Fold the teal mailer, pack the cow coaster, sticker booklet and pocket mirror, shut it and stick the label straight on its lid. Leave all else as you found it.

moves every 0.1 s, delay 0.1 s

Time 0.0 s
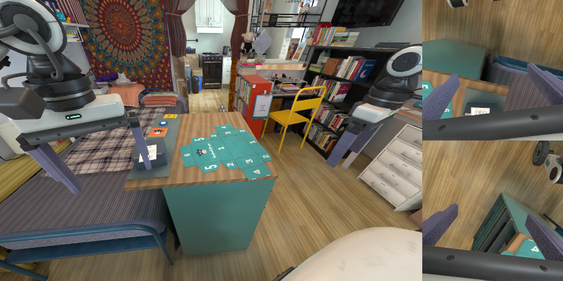C536 R601576332500600500412500453128e625517261 L442563301500600500412500453128e394510245 E472536

hold
R500497500 L500497500
R500490500e500491500 L500490500e500491500
R500483500e500482500 L500483500e500482500
R500480500e500478500 L500480500e500479500
R500483500e500480500 L500483500e499481500
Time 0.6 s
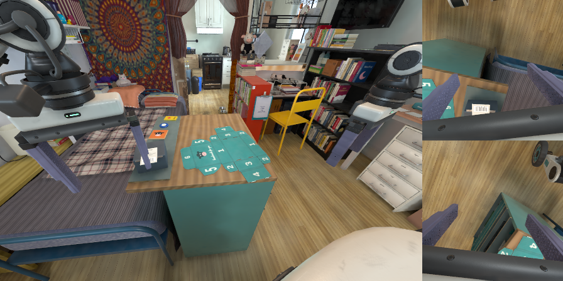C536 R601575332500600500412500453128e625517261 L442563301500600500412500453128e394510244 E472536

R500489500e500487500 L500489500e499488500
hold
hold
hold
hold
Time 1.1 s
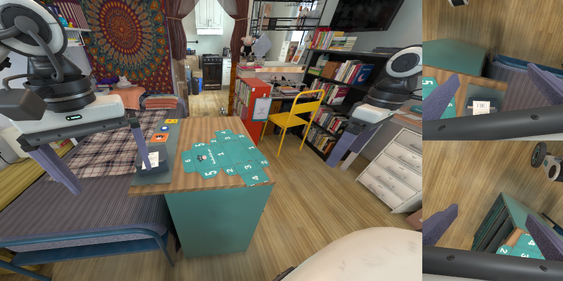C536 R601576332500600500412500453128e625517261 L442564301500600500412500453128e394510245 E472536

hold
R485500501500493500500 L507511507500492490500
R469501501500487500500 L513521515500484479500
R461501502500484500500 L514524519500480474500
R462501502500484500500 L514518521500480474500
R463501501500484500500 L514512521500480475500
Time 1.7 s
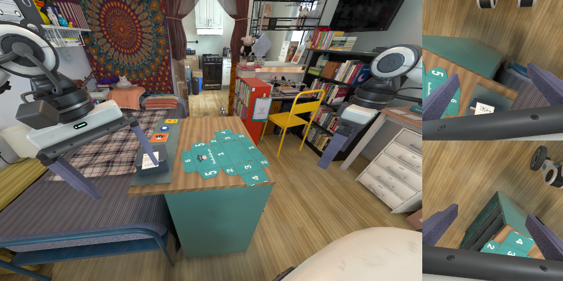C536 R590576332500600500420500440128e625519266 L446571306524597503425521437128e389519243 E472536

R463501501500484500500 L512508522500480476500
R462501502500484501500 L509504523500480478500
R462501502499484501500 L508501523500481478500
R463501502499484500500 L508497523499481477500
R464501501500485500500 L506495523498481477500
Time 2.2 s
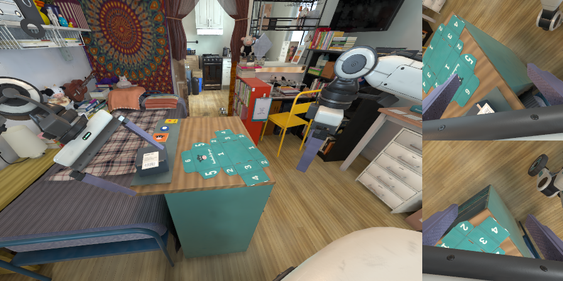C536 R572577333500600501439500421128e622530283 L452574317557580516463543418128e382535238 E472536

R470501501500488500500 L504494519498484481500e493516490
R476501501500490500500 L502494515499487485500
R479501501500491500500e490497514 L502494512499489487500e496506495
R477500501500490500500e489495514 L501493514498488486500e496512493
R470500501500487501500e484499519 L501489518497485482500
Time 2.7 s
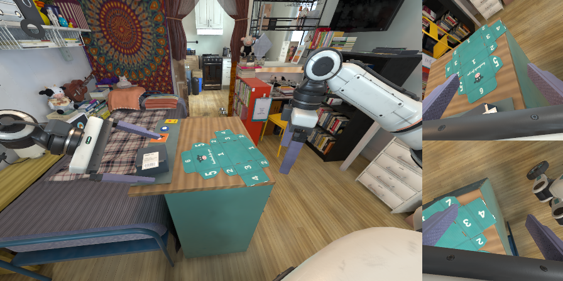C536 R555577333500600500460500408128e612543299 L454572328575557535506546411128e379544234 E472536

R464501502500485501500e477501524 L499488521496483478500
R462501502500484500500e474500525 L497486521496483478500
R462501501500484500500e472500524 L495487520495483479500
R463501501500484501500e473497521 L493486521493482478500
R463501501500484501500e475493518 L490487522493481477500
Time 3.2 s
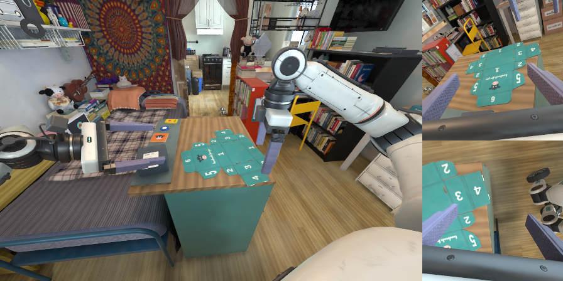C536 R535577334501600500489500401128e599542311 L453565339577530556549527417128e378552230 E472536

R463500501500484501500e474489517 L488489521493482478500
R463501502500485500500e474486515 L486491519492483479500e499502497
R463501502500485500500e473484513 L485493519491483480500
R462501502500484501500e474483511 L484494519491482480500
R462500501500484501500e472483510 L482495519490481480500
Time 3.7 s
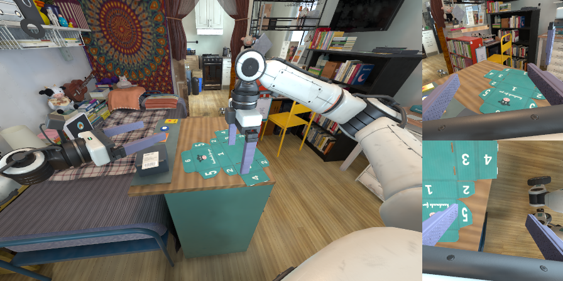C536 R517578335501600500515500401128e584536320 L447560349565512575576493436128e377553228 E472536

R463501501500484501500e470486509 L481497518489481480500
R463501502500484501500e469490508 L481499516488482481500
R471501501501488501500 L481502513488483482500
R485500500501494501500 L481503511487482482500
R496500500 L482507508485482482500
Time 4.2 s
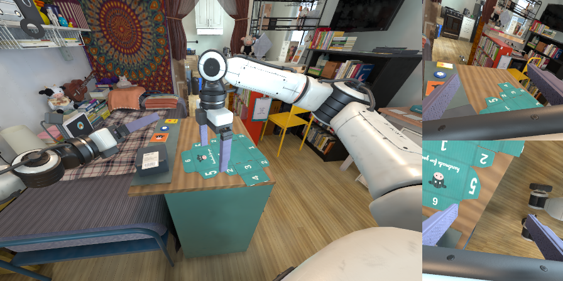C536 R496578336500600500545500411128e568529325 L436558359537510592582449473128e377537231 E472536

L484509505484482484500
L485512501483482485500
L487514496483482485500
L489516490482483485500
L490518484480483486500
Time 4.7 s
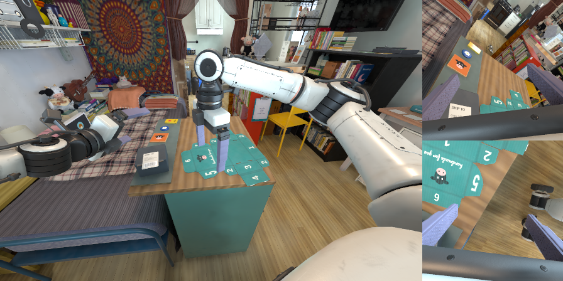C536 R495578336500600500547500411128e567530325 L428563361513528595566426513128e384516236 E472536

L490519478479483486500e522462500
L491519472478483487500e512476496
L490519466478483487500e502490494
L489519460477483487500e498493491
L488518455476482488500e498493490
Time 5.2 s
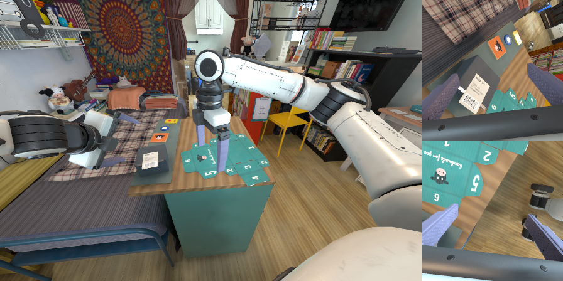C536 R495578336500600500546500411128e567530325 L422573348495563577530427562128e391502235 E472536

L486515451476481488500e496494489
L485512448477481489500e494496487
R500500500 L484509446478481489500e492498486
L484505444478481490500e492499485
L484501443478481491500e492498484
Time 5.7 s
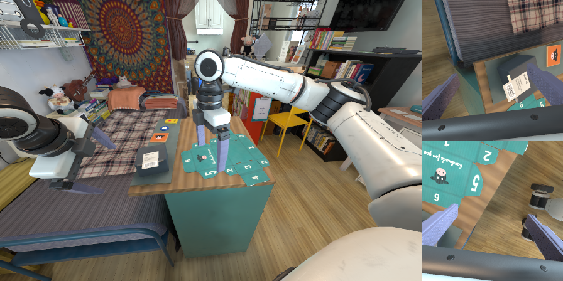C536 R495578336500600500546500411128e567530325 L414581321491591541490458590128e389499228 E472536

L484497442478481491500e492499483
L485493440478480491500e489502481
L489492450482483493500e488508485
L494495474491491496500e492507493
Le498503499
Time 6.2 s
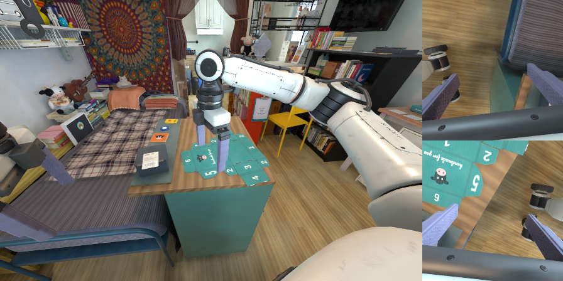C536 R495578336500600500546500411128e567530325 L407578291499600503456497590128e383500219 E472536

hold
L500501501499500501500
hold
L500500500500500500500
B500500498
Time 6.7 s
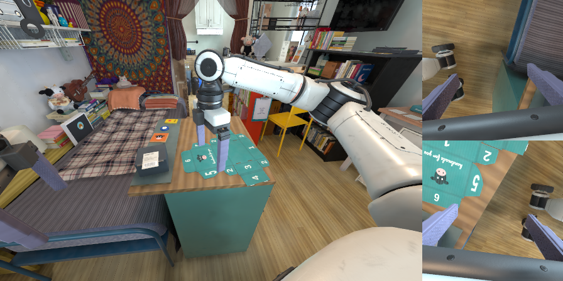C536 R495578336500600500546500411128e567530325 L406578289500600500454500589128e383500219 E472536

B500500493
B500500485
B500500476
R501500500 L500500501 B500500467
B500500459
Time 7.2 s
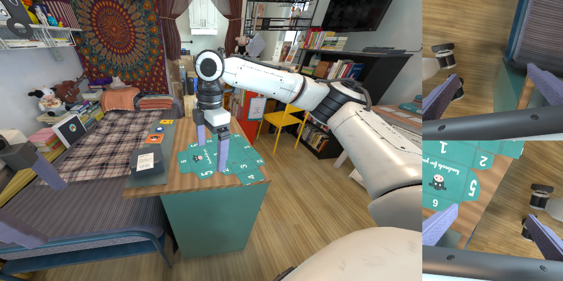C536 R495578336500600500546500411128e567530325 L406578289500600500454500589128e383500218 E472536

R501500500 B500500452
R501500500 L501500500 B500500446
B500500439
B500500433
B500500429
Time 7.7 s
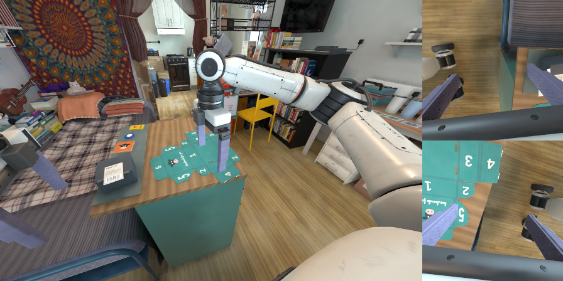C536 R495578336500600500546500411128e568530325 L407578289500600500454500589128e383500219 E472536

R501500500 L500500501 B500500425
B500500422
B500500419
B500500418
B500500418
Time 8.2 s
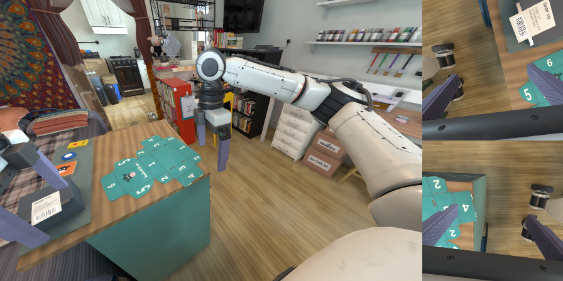C536 R496578336500600500546500411128e568530325 L406578289500600500453500589128e383500219 E472536

B500500419
B500500420
B500500423
B500500426
B500500430
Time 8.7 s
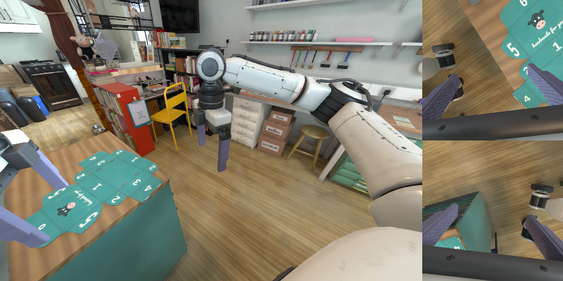C536 R495578336499600500546500411128e568530325 L406578289500600500454500589128e383500219 E472536

B500500435
B500500441
R499500500 B500500448
L500500499 B500500455
B500500462
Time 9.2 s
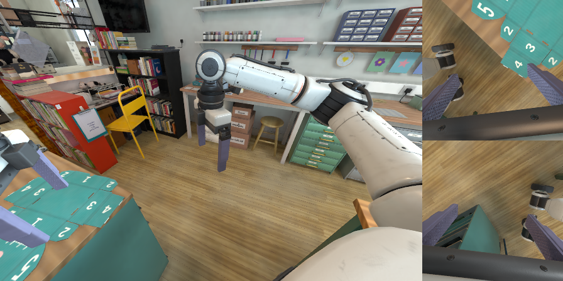C536 R495578336499600500546500411128e570530324 L406578289500600500454500589128e383500221 E472536

B500500470
L499500500 B500500478
R499500500 B500500487
L499500499 B501500494
B505500493
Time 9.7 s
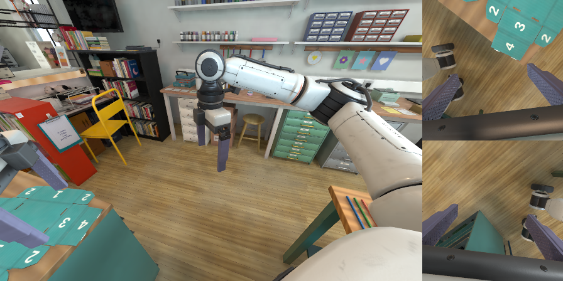C536 R495578336499600500546500411128e567530325 L406578289500600500454500589128e383500219 E472536

R499500500 B512500484
B521499471
R501501502 B529499460
L501501502 B536499450
B542498442
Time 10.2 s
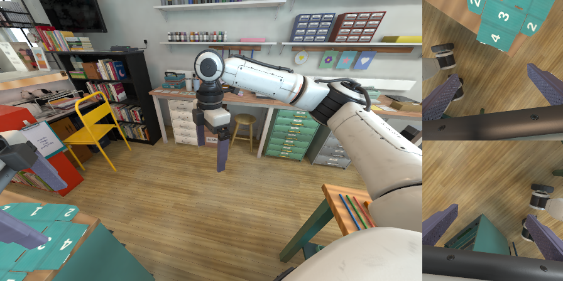C536 R495578336500600500546500411128e567530325 L406578289500600500453500589128e383500218 E472536

B547497434
R501501501 L500500502 B551496429
B554496425
B556496423
L501500500 B556496422
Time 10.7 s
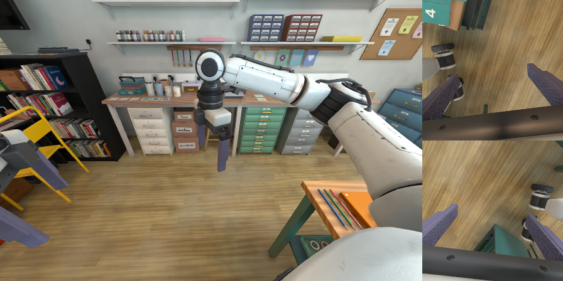C536 R495578336500600500546500411128e568530325 L406578289500600500453500589128e383500219 E472536

B555496423
B553496425
B550497430
B546497437
B540498445
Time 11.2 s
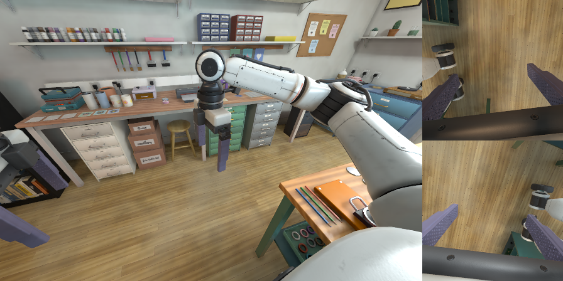C536 R495578336500600500546500411128e568530325 L407578289500600500454500589128e383500219 E472536

R500499499 B533499454
B526499464
L499499498 B518499474
B510500486
R499500499 B504500497
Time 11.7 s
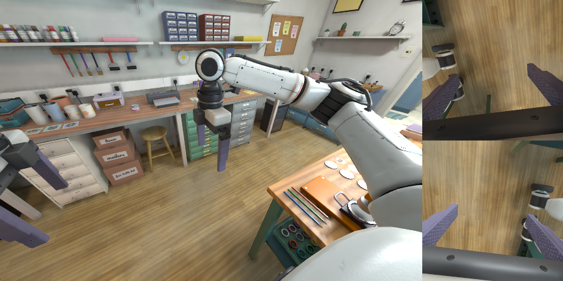C536 R495578336500600500546500411128e568530325 L407578289500600500453500589128e383500218 E472536

L499500498 B503500506
B507500513
B513501519
B518501525
R499500500 L499500500 B522501532
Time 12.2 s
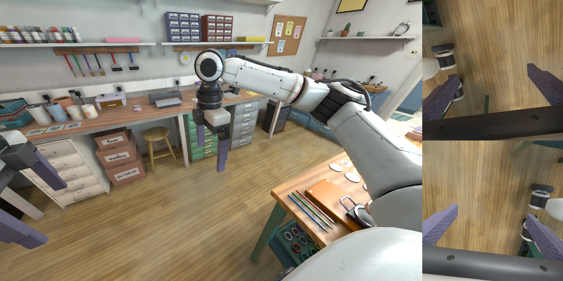C536 R495578336500600500546500411128e567530325 L406578289500600500453500589128e382500218 E472536

B526500539
R499500500 B530501545
B534501550
L499501500 B537502555
B541502560
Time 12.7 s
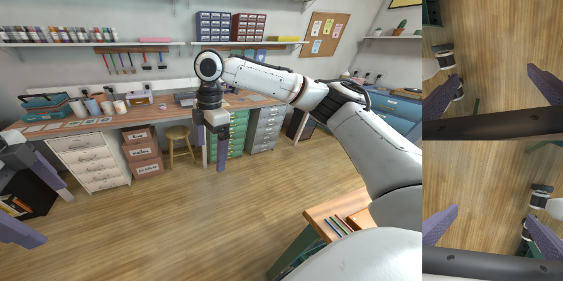C536 R495578336500600500546500411128e563530328 L406578289500600500453500589128e381500217 E472536

R499500500 B544503565
B546503570
B548504573
L499500499 B551504576
B553504579
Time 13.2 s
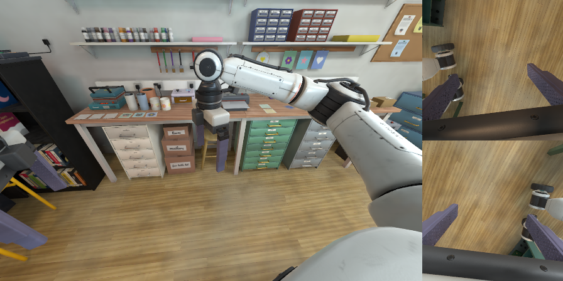C536 R494578336500600500546500411128e567530325 L406578289500600500453500589128e382500218 E472536

B554504581
R500500500500499500500 B555504583
B555504584
R499500500 B556504584
B556504584
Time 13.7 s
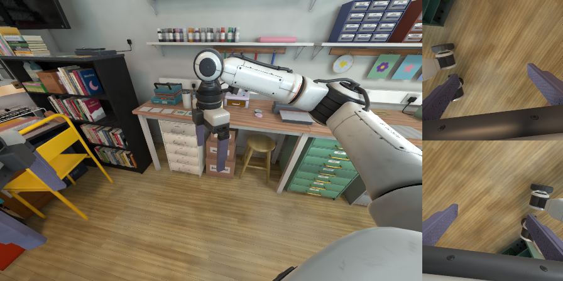C536 R495578336500600500547500412128e567530325 L406578289500600500453500589128e382500218 E472536

B556504584
L500500499 B555505583
B554504581
B552504578
B550503575
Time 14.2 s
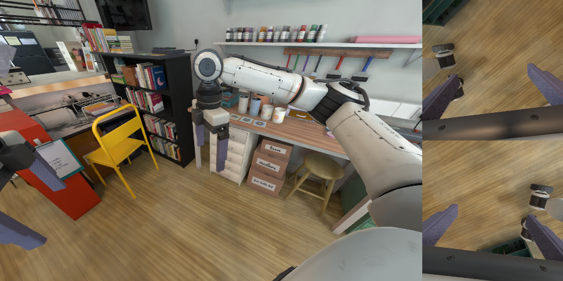C536 R494578336500600500547500412128e561530330 L406578288500600500453500589128e381500216 E472536

B548503572
L500500500 B546503569
B543503565
B540502560
R501499499 B537502555
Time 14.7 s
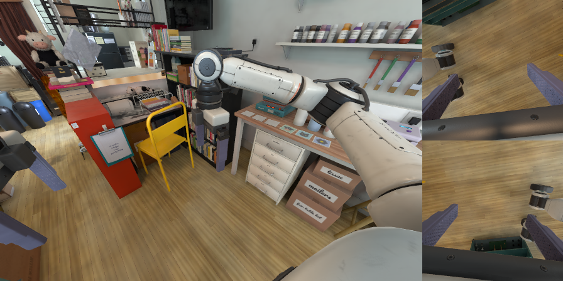C536 R494578336500600500547500412128e563530329 L406578289500600500453500589128e381500217 E472536

B533502550
B529501544
B525501538
R501500500 L501499500 B521500531
R501500500500501500500 B517500525
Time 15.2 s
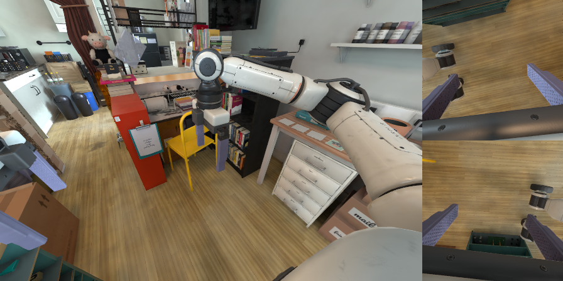C536 R495578335500600500547500412128e567530325 L406578289500600500453500589128e382500218 E472536

L501500500 B512500518
L501500500 B508500512
L501500500
R501500500 B506500501
B515500500
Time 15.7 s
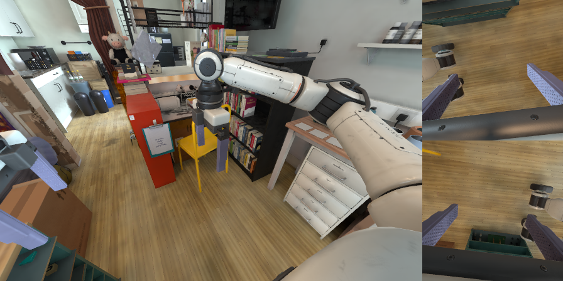C536 R495578336500600500546500411128e567530325 L406578289500600500454500589128e383500218 E472536

B527500500
B539500500
B549500500
B556500501
B561500501
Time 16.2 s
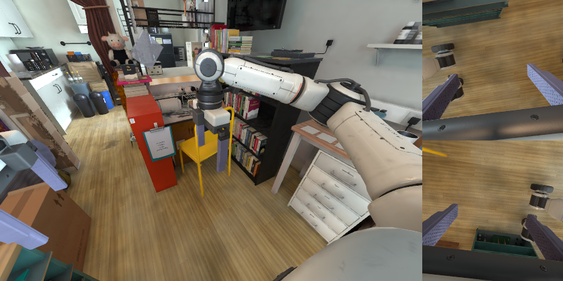C536 R495578336500600500546500411128e567530326 L406578289500600500454500589128e382500219 E472536

B564500501
B565500501
B564500501
B560500500
B554500500
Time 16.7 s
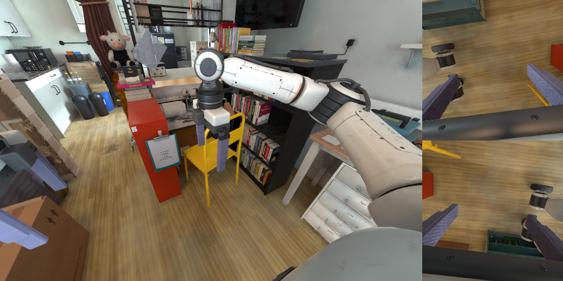C536 R495578336500600500546500411128e567530325 L406578289500600500453500589128e383500218 E472536

B547500500
B538500501
B527500501
B515500500
B505500500
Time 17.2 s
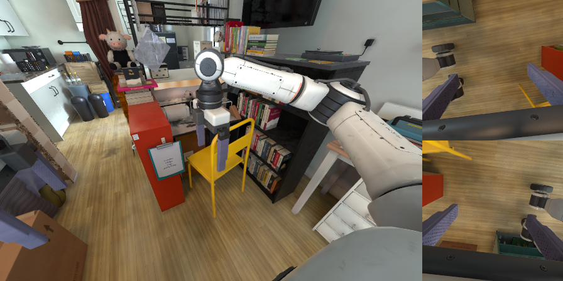C536 R495578335500600499546499411128e567530325 L406578289500600500453500589128e383500218 E472536

B500500504
B499500511
B500500517
B500500523
B500500529
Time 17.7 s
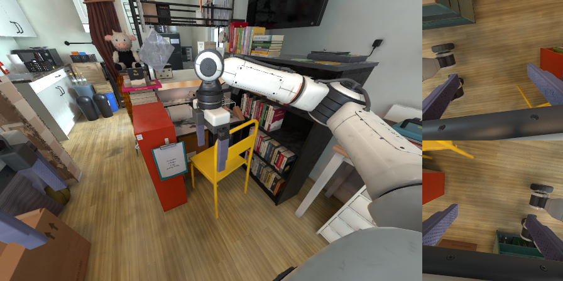C536 R495578336500600500546500411128e567530325 L406578289500600500454500589128e383500218 E472536

B500500536
R499500500 L499500499 B501500541
R499500500 B501500546
B500500551
B500500557
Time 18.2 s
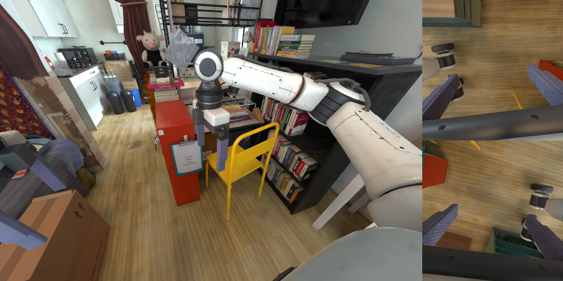C536 R495578336500600500546500411128e567530325 L406578289500600500453500589128e382500218 E472536

B500500561
R499500500 B500500565
B500500569
B500500573
B500500576
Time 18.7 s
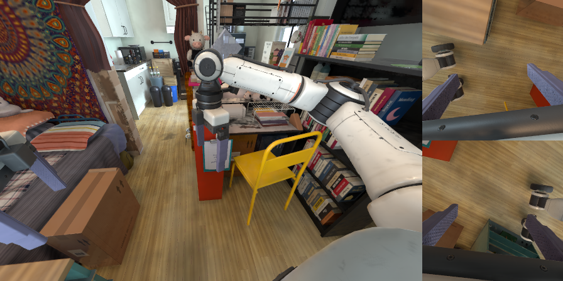C536 R495578336500600500546500411128e566530325 L406578289500600500453500589128e382501218 E472536

B500500578
B500500580
B500500582
L499500499 B500500584
B500500585
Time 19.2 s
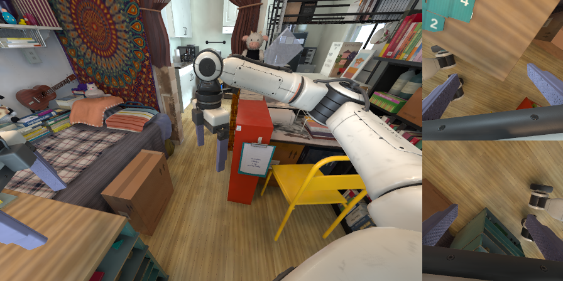C536 R495578336500600500546500411128e566530325 L406578289500600500453500589128e382501218 E472536

B500500585
B500500585
B500500584
B500500583
B500500582
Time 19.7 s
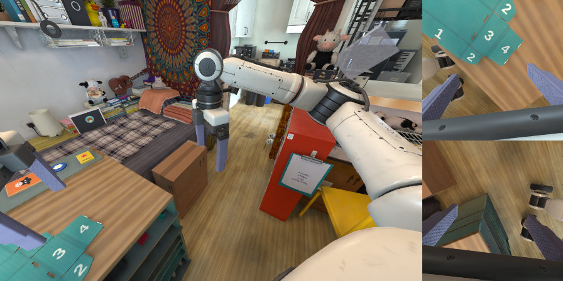C536 R495578336500600500546500411128e563530327 L406578289500600500453500589128e382501214 E472536

B500500580
B500500578
B500500575
B500500571
B500500568
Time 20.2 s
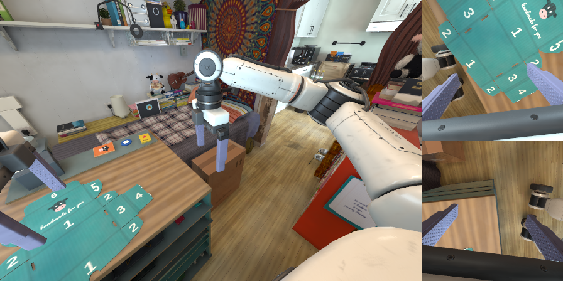C536 R495578336500600500546500411128e567530325 L406578289500600500453500589128e382501218 E472536

L501500501 B500500564
B500500559
B500500555
B500500550
B500500545
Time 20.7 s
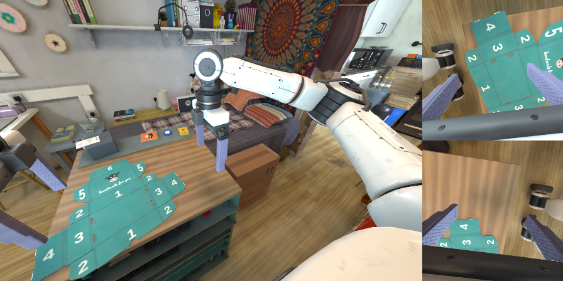C536 R495578336500600500546500411128e566530325 L406578289500600500454500589128e382501218 E472536

B500500539
R501500500 B500500533
B500500527
B500500521
B500500515
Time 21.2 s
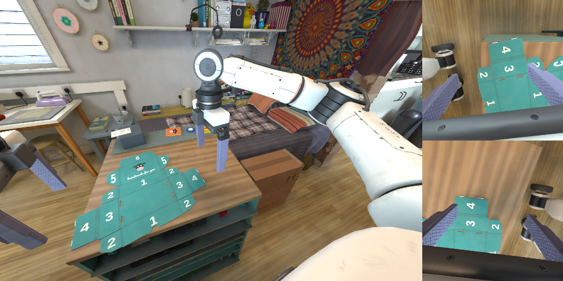C536 R495578336500600500546500411128e567530325 L406578289500600500453500589128e382501218 E472536

R501500500 L501500501 B500500509
hold
hold
hold
hold
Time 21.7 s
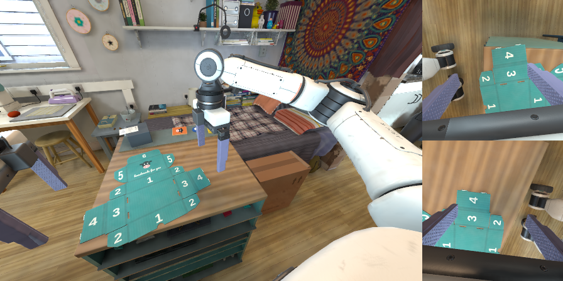C536 R495578336500600500546500411128e567530325 L406578289500600500454500589128e383501218 E472536

hold
E512506
E539520
E570536
E591547
E592548
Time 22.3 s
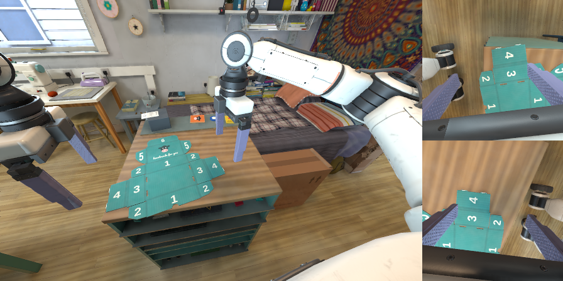C541 R515576335500600500530500404128e584528312 L419576305500600500470500595128e383498240 E483541

E571537
hold
hold
hold
hold
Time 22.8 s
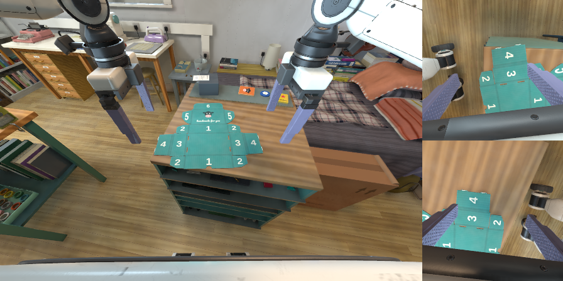C550 R546573327500600500500500400128e605524284 L446573326500600500500500600128e392495275 E500550

hold
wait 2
B504500500
B517500502
B533500504
B544500506
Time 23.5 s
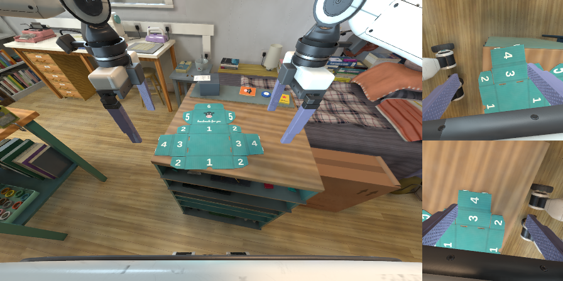C550 R546572327500600500500500400128e605524285 L446572327500600501500499600128e392495276 E500550

B544500506
B535500504
B518500502
hold
hold
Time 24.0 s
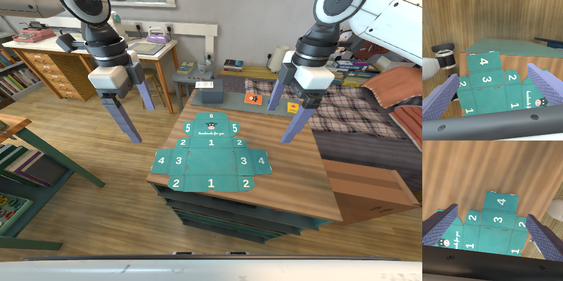C550 R546573326500600499500499400128e605524283 L446573326500600500500500600128e392495274 E500550

hold
hold
hold
hold
R492510517503500502460 L515510509501500496460
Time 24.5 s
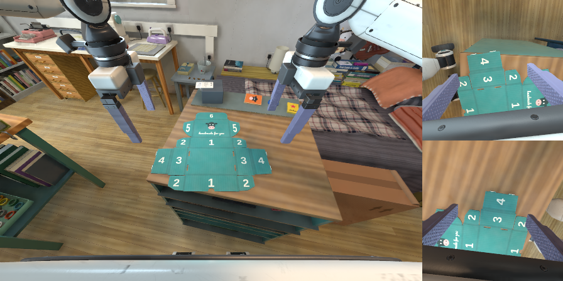C550 R546573326500600500500500400128e605524284 L446573326500600500500500600128e392495275 E500550

R484520535506501504460 L530520520501500492460
R481525542506501505460 L536524525501500490460
R481524541507500505460 L536523523501499489500e514515519
R480524540507501505460 L536522522502499489460
R480524541507501505460 L536523523502500490460
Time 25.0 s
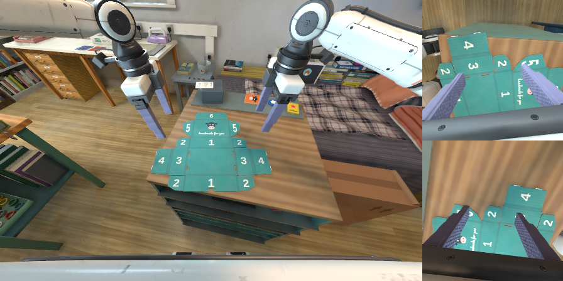C550 R539582342493599508499508400078e599529289 L460582335513599501499499600094e398501283 E500550

R480524542508501505460 L536524524502500490460
R480524542508501506462e483512509 L536523523502499489460
R481524541508500506500 L536522523502499489464e516522514
R481523541508500505500 L535522523502500490500e519523514
R481523541507501505500 L536523524502500490500e520528514
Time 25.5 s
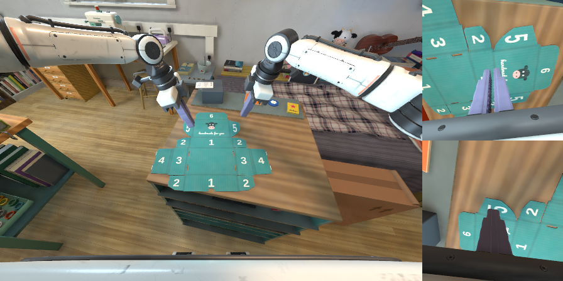C550 R529593362485597519496519402000e589536295 L477593347530595503498497600006e407513293 E500550

R483521537507501504500 L536523524502499489500e519531512
R489513523505501503500 L534522523502499489500e520530510
R496505508 L531520520502499491500
L520512512502500495500
hold
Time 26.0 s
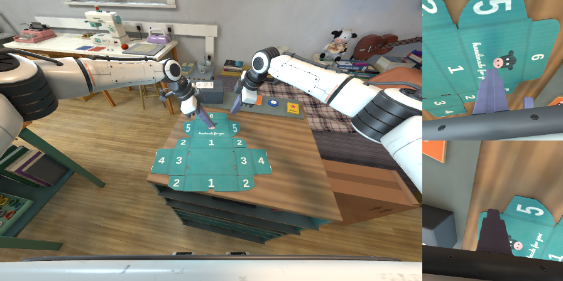C550 R521603379478593529493528404000e579541298 L498607360548587506497495600000e419529300 E500550

L500499501
hold
R499501501 L500501500
R492502503 L501506501
R485504505 L502512502
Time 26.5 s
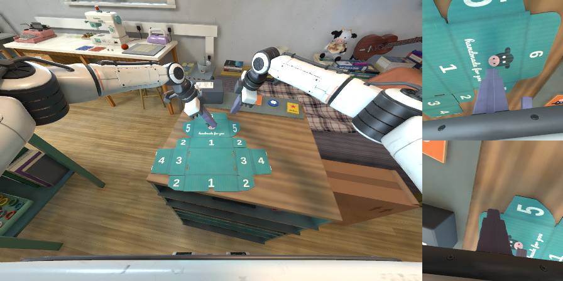C550 R521603379478593529493528404000e579541298 L500608361550587507497494600000e420531300 E500550

R481505506 L502512501
R482505506 L500508498
R482505506 L499504487
R481505506 L499504476500500500500
R481506505 L499504472e482489495
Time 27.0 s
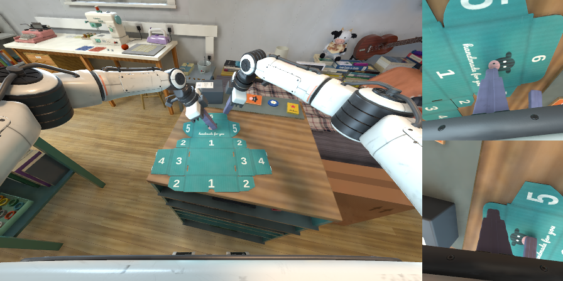C550 R512606382478593529493528404000e569542300 L500611360550586508496493600000e419533300 E500550

R482506504 L498505475e487490496
R483507503 L499508485e494497498
R485507502 L499511494e501504501
R491505501
hold
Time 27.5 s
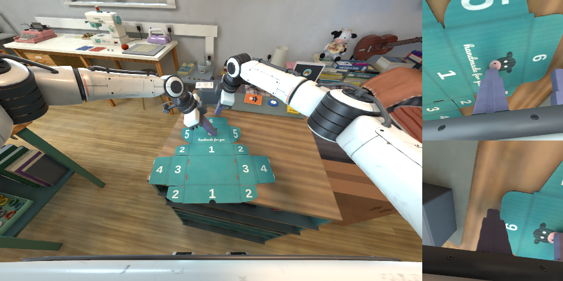C550 R503609384478593529493528404000e558544301 L500611352551586509496492600000e414529299 E500550

hold
hold
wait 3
R500501502
hold
hold
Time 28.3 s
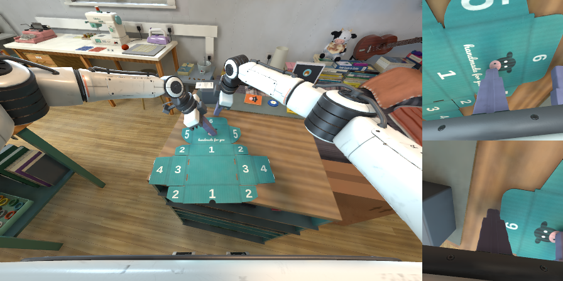C550 R502609384478593529493529404000e557544301 L500611352551586509496492600000e414529299 E500550

hold
R499504503500499500500
R498508506500498500500
R498508505
R499505501
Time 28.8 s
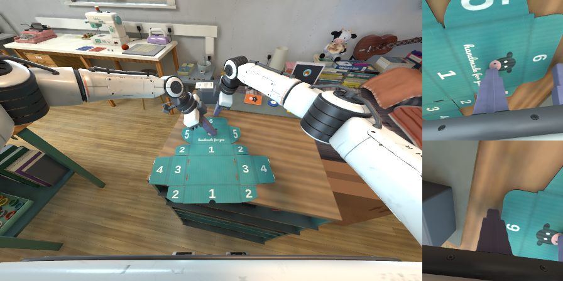C550 R502610385478593529494529404000e554544301 L500611352551586509496492600000e414529299 E500550

R500503493
R501502486
R501499489498500505500
R500498494496499509500
R499496496494498512500 L499511499
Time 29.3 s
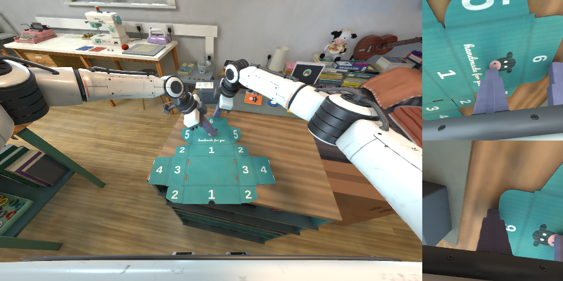C550 R501612383477593530495530405000e560546301 L500611352551586508496493600000e414529298 E500550

R499494496494498512500
R499493495495498512500
R499491494495498511500
R498489492
R498488491497499502500
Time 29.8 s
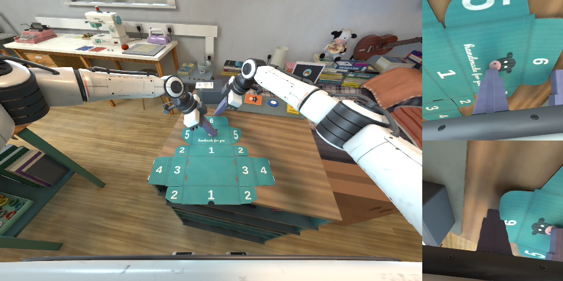C550 R502608382457587523492522403000e566549300 L500611351551586507497494600000e414529298 E500550

R498488489496499500500
R498489488495498500500
R498492485495497499500e504490501
R498496483495497499500e506493500
R499499481494498499500
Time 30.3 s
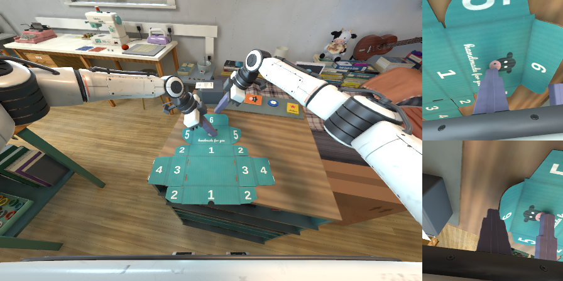C550 R502601377455587518493517402000e569545300 L500611352551586507497493600000e414529299 E500550

R499503480494498499500
R499507479494497498500
R499511479494497498500
R500515482494497498500
R502511488495498498500
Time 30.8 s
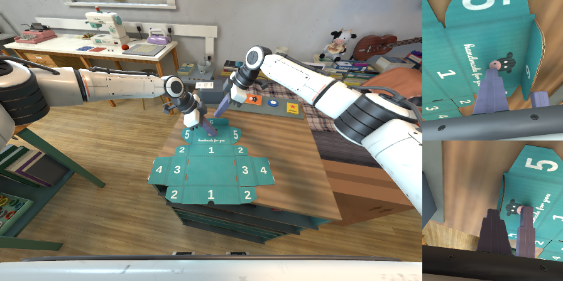C550 R502600368457590510497509400000e573545300 L500611352551586508497493600000e414529299 E500550

R511497496496499496500
R523484504497499494500
R531487503498499489500
R533500498498499483500
R534507495497499480500
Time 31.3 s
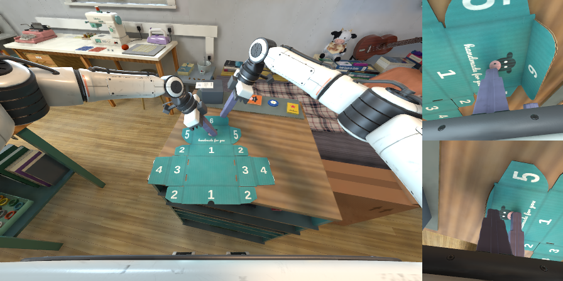C550 R510598366466594504500504400000e573541300 L500611352551586508497493600000e414529299 E500550

R534509494497500480500
R533513492498500481500
R529518491499500481500e497497501
R525523490499500480500e494499500
R521524489500500482500
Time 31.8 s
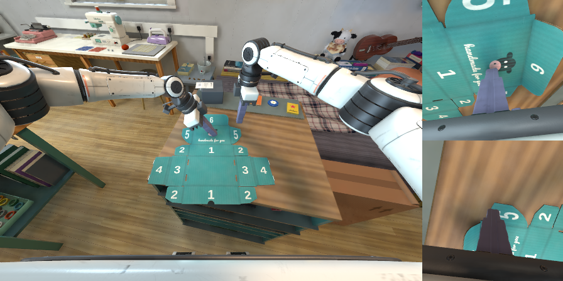C550 R528604362501600501501500400000e571538301 L500612352551586507497493600000e414529299 E500550

R512517493500500489500
R505507498
hold
hold
hold
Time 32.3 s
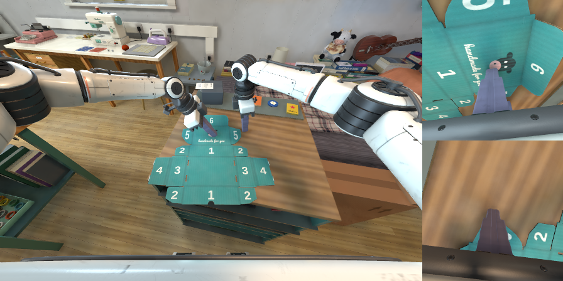C550 R533611358519598501501500400000e569540301 L500612352551586508497493600000e414530299 E500550

hold
hold
R499502502
hold
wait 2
R501505498
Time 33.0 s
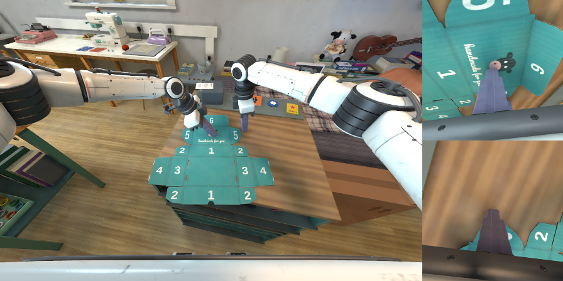C550 R533611358519598501501500400000e569540301 L500612352551586508497493600000e414530299 E500550

R502509495500502499500
R502509496
R499506499
R492504501
R486502501500500501500
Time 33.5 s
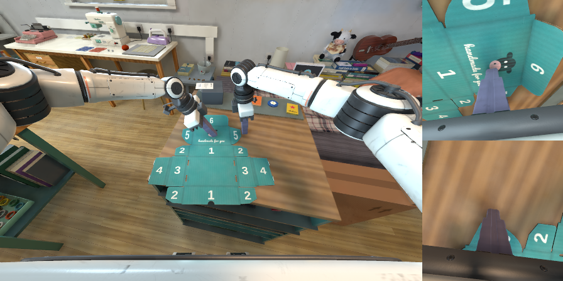C550 R533614357520598500499501400000e570541301 L500612352551586508497493600000e414530299 E500550

R487500501506498502500
R490498501512497503500
R491495500515496504500
R491493500516496504500e528494493
R490492500516496504500e526493492
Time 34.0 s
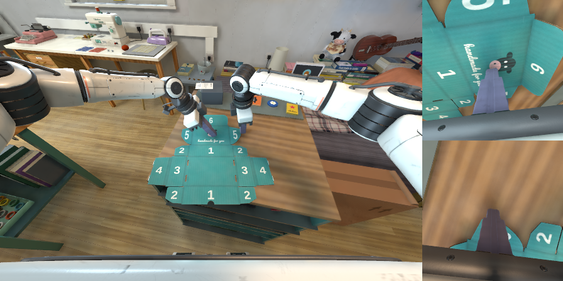C550 R531613357519597516502516401000e576541299 L500612352550586508496493600000e413530299 E500550

R489490500514497505500
R488489499508498504500
R487489499501498504500
R485490499495499506500
R485492499491499509500
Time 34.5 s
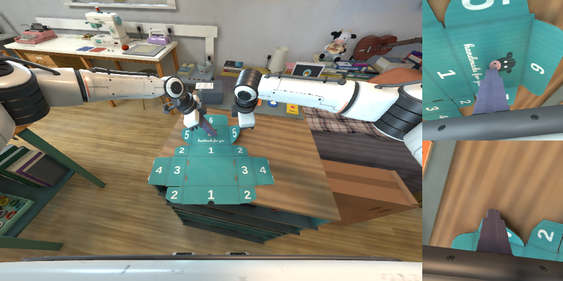C550 R529606357514593535504535406000e585537297 L500612352550586508496493600000e414529299 E500550

R483496500490499510500
R483499501490500510500
R480501501490500509500
R480503501490500509500
R480506501490499509500
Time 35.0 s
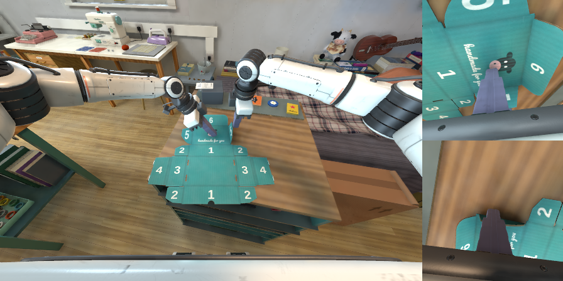C550 R521603357499598518499518402000e581538298 L500612352550586508496493600000e414529299 E500550

R482509501490499509500
R483511501491499509500
R485514501492499508500
R488516501495499505500
R492517501498500502500
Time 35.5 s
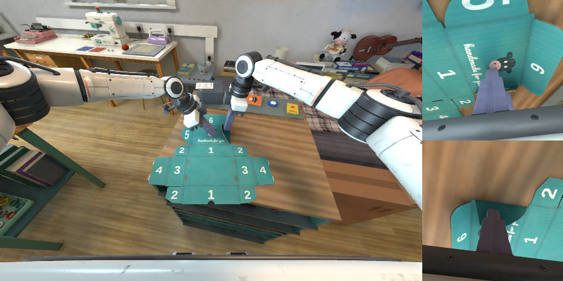C550 R512608357483599501500501400000e573543300 L500612352550586508496493600000e414529299 E500550

R496518501
R498517501500500500500 L500509499
R500514502 L500500499
L499491499
L492485502499500504500
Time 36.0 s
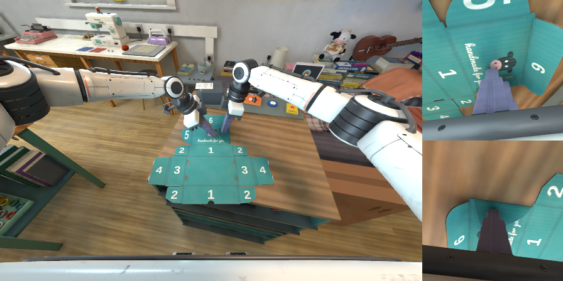C550 R510613357482598500500500400000e570545300 L500611351550586507497493600000e414529299 E500550

L482487504498500509500
L475496505498500513500
L470503506498501516500e512484500
Re501502500 L467505507498501517500
L467504506498500517500
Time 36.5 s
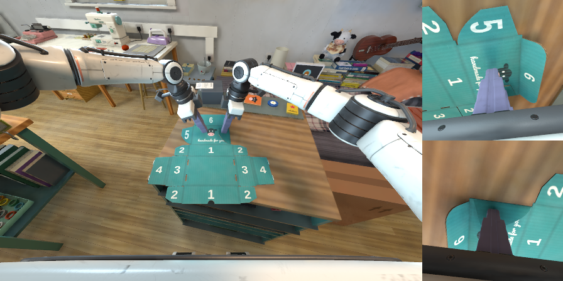C550 R510612357483599500500500400000e570545300 L488607353531595505499495600000e416521299 E500550

L467505506498500517500
L467506506498500517500
L467506507498501518500
L467505507498501518500
L467505506498500517500
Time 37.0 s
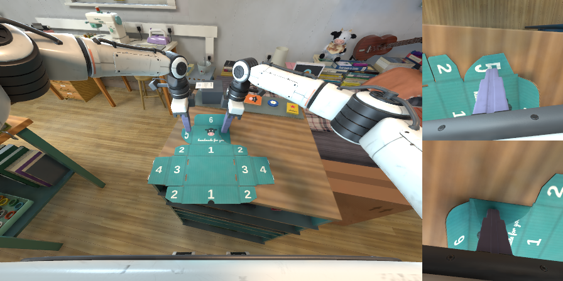C550 R510612357483599500500500400000e570544301 L470609356499600502500498600000e424518300 E500550

L469505505499500516500e509507502
L481503504499500510500
hold
hold
hold
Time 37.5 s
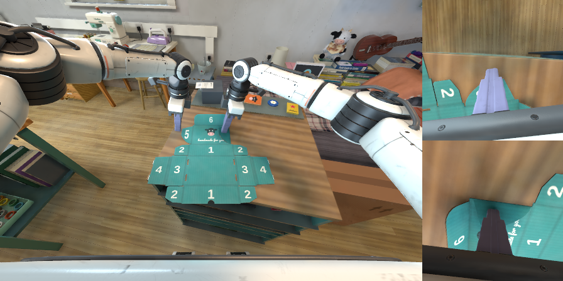C550 R510612357483599500500500400000e570544301 L459609357481598500500500600000e428520301 E500550

hold
L500503502
L500504503
L500504503
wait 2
L498506501
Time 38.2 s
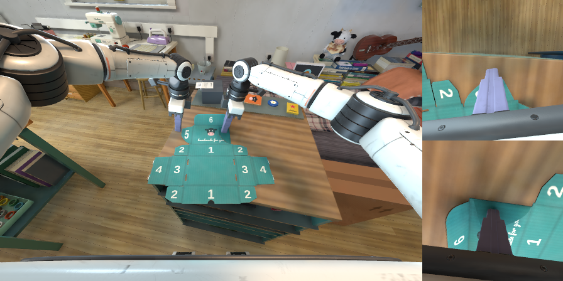C550 R510612357483599500500500400000e570544301 L459610357481598500500500600000e429521301 E500550

L496510501500499500500
L497510501
L500507502
L508504502
L515502502501500500500
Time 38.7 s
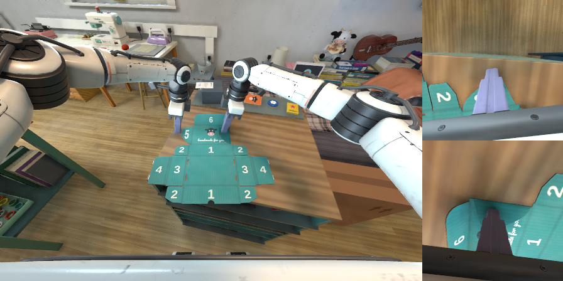C550 R510612357483599500500500400000e570544301 L458613357481598500499500600000e428522301 E500550

L512500502506501499500
L510498502512503497500
L509496501515504496500e473483493
L509493500516504496500e475485493
L510492500516503495500e476488492
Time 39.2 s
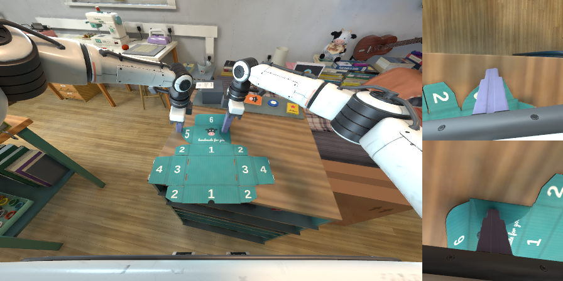C550 R510612357483599500500500400000e571544301 L461612358481596519503481598000e424518300 E500550

L511491500514503495500e479493493
L513489500508503496500e488496496
L515488500501502496500e496496498
L516490500495501494500
L515494500491500491500
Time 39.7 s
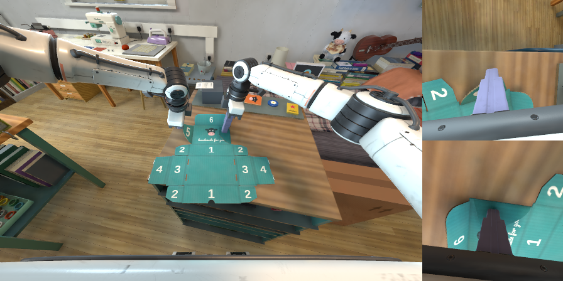C550 R510612357483599500500500400000e571544301 L463605358486592535504465593000e415513297 E500550

L516498500490500490500
L517500501490500490500
L519502501490500490500
L520504501490500490500
L520507502490501491500
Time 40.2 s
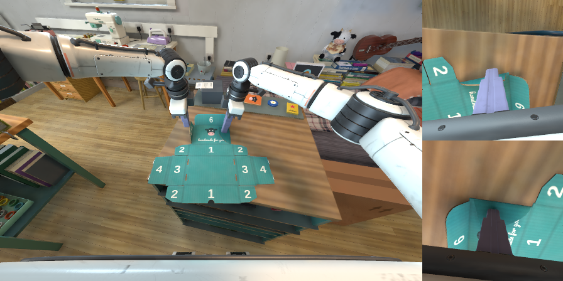C550 R510612357483599500500500400000e570544301 L471603357501598518499482598000e415517298 E500550

L519509502490501491500
L517512502490501491500
L514515502491501492500
L511516502495501495500
L507517502
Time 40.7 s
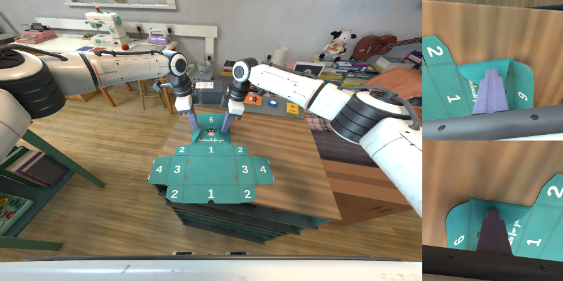C550 R510612357483599500500500400000e570544300 L480608357517599501499500600000e421527301 E500550

L504516502e505504501
L502514502
L500512502
L499510501499500500500
L496493499
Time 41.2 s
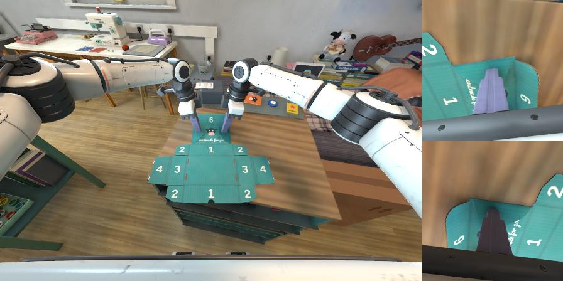C550 R510612358483599501500501400000e570544301 L482612358517598501500499600000e423530302 E500550

L492474494
L492466481e475474492
R499511500 L495473466499500499500e470475489
R501499500 L502486457497501499500e475483490
R503485498 L509495453496501498500e481490492
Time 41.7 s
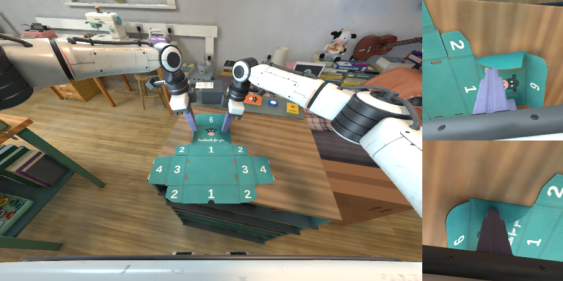C550 R510612357483599500500500400000e571544300 L479600346518598500500500600000e414521298 E500550

R507473493 L513497451496500498500e486491493
R510471487 L514497449496500499500e490491494
R510478479500500502500 L515501451496501500500e496493497
R509485473500500503500 L517506453496501501500e502496500
R508491469500499504500 L521509454496501502500e512497504
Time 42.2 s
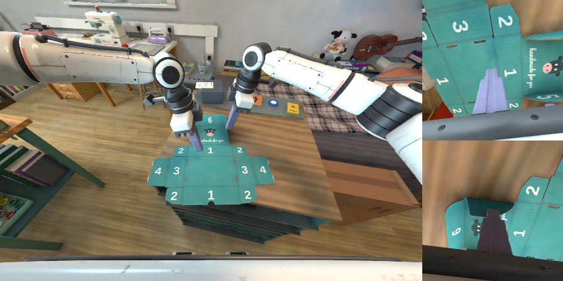C550 R514601351482598500500500400000e580539298 L486599322520598494501506600000e407516294 E500550

R506496467499499505500 L523512455496501502500e519497506
R503502467499500505500 L523513456496501503500
R501508468499500505500 L523513456496500503500
R499514470499499504500 L523512456496500503500
R498519472499499503500 L523512456497501503500e531501507
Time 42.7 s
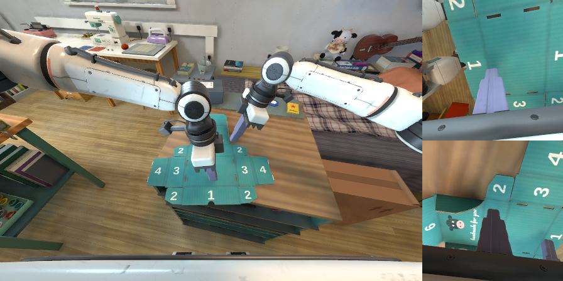C550 R516600332473596501500501400000e596541290 L499605295514598487501513599000e417514297 E500550

R497520474499500503500 L523512457497501502500e534500505
R498519476 L520511461497500502500e533500503
R498512485500500501500 L512507476
R499504495 L504502492499500500500
hold
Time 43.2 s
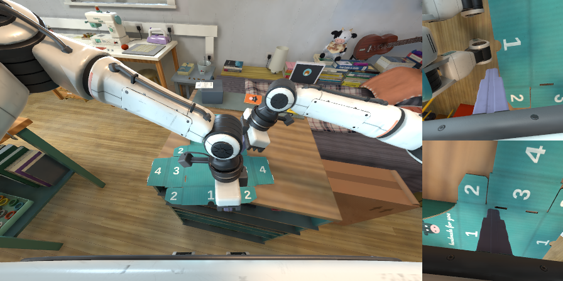C550 R515609321469595500500501400000e602547285 L508610277510598483501517599000e433514299 E500550

L500500501
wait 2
L500500500
R500499500 L500499499
hold
L500499500
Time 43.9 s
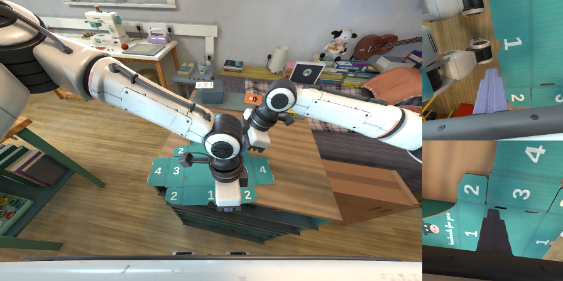C550 R515608321469595500501500400000e602547285 L509610276511598483501517598000e433515299 E500550

hold
hold
R500501499500499500540 L501500499500499500500
R499502498500498500540 L502501498500498500500
R499504499500498500540 L501503499
R499505500500499500540 L500505500
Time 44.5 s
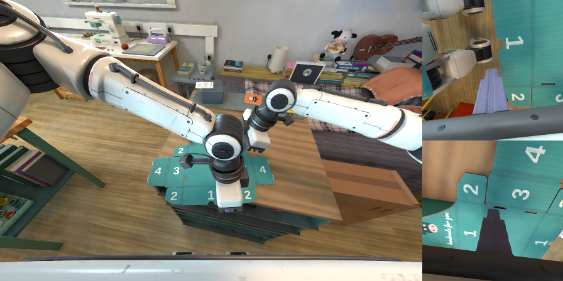C550 R515609320469595500502500400003e602547285 L509610276511598483499517599000e433514299 E500550

R499506500500500500536 L500505500
R500507500 L500505500
R500510500 L500504500
R500512500 L500504501
R500511500 L500502508
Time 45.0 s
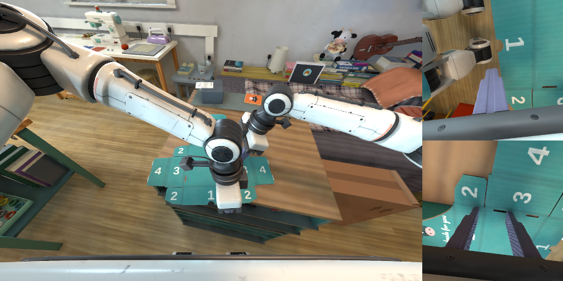C550 R515612320469595500503501400050e602549285 L509612276511598483499517599000e434516300 E500550

L499501515500500499500
L499498512501500493500
L500495510503499486500
L501492508504499483500
L501490508504499483500e460501493
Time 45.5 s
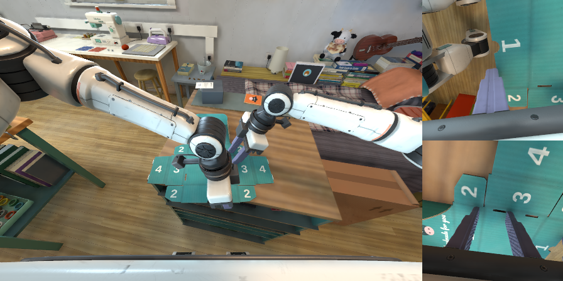C550 R515612321469595500502501400050e602549286 L509612279524596484501516599000e426518300 E500550

L502488508504499483500e461502491
L502486510504499483500e463504489
L502484511503500489500
L502483513503500495500
L502484515506497497500
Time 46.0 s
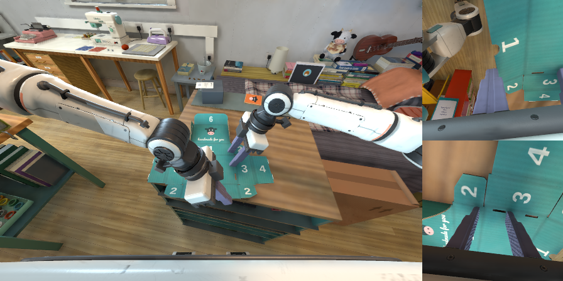C550 R515612321469595500502501400050e602549286 L509605281546588487504512599000e408520295 E500550

L501486517509495497500
L501489519511495497500
L501493522511494497500
L500496526511494496500
L500500529510494496500
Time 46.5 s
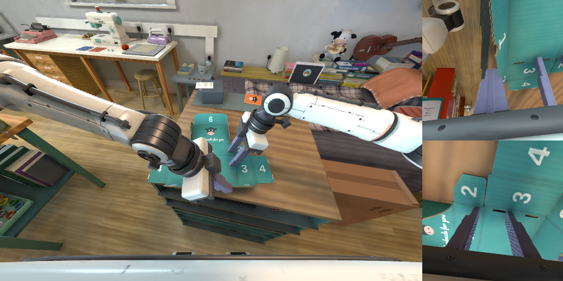C550 R515612322469595500502501400050e602549286 L509599288551586505496497600000e405515293 E500550

L499507529510494497500
L499514527509493498500e500514503
L499520522509493499500
L500516518509494498500
L499511511505496498500
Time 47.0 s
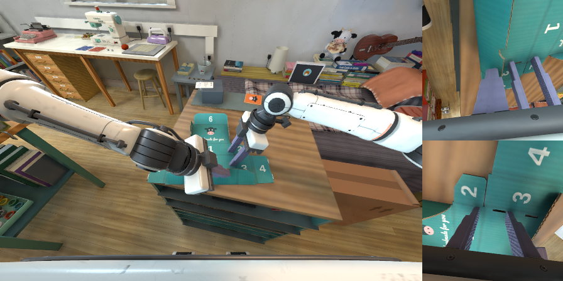C550 R515612321469595500502501400050e602549286 L508603301554580525485480597000e402520293 E500550

L499507506
hold
L499504503501498501500
L497497503506495500500
L496488504511491498500
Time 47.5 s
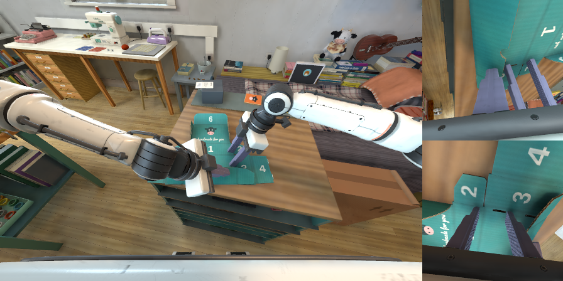C550 R515612321469595500502501400050e602549286 L508604302555578531481475595000e402525294 E500550

L493485513514488496500
L493488520514489496500
L495496528509493497500
R500510496 L498505530e496502498
R500500496 L500515518
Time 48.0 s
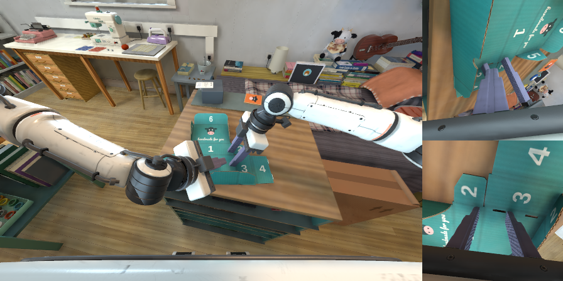C550 R515612321469595500502501400050e602549285 L506599311552566554464459584000e401533294 E500550

R501491498500500499500 L502520503
R504489511504500494500 L506520494
R508493523508501489500 L509516492
R511498528509502486500 L507512494
R511500528509501485500 L503509498
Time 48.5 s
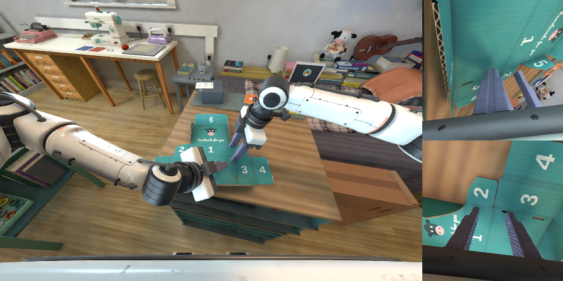C550 R517609325477597505502506400050e599546288 L508608312552566554465459584000e404540294 E500550

R509500530509501486500 L500510500
R507500533508501488500 L500513500
R502501539 L499512499
R498502541e479496510
R498502527501500500500 L498511499e503501501
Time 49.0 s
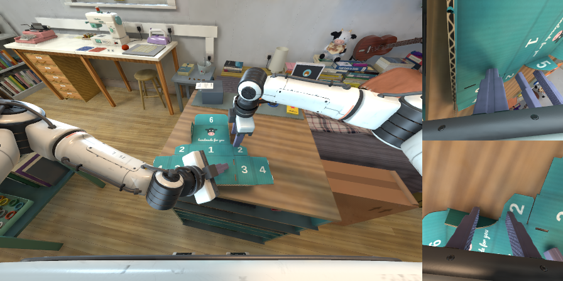C550 R521609343499598519503519402050e588542295 L509611312553564555464458583000e405545295 E500550

R499500510 Le504498502
hold
hold
hold
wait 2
R499502501
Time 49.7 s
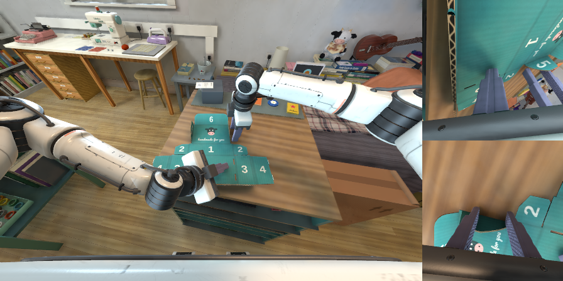C550 R520609350499598520503520402050e584541297 L509611312553564556464458583000e405543295 E500550

hold
hold
hold
R503505504499502500500
R505509508499503500500
R504509507500502500500
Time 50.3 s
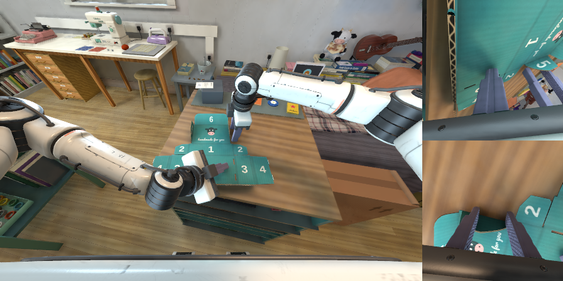C550 R520610350500598519502519402050e584541297 L509611312553564555464458583000e405543295 E500550

R501505501
R500502491
R500501484
R501500488
R500498496
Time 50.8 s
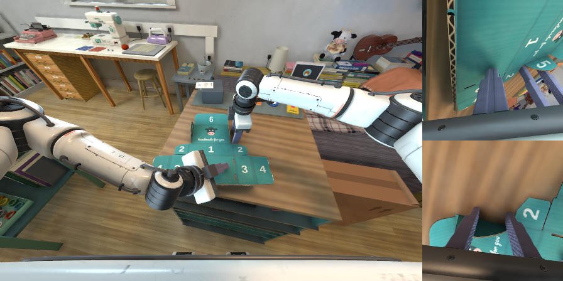C550 R521612349500598519500519402050e585542296 L509611312553564555464458583000e405543295 E500550

R500495498
R500492497
R500489496
R500487495
R499484493
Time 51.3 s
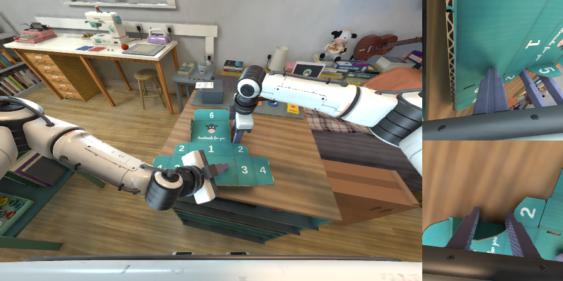C550 R521608347500598520500520402050e586541296 L509611312553564555464458583000e405543295 E500550

R499485494499500500500
R500497507
R500510517498500500500
R499512503493500500500
R499507482487500500500
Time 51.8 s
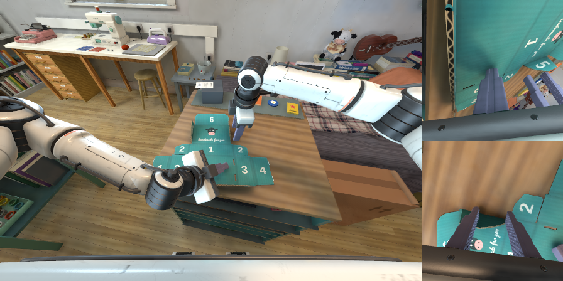C550 R521605348500598518500518402050e585540296 L509611312553564555464458583000e405543295 E500550

R499503472484500500500
R499502469485500500500e499500500
R499501464491500500500e508499497
R500499462
R501500475499500500500
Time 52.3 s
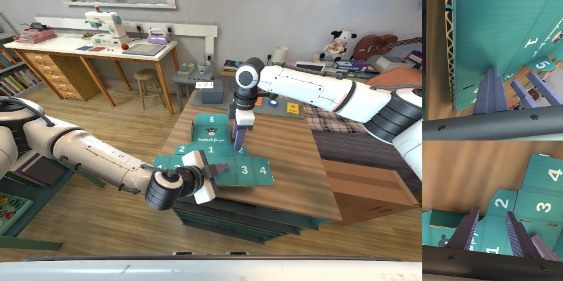C550 R520607334500600496500496400050e584541296 L509611312553564555464458583000e405543295 E500550

R500500492
hold
hold
hold
hold
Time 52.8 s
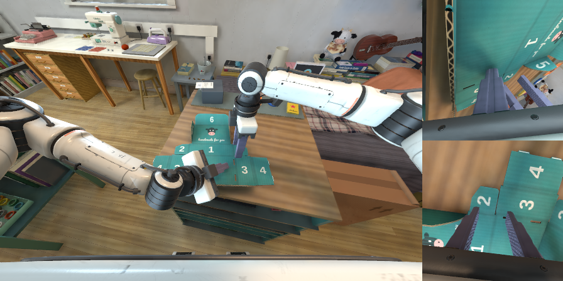C550 R520607327500600495500495400050e587541295 L509611312553564555464458583000e405543295 E500550

R503503512507500500500
R505505523514501500500
R505504528516501500500
R503504532514500500500
R500504539509500500500
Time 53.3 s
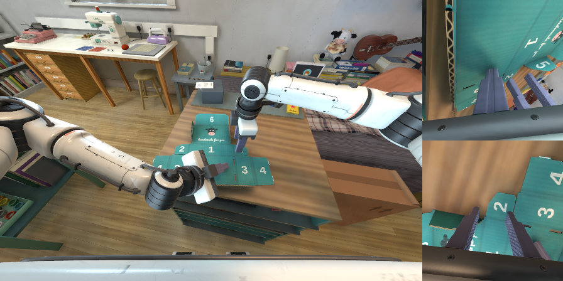C550 R522608337500599514499514401050e589541294 L509611312553564555464458583000e405543295 E500550

R497504542
R497504528
R499505510
R500506501
R501506500e501498500
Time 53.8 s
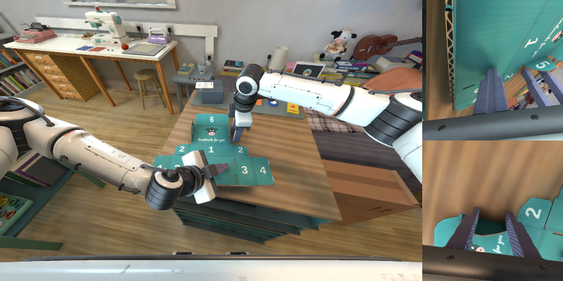C550 R521610350500598519499519402050e584542296 L509611312553564555464458583000e405543295 E500550

R500505501e500499500
R500503499e500501500
R500502491e505500498
R500502485
R500500488
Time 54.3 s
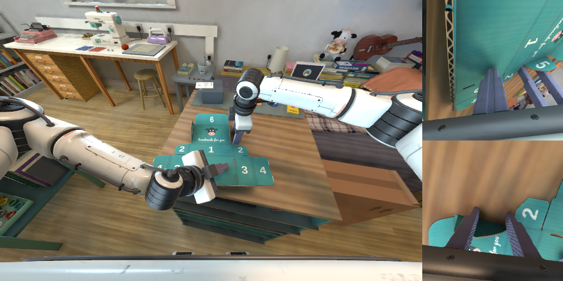C550 R522612347500598520499520402050e585542296 L509611312553564555464458583000e405543295 E500550

R500498493
R499495495 L498511499
R499493496
R499490495
R499487494
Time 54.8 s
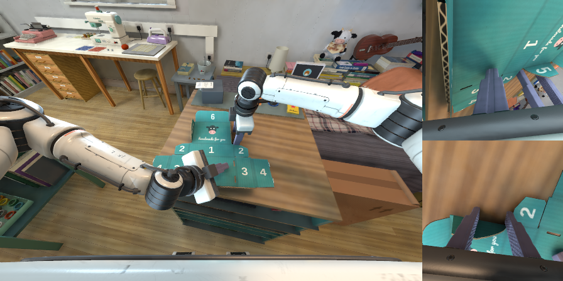C550 R522609345501598520499520402049e587541295 L509611312553564555464458583000e405543295 E500550

R498484491
R498485493
R501498507
R501510517498500500500
R499511503493500500500
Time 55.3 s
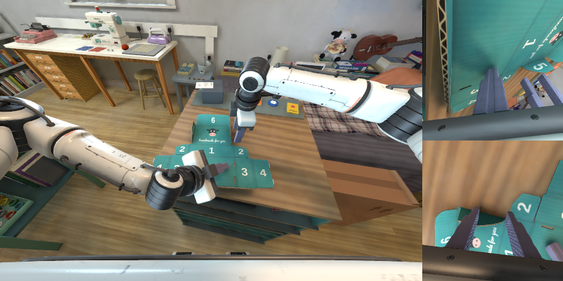C550 R522604345500598519499519402050e587539295 L509611312553564556464458583000e405543295 E500550

R498506482487500500500
R498503472484500501500
R499503469485500501500
R499502464491500500500
R500500462e512500495
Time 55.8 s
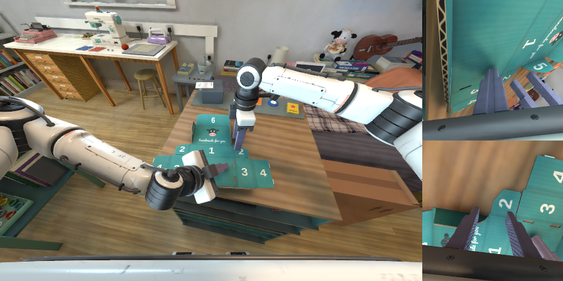C550 R521607334500600496499496400050e584541296 L509611312553564555464458583000e405543295 E500550

R500499475499500500500e510497496
R500500492
R500501500
hold
R501500502501500500500 L498510499
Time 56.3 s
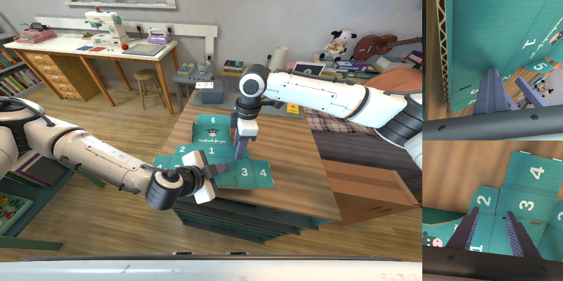C550 R521607325500600495499495400050e588541295 L509611312553564555464458583000e405543295 E500550

R502502509505501500500 L498505499
R504503517510502500500 L498500499497501502500
R504503519513502499500 L500500498493505503500
R504503520513501499500 L502501497488510504500
R503503524510501500500 L503501497485512505500
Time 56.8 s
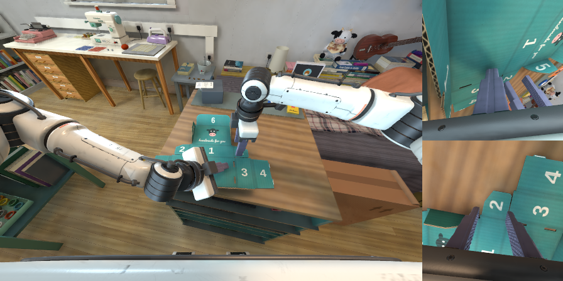C550 R522608330500600508497508400050e590541294 L509610312553568551468461586000e404539295 E500550

R502503529507501500500 L503500496485512504500
R500503530 L504500496487512503500
R499502529 L504499497488511503500
R499502522501500500500 L503499499489509503500e524457499
R499503510 L503498501491508502500e517476499
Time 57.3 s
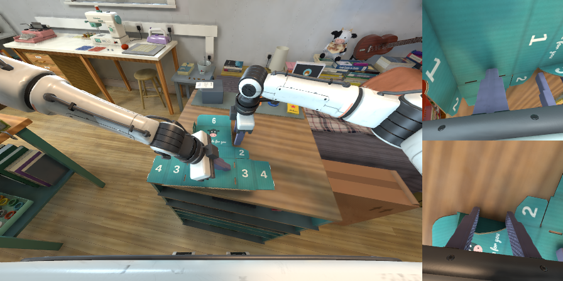C550 R523609346501598518496518402050e587542295 L511610310556581516492485599000e409517295 E500550

R499504502 L503499500491507502500
R500505500 L502501498492506502500
R500506499 L501506497496504501500
R500505499 L500509498
R500504500 L500510499
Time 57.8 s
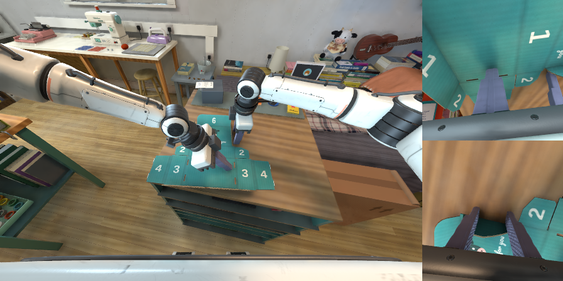C550 R522611348501598519496519402050e586542295 L512611310554584501503497600000e412515295 E500550

R500503496 L500511499
R500503489e505498498
R500503486
R500503491 L499511499499500501500
R500503495
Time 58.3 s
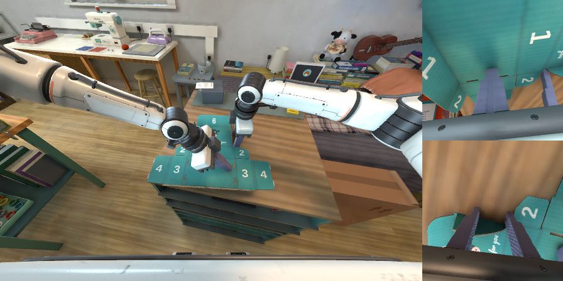C550 R522612345501598521495521402049e588543295 L512612310555583502503496600000e412516296 E500550

hold
hold
R500502495498500500500
R500501493498501500500
R500500493
R500498494
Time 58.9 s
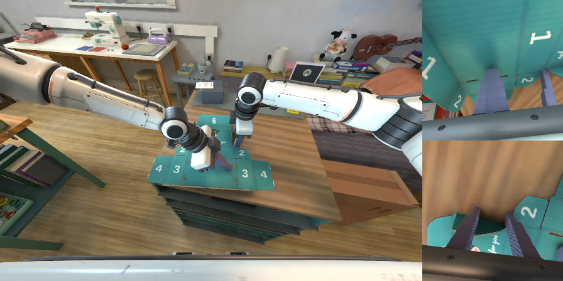C550 R522612344501598521494521402049e588543295 L512611310556583501503496600000e412516296 E500550

R499496494
R499493493
R499490492
R498488490
R497486488
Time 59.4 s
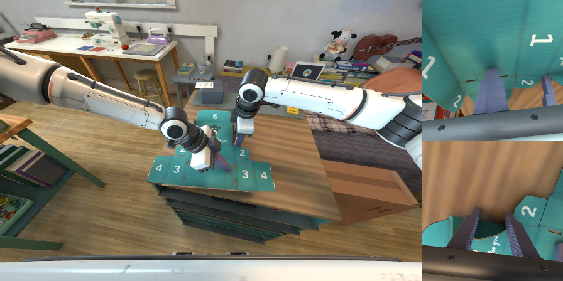C550 R523608343502598522494522403048e589541295 L512611309556583501503497600000e412517296 E500550

R498486489
R500497501
R502510511496500501500
R501511500491500501500
R498506482486500501500
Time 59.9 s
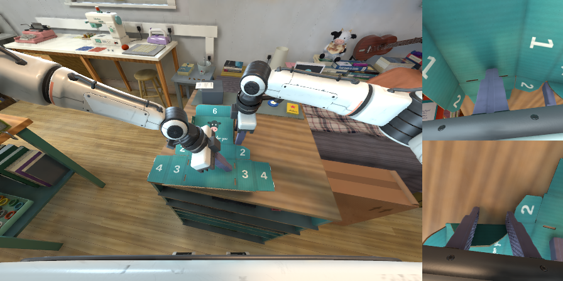C550 R523605343501598520494520402050e588540295 L512611310556583501503497600000e412517296 E500550

R497503472484500501500
R497503469485500501500
R498501465490500501500e505500498
R498500462
R499499475
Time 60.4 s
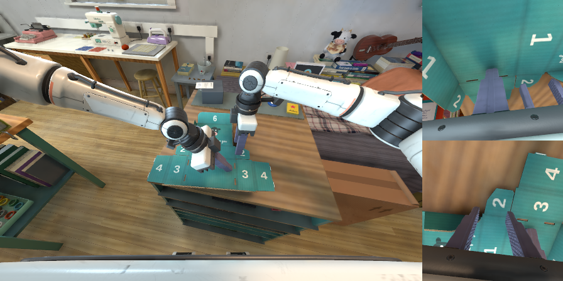C550 R522607329500600495494495400050e588542295 L512611310556583501503497600000e412517296 E500550

R500500492
hold
hold
hold
R500501501500500500540
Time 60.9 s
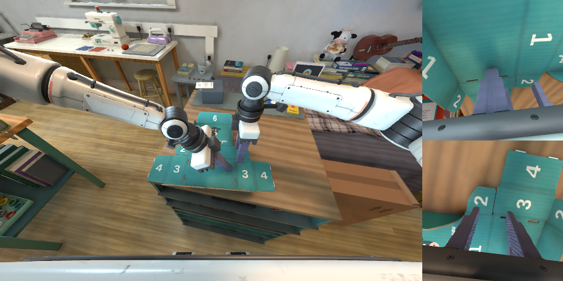C550 R521607322499600495494495400050e590541294 L512611310556583501503497600000e412517296 E500550

R500501501500500500540
R500501501500500500540
R501501501500500500540
R501501501500500500540
R501501502500500500540
R500501502500500500538
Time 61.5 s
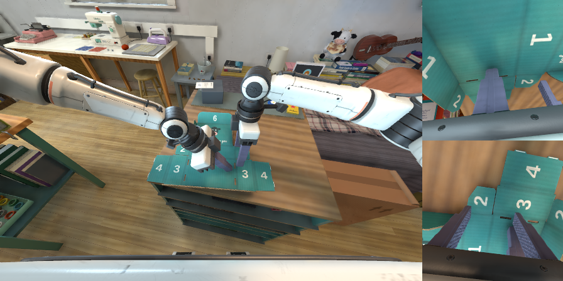C550 R521607322500600495494495400090e590542294 L512611310556583501503497600000e412517296 E500550

hold
hold
hold
R500501500
R501506499
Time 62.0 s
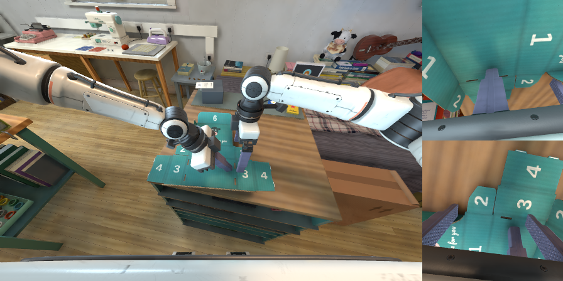C550 R521607322500600495494495400128e590542294 L512611310556583501503497600000e412517296 E500550

R501511498499501500500
R501513499
R500513499
R500509492
R500504486 L499511502500499501500
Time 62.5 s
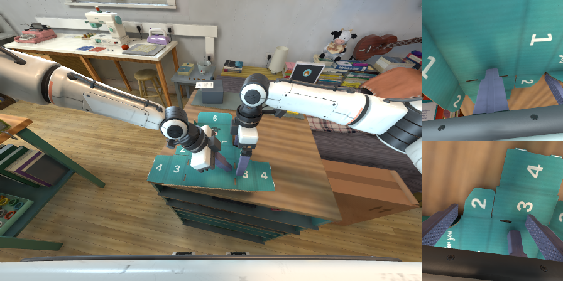C550 R521611321500600495493495400128e590544294 L512611310556583501503497600000e412517296 E500550

R500500489501500502500 L499512503504497501500
R499499491500500503500 L498512502507495500500e512485500
R499499492499499504500 L497512502508494500500
R499498491498499507500 L497512500508494499500
R498494490498499513500 L498512500510492498500
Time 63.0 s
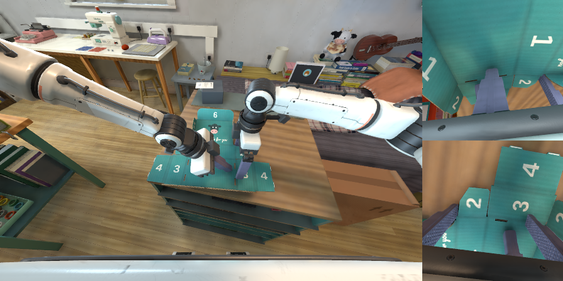C550 R521611318496600499492499400128e594544291 L512611309557581511497488599000e414511295 E500550

R498492489498499517500 L497512501512490498500
R497490489499499519500 L497511502513489497500
R497490488499498519500 L497511501513489497500
R498490487498498518500e528503472 L497511501512490497500
R498492489498498514500 L497511501509492498500
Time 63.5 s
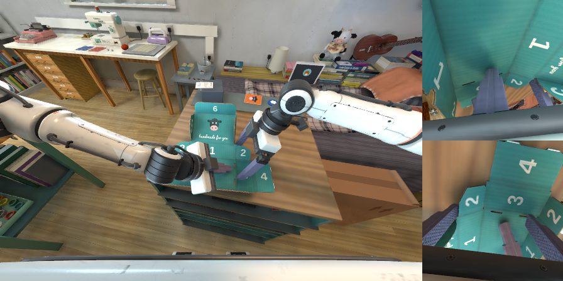C550 R520606315466594501493498400128e609548279 L512611309559570539480465592000e403536294 E500550

R499496494498499507500 L498511499
R499499497
hold
hold
R499497492498500508500
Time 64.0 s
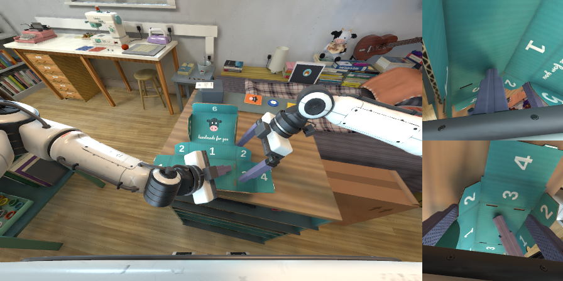C550 R520604313454589499494496400128e615548273 L511611310559564550473457586000e403544294 E500550

R497493485498500515500
R492487478499499517500
R486483475500499516500
R483483475504502514500
R484488477508506510500
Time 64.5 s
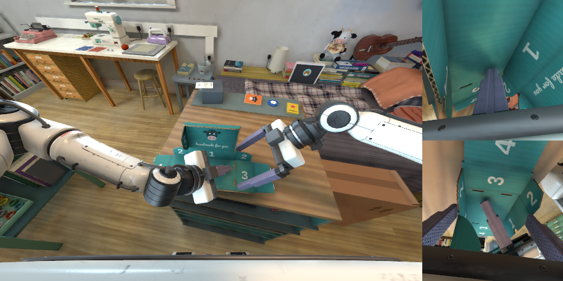C550 R516598304434575500495495400128e622550262 L511611310558564550473457586000e403544294 E500550

R487498485511509505500
R489508495511510501500
R493512504506507501500
R497513511501501501500
R502517516496496501500
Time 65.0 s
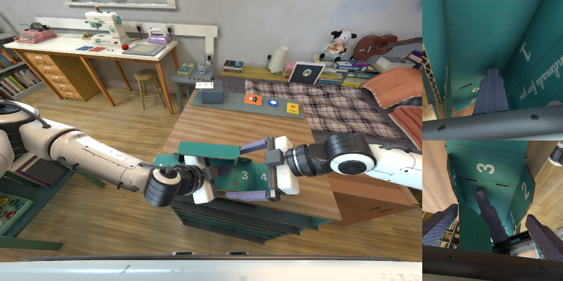C550 R511599300430568522480510403128e626550254 L511611310559564550473457586000e403544294 E500550

R504524517492493500500
R504524513492493500500
R503524505494494500500
R502519501496497500500
R501512501
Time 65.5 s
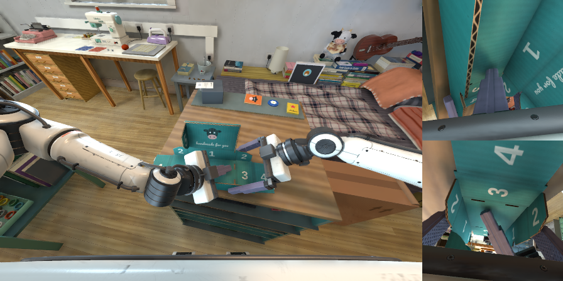C550 R513610306428569507491501400128e623555259 L511611310558564550473457586000e403544294 E500550

hold
hold
hold
R501501500500500500495
hold
hold
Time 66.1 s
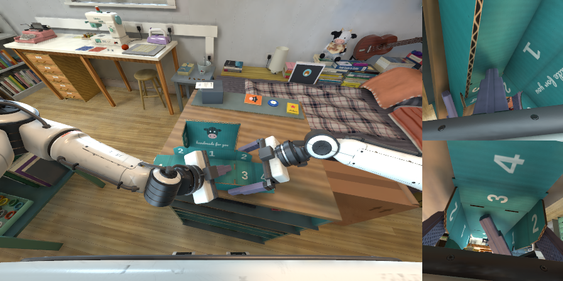C550 R513611306428569507491500400128e623556259 L511611310559564550473457586000e403544294 E500550

L498509499
R500501500500501500495 L498503498
L497494498
R501500501500500500495 L493478495
R501499504 L487464491
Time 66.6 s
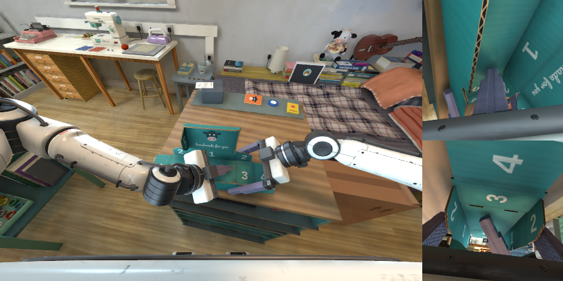C550 R513611305428569507490500400121e623555258 L511610309558566549473458587000e403542294 E500550

R500499517500499500500e495498511 L479459487
R500499528500498500500 L478468488
R500499521 L488484494
R500500508 L497496498
hold
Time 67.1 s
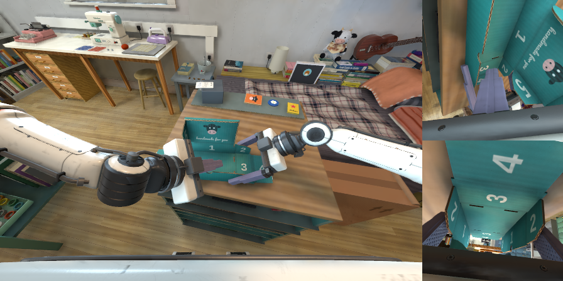C550 R513611313428569505493499400120e620556263 L502593304557566549473459587000e393530289 E500550

hold
hold
hold
R500500516500499500500 L484498516495501500500
R500500531500498500500 L469496530491503499500
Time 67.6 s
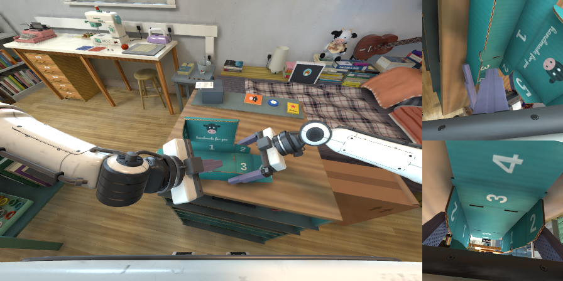C550 R513611314428569505493500400120e620556263 L502593304557567547474460588000e393530289 E500550

R499500533500497500500 L465493532490503497500e465468463
R500500529 L470494526491503498500
R501500526501499500500 L473495522492503499500
R501501522500499500500 L476498518493504498500e491484484
R500500519500499500500 L479500513493505498500e489504488
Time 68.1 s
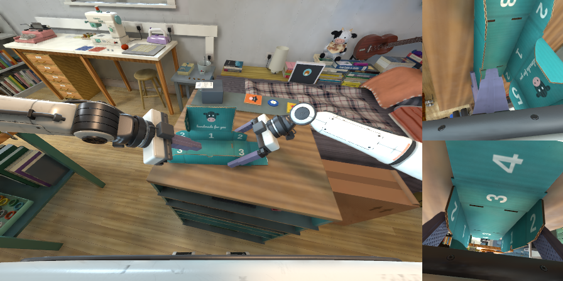C550 R513611331428569502497500400120e612558272 L484591320562571533478475594000e379514273 E500550

R500500518500499500500 L481501509493506499500e487520491
R500500519501499500500 L479502509493508499500e487527492
R500500522501499500500 L473504516490510498500
R500501522500498500500 L471504526489510497500
R501501515 L480503538493507496500
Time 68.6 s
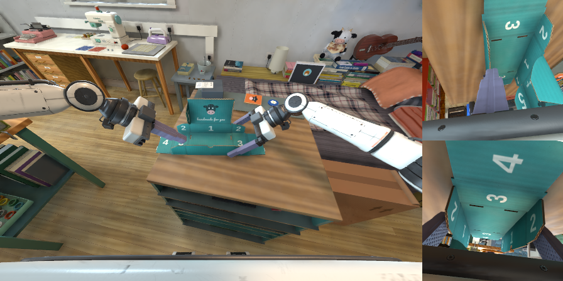C550 R513611340428569501499500400120e605559279 L473591326567573515489489599000e373523269 E500550

L490503548498503497500e520512526
L494504554e527509531
L495504556500500499500e532510532
L496504555
L496504549501499499500
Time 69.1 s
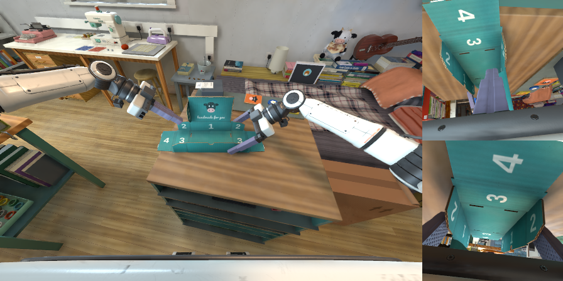C550 R513611344428569500500500400120e603560281 L466593351571570505496497600000e385531282 E500550

L497503529501499500500e522513515
Re500498501
hold
hold
hold
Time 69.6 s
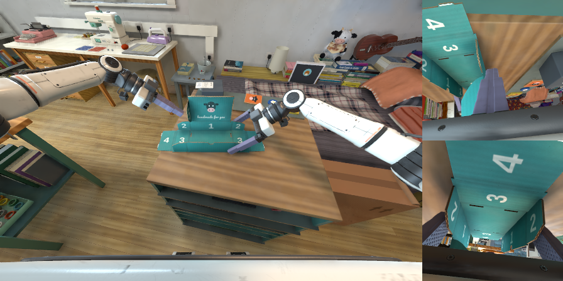C550 R513611344428569500500500400120e603559281 L465594364572569505496497600000e395535290 E500550

L500500501
R500500499
hold
hold
L500502500
L500515500
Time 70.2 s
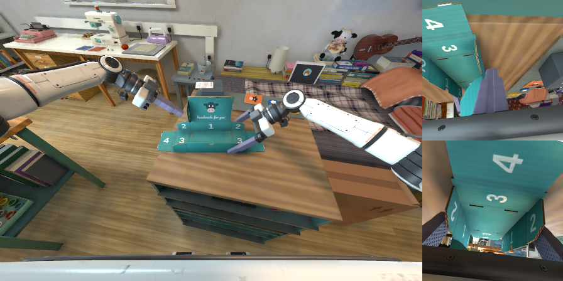C550 R513611344428569500500500400120e603559281 L465594364572570506496496600000e394535290 E500550

L499529500
L499535500
L499532499
L499520493505496500500
L499506486509491500500
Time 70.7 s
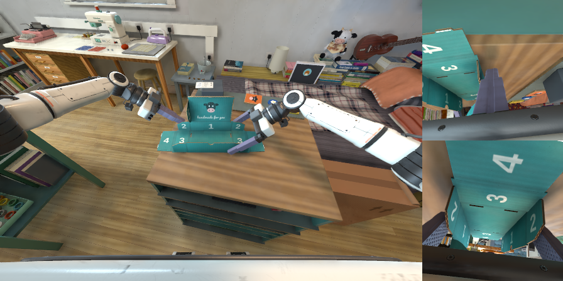C550 R513611344428569500500500400120e603559281 L465608364572569505496497600000e396543290 E500550

L499498481507493500500
L501498481e482491486
L506499480
R500500502500502499500 L512500478
L517500481
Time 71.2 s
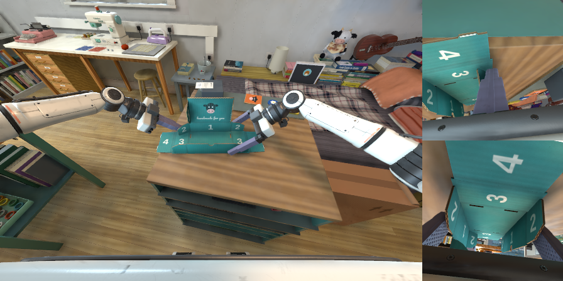C550 R513611343427569498503500400120e602559281 L466609355570569518487487598000e383540280 E500550

L522500487
L522500495
L520500502
L517500507
L515500511e514500512
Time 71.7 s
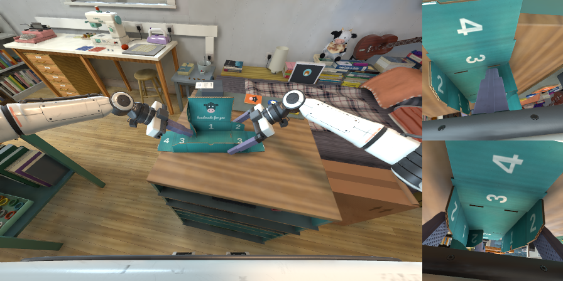C550 R513611344428570500500500400120e603559281 L476609350570569518487488598000e384540282 E500550

L510500511e512499510
L504499508
L496493495
L489487482500499500500
L480480479499497500500
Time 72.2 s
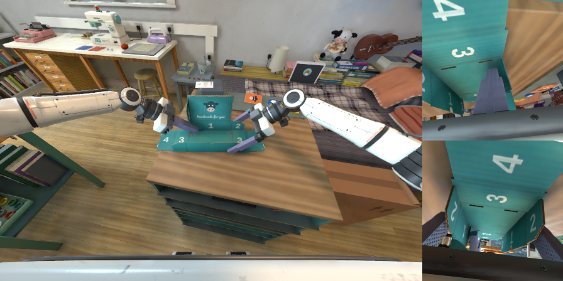C550 R513610344428569500500500400120e603559281 L480608354571569517488488599000e388538285 E500550

L475476482496494500500
L481475477494490501500e478473476
L491477467492487502500
L494484459491486502500
L492493455491486502500
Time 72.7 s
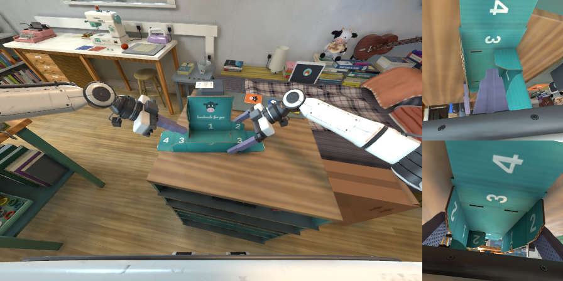C550 R513611343428570500500500400120e603559281 L471597342568571522476494597000e376526273 E500550

L490499454491486501500e484490472
L490502456490486501500e484504473
L493514472490485502500e492509488
L496526492491485502500e504505507
L499534505491485502500e509505518
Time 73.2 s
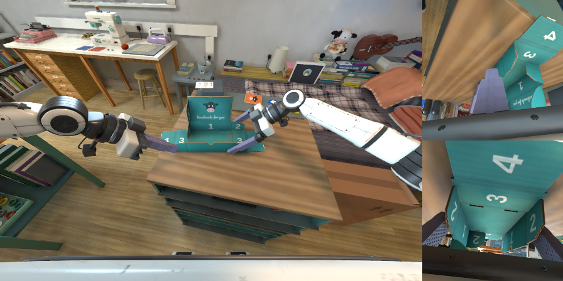C550 R513611344428570500500500400120e603559281 L466596318557577528448508585000e368523260 E500550

L499535511490485502500e513512523
L497524518491486502500e511508520
L494509525492486502500
L496501525492486502500
L499500521492486502500
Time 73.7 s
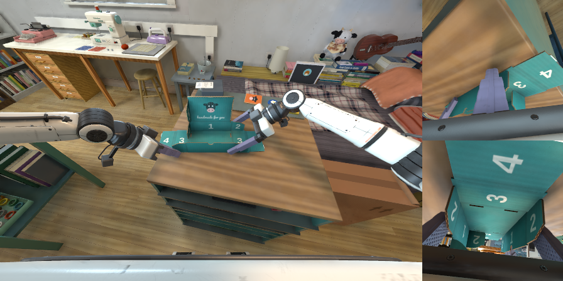C550 R513611344428570500500500400120e603559281 L464610326547584528427519565000e373526269 E500550

L502500519493486502500
L505500517493486502500
L512500516492486502500
L518500515493486502500
L522501512493487501500
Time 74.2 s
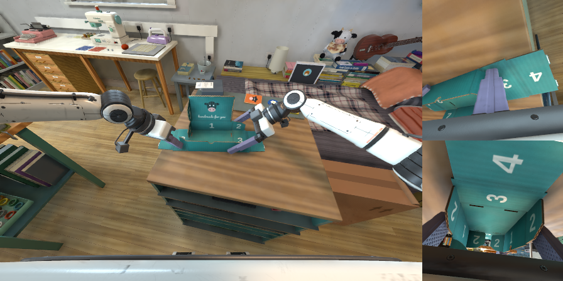C550 R514611345428570502497500400120e604559281 L466610335536590526412524541000e383523280 E500550

L521501507493487501500
L519501501493486501500e525493516
L518500497493486501500e525491514
L516501494493487502500e521494511
L513501491493488502500e518496509
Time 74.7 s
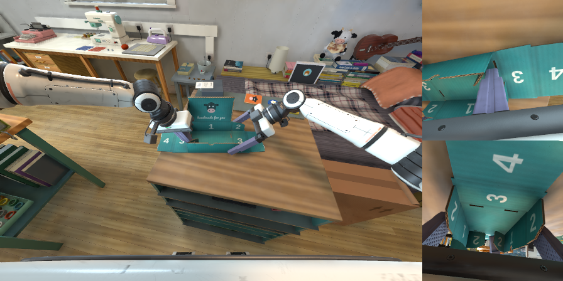C550 R513611343428570499501500400120e603559281 L477610338527594521404525513000e397520290 E500550

L508501491495492501500
L503500494
L492498502
L481495510
L474494508
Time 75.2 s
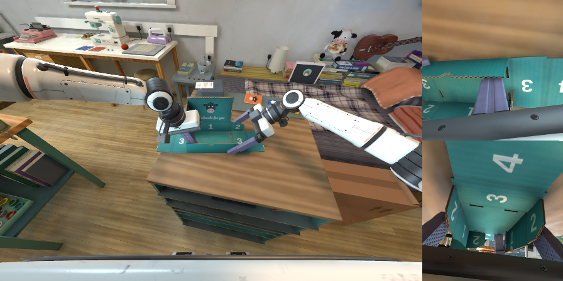C550 R513611343428570499501500400120e603559281 L479610335523596517403524500000e401519292 E500550

L473495500
L483497497
L494499499
hold
hold
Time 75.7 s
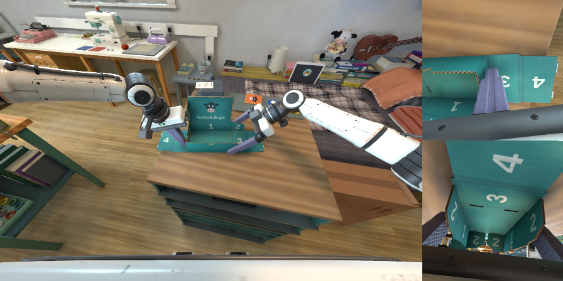C550 R513611344428570500500500400120e603559281 L469608337524596517403524500000e393519287 E500550

hold
hold
L500500500
L497500500500500501540
L480500504497500506540e502494500
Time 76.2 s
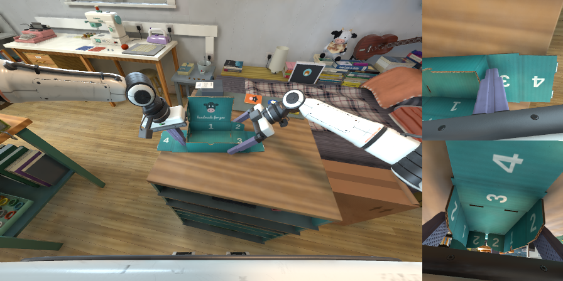C550 R513611343428570500500500400120e603559281 L469608337523596517403524500000e393519287 E500550

L460500509495500513540
L449499511493500517540
L447499511493501519519
L447500511493501519500e512493505
L449501511493500518500
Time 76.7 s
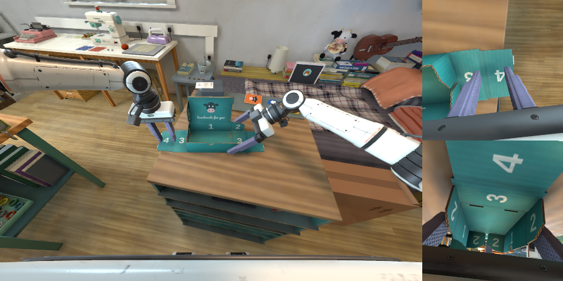C550 R513611344428570500500500400120e603559281 L449608341501600508400501499044e395517288 E500550

L462507508495500513500
L477515504497500508500
L495512502
L509504501501500501500
L511498500507502500500
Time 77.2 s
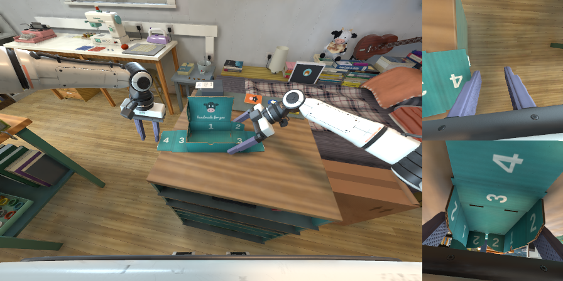C550 R513611343428570500500500400120e603559281 L433612344481598499402481500044e401518291 E500550

L506495500513503500500
L505490500515503498500
L506486499513503496500e478495485
L509483500509502494500e479499486
L511480500504501491500
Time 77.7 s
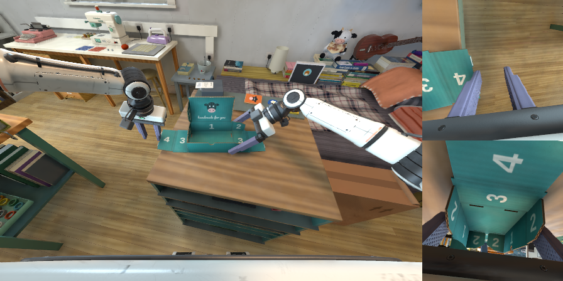C550 R514611344429570499501500400120e603559281 L435608345482596519402481500043e394515287 E500550

L513480500500501488500
L515484499499500485500
L517492499500500484500
L517500499500501483500
L514509499499501482500
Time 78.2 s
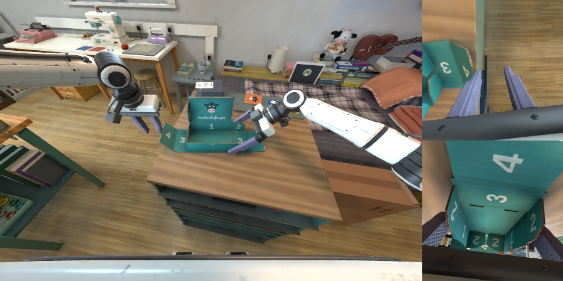C550 R514611344429570500501500400120e603559281 L441600345502597523400502500043e386516280 E500550

L509514499500500483500
L507512500500500485500
L509504500500500487500
L517491498500500488500e494504494
L526480496500500488500e498498497
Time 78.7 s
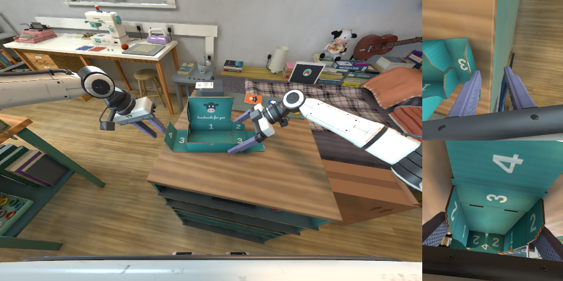C550 R513611344428570500500500400120e603559281 L446604345530593522405530501044e378524275 E500550

L534478496500500489500
L537484496500500491500
L538492496500500493500
L537499496
L533504497499501503500e523491521
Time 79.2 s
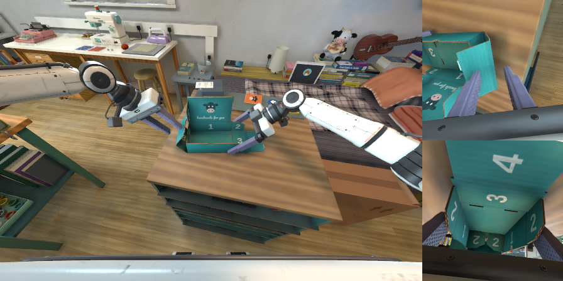C550 R513611343428570499502500400120e603559281 L463595343546586523412547500044e379524276 E500550

L533507497499501510500
L521510499500501516500
L509510499500501518500
L502510500500500518500
L499511500500500518500
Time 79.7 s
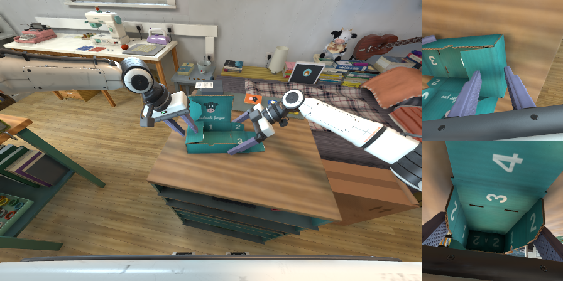C550 R513611343429570499501500400121e603559281 L476598342532592522405533501044e395517288 E500550

L497513500500500518500e537488514
L496514501501500519500
L492516501501500519500
L489515501500500518500
L491510501500499513500
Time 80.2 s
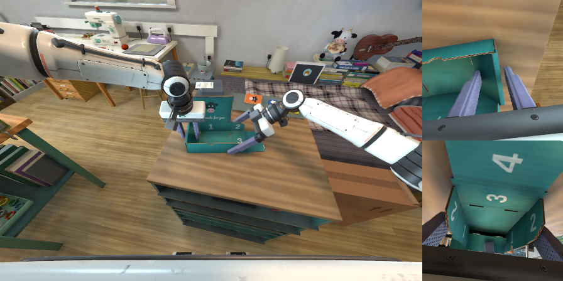C550 R513611343428570499501500400120e603559281 L475605342498597523400497501044e414512295 E500550

hold
hold
hold
hold
R501500500500500500510 L498501500500500500464
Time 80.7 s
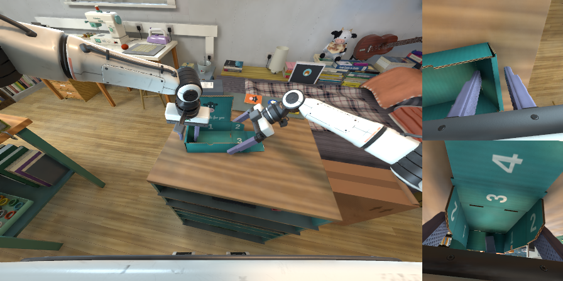C550 R513611343428570500500500400120e603559281 L473607342487597522401486500044e420512297 E500550

hold
L499500500
hold
hold
hold
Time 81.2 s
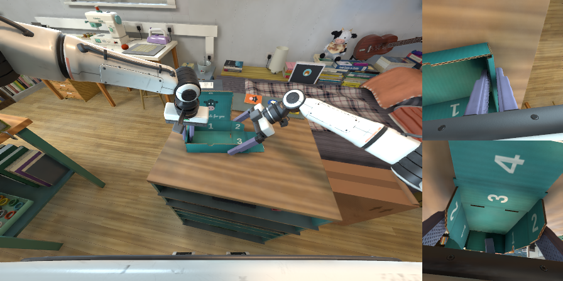C550 R513611344428570500500500400128e603559281 L472607342487597522401487500014e419512297 E500550

R500498500
R504483500 L500503499500500495496
R510465500 L499505499500499488500
R519457501 L496510499500499494500
R526461503 L496515499500499504504
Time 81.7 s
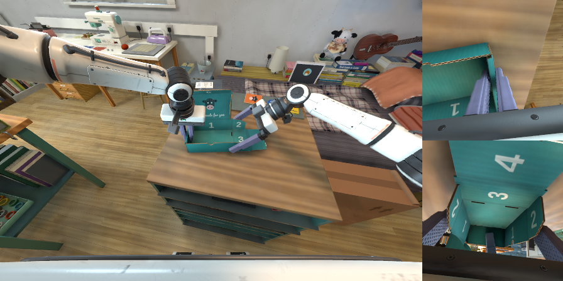C550 R515604343428570500500500400128e605556281 L473607342498597523400498500012e412513295 E500550

R523478519501501501500 L497516499
R513494538502502500500e485494515 L497515499499499502500
R504502547502502500500e473495524 L498515499499499497500
R503503547502502500500 L498515499499499497500
R503504530
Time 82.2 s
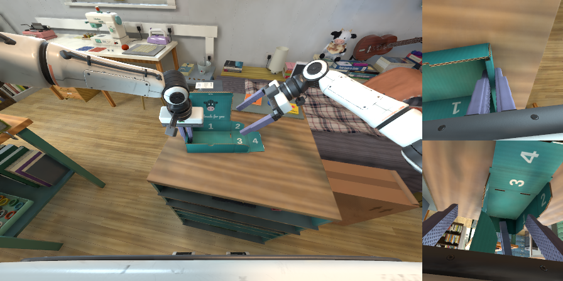C550 R524593357428569503498502400128e601551286 L473609342499597524400499500010e412515296 E500550

R501502512 L498511499
hold
hold
hold
hold
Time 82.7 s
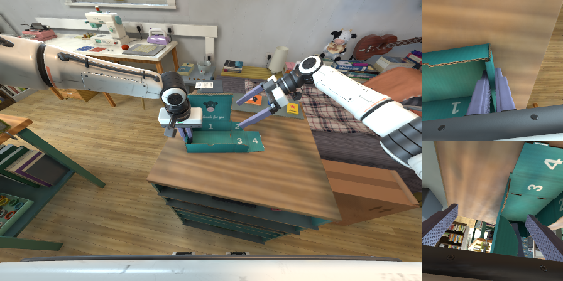C550 R525594364428569504497503400128e595550290 L473609342500597524400500499009e411515295 E500550

R500502502
R500502503
R499502502
hold
hold
L498511499
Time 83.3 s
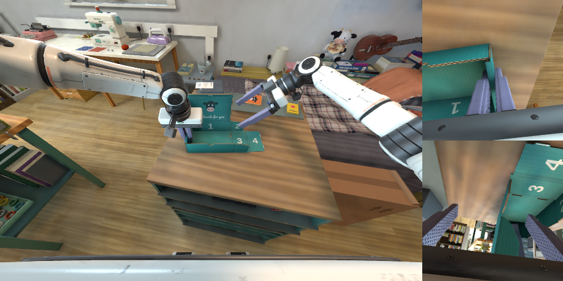C550 R525594365428569505497504400128e595550290 L473609342500597524400500499009e411515295 E500550

R500501502500501500460
R500501502500500500460
R500501501500500500460
R500501501500500500460
R500501501500500500460
R500501501500500500460
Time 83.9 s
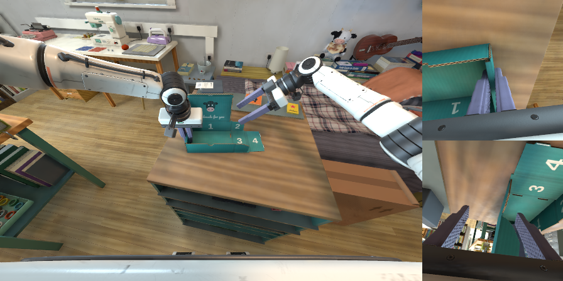C550 R525594365428569505497504400080e595550290 L473609342500597524400500499009e411515295 E500550

R499501501500500500460
R500501501499500500460
hold
hold
R500508501 L498509499
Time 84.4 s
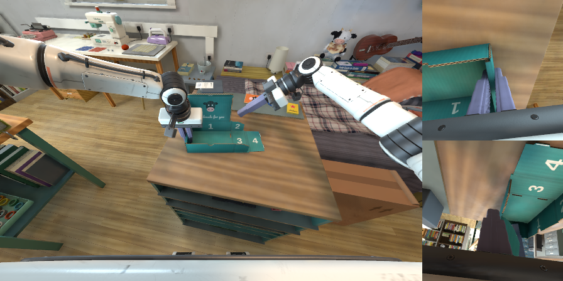C550 R525594365428569505497503400000e595550290 L473609342500597524400500499009e411515295 E500550

R500522501 L498506499e501499500
R500533501 L498505499e502498500
R500535501 L498504499
R500528498503502499500
R501514490507507499500
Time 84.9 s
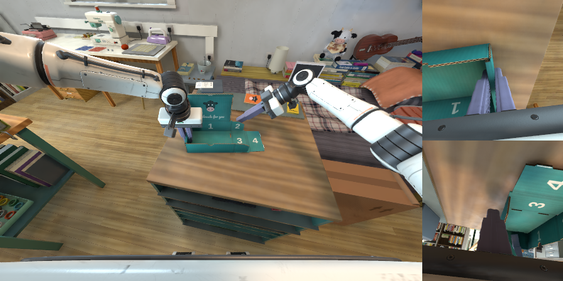C550 R525604365428569505497503400000e593555289 L473609342500597524400500499009e411514295 E500550

R502502483508509500500e539503471
R501499481
R497500481
R491501479 L499504500499499500500
R485500479
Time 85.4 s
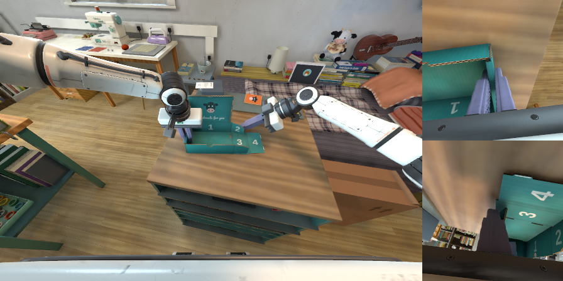C550 R525609357429569518487512402000e607558278 L473609342500597523400500500010e411514295 E500550

R480500484
R478501491 L499504501
R478501498
R481500505
R483500510
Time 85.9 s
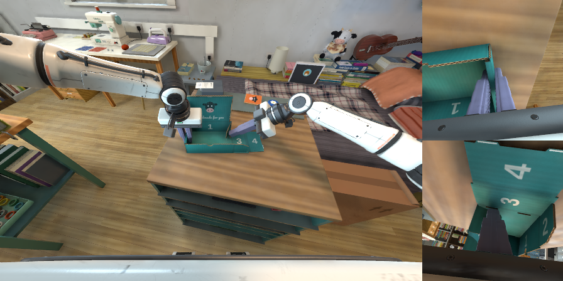C550 R515609350429569517488512401000e607559278 L472609342500597523400500500009e411514295 E500550

R487500512
R492500510
R499498503
R506492490e513492493
R515485481500502500500
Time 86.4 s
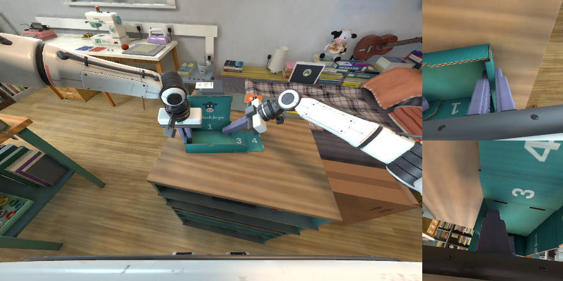C550 R510609354429569516488512401000e602559282 L472609342500597523400500499009e411514295 E500550

R523479481498504500500
R524475481496507499500
R515475473493511498500
R507480464491513498500
R507488458491514498500
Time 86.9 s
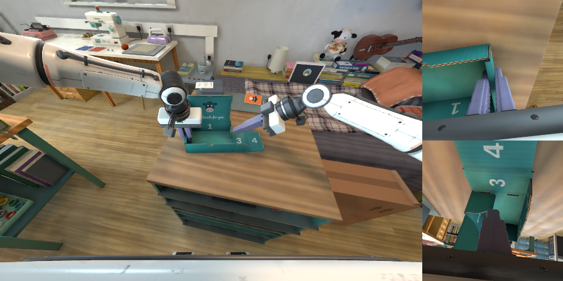C550 R519597342433571521477507403000e615551272 L472609342500597523400500499009e411514295 E500550

R509496456491515498500
R510501455491514499500
R509507462491514499500
R506520480490514498500
R502531498490515498500e497503506
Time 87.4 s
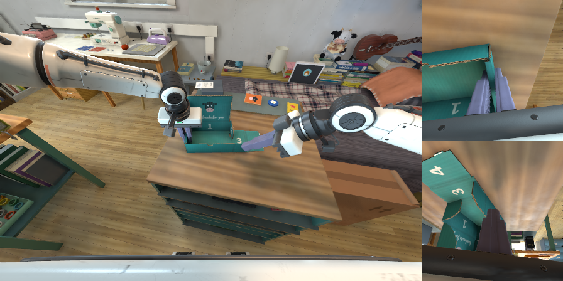C550 R524594321440576527454495411000e625545258 L472609342500597523400500499009e411514295 E500550

R500536508490515498500e492509513
R502531514491514498500e489512515
R505518521491514498500e490506516
R506505526492514498500e488503518
R503500524492514498500e487501519
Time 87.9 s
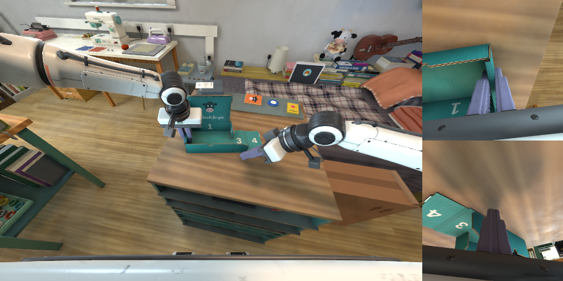C550 R526610324452583528429482431000e621549264 L472609342500597523400500499009e411514295 E500550

R499501521492514498500
R497501519493514498500
R492501517493514498500
R484500516493513498500
R480500514493513498500
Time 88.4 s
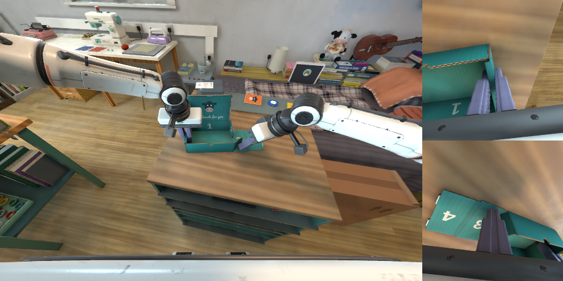C550 R525610333461588526415476453000e613550275 L472609342500597523400500498009e411514295 E500550

R480501509492514498500
R481502504492514498500
R481501500493513499500
R483501496493513499500
R485501492493513498500
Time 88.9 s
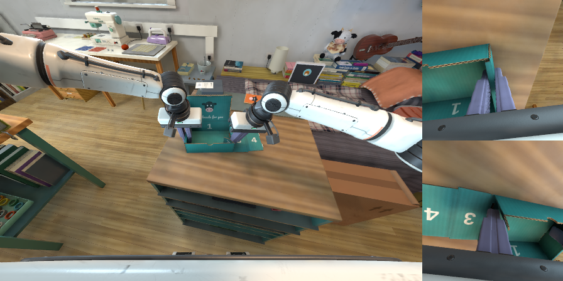C550 R515610338471593521405475482000e599550287 L472609342499597523400499499009e411514295 E500550

R488502490494511498500
R493501491496506500500
R501500497
R512498507
R523496512e513493494
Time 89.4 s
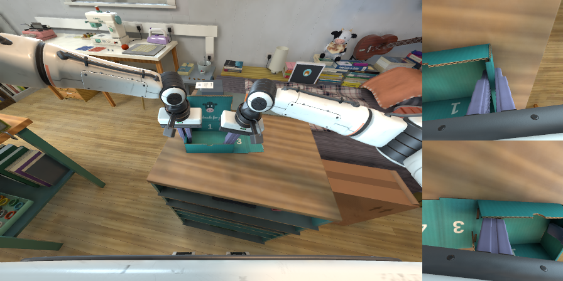C550 R510610335476596517403476500000e594550290 L472609342500597523400500500009e411514295 E500550

R528495506
R524495499
R513497498
hold
R500501500
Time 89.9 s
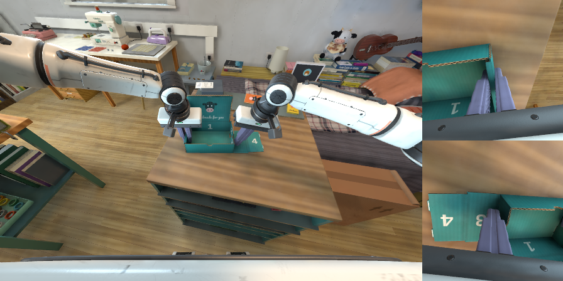C550 R521608337475595517403475499000e601548286 L472609342500597523400500500009e411514295 E500550

hold
hold
hold
R500500500
hold
R500500500
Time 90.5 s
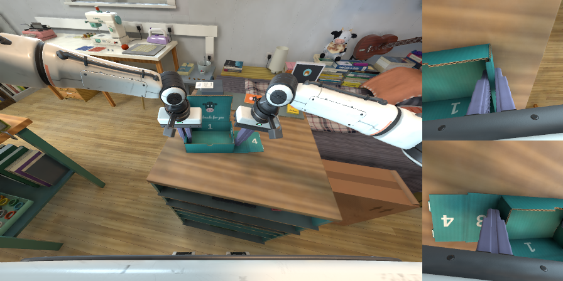C550 R521608337476596517403475499000e601548286 L472609342500597523400500500009e411514295 E500550

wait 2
R523500504497500492540
R545500508494500485540
R554499510493501482540
R554500510493500482540
R554500510493500482536e494486506
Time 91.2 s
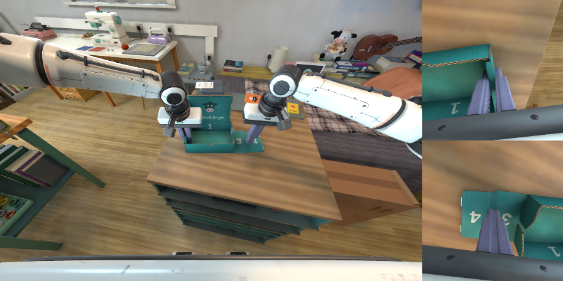C550 R537608339493599510400493501008e601544287 L472609342500597523400500500009e411514295 E500550

R551501509493500483500
R536508506495500487500
R517516503497500492500
R500512502
R489504501501500499500
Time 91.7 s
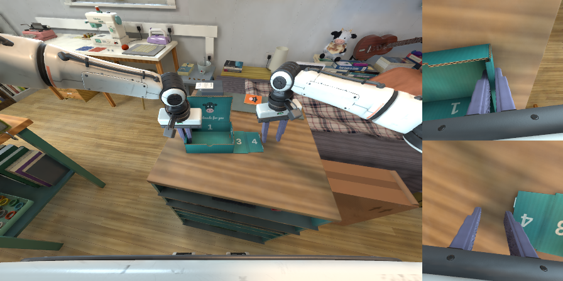C550 R558610343517598500402517500044e598542289 L472610342500597523400500500009e411514295 E500550

R489499502507499500500
R494495501513498500500
R494490500515497502500
R493486500513497504500
R491482501508498507500
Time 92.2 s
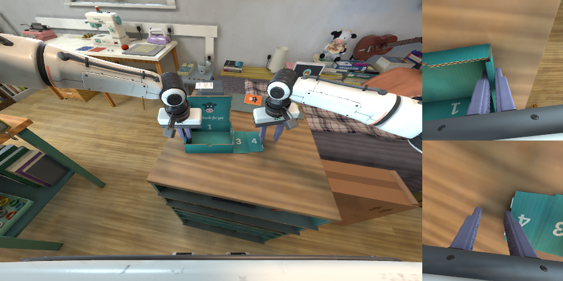C550 R556610343520597515402520501043e601542287 L472610342499597523400499500009e411514295 E500550

R488480501503499510500
R485481500501500513500
R483485500500500515500
R482493500500499516500e511500490
R483501500500499517500
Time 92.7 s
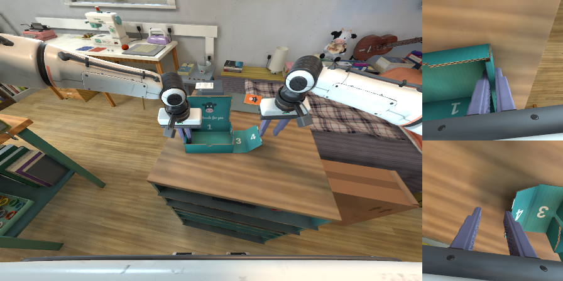C550 R551601343503597522400503501043e608540282 L472610342499597523400499499009e411514295 E500550

R487510500500500518500
R491515500500500517500
R492512500500500515500
R490503500500500513500
R483490499500500512500
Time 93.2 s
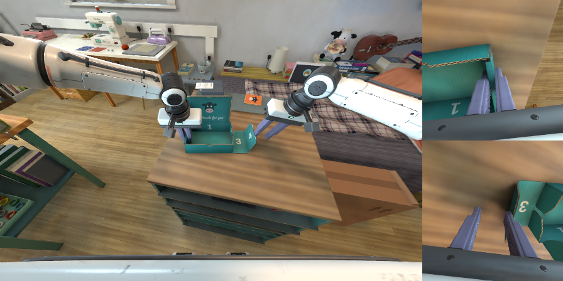C550 R545605343474594522404473500044e615545274 L472610342499597523400499499009e411514295 E500550

R474479498500500512500
R465479497500500511500
R462486497500500509500
R462494497500500506500e490500512
R464500497e485502516
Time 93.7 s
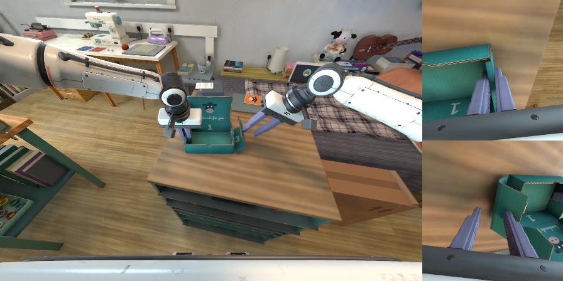C550 R531597342456587523411454500044e614547275 L472610342499597523400499500009e411514295 E500550

R467504498500499496500e478500522
R469508498499499490500
R481510500499500484500
R492510500500500481500
R498510500500500481500
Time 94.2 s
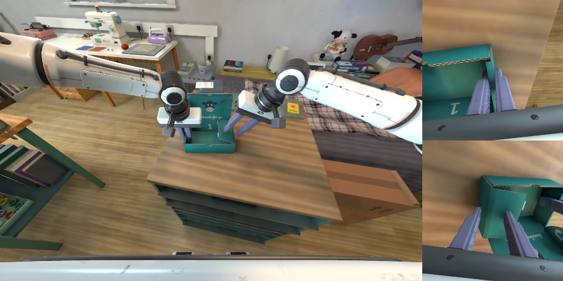C550 R515597341465591522407464501044e602544287 L472609342499597523400499500009e411514295 E500550

R501512501500500482500
R503513501500500482500
R505514501500500482500
R508514501500500482500
R510515501500500482500
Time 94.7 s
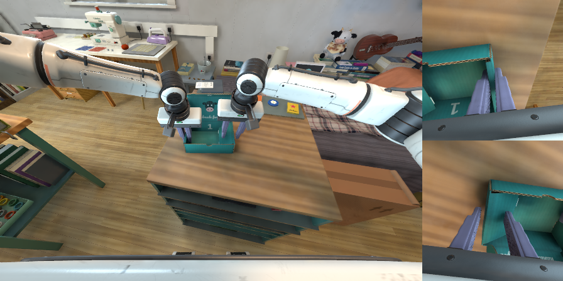C550 R515603341497597522400497500044e586540296 L472609342499597523400499500009e411514295 E500550

R508510501500500488500
hold
R503502501
hold
hold
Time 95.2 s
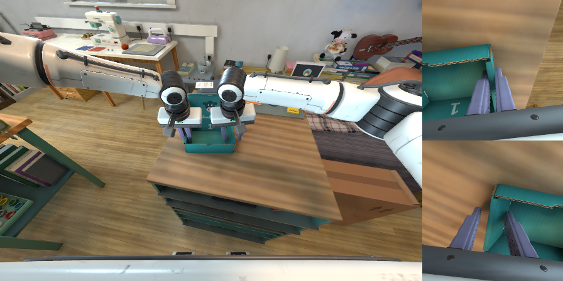C550 R517606341513597522401513500044e578539299 L472609342500597523400500500009e411514295 E500550

R501501501500500500464
hold
hold
R501501500
hold
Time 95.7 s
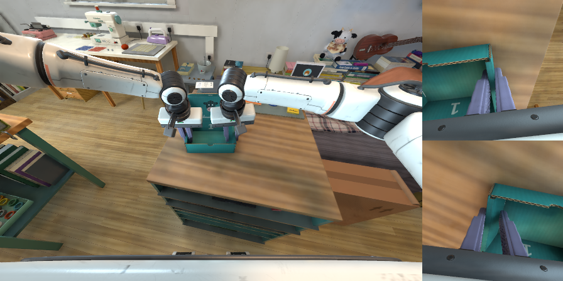C550 R517606341512597523401512500023e578539298 L473609342500597523400500500009e411514295 E500550

hold
R501504500500500498500
R500505499500500504500e509499497
R498506499500500509500e518504493
R498509499500500503500
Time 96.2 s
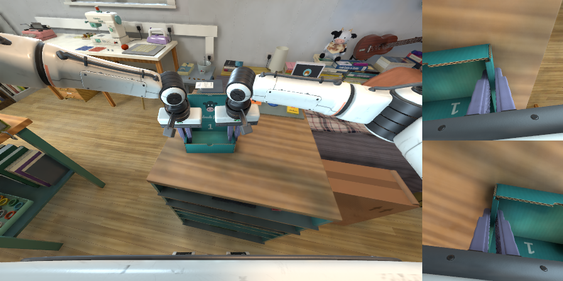C550 R518607341504597523400504501010e583539297 L472609342500597523400500500009e411514295 E500550

R499514499499500496500
R499516499499500498500
R498517499499500503500
R499516499499500503500
R499513499499500501500
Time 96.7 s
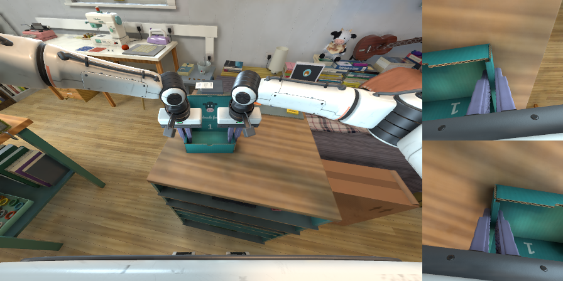C550 R517609342500597523400500501010e585541296 L472610342500597523400500500009e411514295 E500550

hold
hold
R499508499499500500516 L500504500499499500517
R499505499 L500505500
R499504499
R499503499 L501500501500500500500
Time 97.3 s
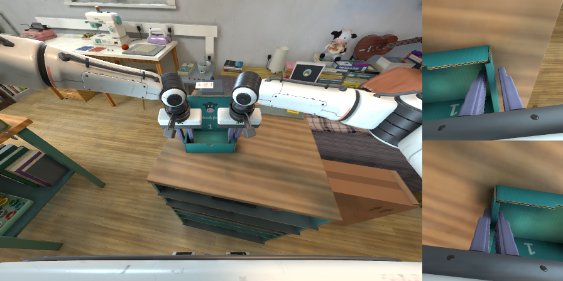C550 R517609341500597523400500501010e586542296 L472611342500597522400500499026e411514295 E500550

R499502499 L501497501
R499495501 L500494500
R500481500 L501481499
R501469500 L501467498
R501466501 L501465498
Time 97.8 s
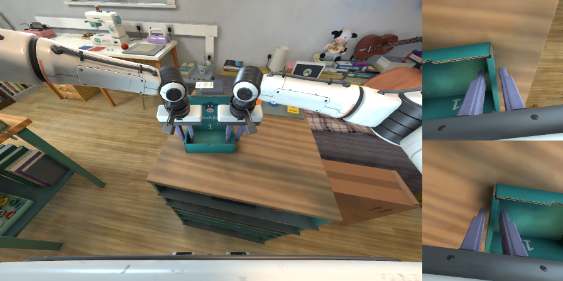C550 R517604341500597522400500501026e586540295 L473605341500597523400500499026e411513294 E500550

R501472502500500499500 L499472501500501501500
R508486508500500496500e496487502 L492485508500500504500e504491498
R514498513500500493500 L486497514500500507500e509496502
R511505510 L489505511e507501503
R504509504500500498500 L496510504
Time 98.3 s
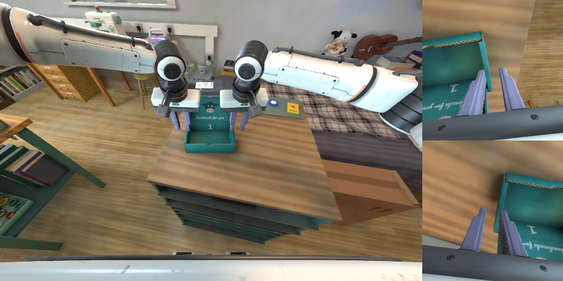C550 R521595345506597522400506501026e585534296 L469595345494597523400494500026e411507293 E500550

R501512500 L500512500
R499514500 L501514500
R500517500 L500518500
R500521500 L499521500
L499521500498500501500
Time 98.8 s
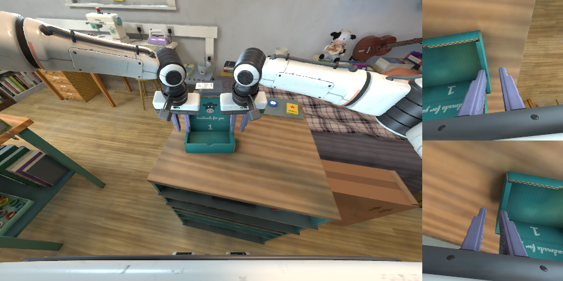C550 R521598346506597524400506501025e585535298 L469598347494597524400494500025e412509295 E500550

R501521500
hold
hold
hold
R501509500 L498508500
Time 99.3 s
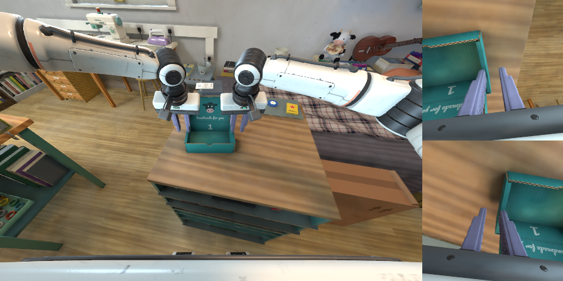C550 R521598347505597525400505501025e585536298 L469598347494597524400494500025e411510295 E500550

R502497498 L498496499498500501500
R508487490500503499500 L495487498502499497500e487489491
R516479480503507500500 L492479497507499492500
R523482471504511501500 L489482495510499489500
R527491466504513501500 L488490495511498486500
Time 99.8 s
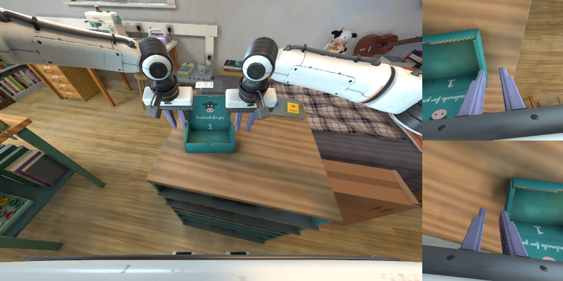C550 R526591339507597525400506508026e589533295 L466591344501596529400502499026e405506290 E500550

R529495464504514501500e532496481 L488495495512498485500
R529494462504514501500e530496480 L488494494512499485500
R529494463504514501500e529498479 L487494494512499485500
R527495467504513501500e524497480 L488495495510498486500
R516497480502508501500 L493498497506499492500
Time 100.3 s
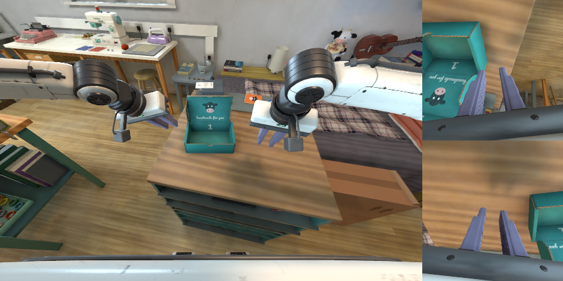C550 R542588320512594531405501533026e606532284 L459588341525583550404530499026e381511274 E500550

R506500493 L498500499
L500501501500500500500
R500501500
L500500500
hold
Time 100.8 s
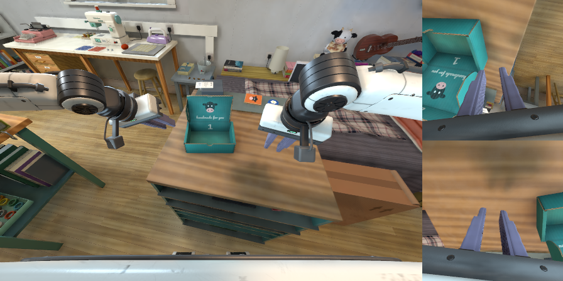C550 R544587316512594532407500537026e609531280 L458587341529580553406534500026e376514269 E500550

B500500504
B500500516
B500500532
R498500500 L498500500 B500500548
B500500559
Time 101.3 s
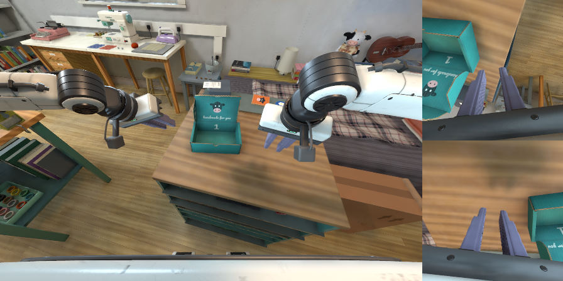C550 R544587316512594531407500537026e609531281 L458587341529580553406534500026e376514269 E500550

L499501499 B500500566
B500500567
B500500564
L500500500 B500500555
B500500542
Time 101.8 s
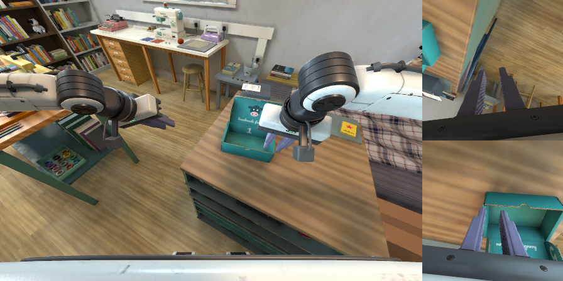C550 R544587316513594531407500537026e611531278 L458587341529580553406534500026e377514271 E500550

B500500526
L501500501 B500500511
R502501500 L502500501
hold
R500500500
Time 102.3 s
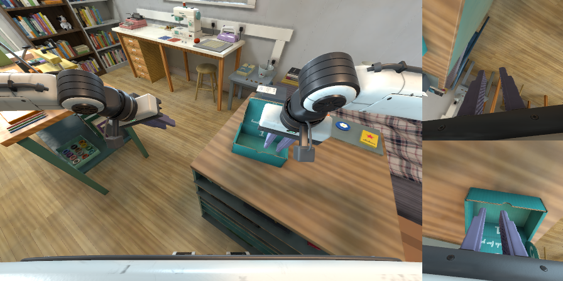C550 R544587316513594531407500537026e609531281 L458587341529580553406534500026e376514269 E500550

hold
hold
hold
R521501499500501500540
R542502498501503500540
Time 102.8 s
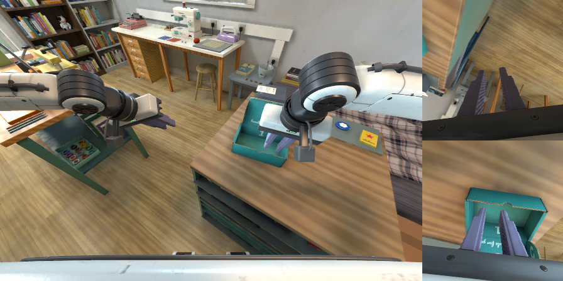C550 R545587316512594531407500537026e609531281 L458587341529580553406534500026e376514269 E500550

R552503498501504500540
R551503499500504499540
R549504502500503499540
R549505506501504499540
R545507516501504499540
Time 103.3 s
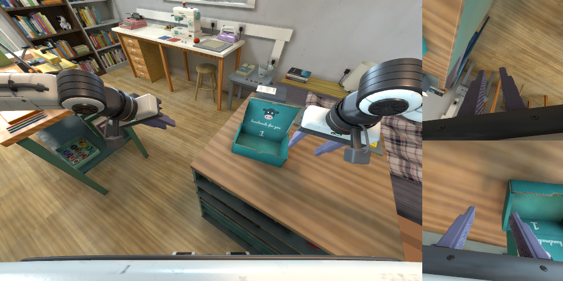C550 R572589316515594532410500543066e626533259 L458587341529580553406534500026e376514269 E500550

R539509527501504499500
R535511534501504499500
R533512536501504499500e499500505
R531512538501503499500
R530511539501503500500
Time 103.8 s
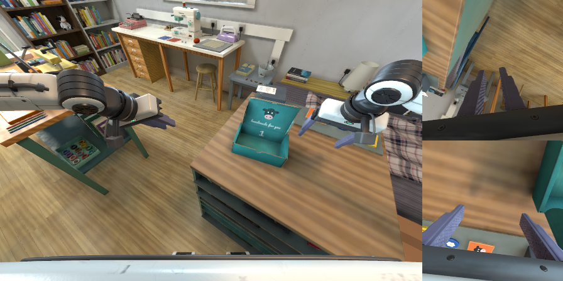C550 R593595332518593531413500550106e628535253 L458587341529580553406534500026e376514269 E500550

R529510540501504500500
R528508541501504499500
R526506543501504499500
R524504544502503499500
R524503544502503499500e482499529
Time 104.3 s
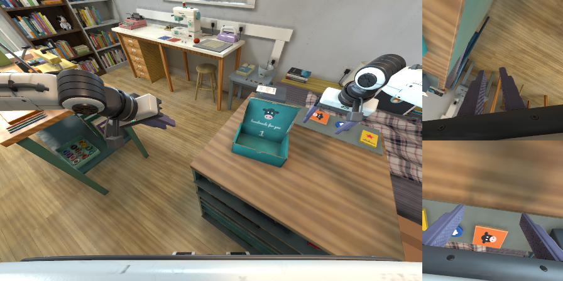C550 R607599352520593530416500555106e624537263 L458587341529580553406534500026e376514269 E500550

R524503544502504499500
R523502545502504499500
R520503541501503500500
R512502525
R503500509
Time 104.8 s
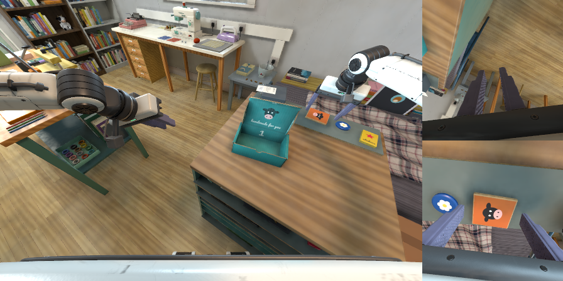C550 R621601375523593530420500560106e611537279 L458587341529580553406534500026e376514269 E500550

hold
R498499501501500499500
hold
hold
R504508504500501500500
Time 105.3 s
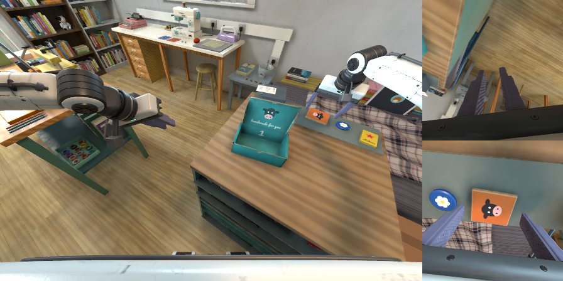C550 R621601377524592531420500560106e609537281 L458587341529580553406534500026e376514269 E500550

R508516507
R507517507
R505512506
R504509506
R503509505
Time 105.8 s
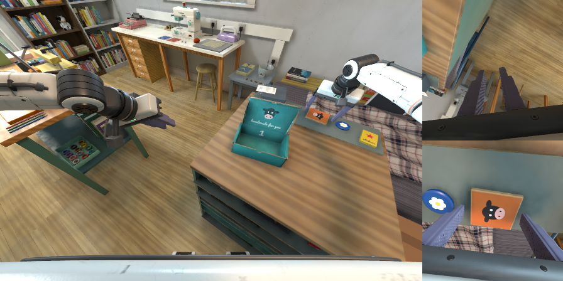C550 R625607380524592531421500561106e605540284 L458587341529580553406534500026e376514269 E500550

R502507503
hold
hold
hold
R500500500500501500496
hold
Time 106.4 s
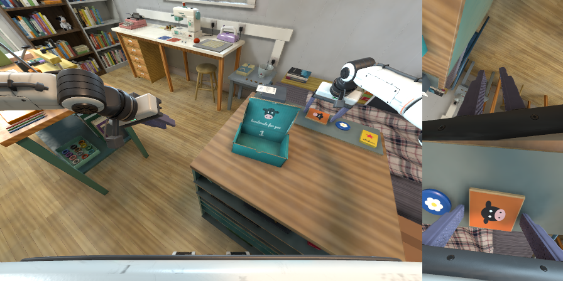C550 R625609381524592531421500561106e603541286 L458587341529580553406534500026e376514269 E500550

hold
hold
hold
R500500500500500500496
hold
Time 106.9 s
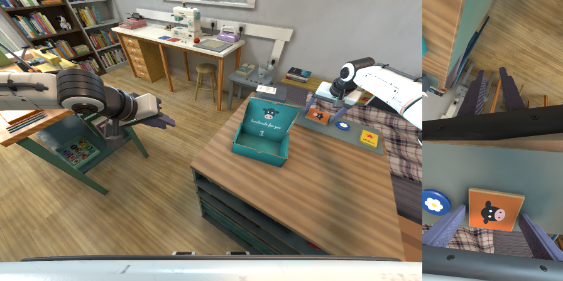C550 R625609381524592531421500561098e603541286 L458587341529580553406534500026e376514269 E500550

R500500500500500500496
hold
R500500500500500500496
hold
R501500500500500500496
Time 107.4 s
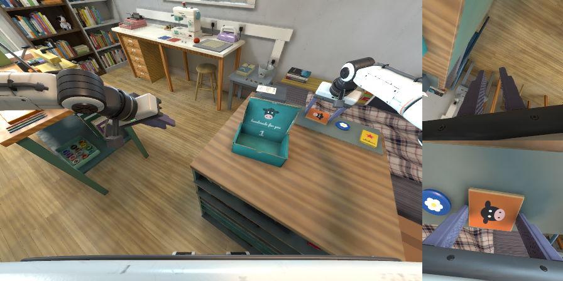C550 R625609381524592531421500561090e603541286 L458587341529580553406534500026e376514269 E500550

hold
R500500500
R494494493
R486482481500499500500
R479476470
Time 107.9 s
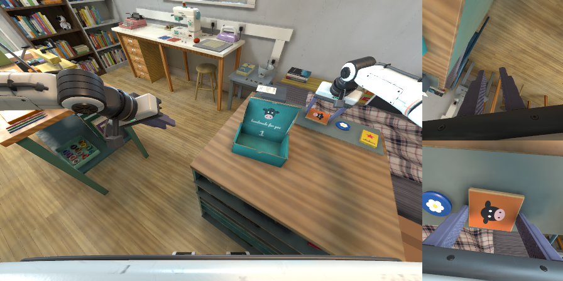C550 R623608379524592531421500561090e605541284 L458587341529580553406534500026e376514269 E500550

R473482461500497501500e532490468
R470488457500496501500e529492466
R470492455499496501500e524493468
R470493455499496500500
R469493455499497500500
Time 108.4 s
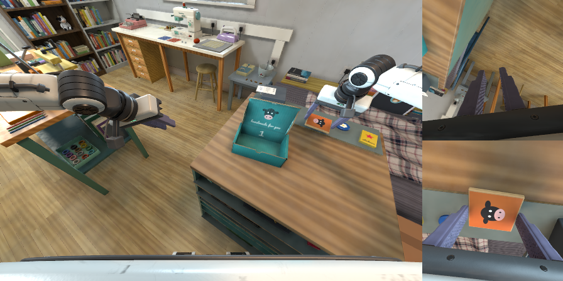C550 R610600360522592533418500557089e621537267 L458588341529580553406534500026e376514269 E500550

R469491455499497501500
R469492455499496501500
R469492455499496501500
R469493456499497500500
R468492457499497500500
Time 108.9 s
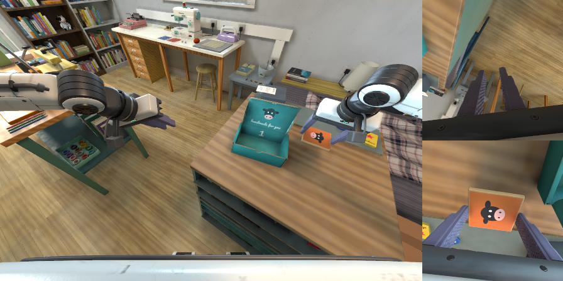C550 R592596333520592535414500551089e628536254 L458587341529580553406534500026e376514269 E500550

R464492460499496500500
R460492464499496501500e497495508
R456492470499496501500e491495521
R452492478499497500500e484495533
R449494489499496500500
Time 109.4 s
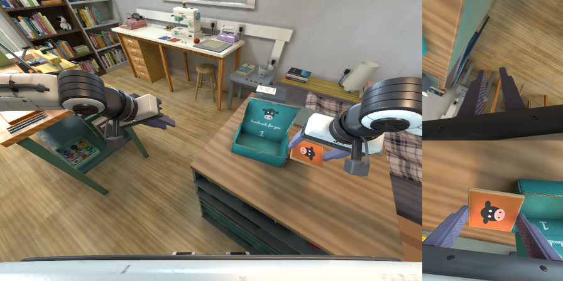C550 R571591314518592536411500545089e627534255 L458587341529580553406534500026e376514269 E500550

R450496503499496500500
R455499520499496501500
R460502532500496501500
R463503538500496501500
R470503533501497500500
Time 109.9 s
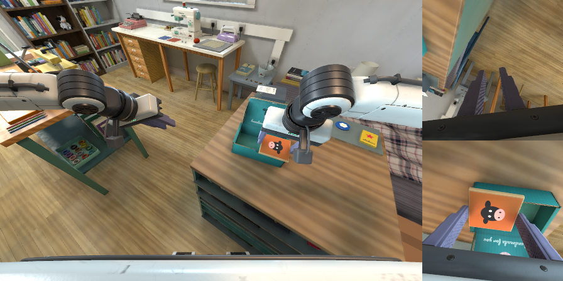C550 R547590322515592535408500539089e611533279 L458587341529580553406534500026e376514269 E500550

R484502518501498500500e486499511
Re497497502
R501499501
hold
R502504506
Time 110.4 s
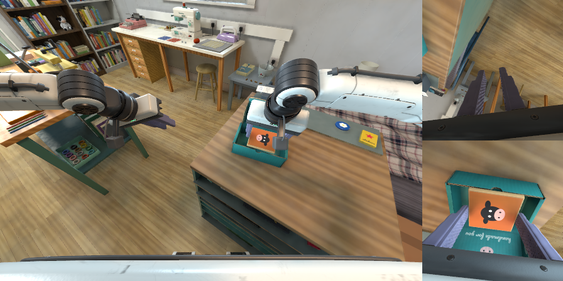C550 R541591328515592536407500537089e604533286 L458587341529580553406534500026e376514269 E500550

R508515520
R512528527
R508539517
R502541505
R500531500
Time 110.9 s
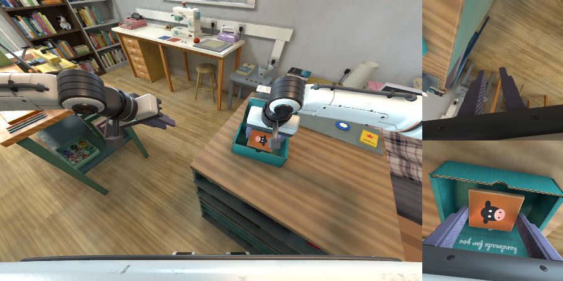C550 R544604337515592536407501537089e604539285 L458587341529580553406534500026e376514269 E500550

R499518499e499505500
hold
R500501500
hold
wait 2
R500500500500500500510
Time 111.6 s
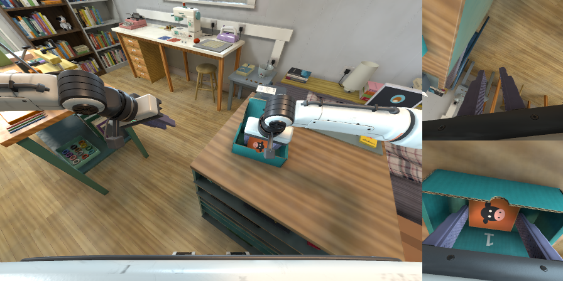C550 R544611337514592536407500537089e604542285 L458587341529580553406534500026e376514269 E500550

R500500500500500500509
hold
hold
R500499500
R500482498
R501460495
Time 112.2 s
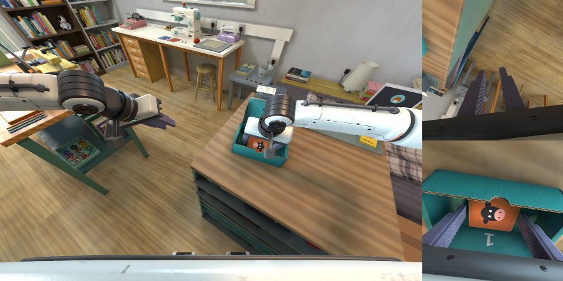C550 R544611337514592536407500537098e604542285 L458587341529580553406534500026e376514269 E500550

R505453484500502500500
R508458471500503500500
R511464463500503500500e514481488 Le500501500
R513467460499504500500
R523472466499505500500
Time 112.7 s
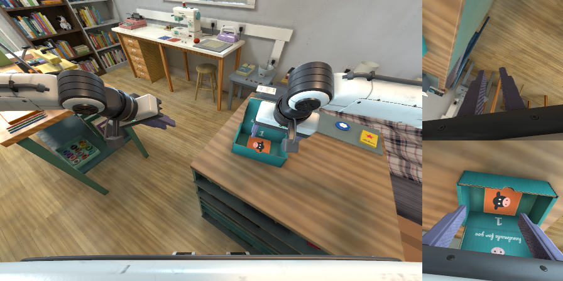C550 R547590326515592537408499539098e609533281 L458587341529580553406534500026e376514269 E500550

R536479475499505500500
R547489488499504500500
R552497500499504499500
R554501507499504499500
R554502508500504500500
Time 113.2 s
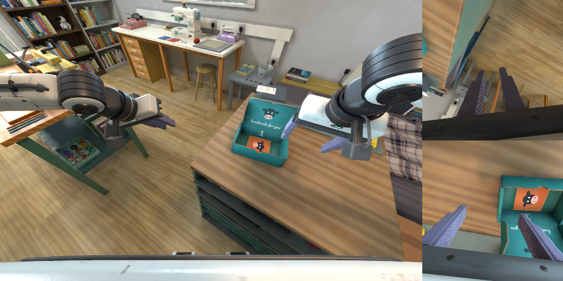C550 R567580315518592535411499546098e623530263 L458587341529580553406534500026e376514269 E500550

R554502508500504500500
R554501508500504499500
R554501509500504499500
R553501509500504499500
R553503509500504500500
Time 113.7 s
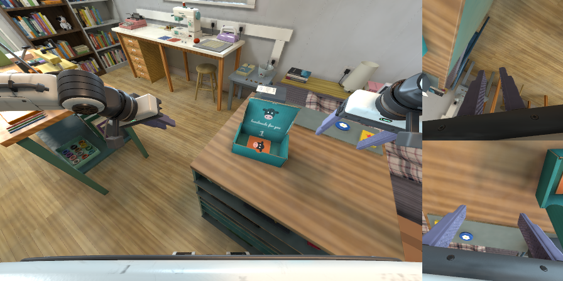C550 R597581320520592533415500553098e632533242 L458587341529580553406534500026e376514269 E500550

R553506510501503500500
R551510514501503499500
R548516518500504499500
R545520521500504499500
R544522521500504499500
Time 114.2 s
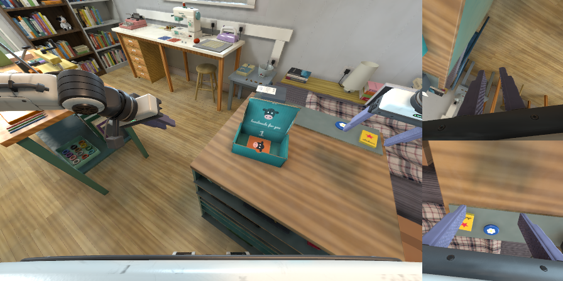C550 R622584326522592532418500557098e633534235 L458587341529580553406534500026e376514269 E500550

R544522522501504499500
R544521523501503500500e497500516 Le500500500
R543521522501503500500
R541519521501504499500
R526515514
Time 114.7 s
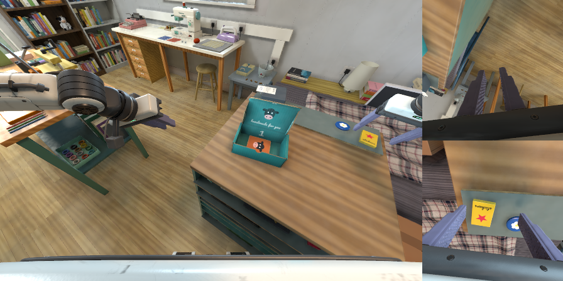C550 R647596337524592530422500563098e632535243 L458587341529580553406534500026e376514269 E500550

R509506507
hold
hold
R500500500
hold
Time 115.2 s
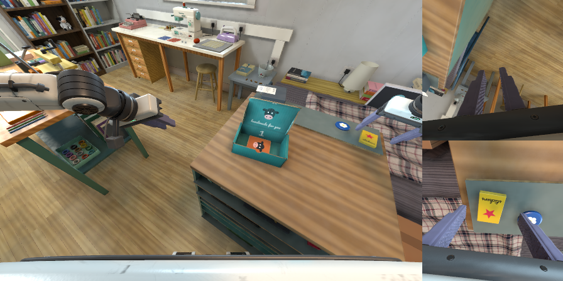C550 R656601342525592530424500565098e630536247 L458587341529580553406534500026e376514269 E500550

R502503501500500500472
R507511503500501500500
R510516504500502500500
R508514505
R505511505
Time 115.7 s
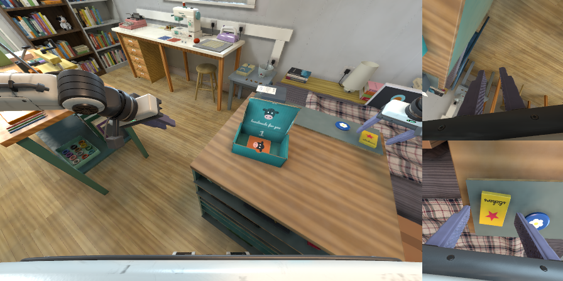C550 R659606343526592529425500566074e630537249 L458587341529580553406534500026e376514269 E500550

R504510506
R503509505
hold
hold
R500500500
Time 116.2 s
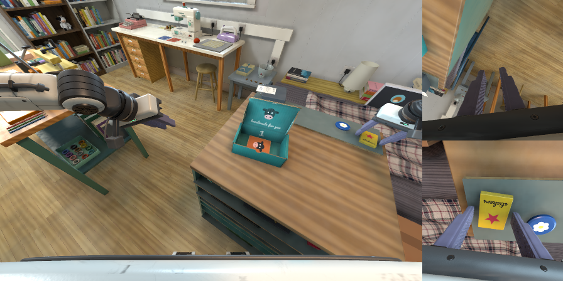C550 R661610345526592529425500566070e628538252 L458587341529580553406534500026e376514269 E500550

hold
R500500500500500500496
hold
hold
R500500500500500500496
hold
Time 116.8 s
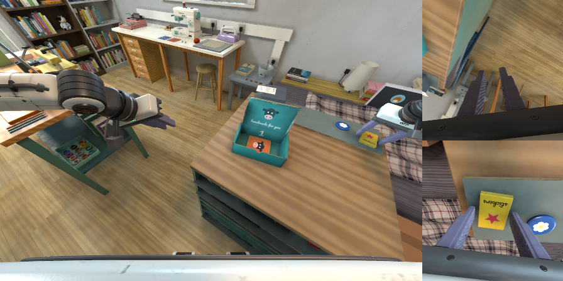C550 R661610345526592529425500566066e629538252 L458587341529580553406534500026e376514269 E500550

R500500500500500500496
hold
R500500500500500500496
hold
R500500500500500500496
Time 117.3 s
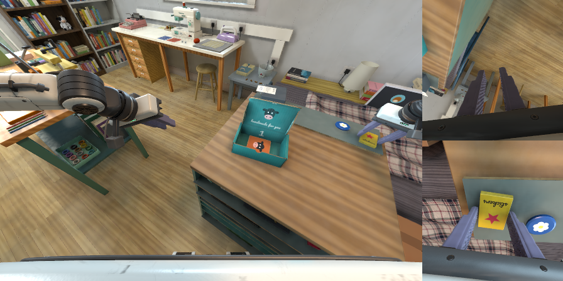C550 R661610345526592529425500566056e629538252 L458587341529580553406534500026e376514269 E500550

hold
R500500500500500500496
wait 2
R495495497
R483484489500499500500
R470477482500498500500
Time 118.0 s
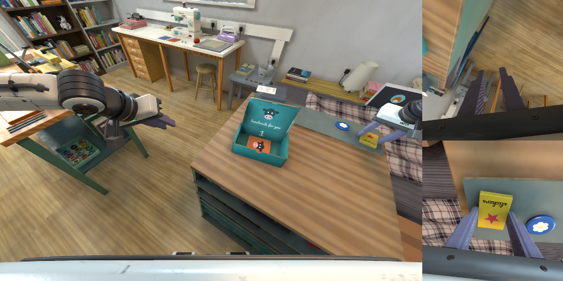C550 R660609345526592529425500566053e629538251 L458587341529580553406534500026e376514269 E500550

R460483480500497500500
R454491482499497501500
R451494484499496501500
R451494484499496501500
R451495485499496501500
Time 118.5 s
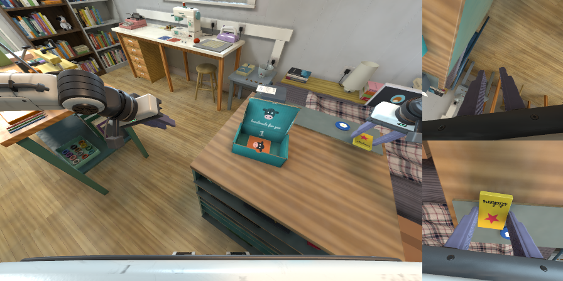C550 R639601335525592531422500562053e632536240 L458587341529580553406534500026e376514269 E500550

R451494487500496501500
R450494487500496501500
R450494486499496500500
R450494487499495500500
R451494487499495501500e498497513
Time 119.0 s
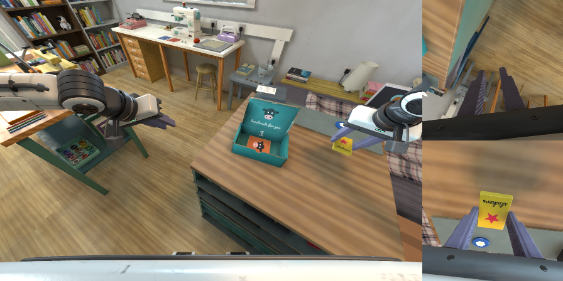C550 R612597328522592533417500556053e632535239 L458587341529580553406534500026e376514269 E500550

R451494487499496501500e497496517
R451494487500496500500e495498521
R451494487500496500500e493499525
R451493487500496501500
R451494487499496501500
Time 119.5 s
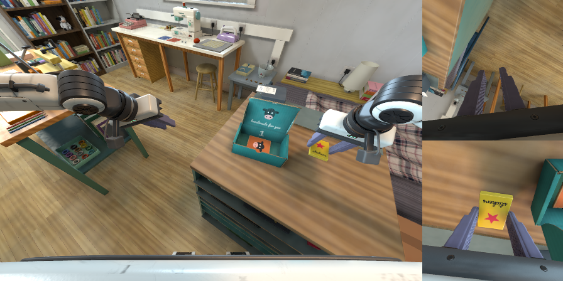C550 R586594320520592534413500549053e630534249 L458587341529580553406534500026e376514269 E500550

R451495489499496500500
R450495494500496500500
R451495502500495501500
R454497514500495501500e469498542
R458500524500496500500e466497539
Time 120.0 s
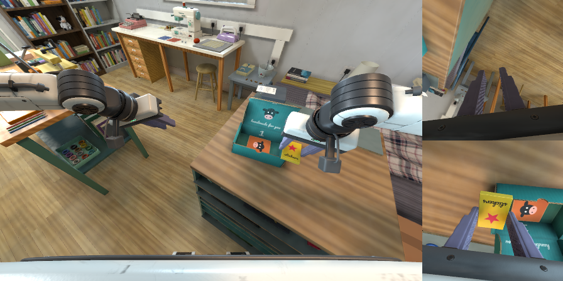C550 R559591316517592536409500542053e619534270 L458587341529580553406534500026e376514269 E500550

R461501530500496500500e465498534
R468501526500497501500
R483500514
hold
hold
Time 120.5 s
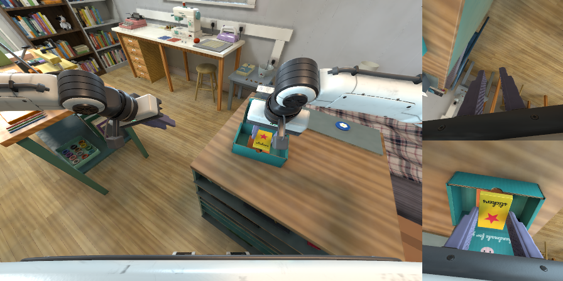C550 R541591328515592536407501538053e604534286 L458588341529580553406534500026e376514269 E500550

hold
hold
R506510516
R511522529
R510534522
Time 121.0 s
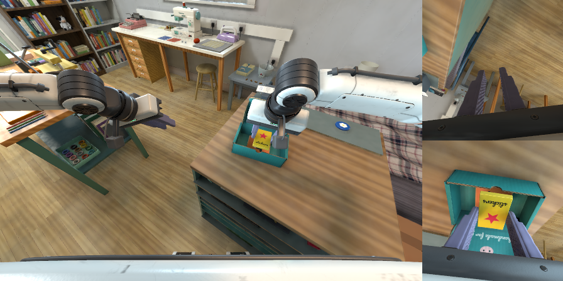C550 R542592331514592536407500537053e604535286 L458587341529580553406534500026e376514269 E500550

R504540508
R501532501
R500520499e501505499
R500509499
R500502500
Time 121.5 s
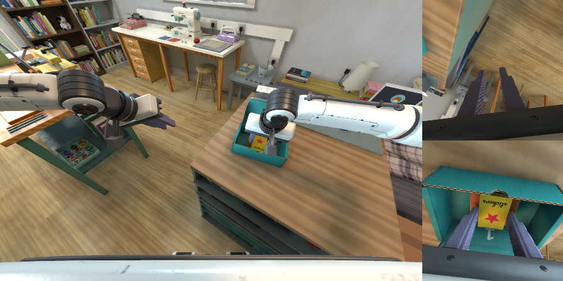C550 R544609337514592536407500537053e604542285 L458587341529580553406534500026e376514269 E500550

hold
hold
R500501500500500500514
hold
hold
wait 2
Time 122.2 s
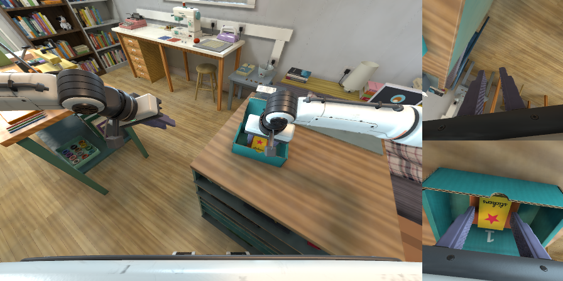C550 R544609337515592536407500537067e604541285 L458587341529580553406534500026e376514269 E500550

hold
R501489498
R503469495
R509459486
R518463474
R524471466
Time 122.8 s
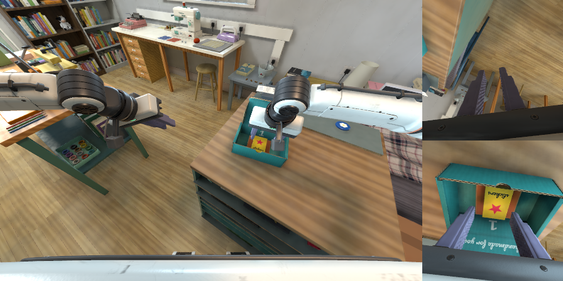C550 R545601335514592537407500537067e607537283 L458587341529580553406534500026e376514269 E500550

R526475463
R530480467
R538485477
R544493493e528497456
R546501510e521499461
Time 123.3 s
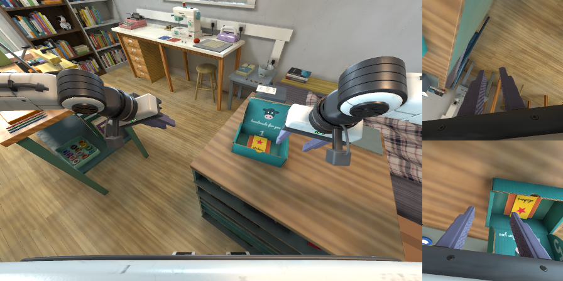C550 R562586317514592537407499537067e622533265 L458587341529580553406534500026e376514269 E500550

R546506520
R546508523
R546508524
R546508524
R545508524
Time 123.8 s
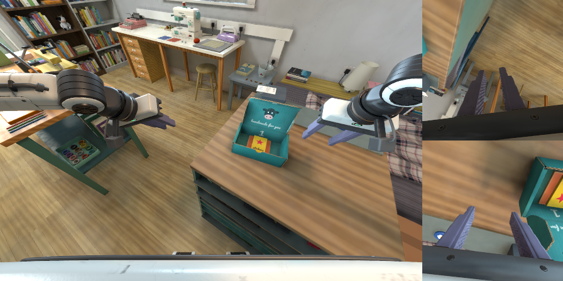C550 R587588326514592536407500537067e630534249 L458587341529580553406534500026e376514269 E500550

R545508524
R545507524
R545508524
R544509525
R543509526e498499511
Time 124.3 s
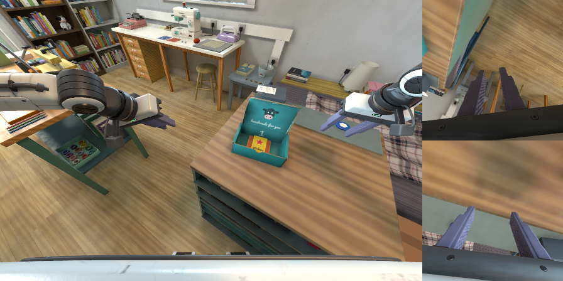C550 R612593339514592536407500537067e631535246 L458587341529580553406534500026e376514269 E500550

R542510527
R541510529
R539512529
R538512530
R528509523
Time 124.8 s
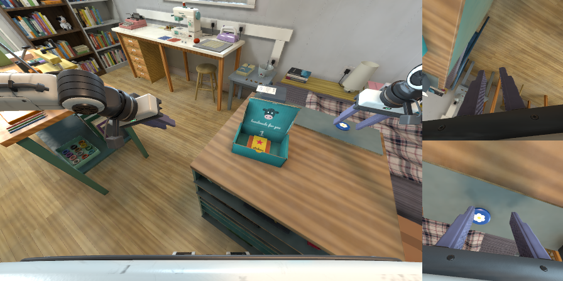C550 R633598352514592536407500537067e628536255 L458587341529580553406534500026e376514269 E500550

R513504511
hold
hold
hold
R499501501
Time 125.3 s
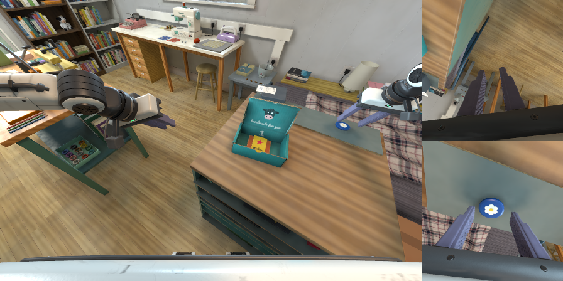C550 R642601360514592536407500537067e625537261 L458587341529580553406534500026e376514269 E500550

R500502501500500500504
R503508504
R506515507
R505516507
R503512506
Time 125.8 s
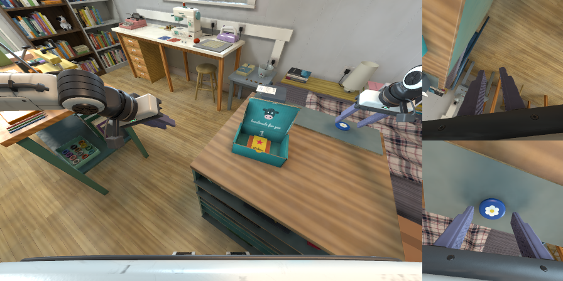C550 R643603361514592536407500537071e623539263 L458587341529580553406534500026e376514269 E500550

R502510507
R503510506
hold
R500501501
hold
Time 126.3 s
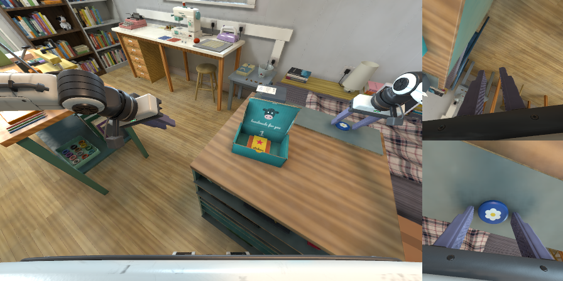C550 R645610364514592536407500537071e621541266 L458587341529580553406534500026e376514269 E500550

hold
R501500500500500500496
hold
R500500500
R499500500500500500496
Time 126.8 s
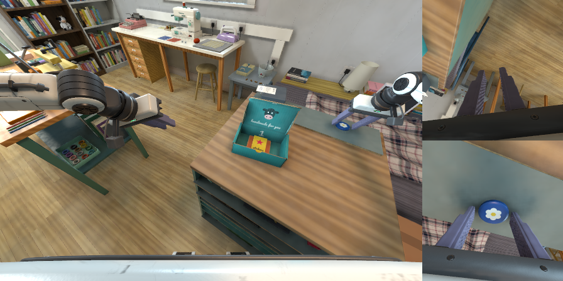C550 R645610364514592536407500537067e621541266 L458587341529580553406534500026e376514269 E500550

hold
R500500500500500500496
hold
R500500500500500500496
hold
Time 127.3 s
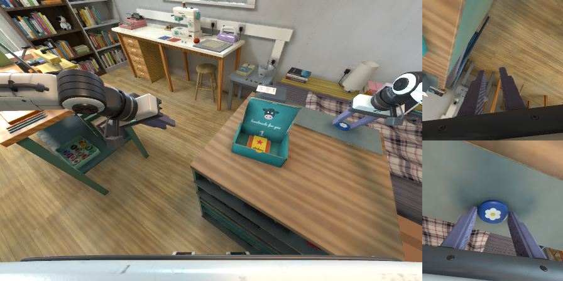C550 R645610364514592536407500537056e621541266 L458587341529580553406534500026e376514269 E500550

R500500500500500500496
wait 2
R499498498
R490487488
R479477478
R467478473
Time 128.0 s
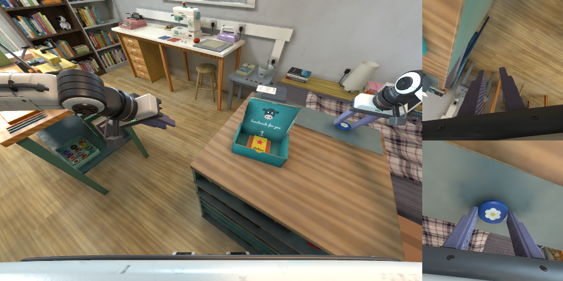C550 R642606361515592536407500537056e623540263 L458587341529580553406534500026e376514269 E500550

R459486473e513491473
R456491474e509492479
R455493473
R456493473
R456493474
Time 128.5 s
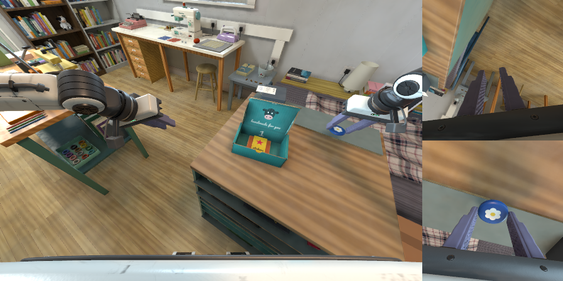C550 R620599347515592537407500537056e629536250 L458587341529580553406534500026e376514269 E500550

R455492474
R455492474
R456492474
R456492474
R455493474
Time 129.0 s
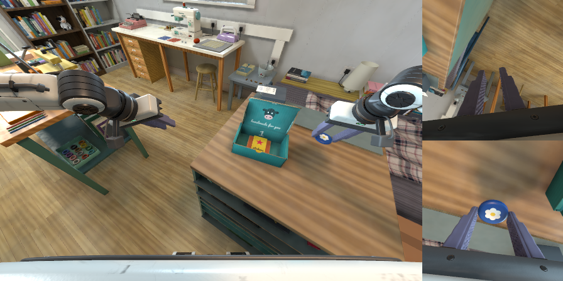C550 R596595332515592537407500537056e631535247 L458588341529580553406534500026e376514269 E500550

R455493475e496497514
R454493477e493495522
R452494481
R451495490
R450497499
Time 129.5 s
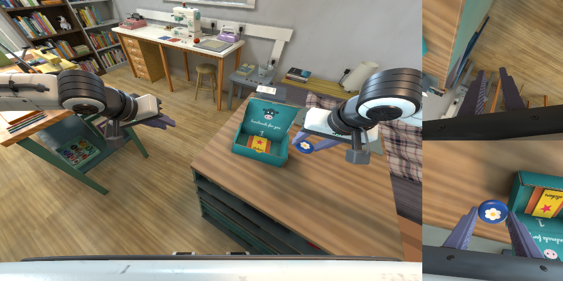C550 R574591321515592537407500537056e627534256 L458587341529580553406534500026e376514269 E500550

R449499507
R450500512e464499547
R453501517e462497540
R459501519
R475501513
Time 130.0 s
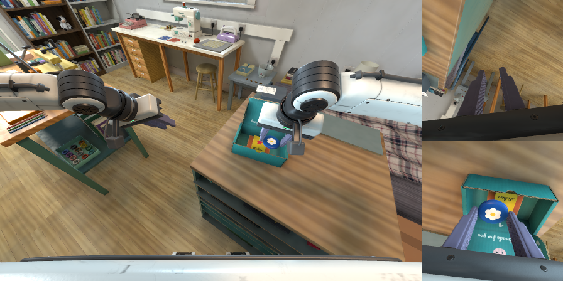C550 R547591325515592536407500538056e609534281 L458587341529580553406534500026e376514269 E500550

R492501505
hold
hold
hold
hold
R506508514
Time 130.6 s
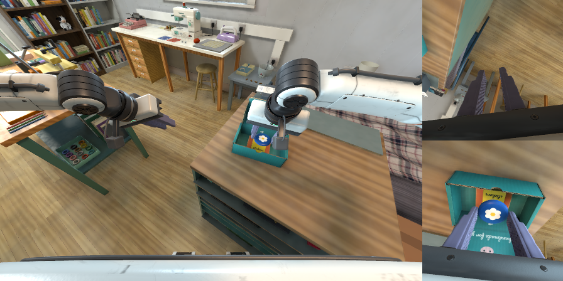C550 R541591328514592536407500537056e604534285 L458587341529580553406534500026e376514269 E500550

R510519527
R509529522
R504534509
R501527502
R500517500
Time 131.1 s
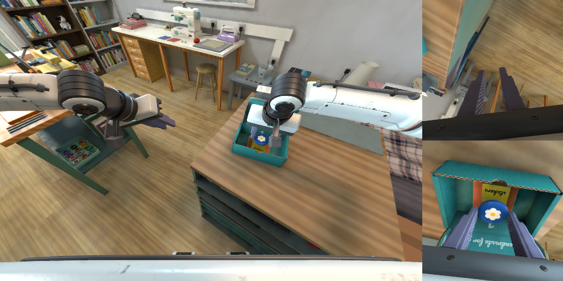C550 R544602336514592536407500537056e604539285 L458587341529580553406534500026e376514269 E500550

R500507500
hold
R500500500
hold
R500500500500500500510 L504500500500501500500
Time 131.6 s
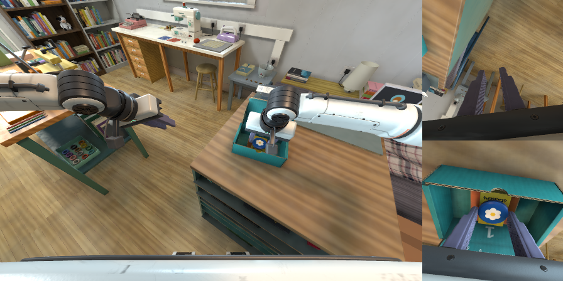C550 R544607337514592536407500537056e604542285 L458587341529580553406534500026e376514269 E500550

R500500500500500500509 L523502501500505500500
L544503503500509500500
L554504503500510500500e533494532
R500496499e500495501 L555504503500511500500e537494531
R498478495e500486501 L554504503500511500500e537498528
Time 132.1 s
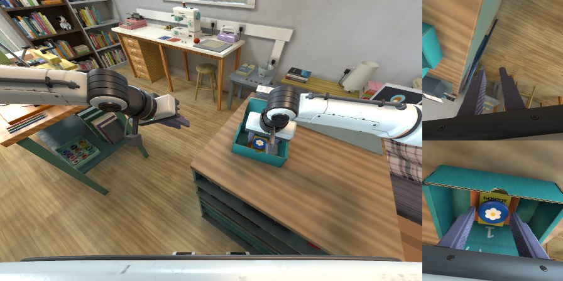C550 R544607337514592536407500537065e604542285 L474589342534580549406534510026e385513279 E500550

R496459490499500500500 L554504503501511499500e539501526
R493453482497500501500 L555504502501511499500
R490458476495499502500 L552504502500511499500
R493472482495496501500 L541507500500508500500
R496485492496492499500 L528509499501504500500
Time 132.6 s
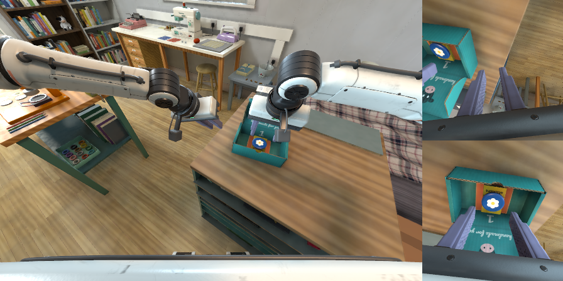C550 R541588329513593533407500537065e604532285 L504591343544580541411534529026e406514293 E500550

R499491497497490499500 L522509498501503499500e518504507
R499491498498490499500 L520509498500503499500
R499487498497487499500 L513505499
R499483498496483498500 L504502500
R499481498496482498500
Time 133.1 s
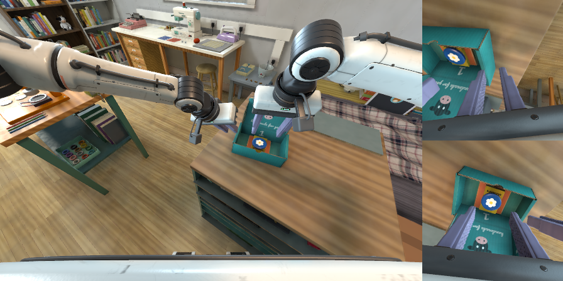C550 R540581327508595530402503518065e605529284 L516595342546580538413534535026e416516297 E500550

R499480499496481498500
R500480499495481498500
R500480499495482498500
R499480499496482498500
R499481498496482498500e499488499
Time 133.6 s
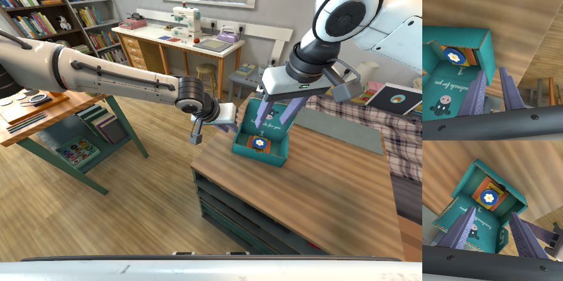C550 R540570326502597523402506483065e605525283 L516595342547580539413534535026e416516297 E500550

R500481499496482498500e499481497
R500482501496481498500e498483498
R500484503496481498500e496490501
R502488506495482498500e495490501
R504491512496482498500e494489501
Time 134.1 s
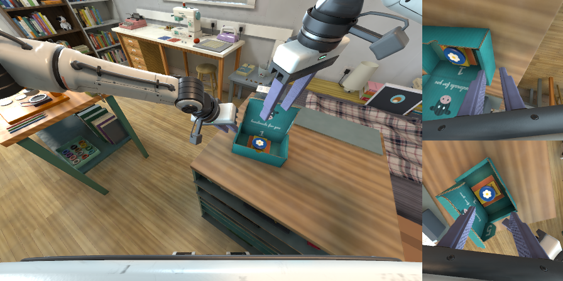C550 R540560326499599516414507449065e604518283 L516596342547580539413534535026e416516297 E500550

R506494517496482498500e492493504
R507498521496481498500e490497507
R508501523496481498500e489496507
R508502523496482498500e488493506
R507500524497482498500e485495508
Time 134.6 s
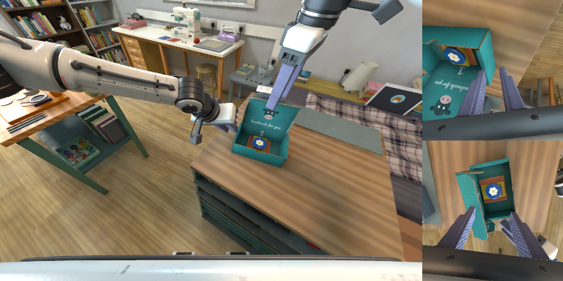C550 R543558335498600507437504423065e599514286 L516595342547580539413534535026e416516297 E500550

R508500524497481498500e483498510
R508502522497482498500
R505501513498489499500
R501500504
hold
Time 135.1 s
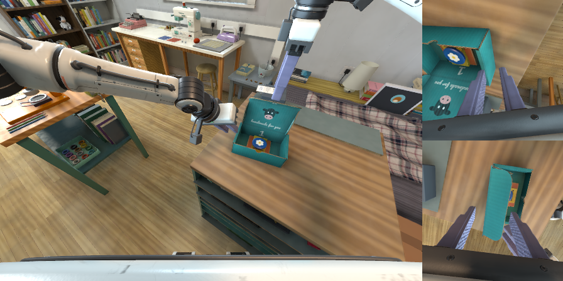C550 R547558346500600499463499407065e591513290 L516596342547580539413534535026e416516297 E500550

R500500500
hold
hold
R500505504500500500482 L500505501
R500512507 L499510502
R500519506 L499514502
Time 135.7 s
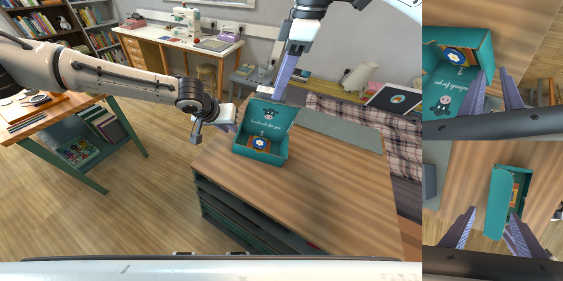C550 R547558347500600500463500407065e591513291 L516596343547580539413534535026e416517297 E500550

R501522502 L500514501
R501523499 L500510500
R500524499 L499510499
R499520496
R496516489
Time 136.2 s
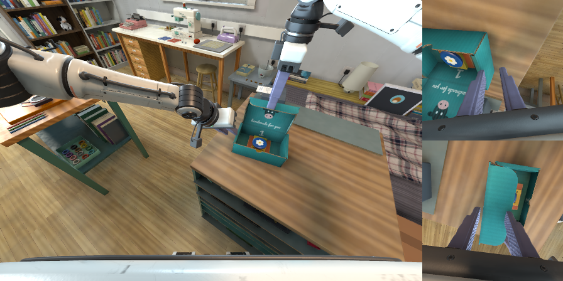C550 R546570348500600500463500407047e593519291 L516599344548578539413536535027e416520298 E500550

R493518479502500499500e514505493
R490524473504500498500e517504490
R490528473507500496500e517507490
R491528477511500495500
R494527484513500495500
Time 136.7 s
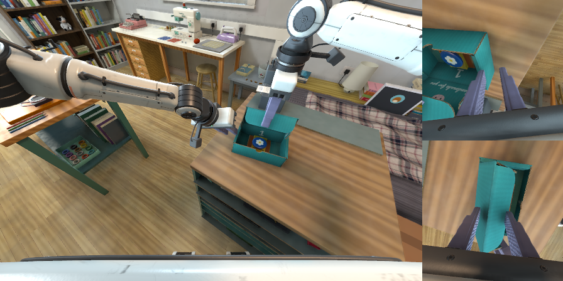C550 R542580337503600507463507407047e600522288 L516599344548578539413536535027e416520298 E500550

R496525489514500494500
R498524493513500494500
R499521496511500495500
R500516498507500497497
R500512498502500499508
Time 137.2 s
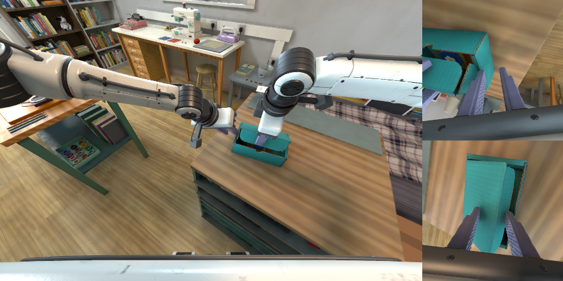C550 R539591330513594532465534413048e603526287 L516599344548578539413536535027e416520298 E500550

R499508497493500502500
R498505495485500505500
R498504493482500507500
R497504492483500507500
R498503494489500504500
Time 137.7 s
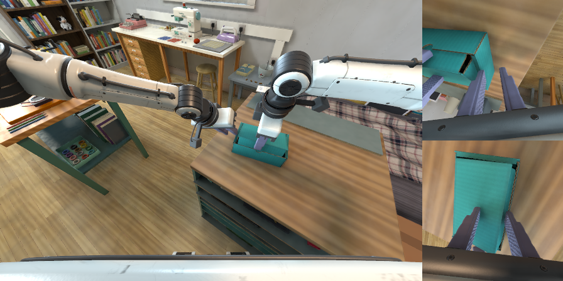C550 R538595327508598519464521409046e603528286 L516599343548578539414536535027e416520298 E500550

hold
hold
hold
R500501501500500500500 L500501501500500500500
hold
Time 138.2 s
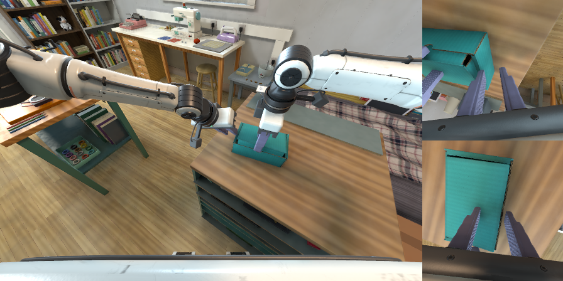C550 R538595326504599511463511408046e603528286 L516599343549578539414536535027e416520298 E500550

hold
hold
hold
R500500501499500501500 L500506500499500503500
R501501501 L500511499499500504500
hold
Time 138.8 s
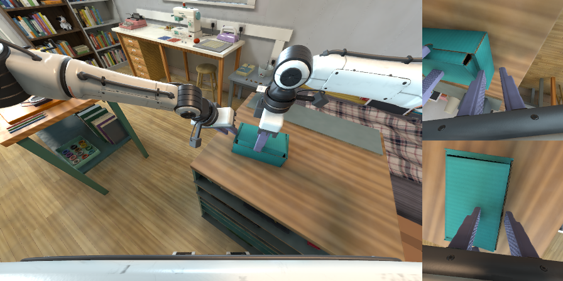C550 R538595326504599510463511408046e603529286 L516599343549578539414536535026e416520298 E500550

L499511499
hold
hold
R500504500494500502500
R500508499489500504500
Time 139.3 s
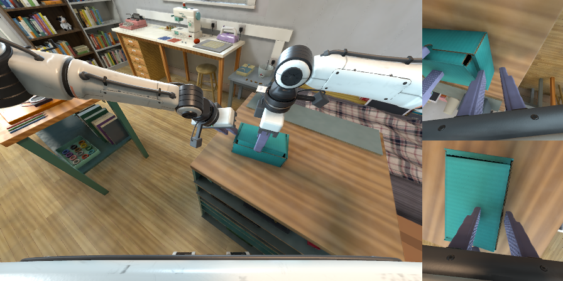C550 R538595326504599510463511408046e603529286 L516599344548579539413536535027e416520298 E500550

R500510500488500505500
R500509500491500504500
R500507501494500502500
R501507501496500501500
R501507501
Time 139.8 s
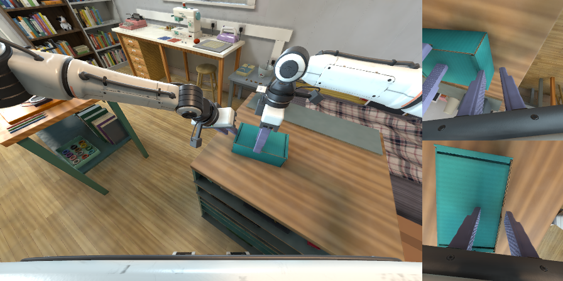C550 R538598326497600493463493407046e602532288 L516599344548578539413536535027e416520298 E500550

hold
hold
R501500500499500500477
R501492504500500500500
R504485519504500499500
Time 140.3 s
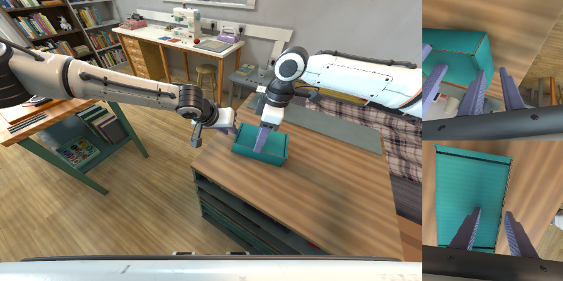C550 R538598326497600492463492407046e602532288 L516599344548578539413536535027e416520298 E500550

R506482536508500498500
R508487548511499497500e490489506
R509492553513499496500e488491507
R510495555514500496500e488496507
R510496555514500496500e487496507
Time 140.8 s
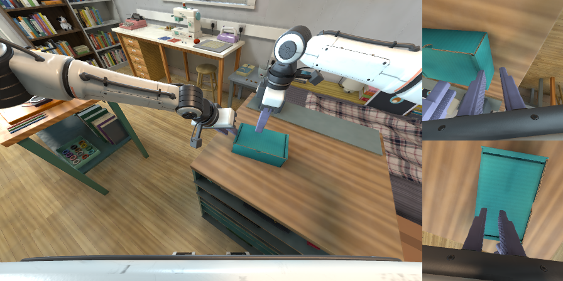C550 R541591344501600507464507407022e597528290 L516600344548578539413536535027e416520298 E500550

R510496555514499496500
R509495555514499496500
R509496555514500496500
R509496555514500496500
R509496555514499496500
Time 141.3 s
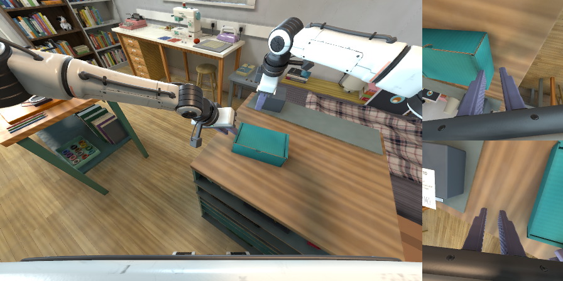C550 R546588374508595531466532412022e589527295 L516599344548578539413536535027e416520298 E500550

R509496555515499496500e481501507
R509496554515499496500
R508496549513499497500
R505499531508500498500
R502500512504500499500
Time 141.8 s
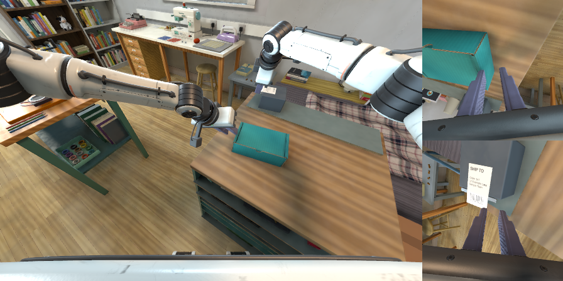C550 R551585401514584553470554422022e577529299 L516599344548578539413536535027e416520298 E500550

hold
R501501501
R501502502
R502507506
R504512511
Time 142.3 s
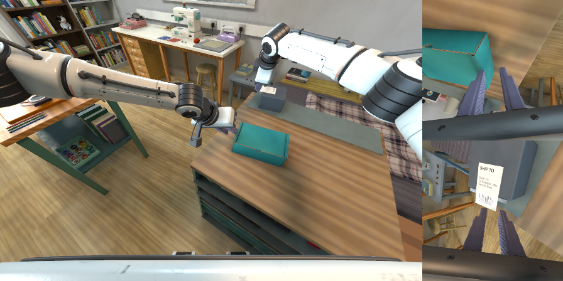C550 R552585404514582556470557424022e575529300 L516599344548578539413536535027e416520298 E500550

R504514511
R504513510
R503514509
R503513508
R502508505
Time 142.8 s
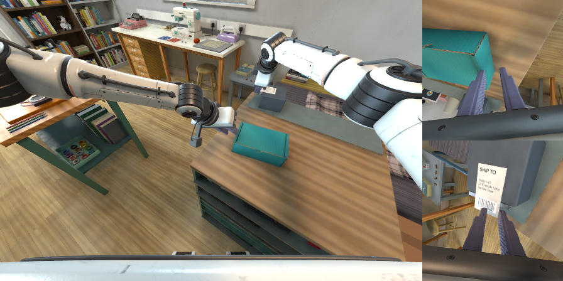C550 R553591409514582555470557423022e569534301 L516599344548579539413536535027e416520298 E500550

hold
hold
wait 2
R501501502
hold
R500502502
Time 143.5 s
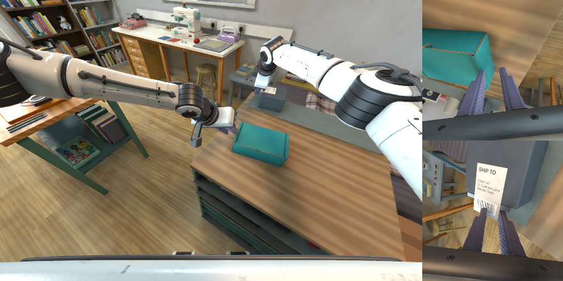C550 R554593410514582556470557424022e567535301 L516599344548578539413536535027e416520298 E500550

hold
hold
R501501501500500500478
hold
hold
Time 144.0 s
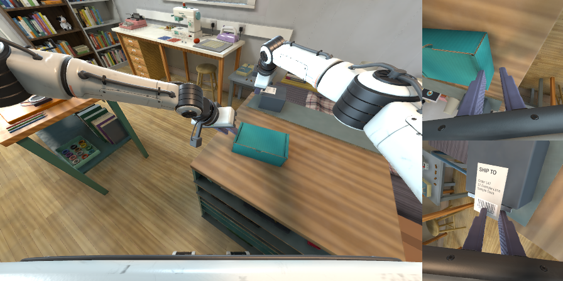C550 R554593411514582556470557424022e567535301 L516599344548578539413536535027e416520298 E500550

hold
hold
hold
R501510499
hold
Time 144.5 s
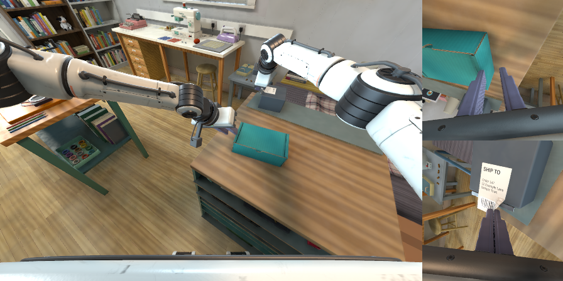C550 R554591411514581557471558424000e567534302 L516599344548578539413536535027e416520298 E500550

hold
R501508499
R501506499
R501503499
R501500499
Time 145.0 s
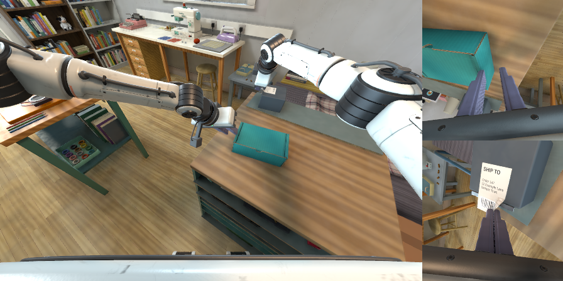C550 R554591411514581557471558424000e567534301 L516599344548578539413536535027e416520298 E500550

R503495499
R505490498
R509485496
R509481495
R507476487499500501500
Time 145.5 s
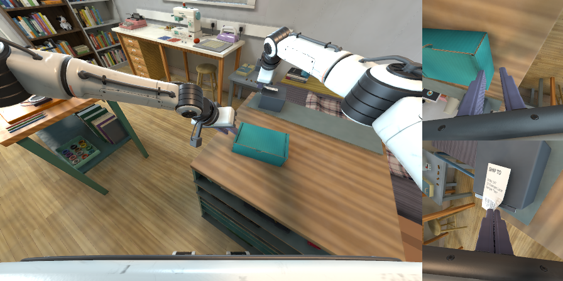C550 R556586410514582556470557424000e569532301 L516599344548578539413536535027e416520298 E500550

R503475477498500502500e532479491
R495484465496500503500e535483488
R487498457494500503500e532492487
R483506454494499503500e528496488
R482507454494499504500
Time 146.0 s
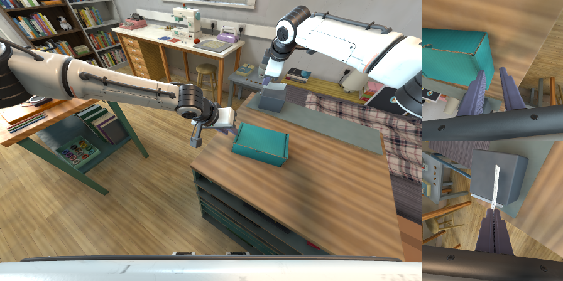C550 R556577398512584553469554422000e586525296 L516599344548578539413536535027e416520298 E500550

R482507453493499504500
R482506454493499504500
R482506454494500504500
R482506454494500504500
R482507453493499504500e512498492
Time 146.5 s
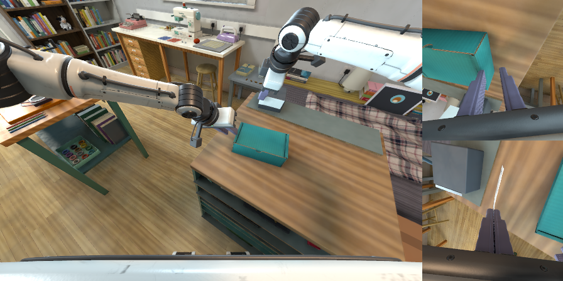C550 R545579370505590544466543416000e597524290 L516599344548578539413536535027e416520298 E500550

R482507454493499504500
R482506455494499503500
R484506458494499503500
R490504475
R497503492
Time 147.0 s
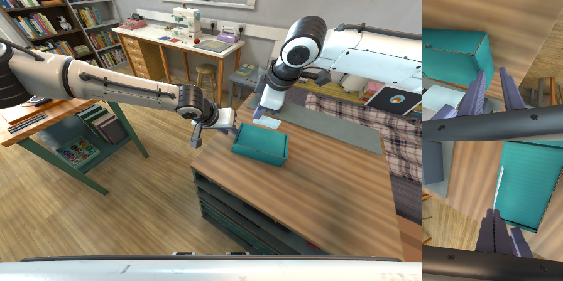C550 R536582345499593535465533412000e603525286 L516599344548578539413536535027e416520298 E500550

R499501500
hold
R500501501499500500500
hold
R500505501
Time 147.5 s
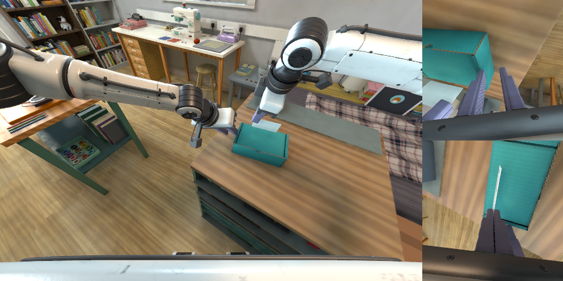C550 R535582343498594534465531412000e603525286 L516599344548578539413536535027e416520298 E500550

R500512501
R499516499499500501500
R498514495
R498511492498500501500
R497511491496500501500
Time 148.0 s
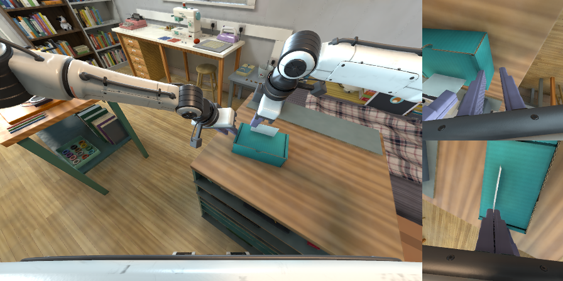C550 R534587342498594533465530411000e603527286 L516599344548578539413536535027e416520298 E500550

R496512492495500502500
R497514493494500503500e500503500
R498514495494500503500
R499514497495500502500
R499512499496500501500
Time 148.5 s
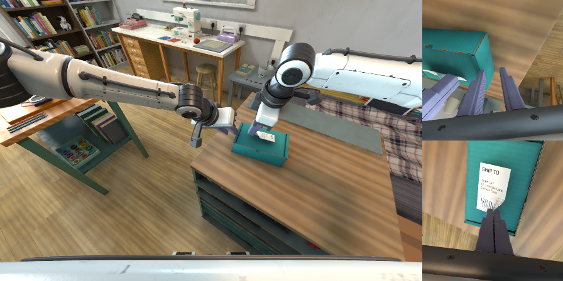C550 R533593337495597525464522409000e603529286 L516599344548578539413536535027e416520298 E500550

R500507500
hold
hold
hold
R501502501
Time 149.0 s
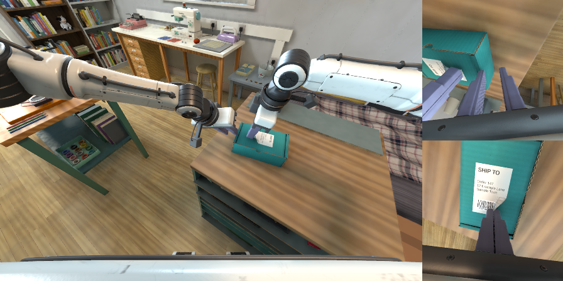C550 R532597337493598521464517408000e603531287 L516599344548578539413536535027e416520298 E500550

R501503501
hold
hold
R501503501500500500529
hold
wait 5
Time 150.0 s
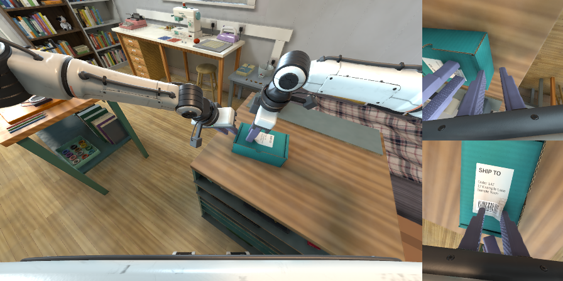C550 R533597337493597521464517408029e603531286 L516599344548578539413536535027e416520298 E500550

hold
R500495500498500500500
R501485500496500499500
R503483502493501497500
R506491505489501495500
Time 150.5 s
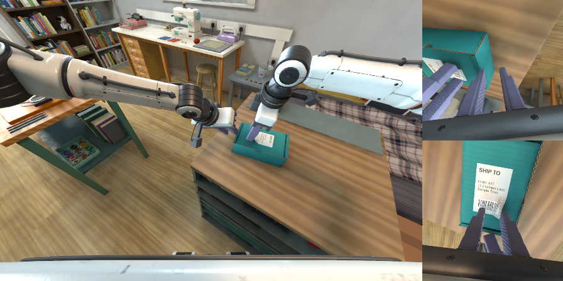C550 R533594336494598519464515408029e602529287 L516599344548578539413536535027e416520298 E500550

R506503507489501495500
R505516506491501497500
R504523503495500498500
R502524502
R500519501500500500500
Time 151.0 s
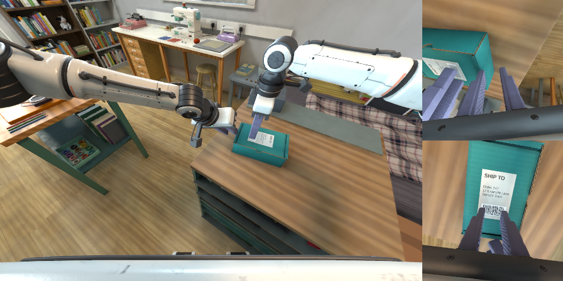C550 R535597338501600502463502407029e595530292 L516599343548578539413536535027e416520298 E500550

hold
hold
hold
R500509500
R500500501e501496499
R508495497
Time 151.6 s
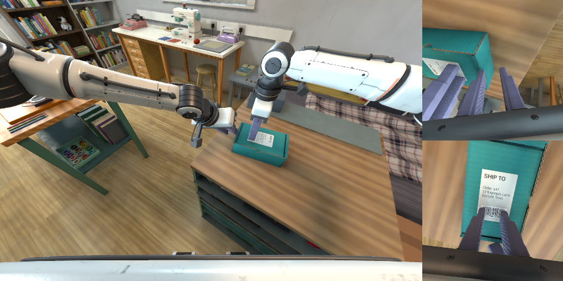C550 R535598339501600503463504407029e595531292 L516599344548578540413535535027e416520299 E500550

R523495492
R526503490
R514515495
R503517500
hold
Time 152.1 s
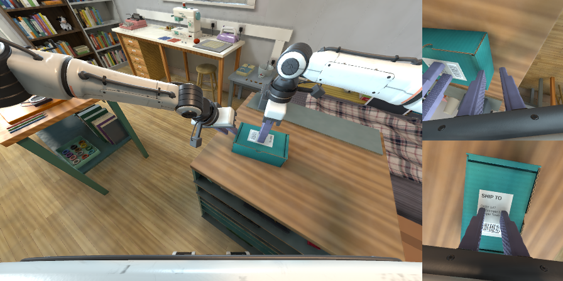C550 R543598336500600503463503407029e602531288 L516599344548578539413536535027e416520298 E500550

hold
hold
R501509501 L499507499
R501500501 L499500499
R509495497 L499491499
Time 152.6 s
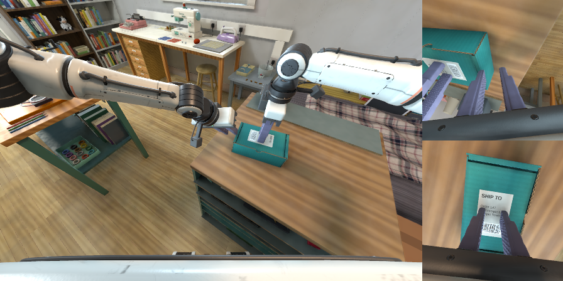C550 R543598336501600503463504407029e602531288 L516599344548579539413535535027e416520298 E500550

R523495492 L500482499
R524502490 L501482499e502487498
R513514495 L501491500
R503517499
hold
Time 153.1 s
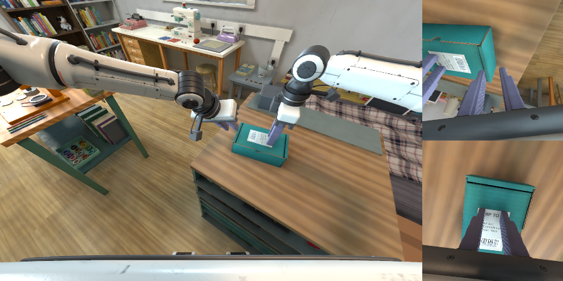C550 R551599333500600503463503407028e608531282 L516593343546580539413534535026e416515297 E500550

R501514500
hold
R501509500
R501500500
R501495500e498494501
R500495500 L500500500
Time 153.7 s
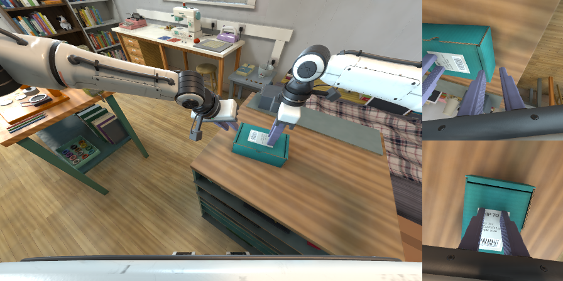C550 R551598332501600502463503407029e608531282 L516593343546580538413534535026e416515297 E500550

hold
hold
hold
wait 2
R499500499
hold
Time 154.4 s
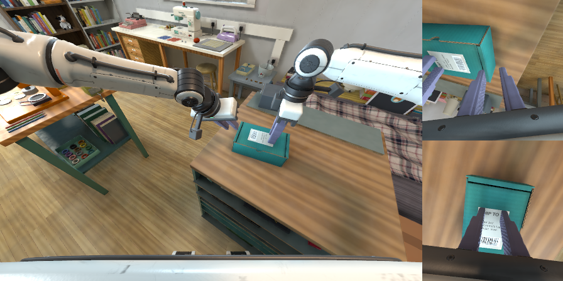C550 R551596332501600502463502407029e608529282 L516592343546580538413534535026e416515297 E500550

hold
hold
R499482498500500500540 L487492496500500500540
R498464496500500500540 L474483492500500500540
R496457491500500500540 L468478490500500500540
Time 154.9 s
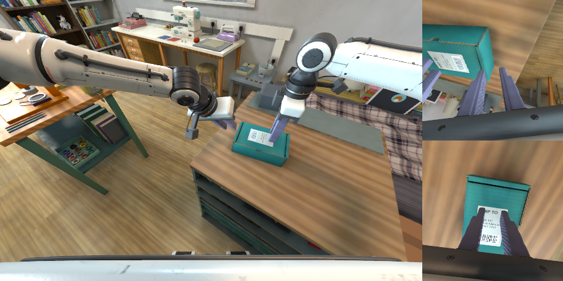C550 R551593331501600502463502407029e608527282 L514591342546580538412534535026e414514296 E500550

R495461487500500500527 L470479490500500500538
R495465487 L473482491e474489483
R496469488e498484498 L477485492
R497481492 L486491495
hold
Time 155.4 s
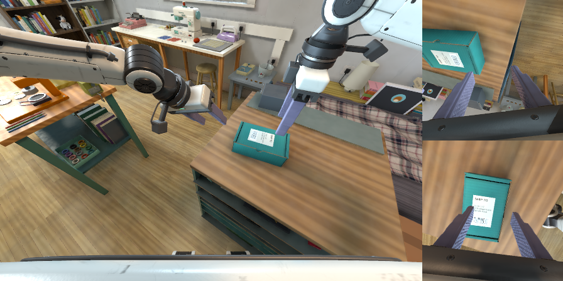C550 R548571325501600503463503407070e608519280 L498580337546580539413534535070e398509287 E500550

hold
hold
hold
hold
hold
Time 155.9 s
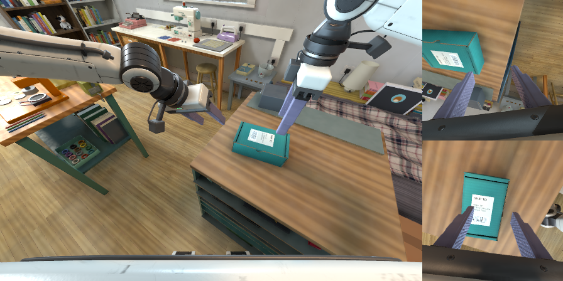C550 R548571325501600502463502407070e608518280 L497579337546580539413534535070e397508286 E500550

hold
hold
hold
hold
hold
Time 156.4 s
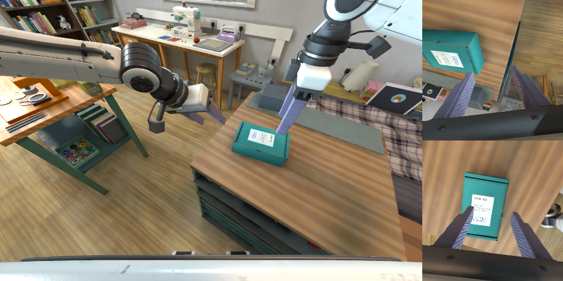C550 R548571325501600502463502407070e608518280 L497580337546580539413534535070e397508286 E500550

done
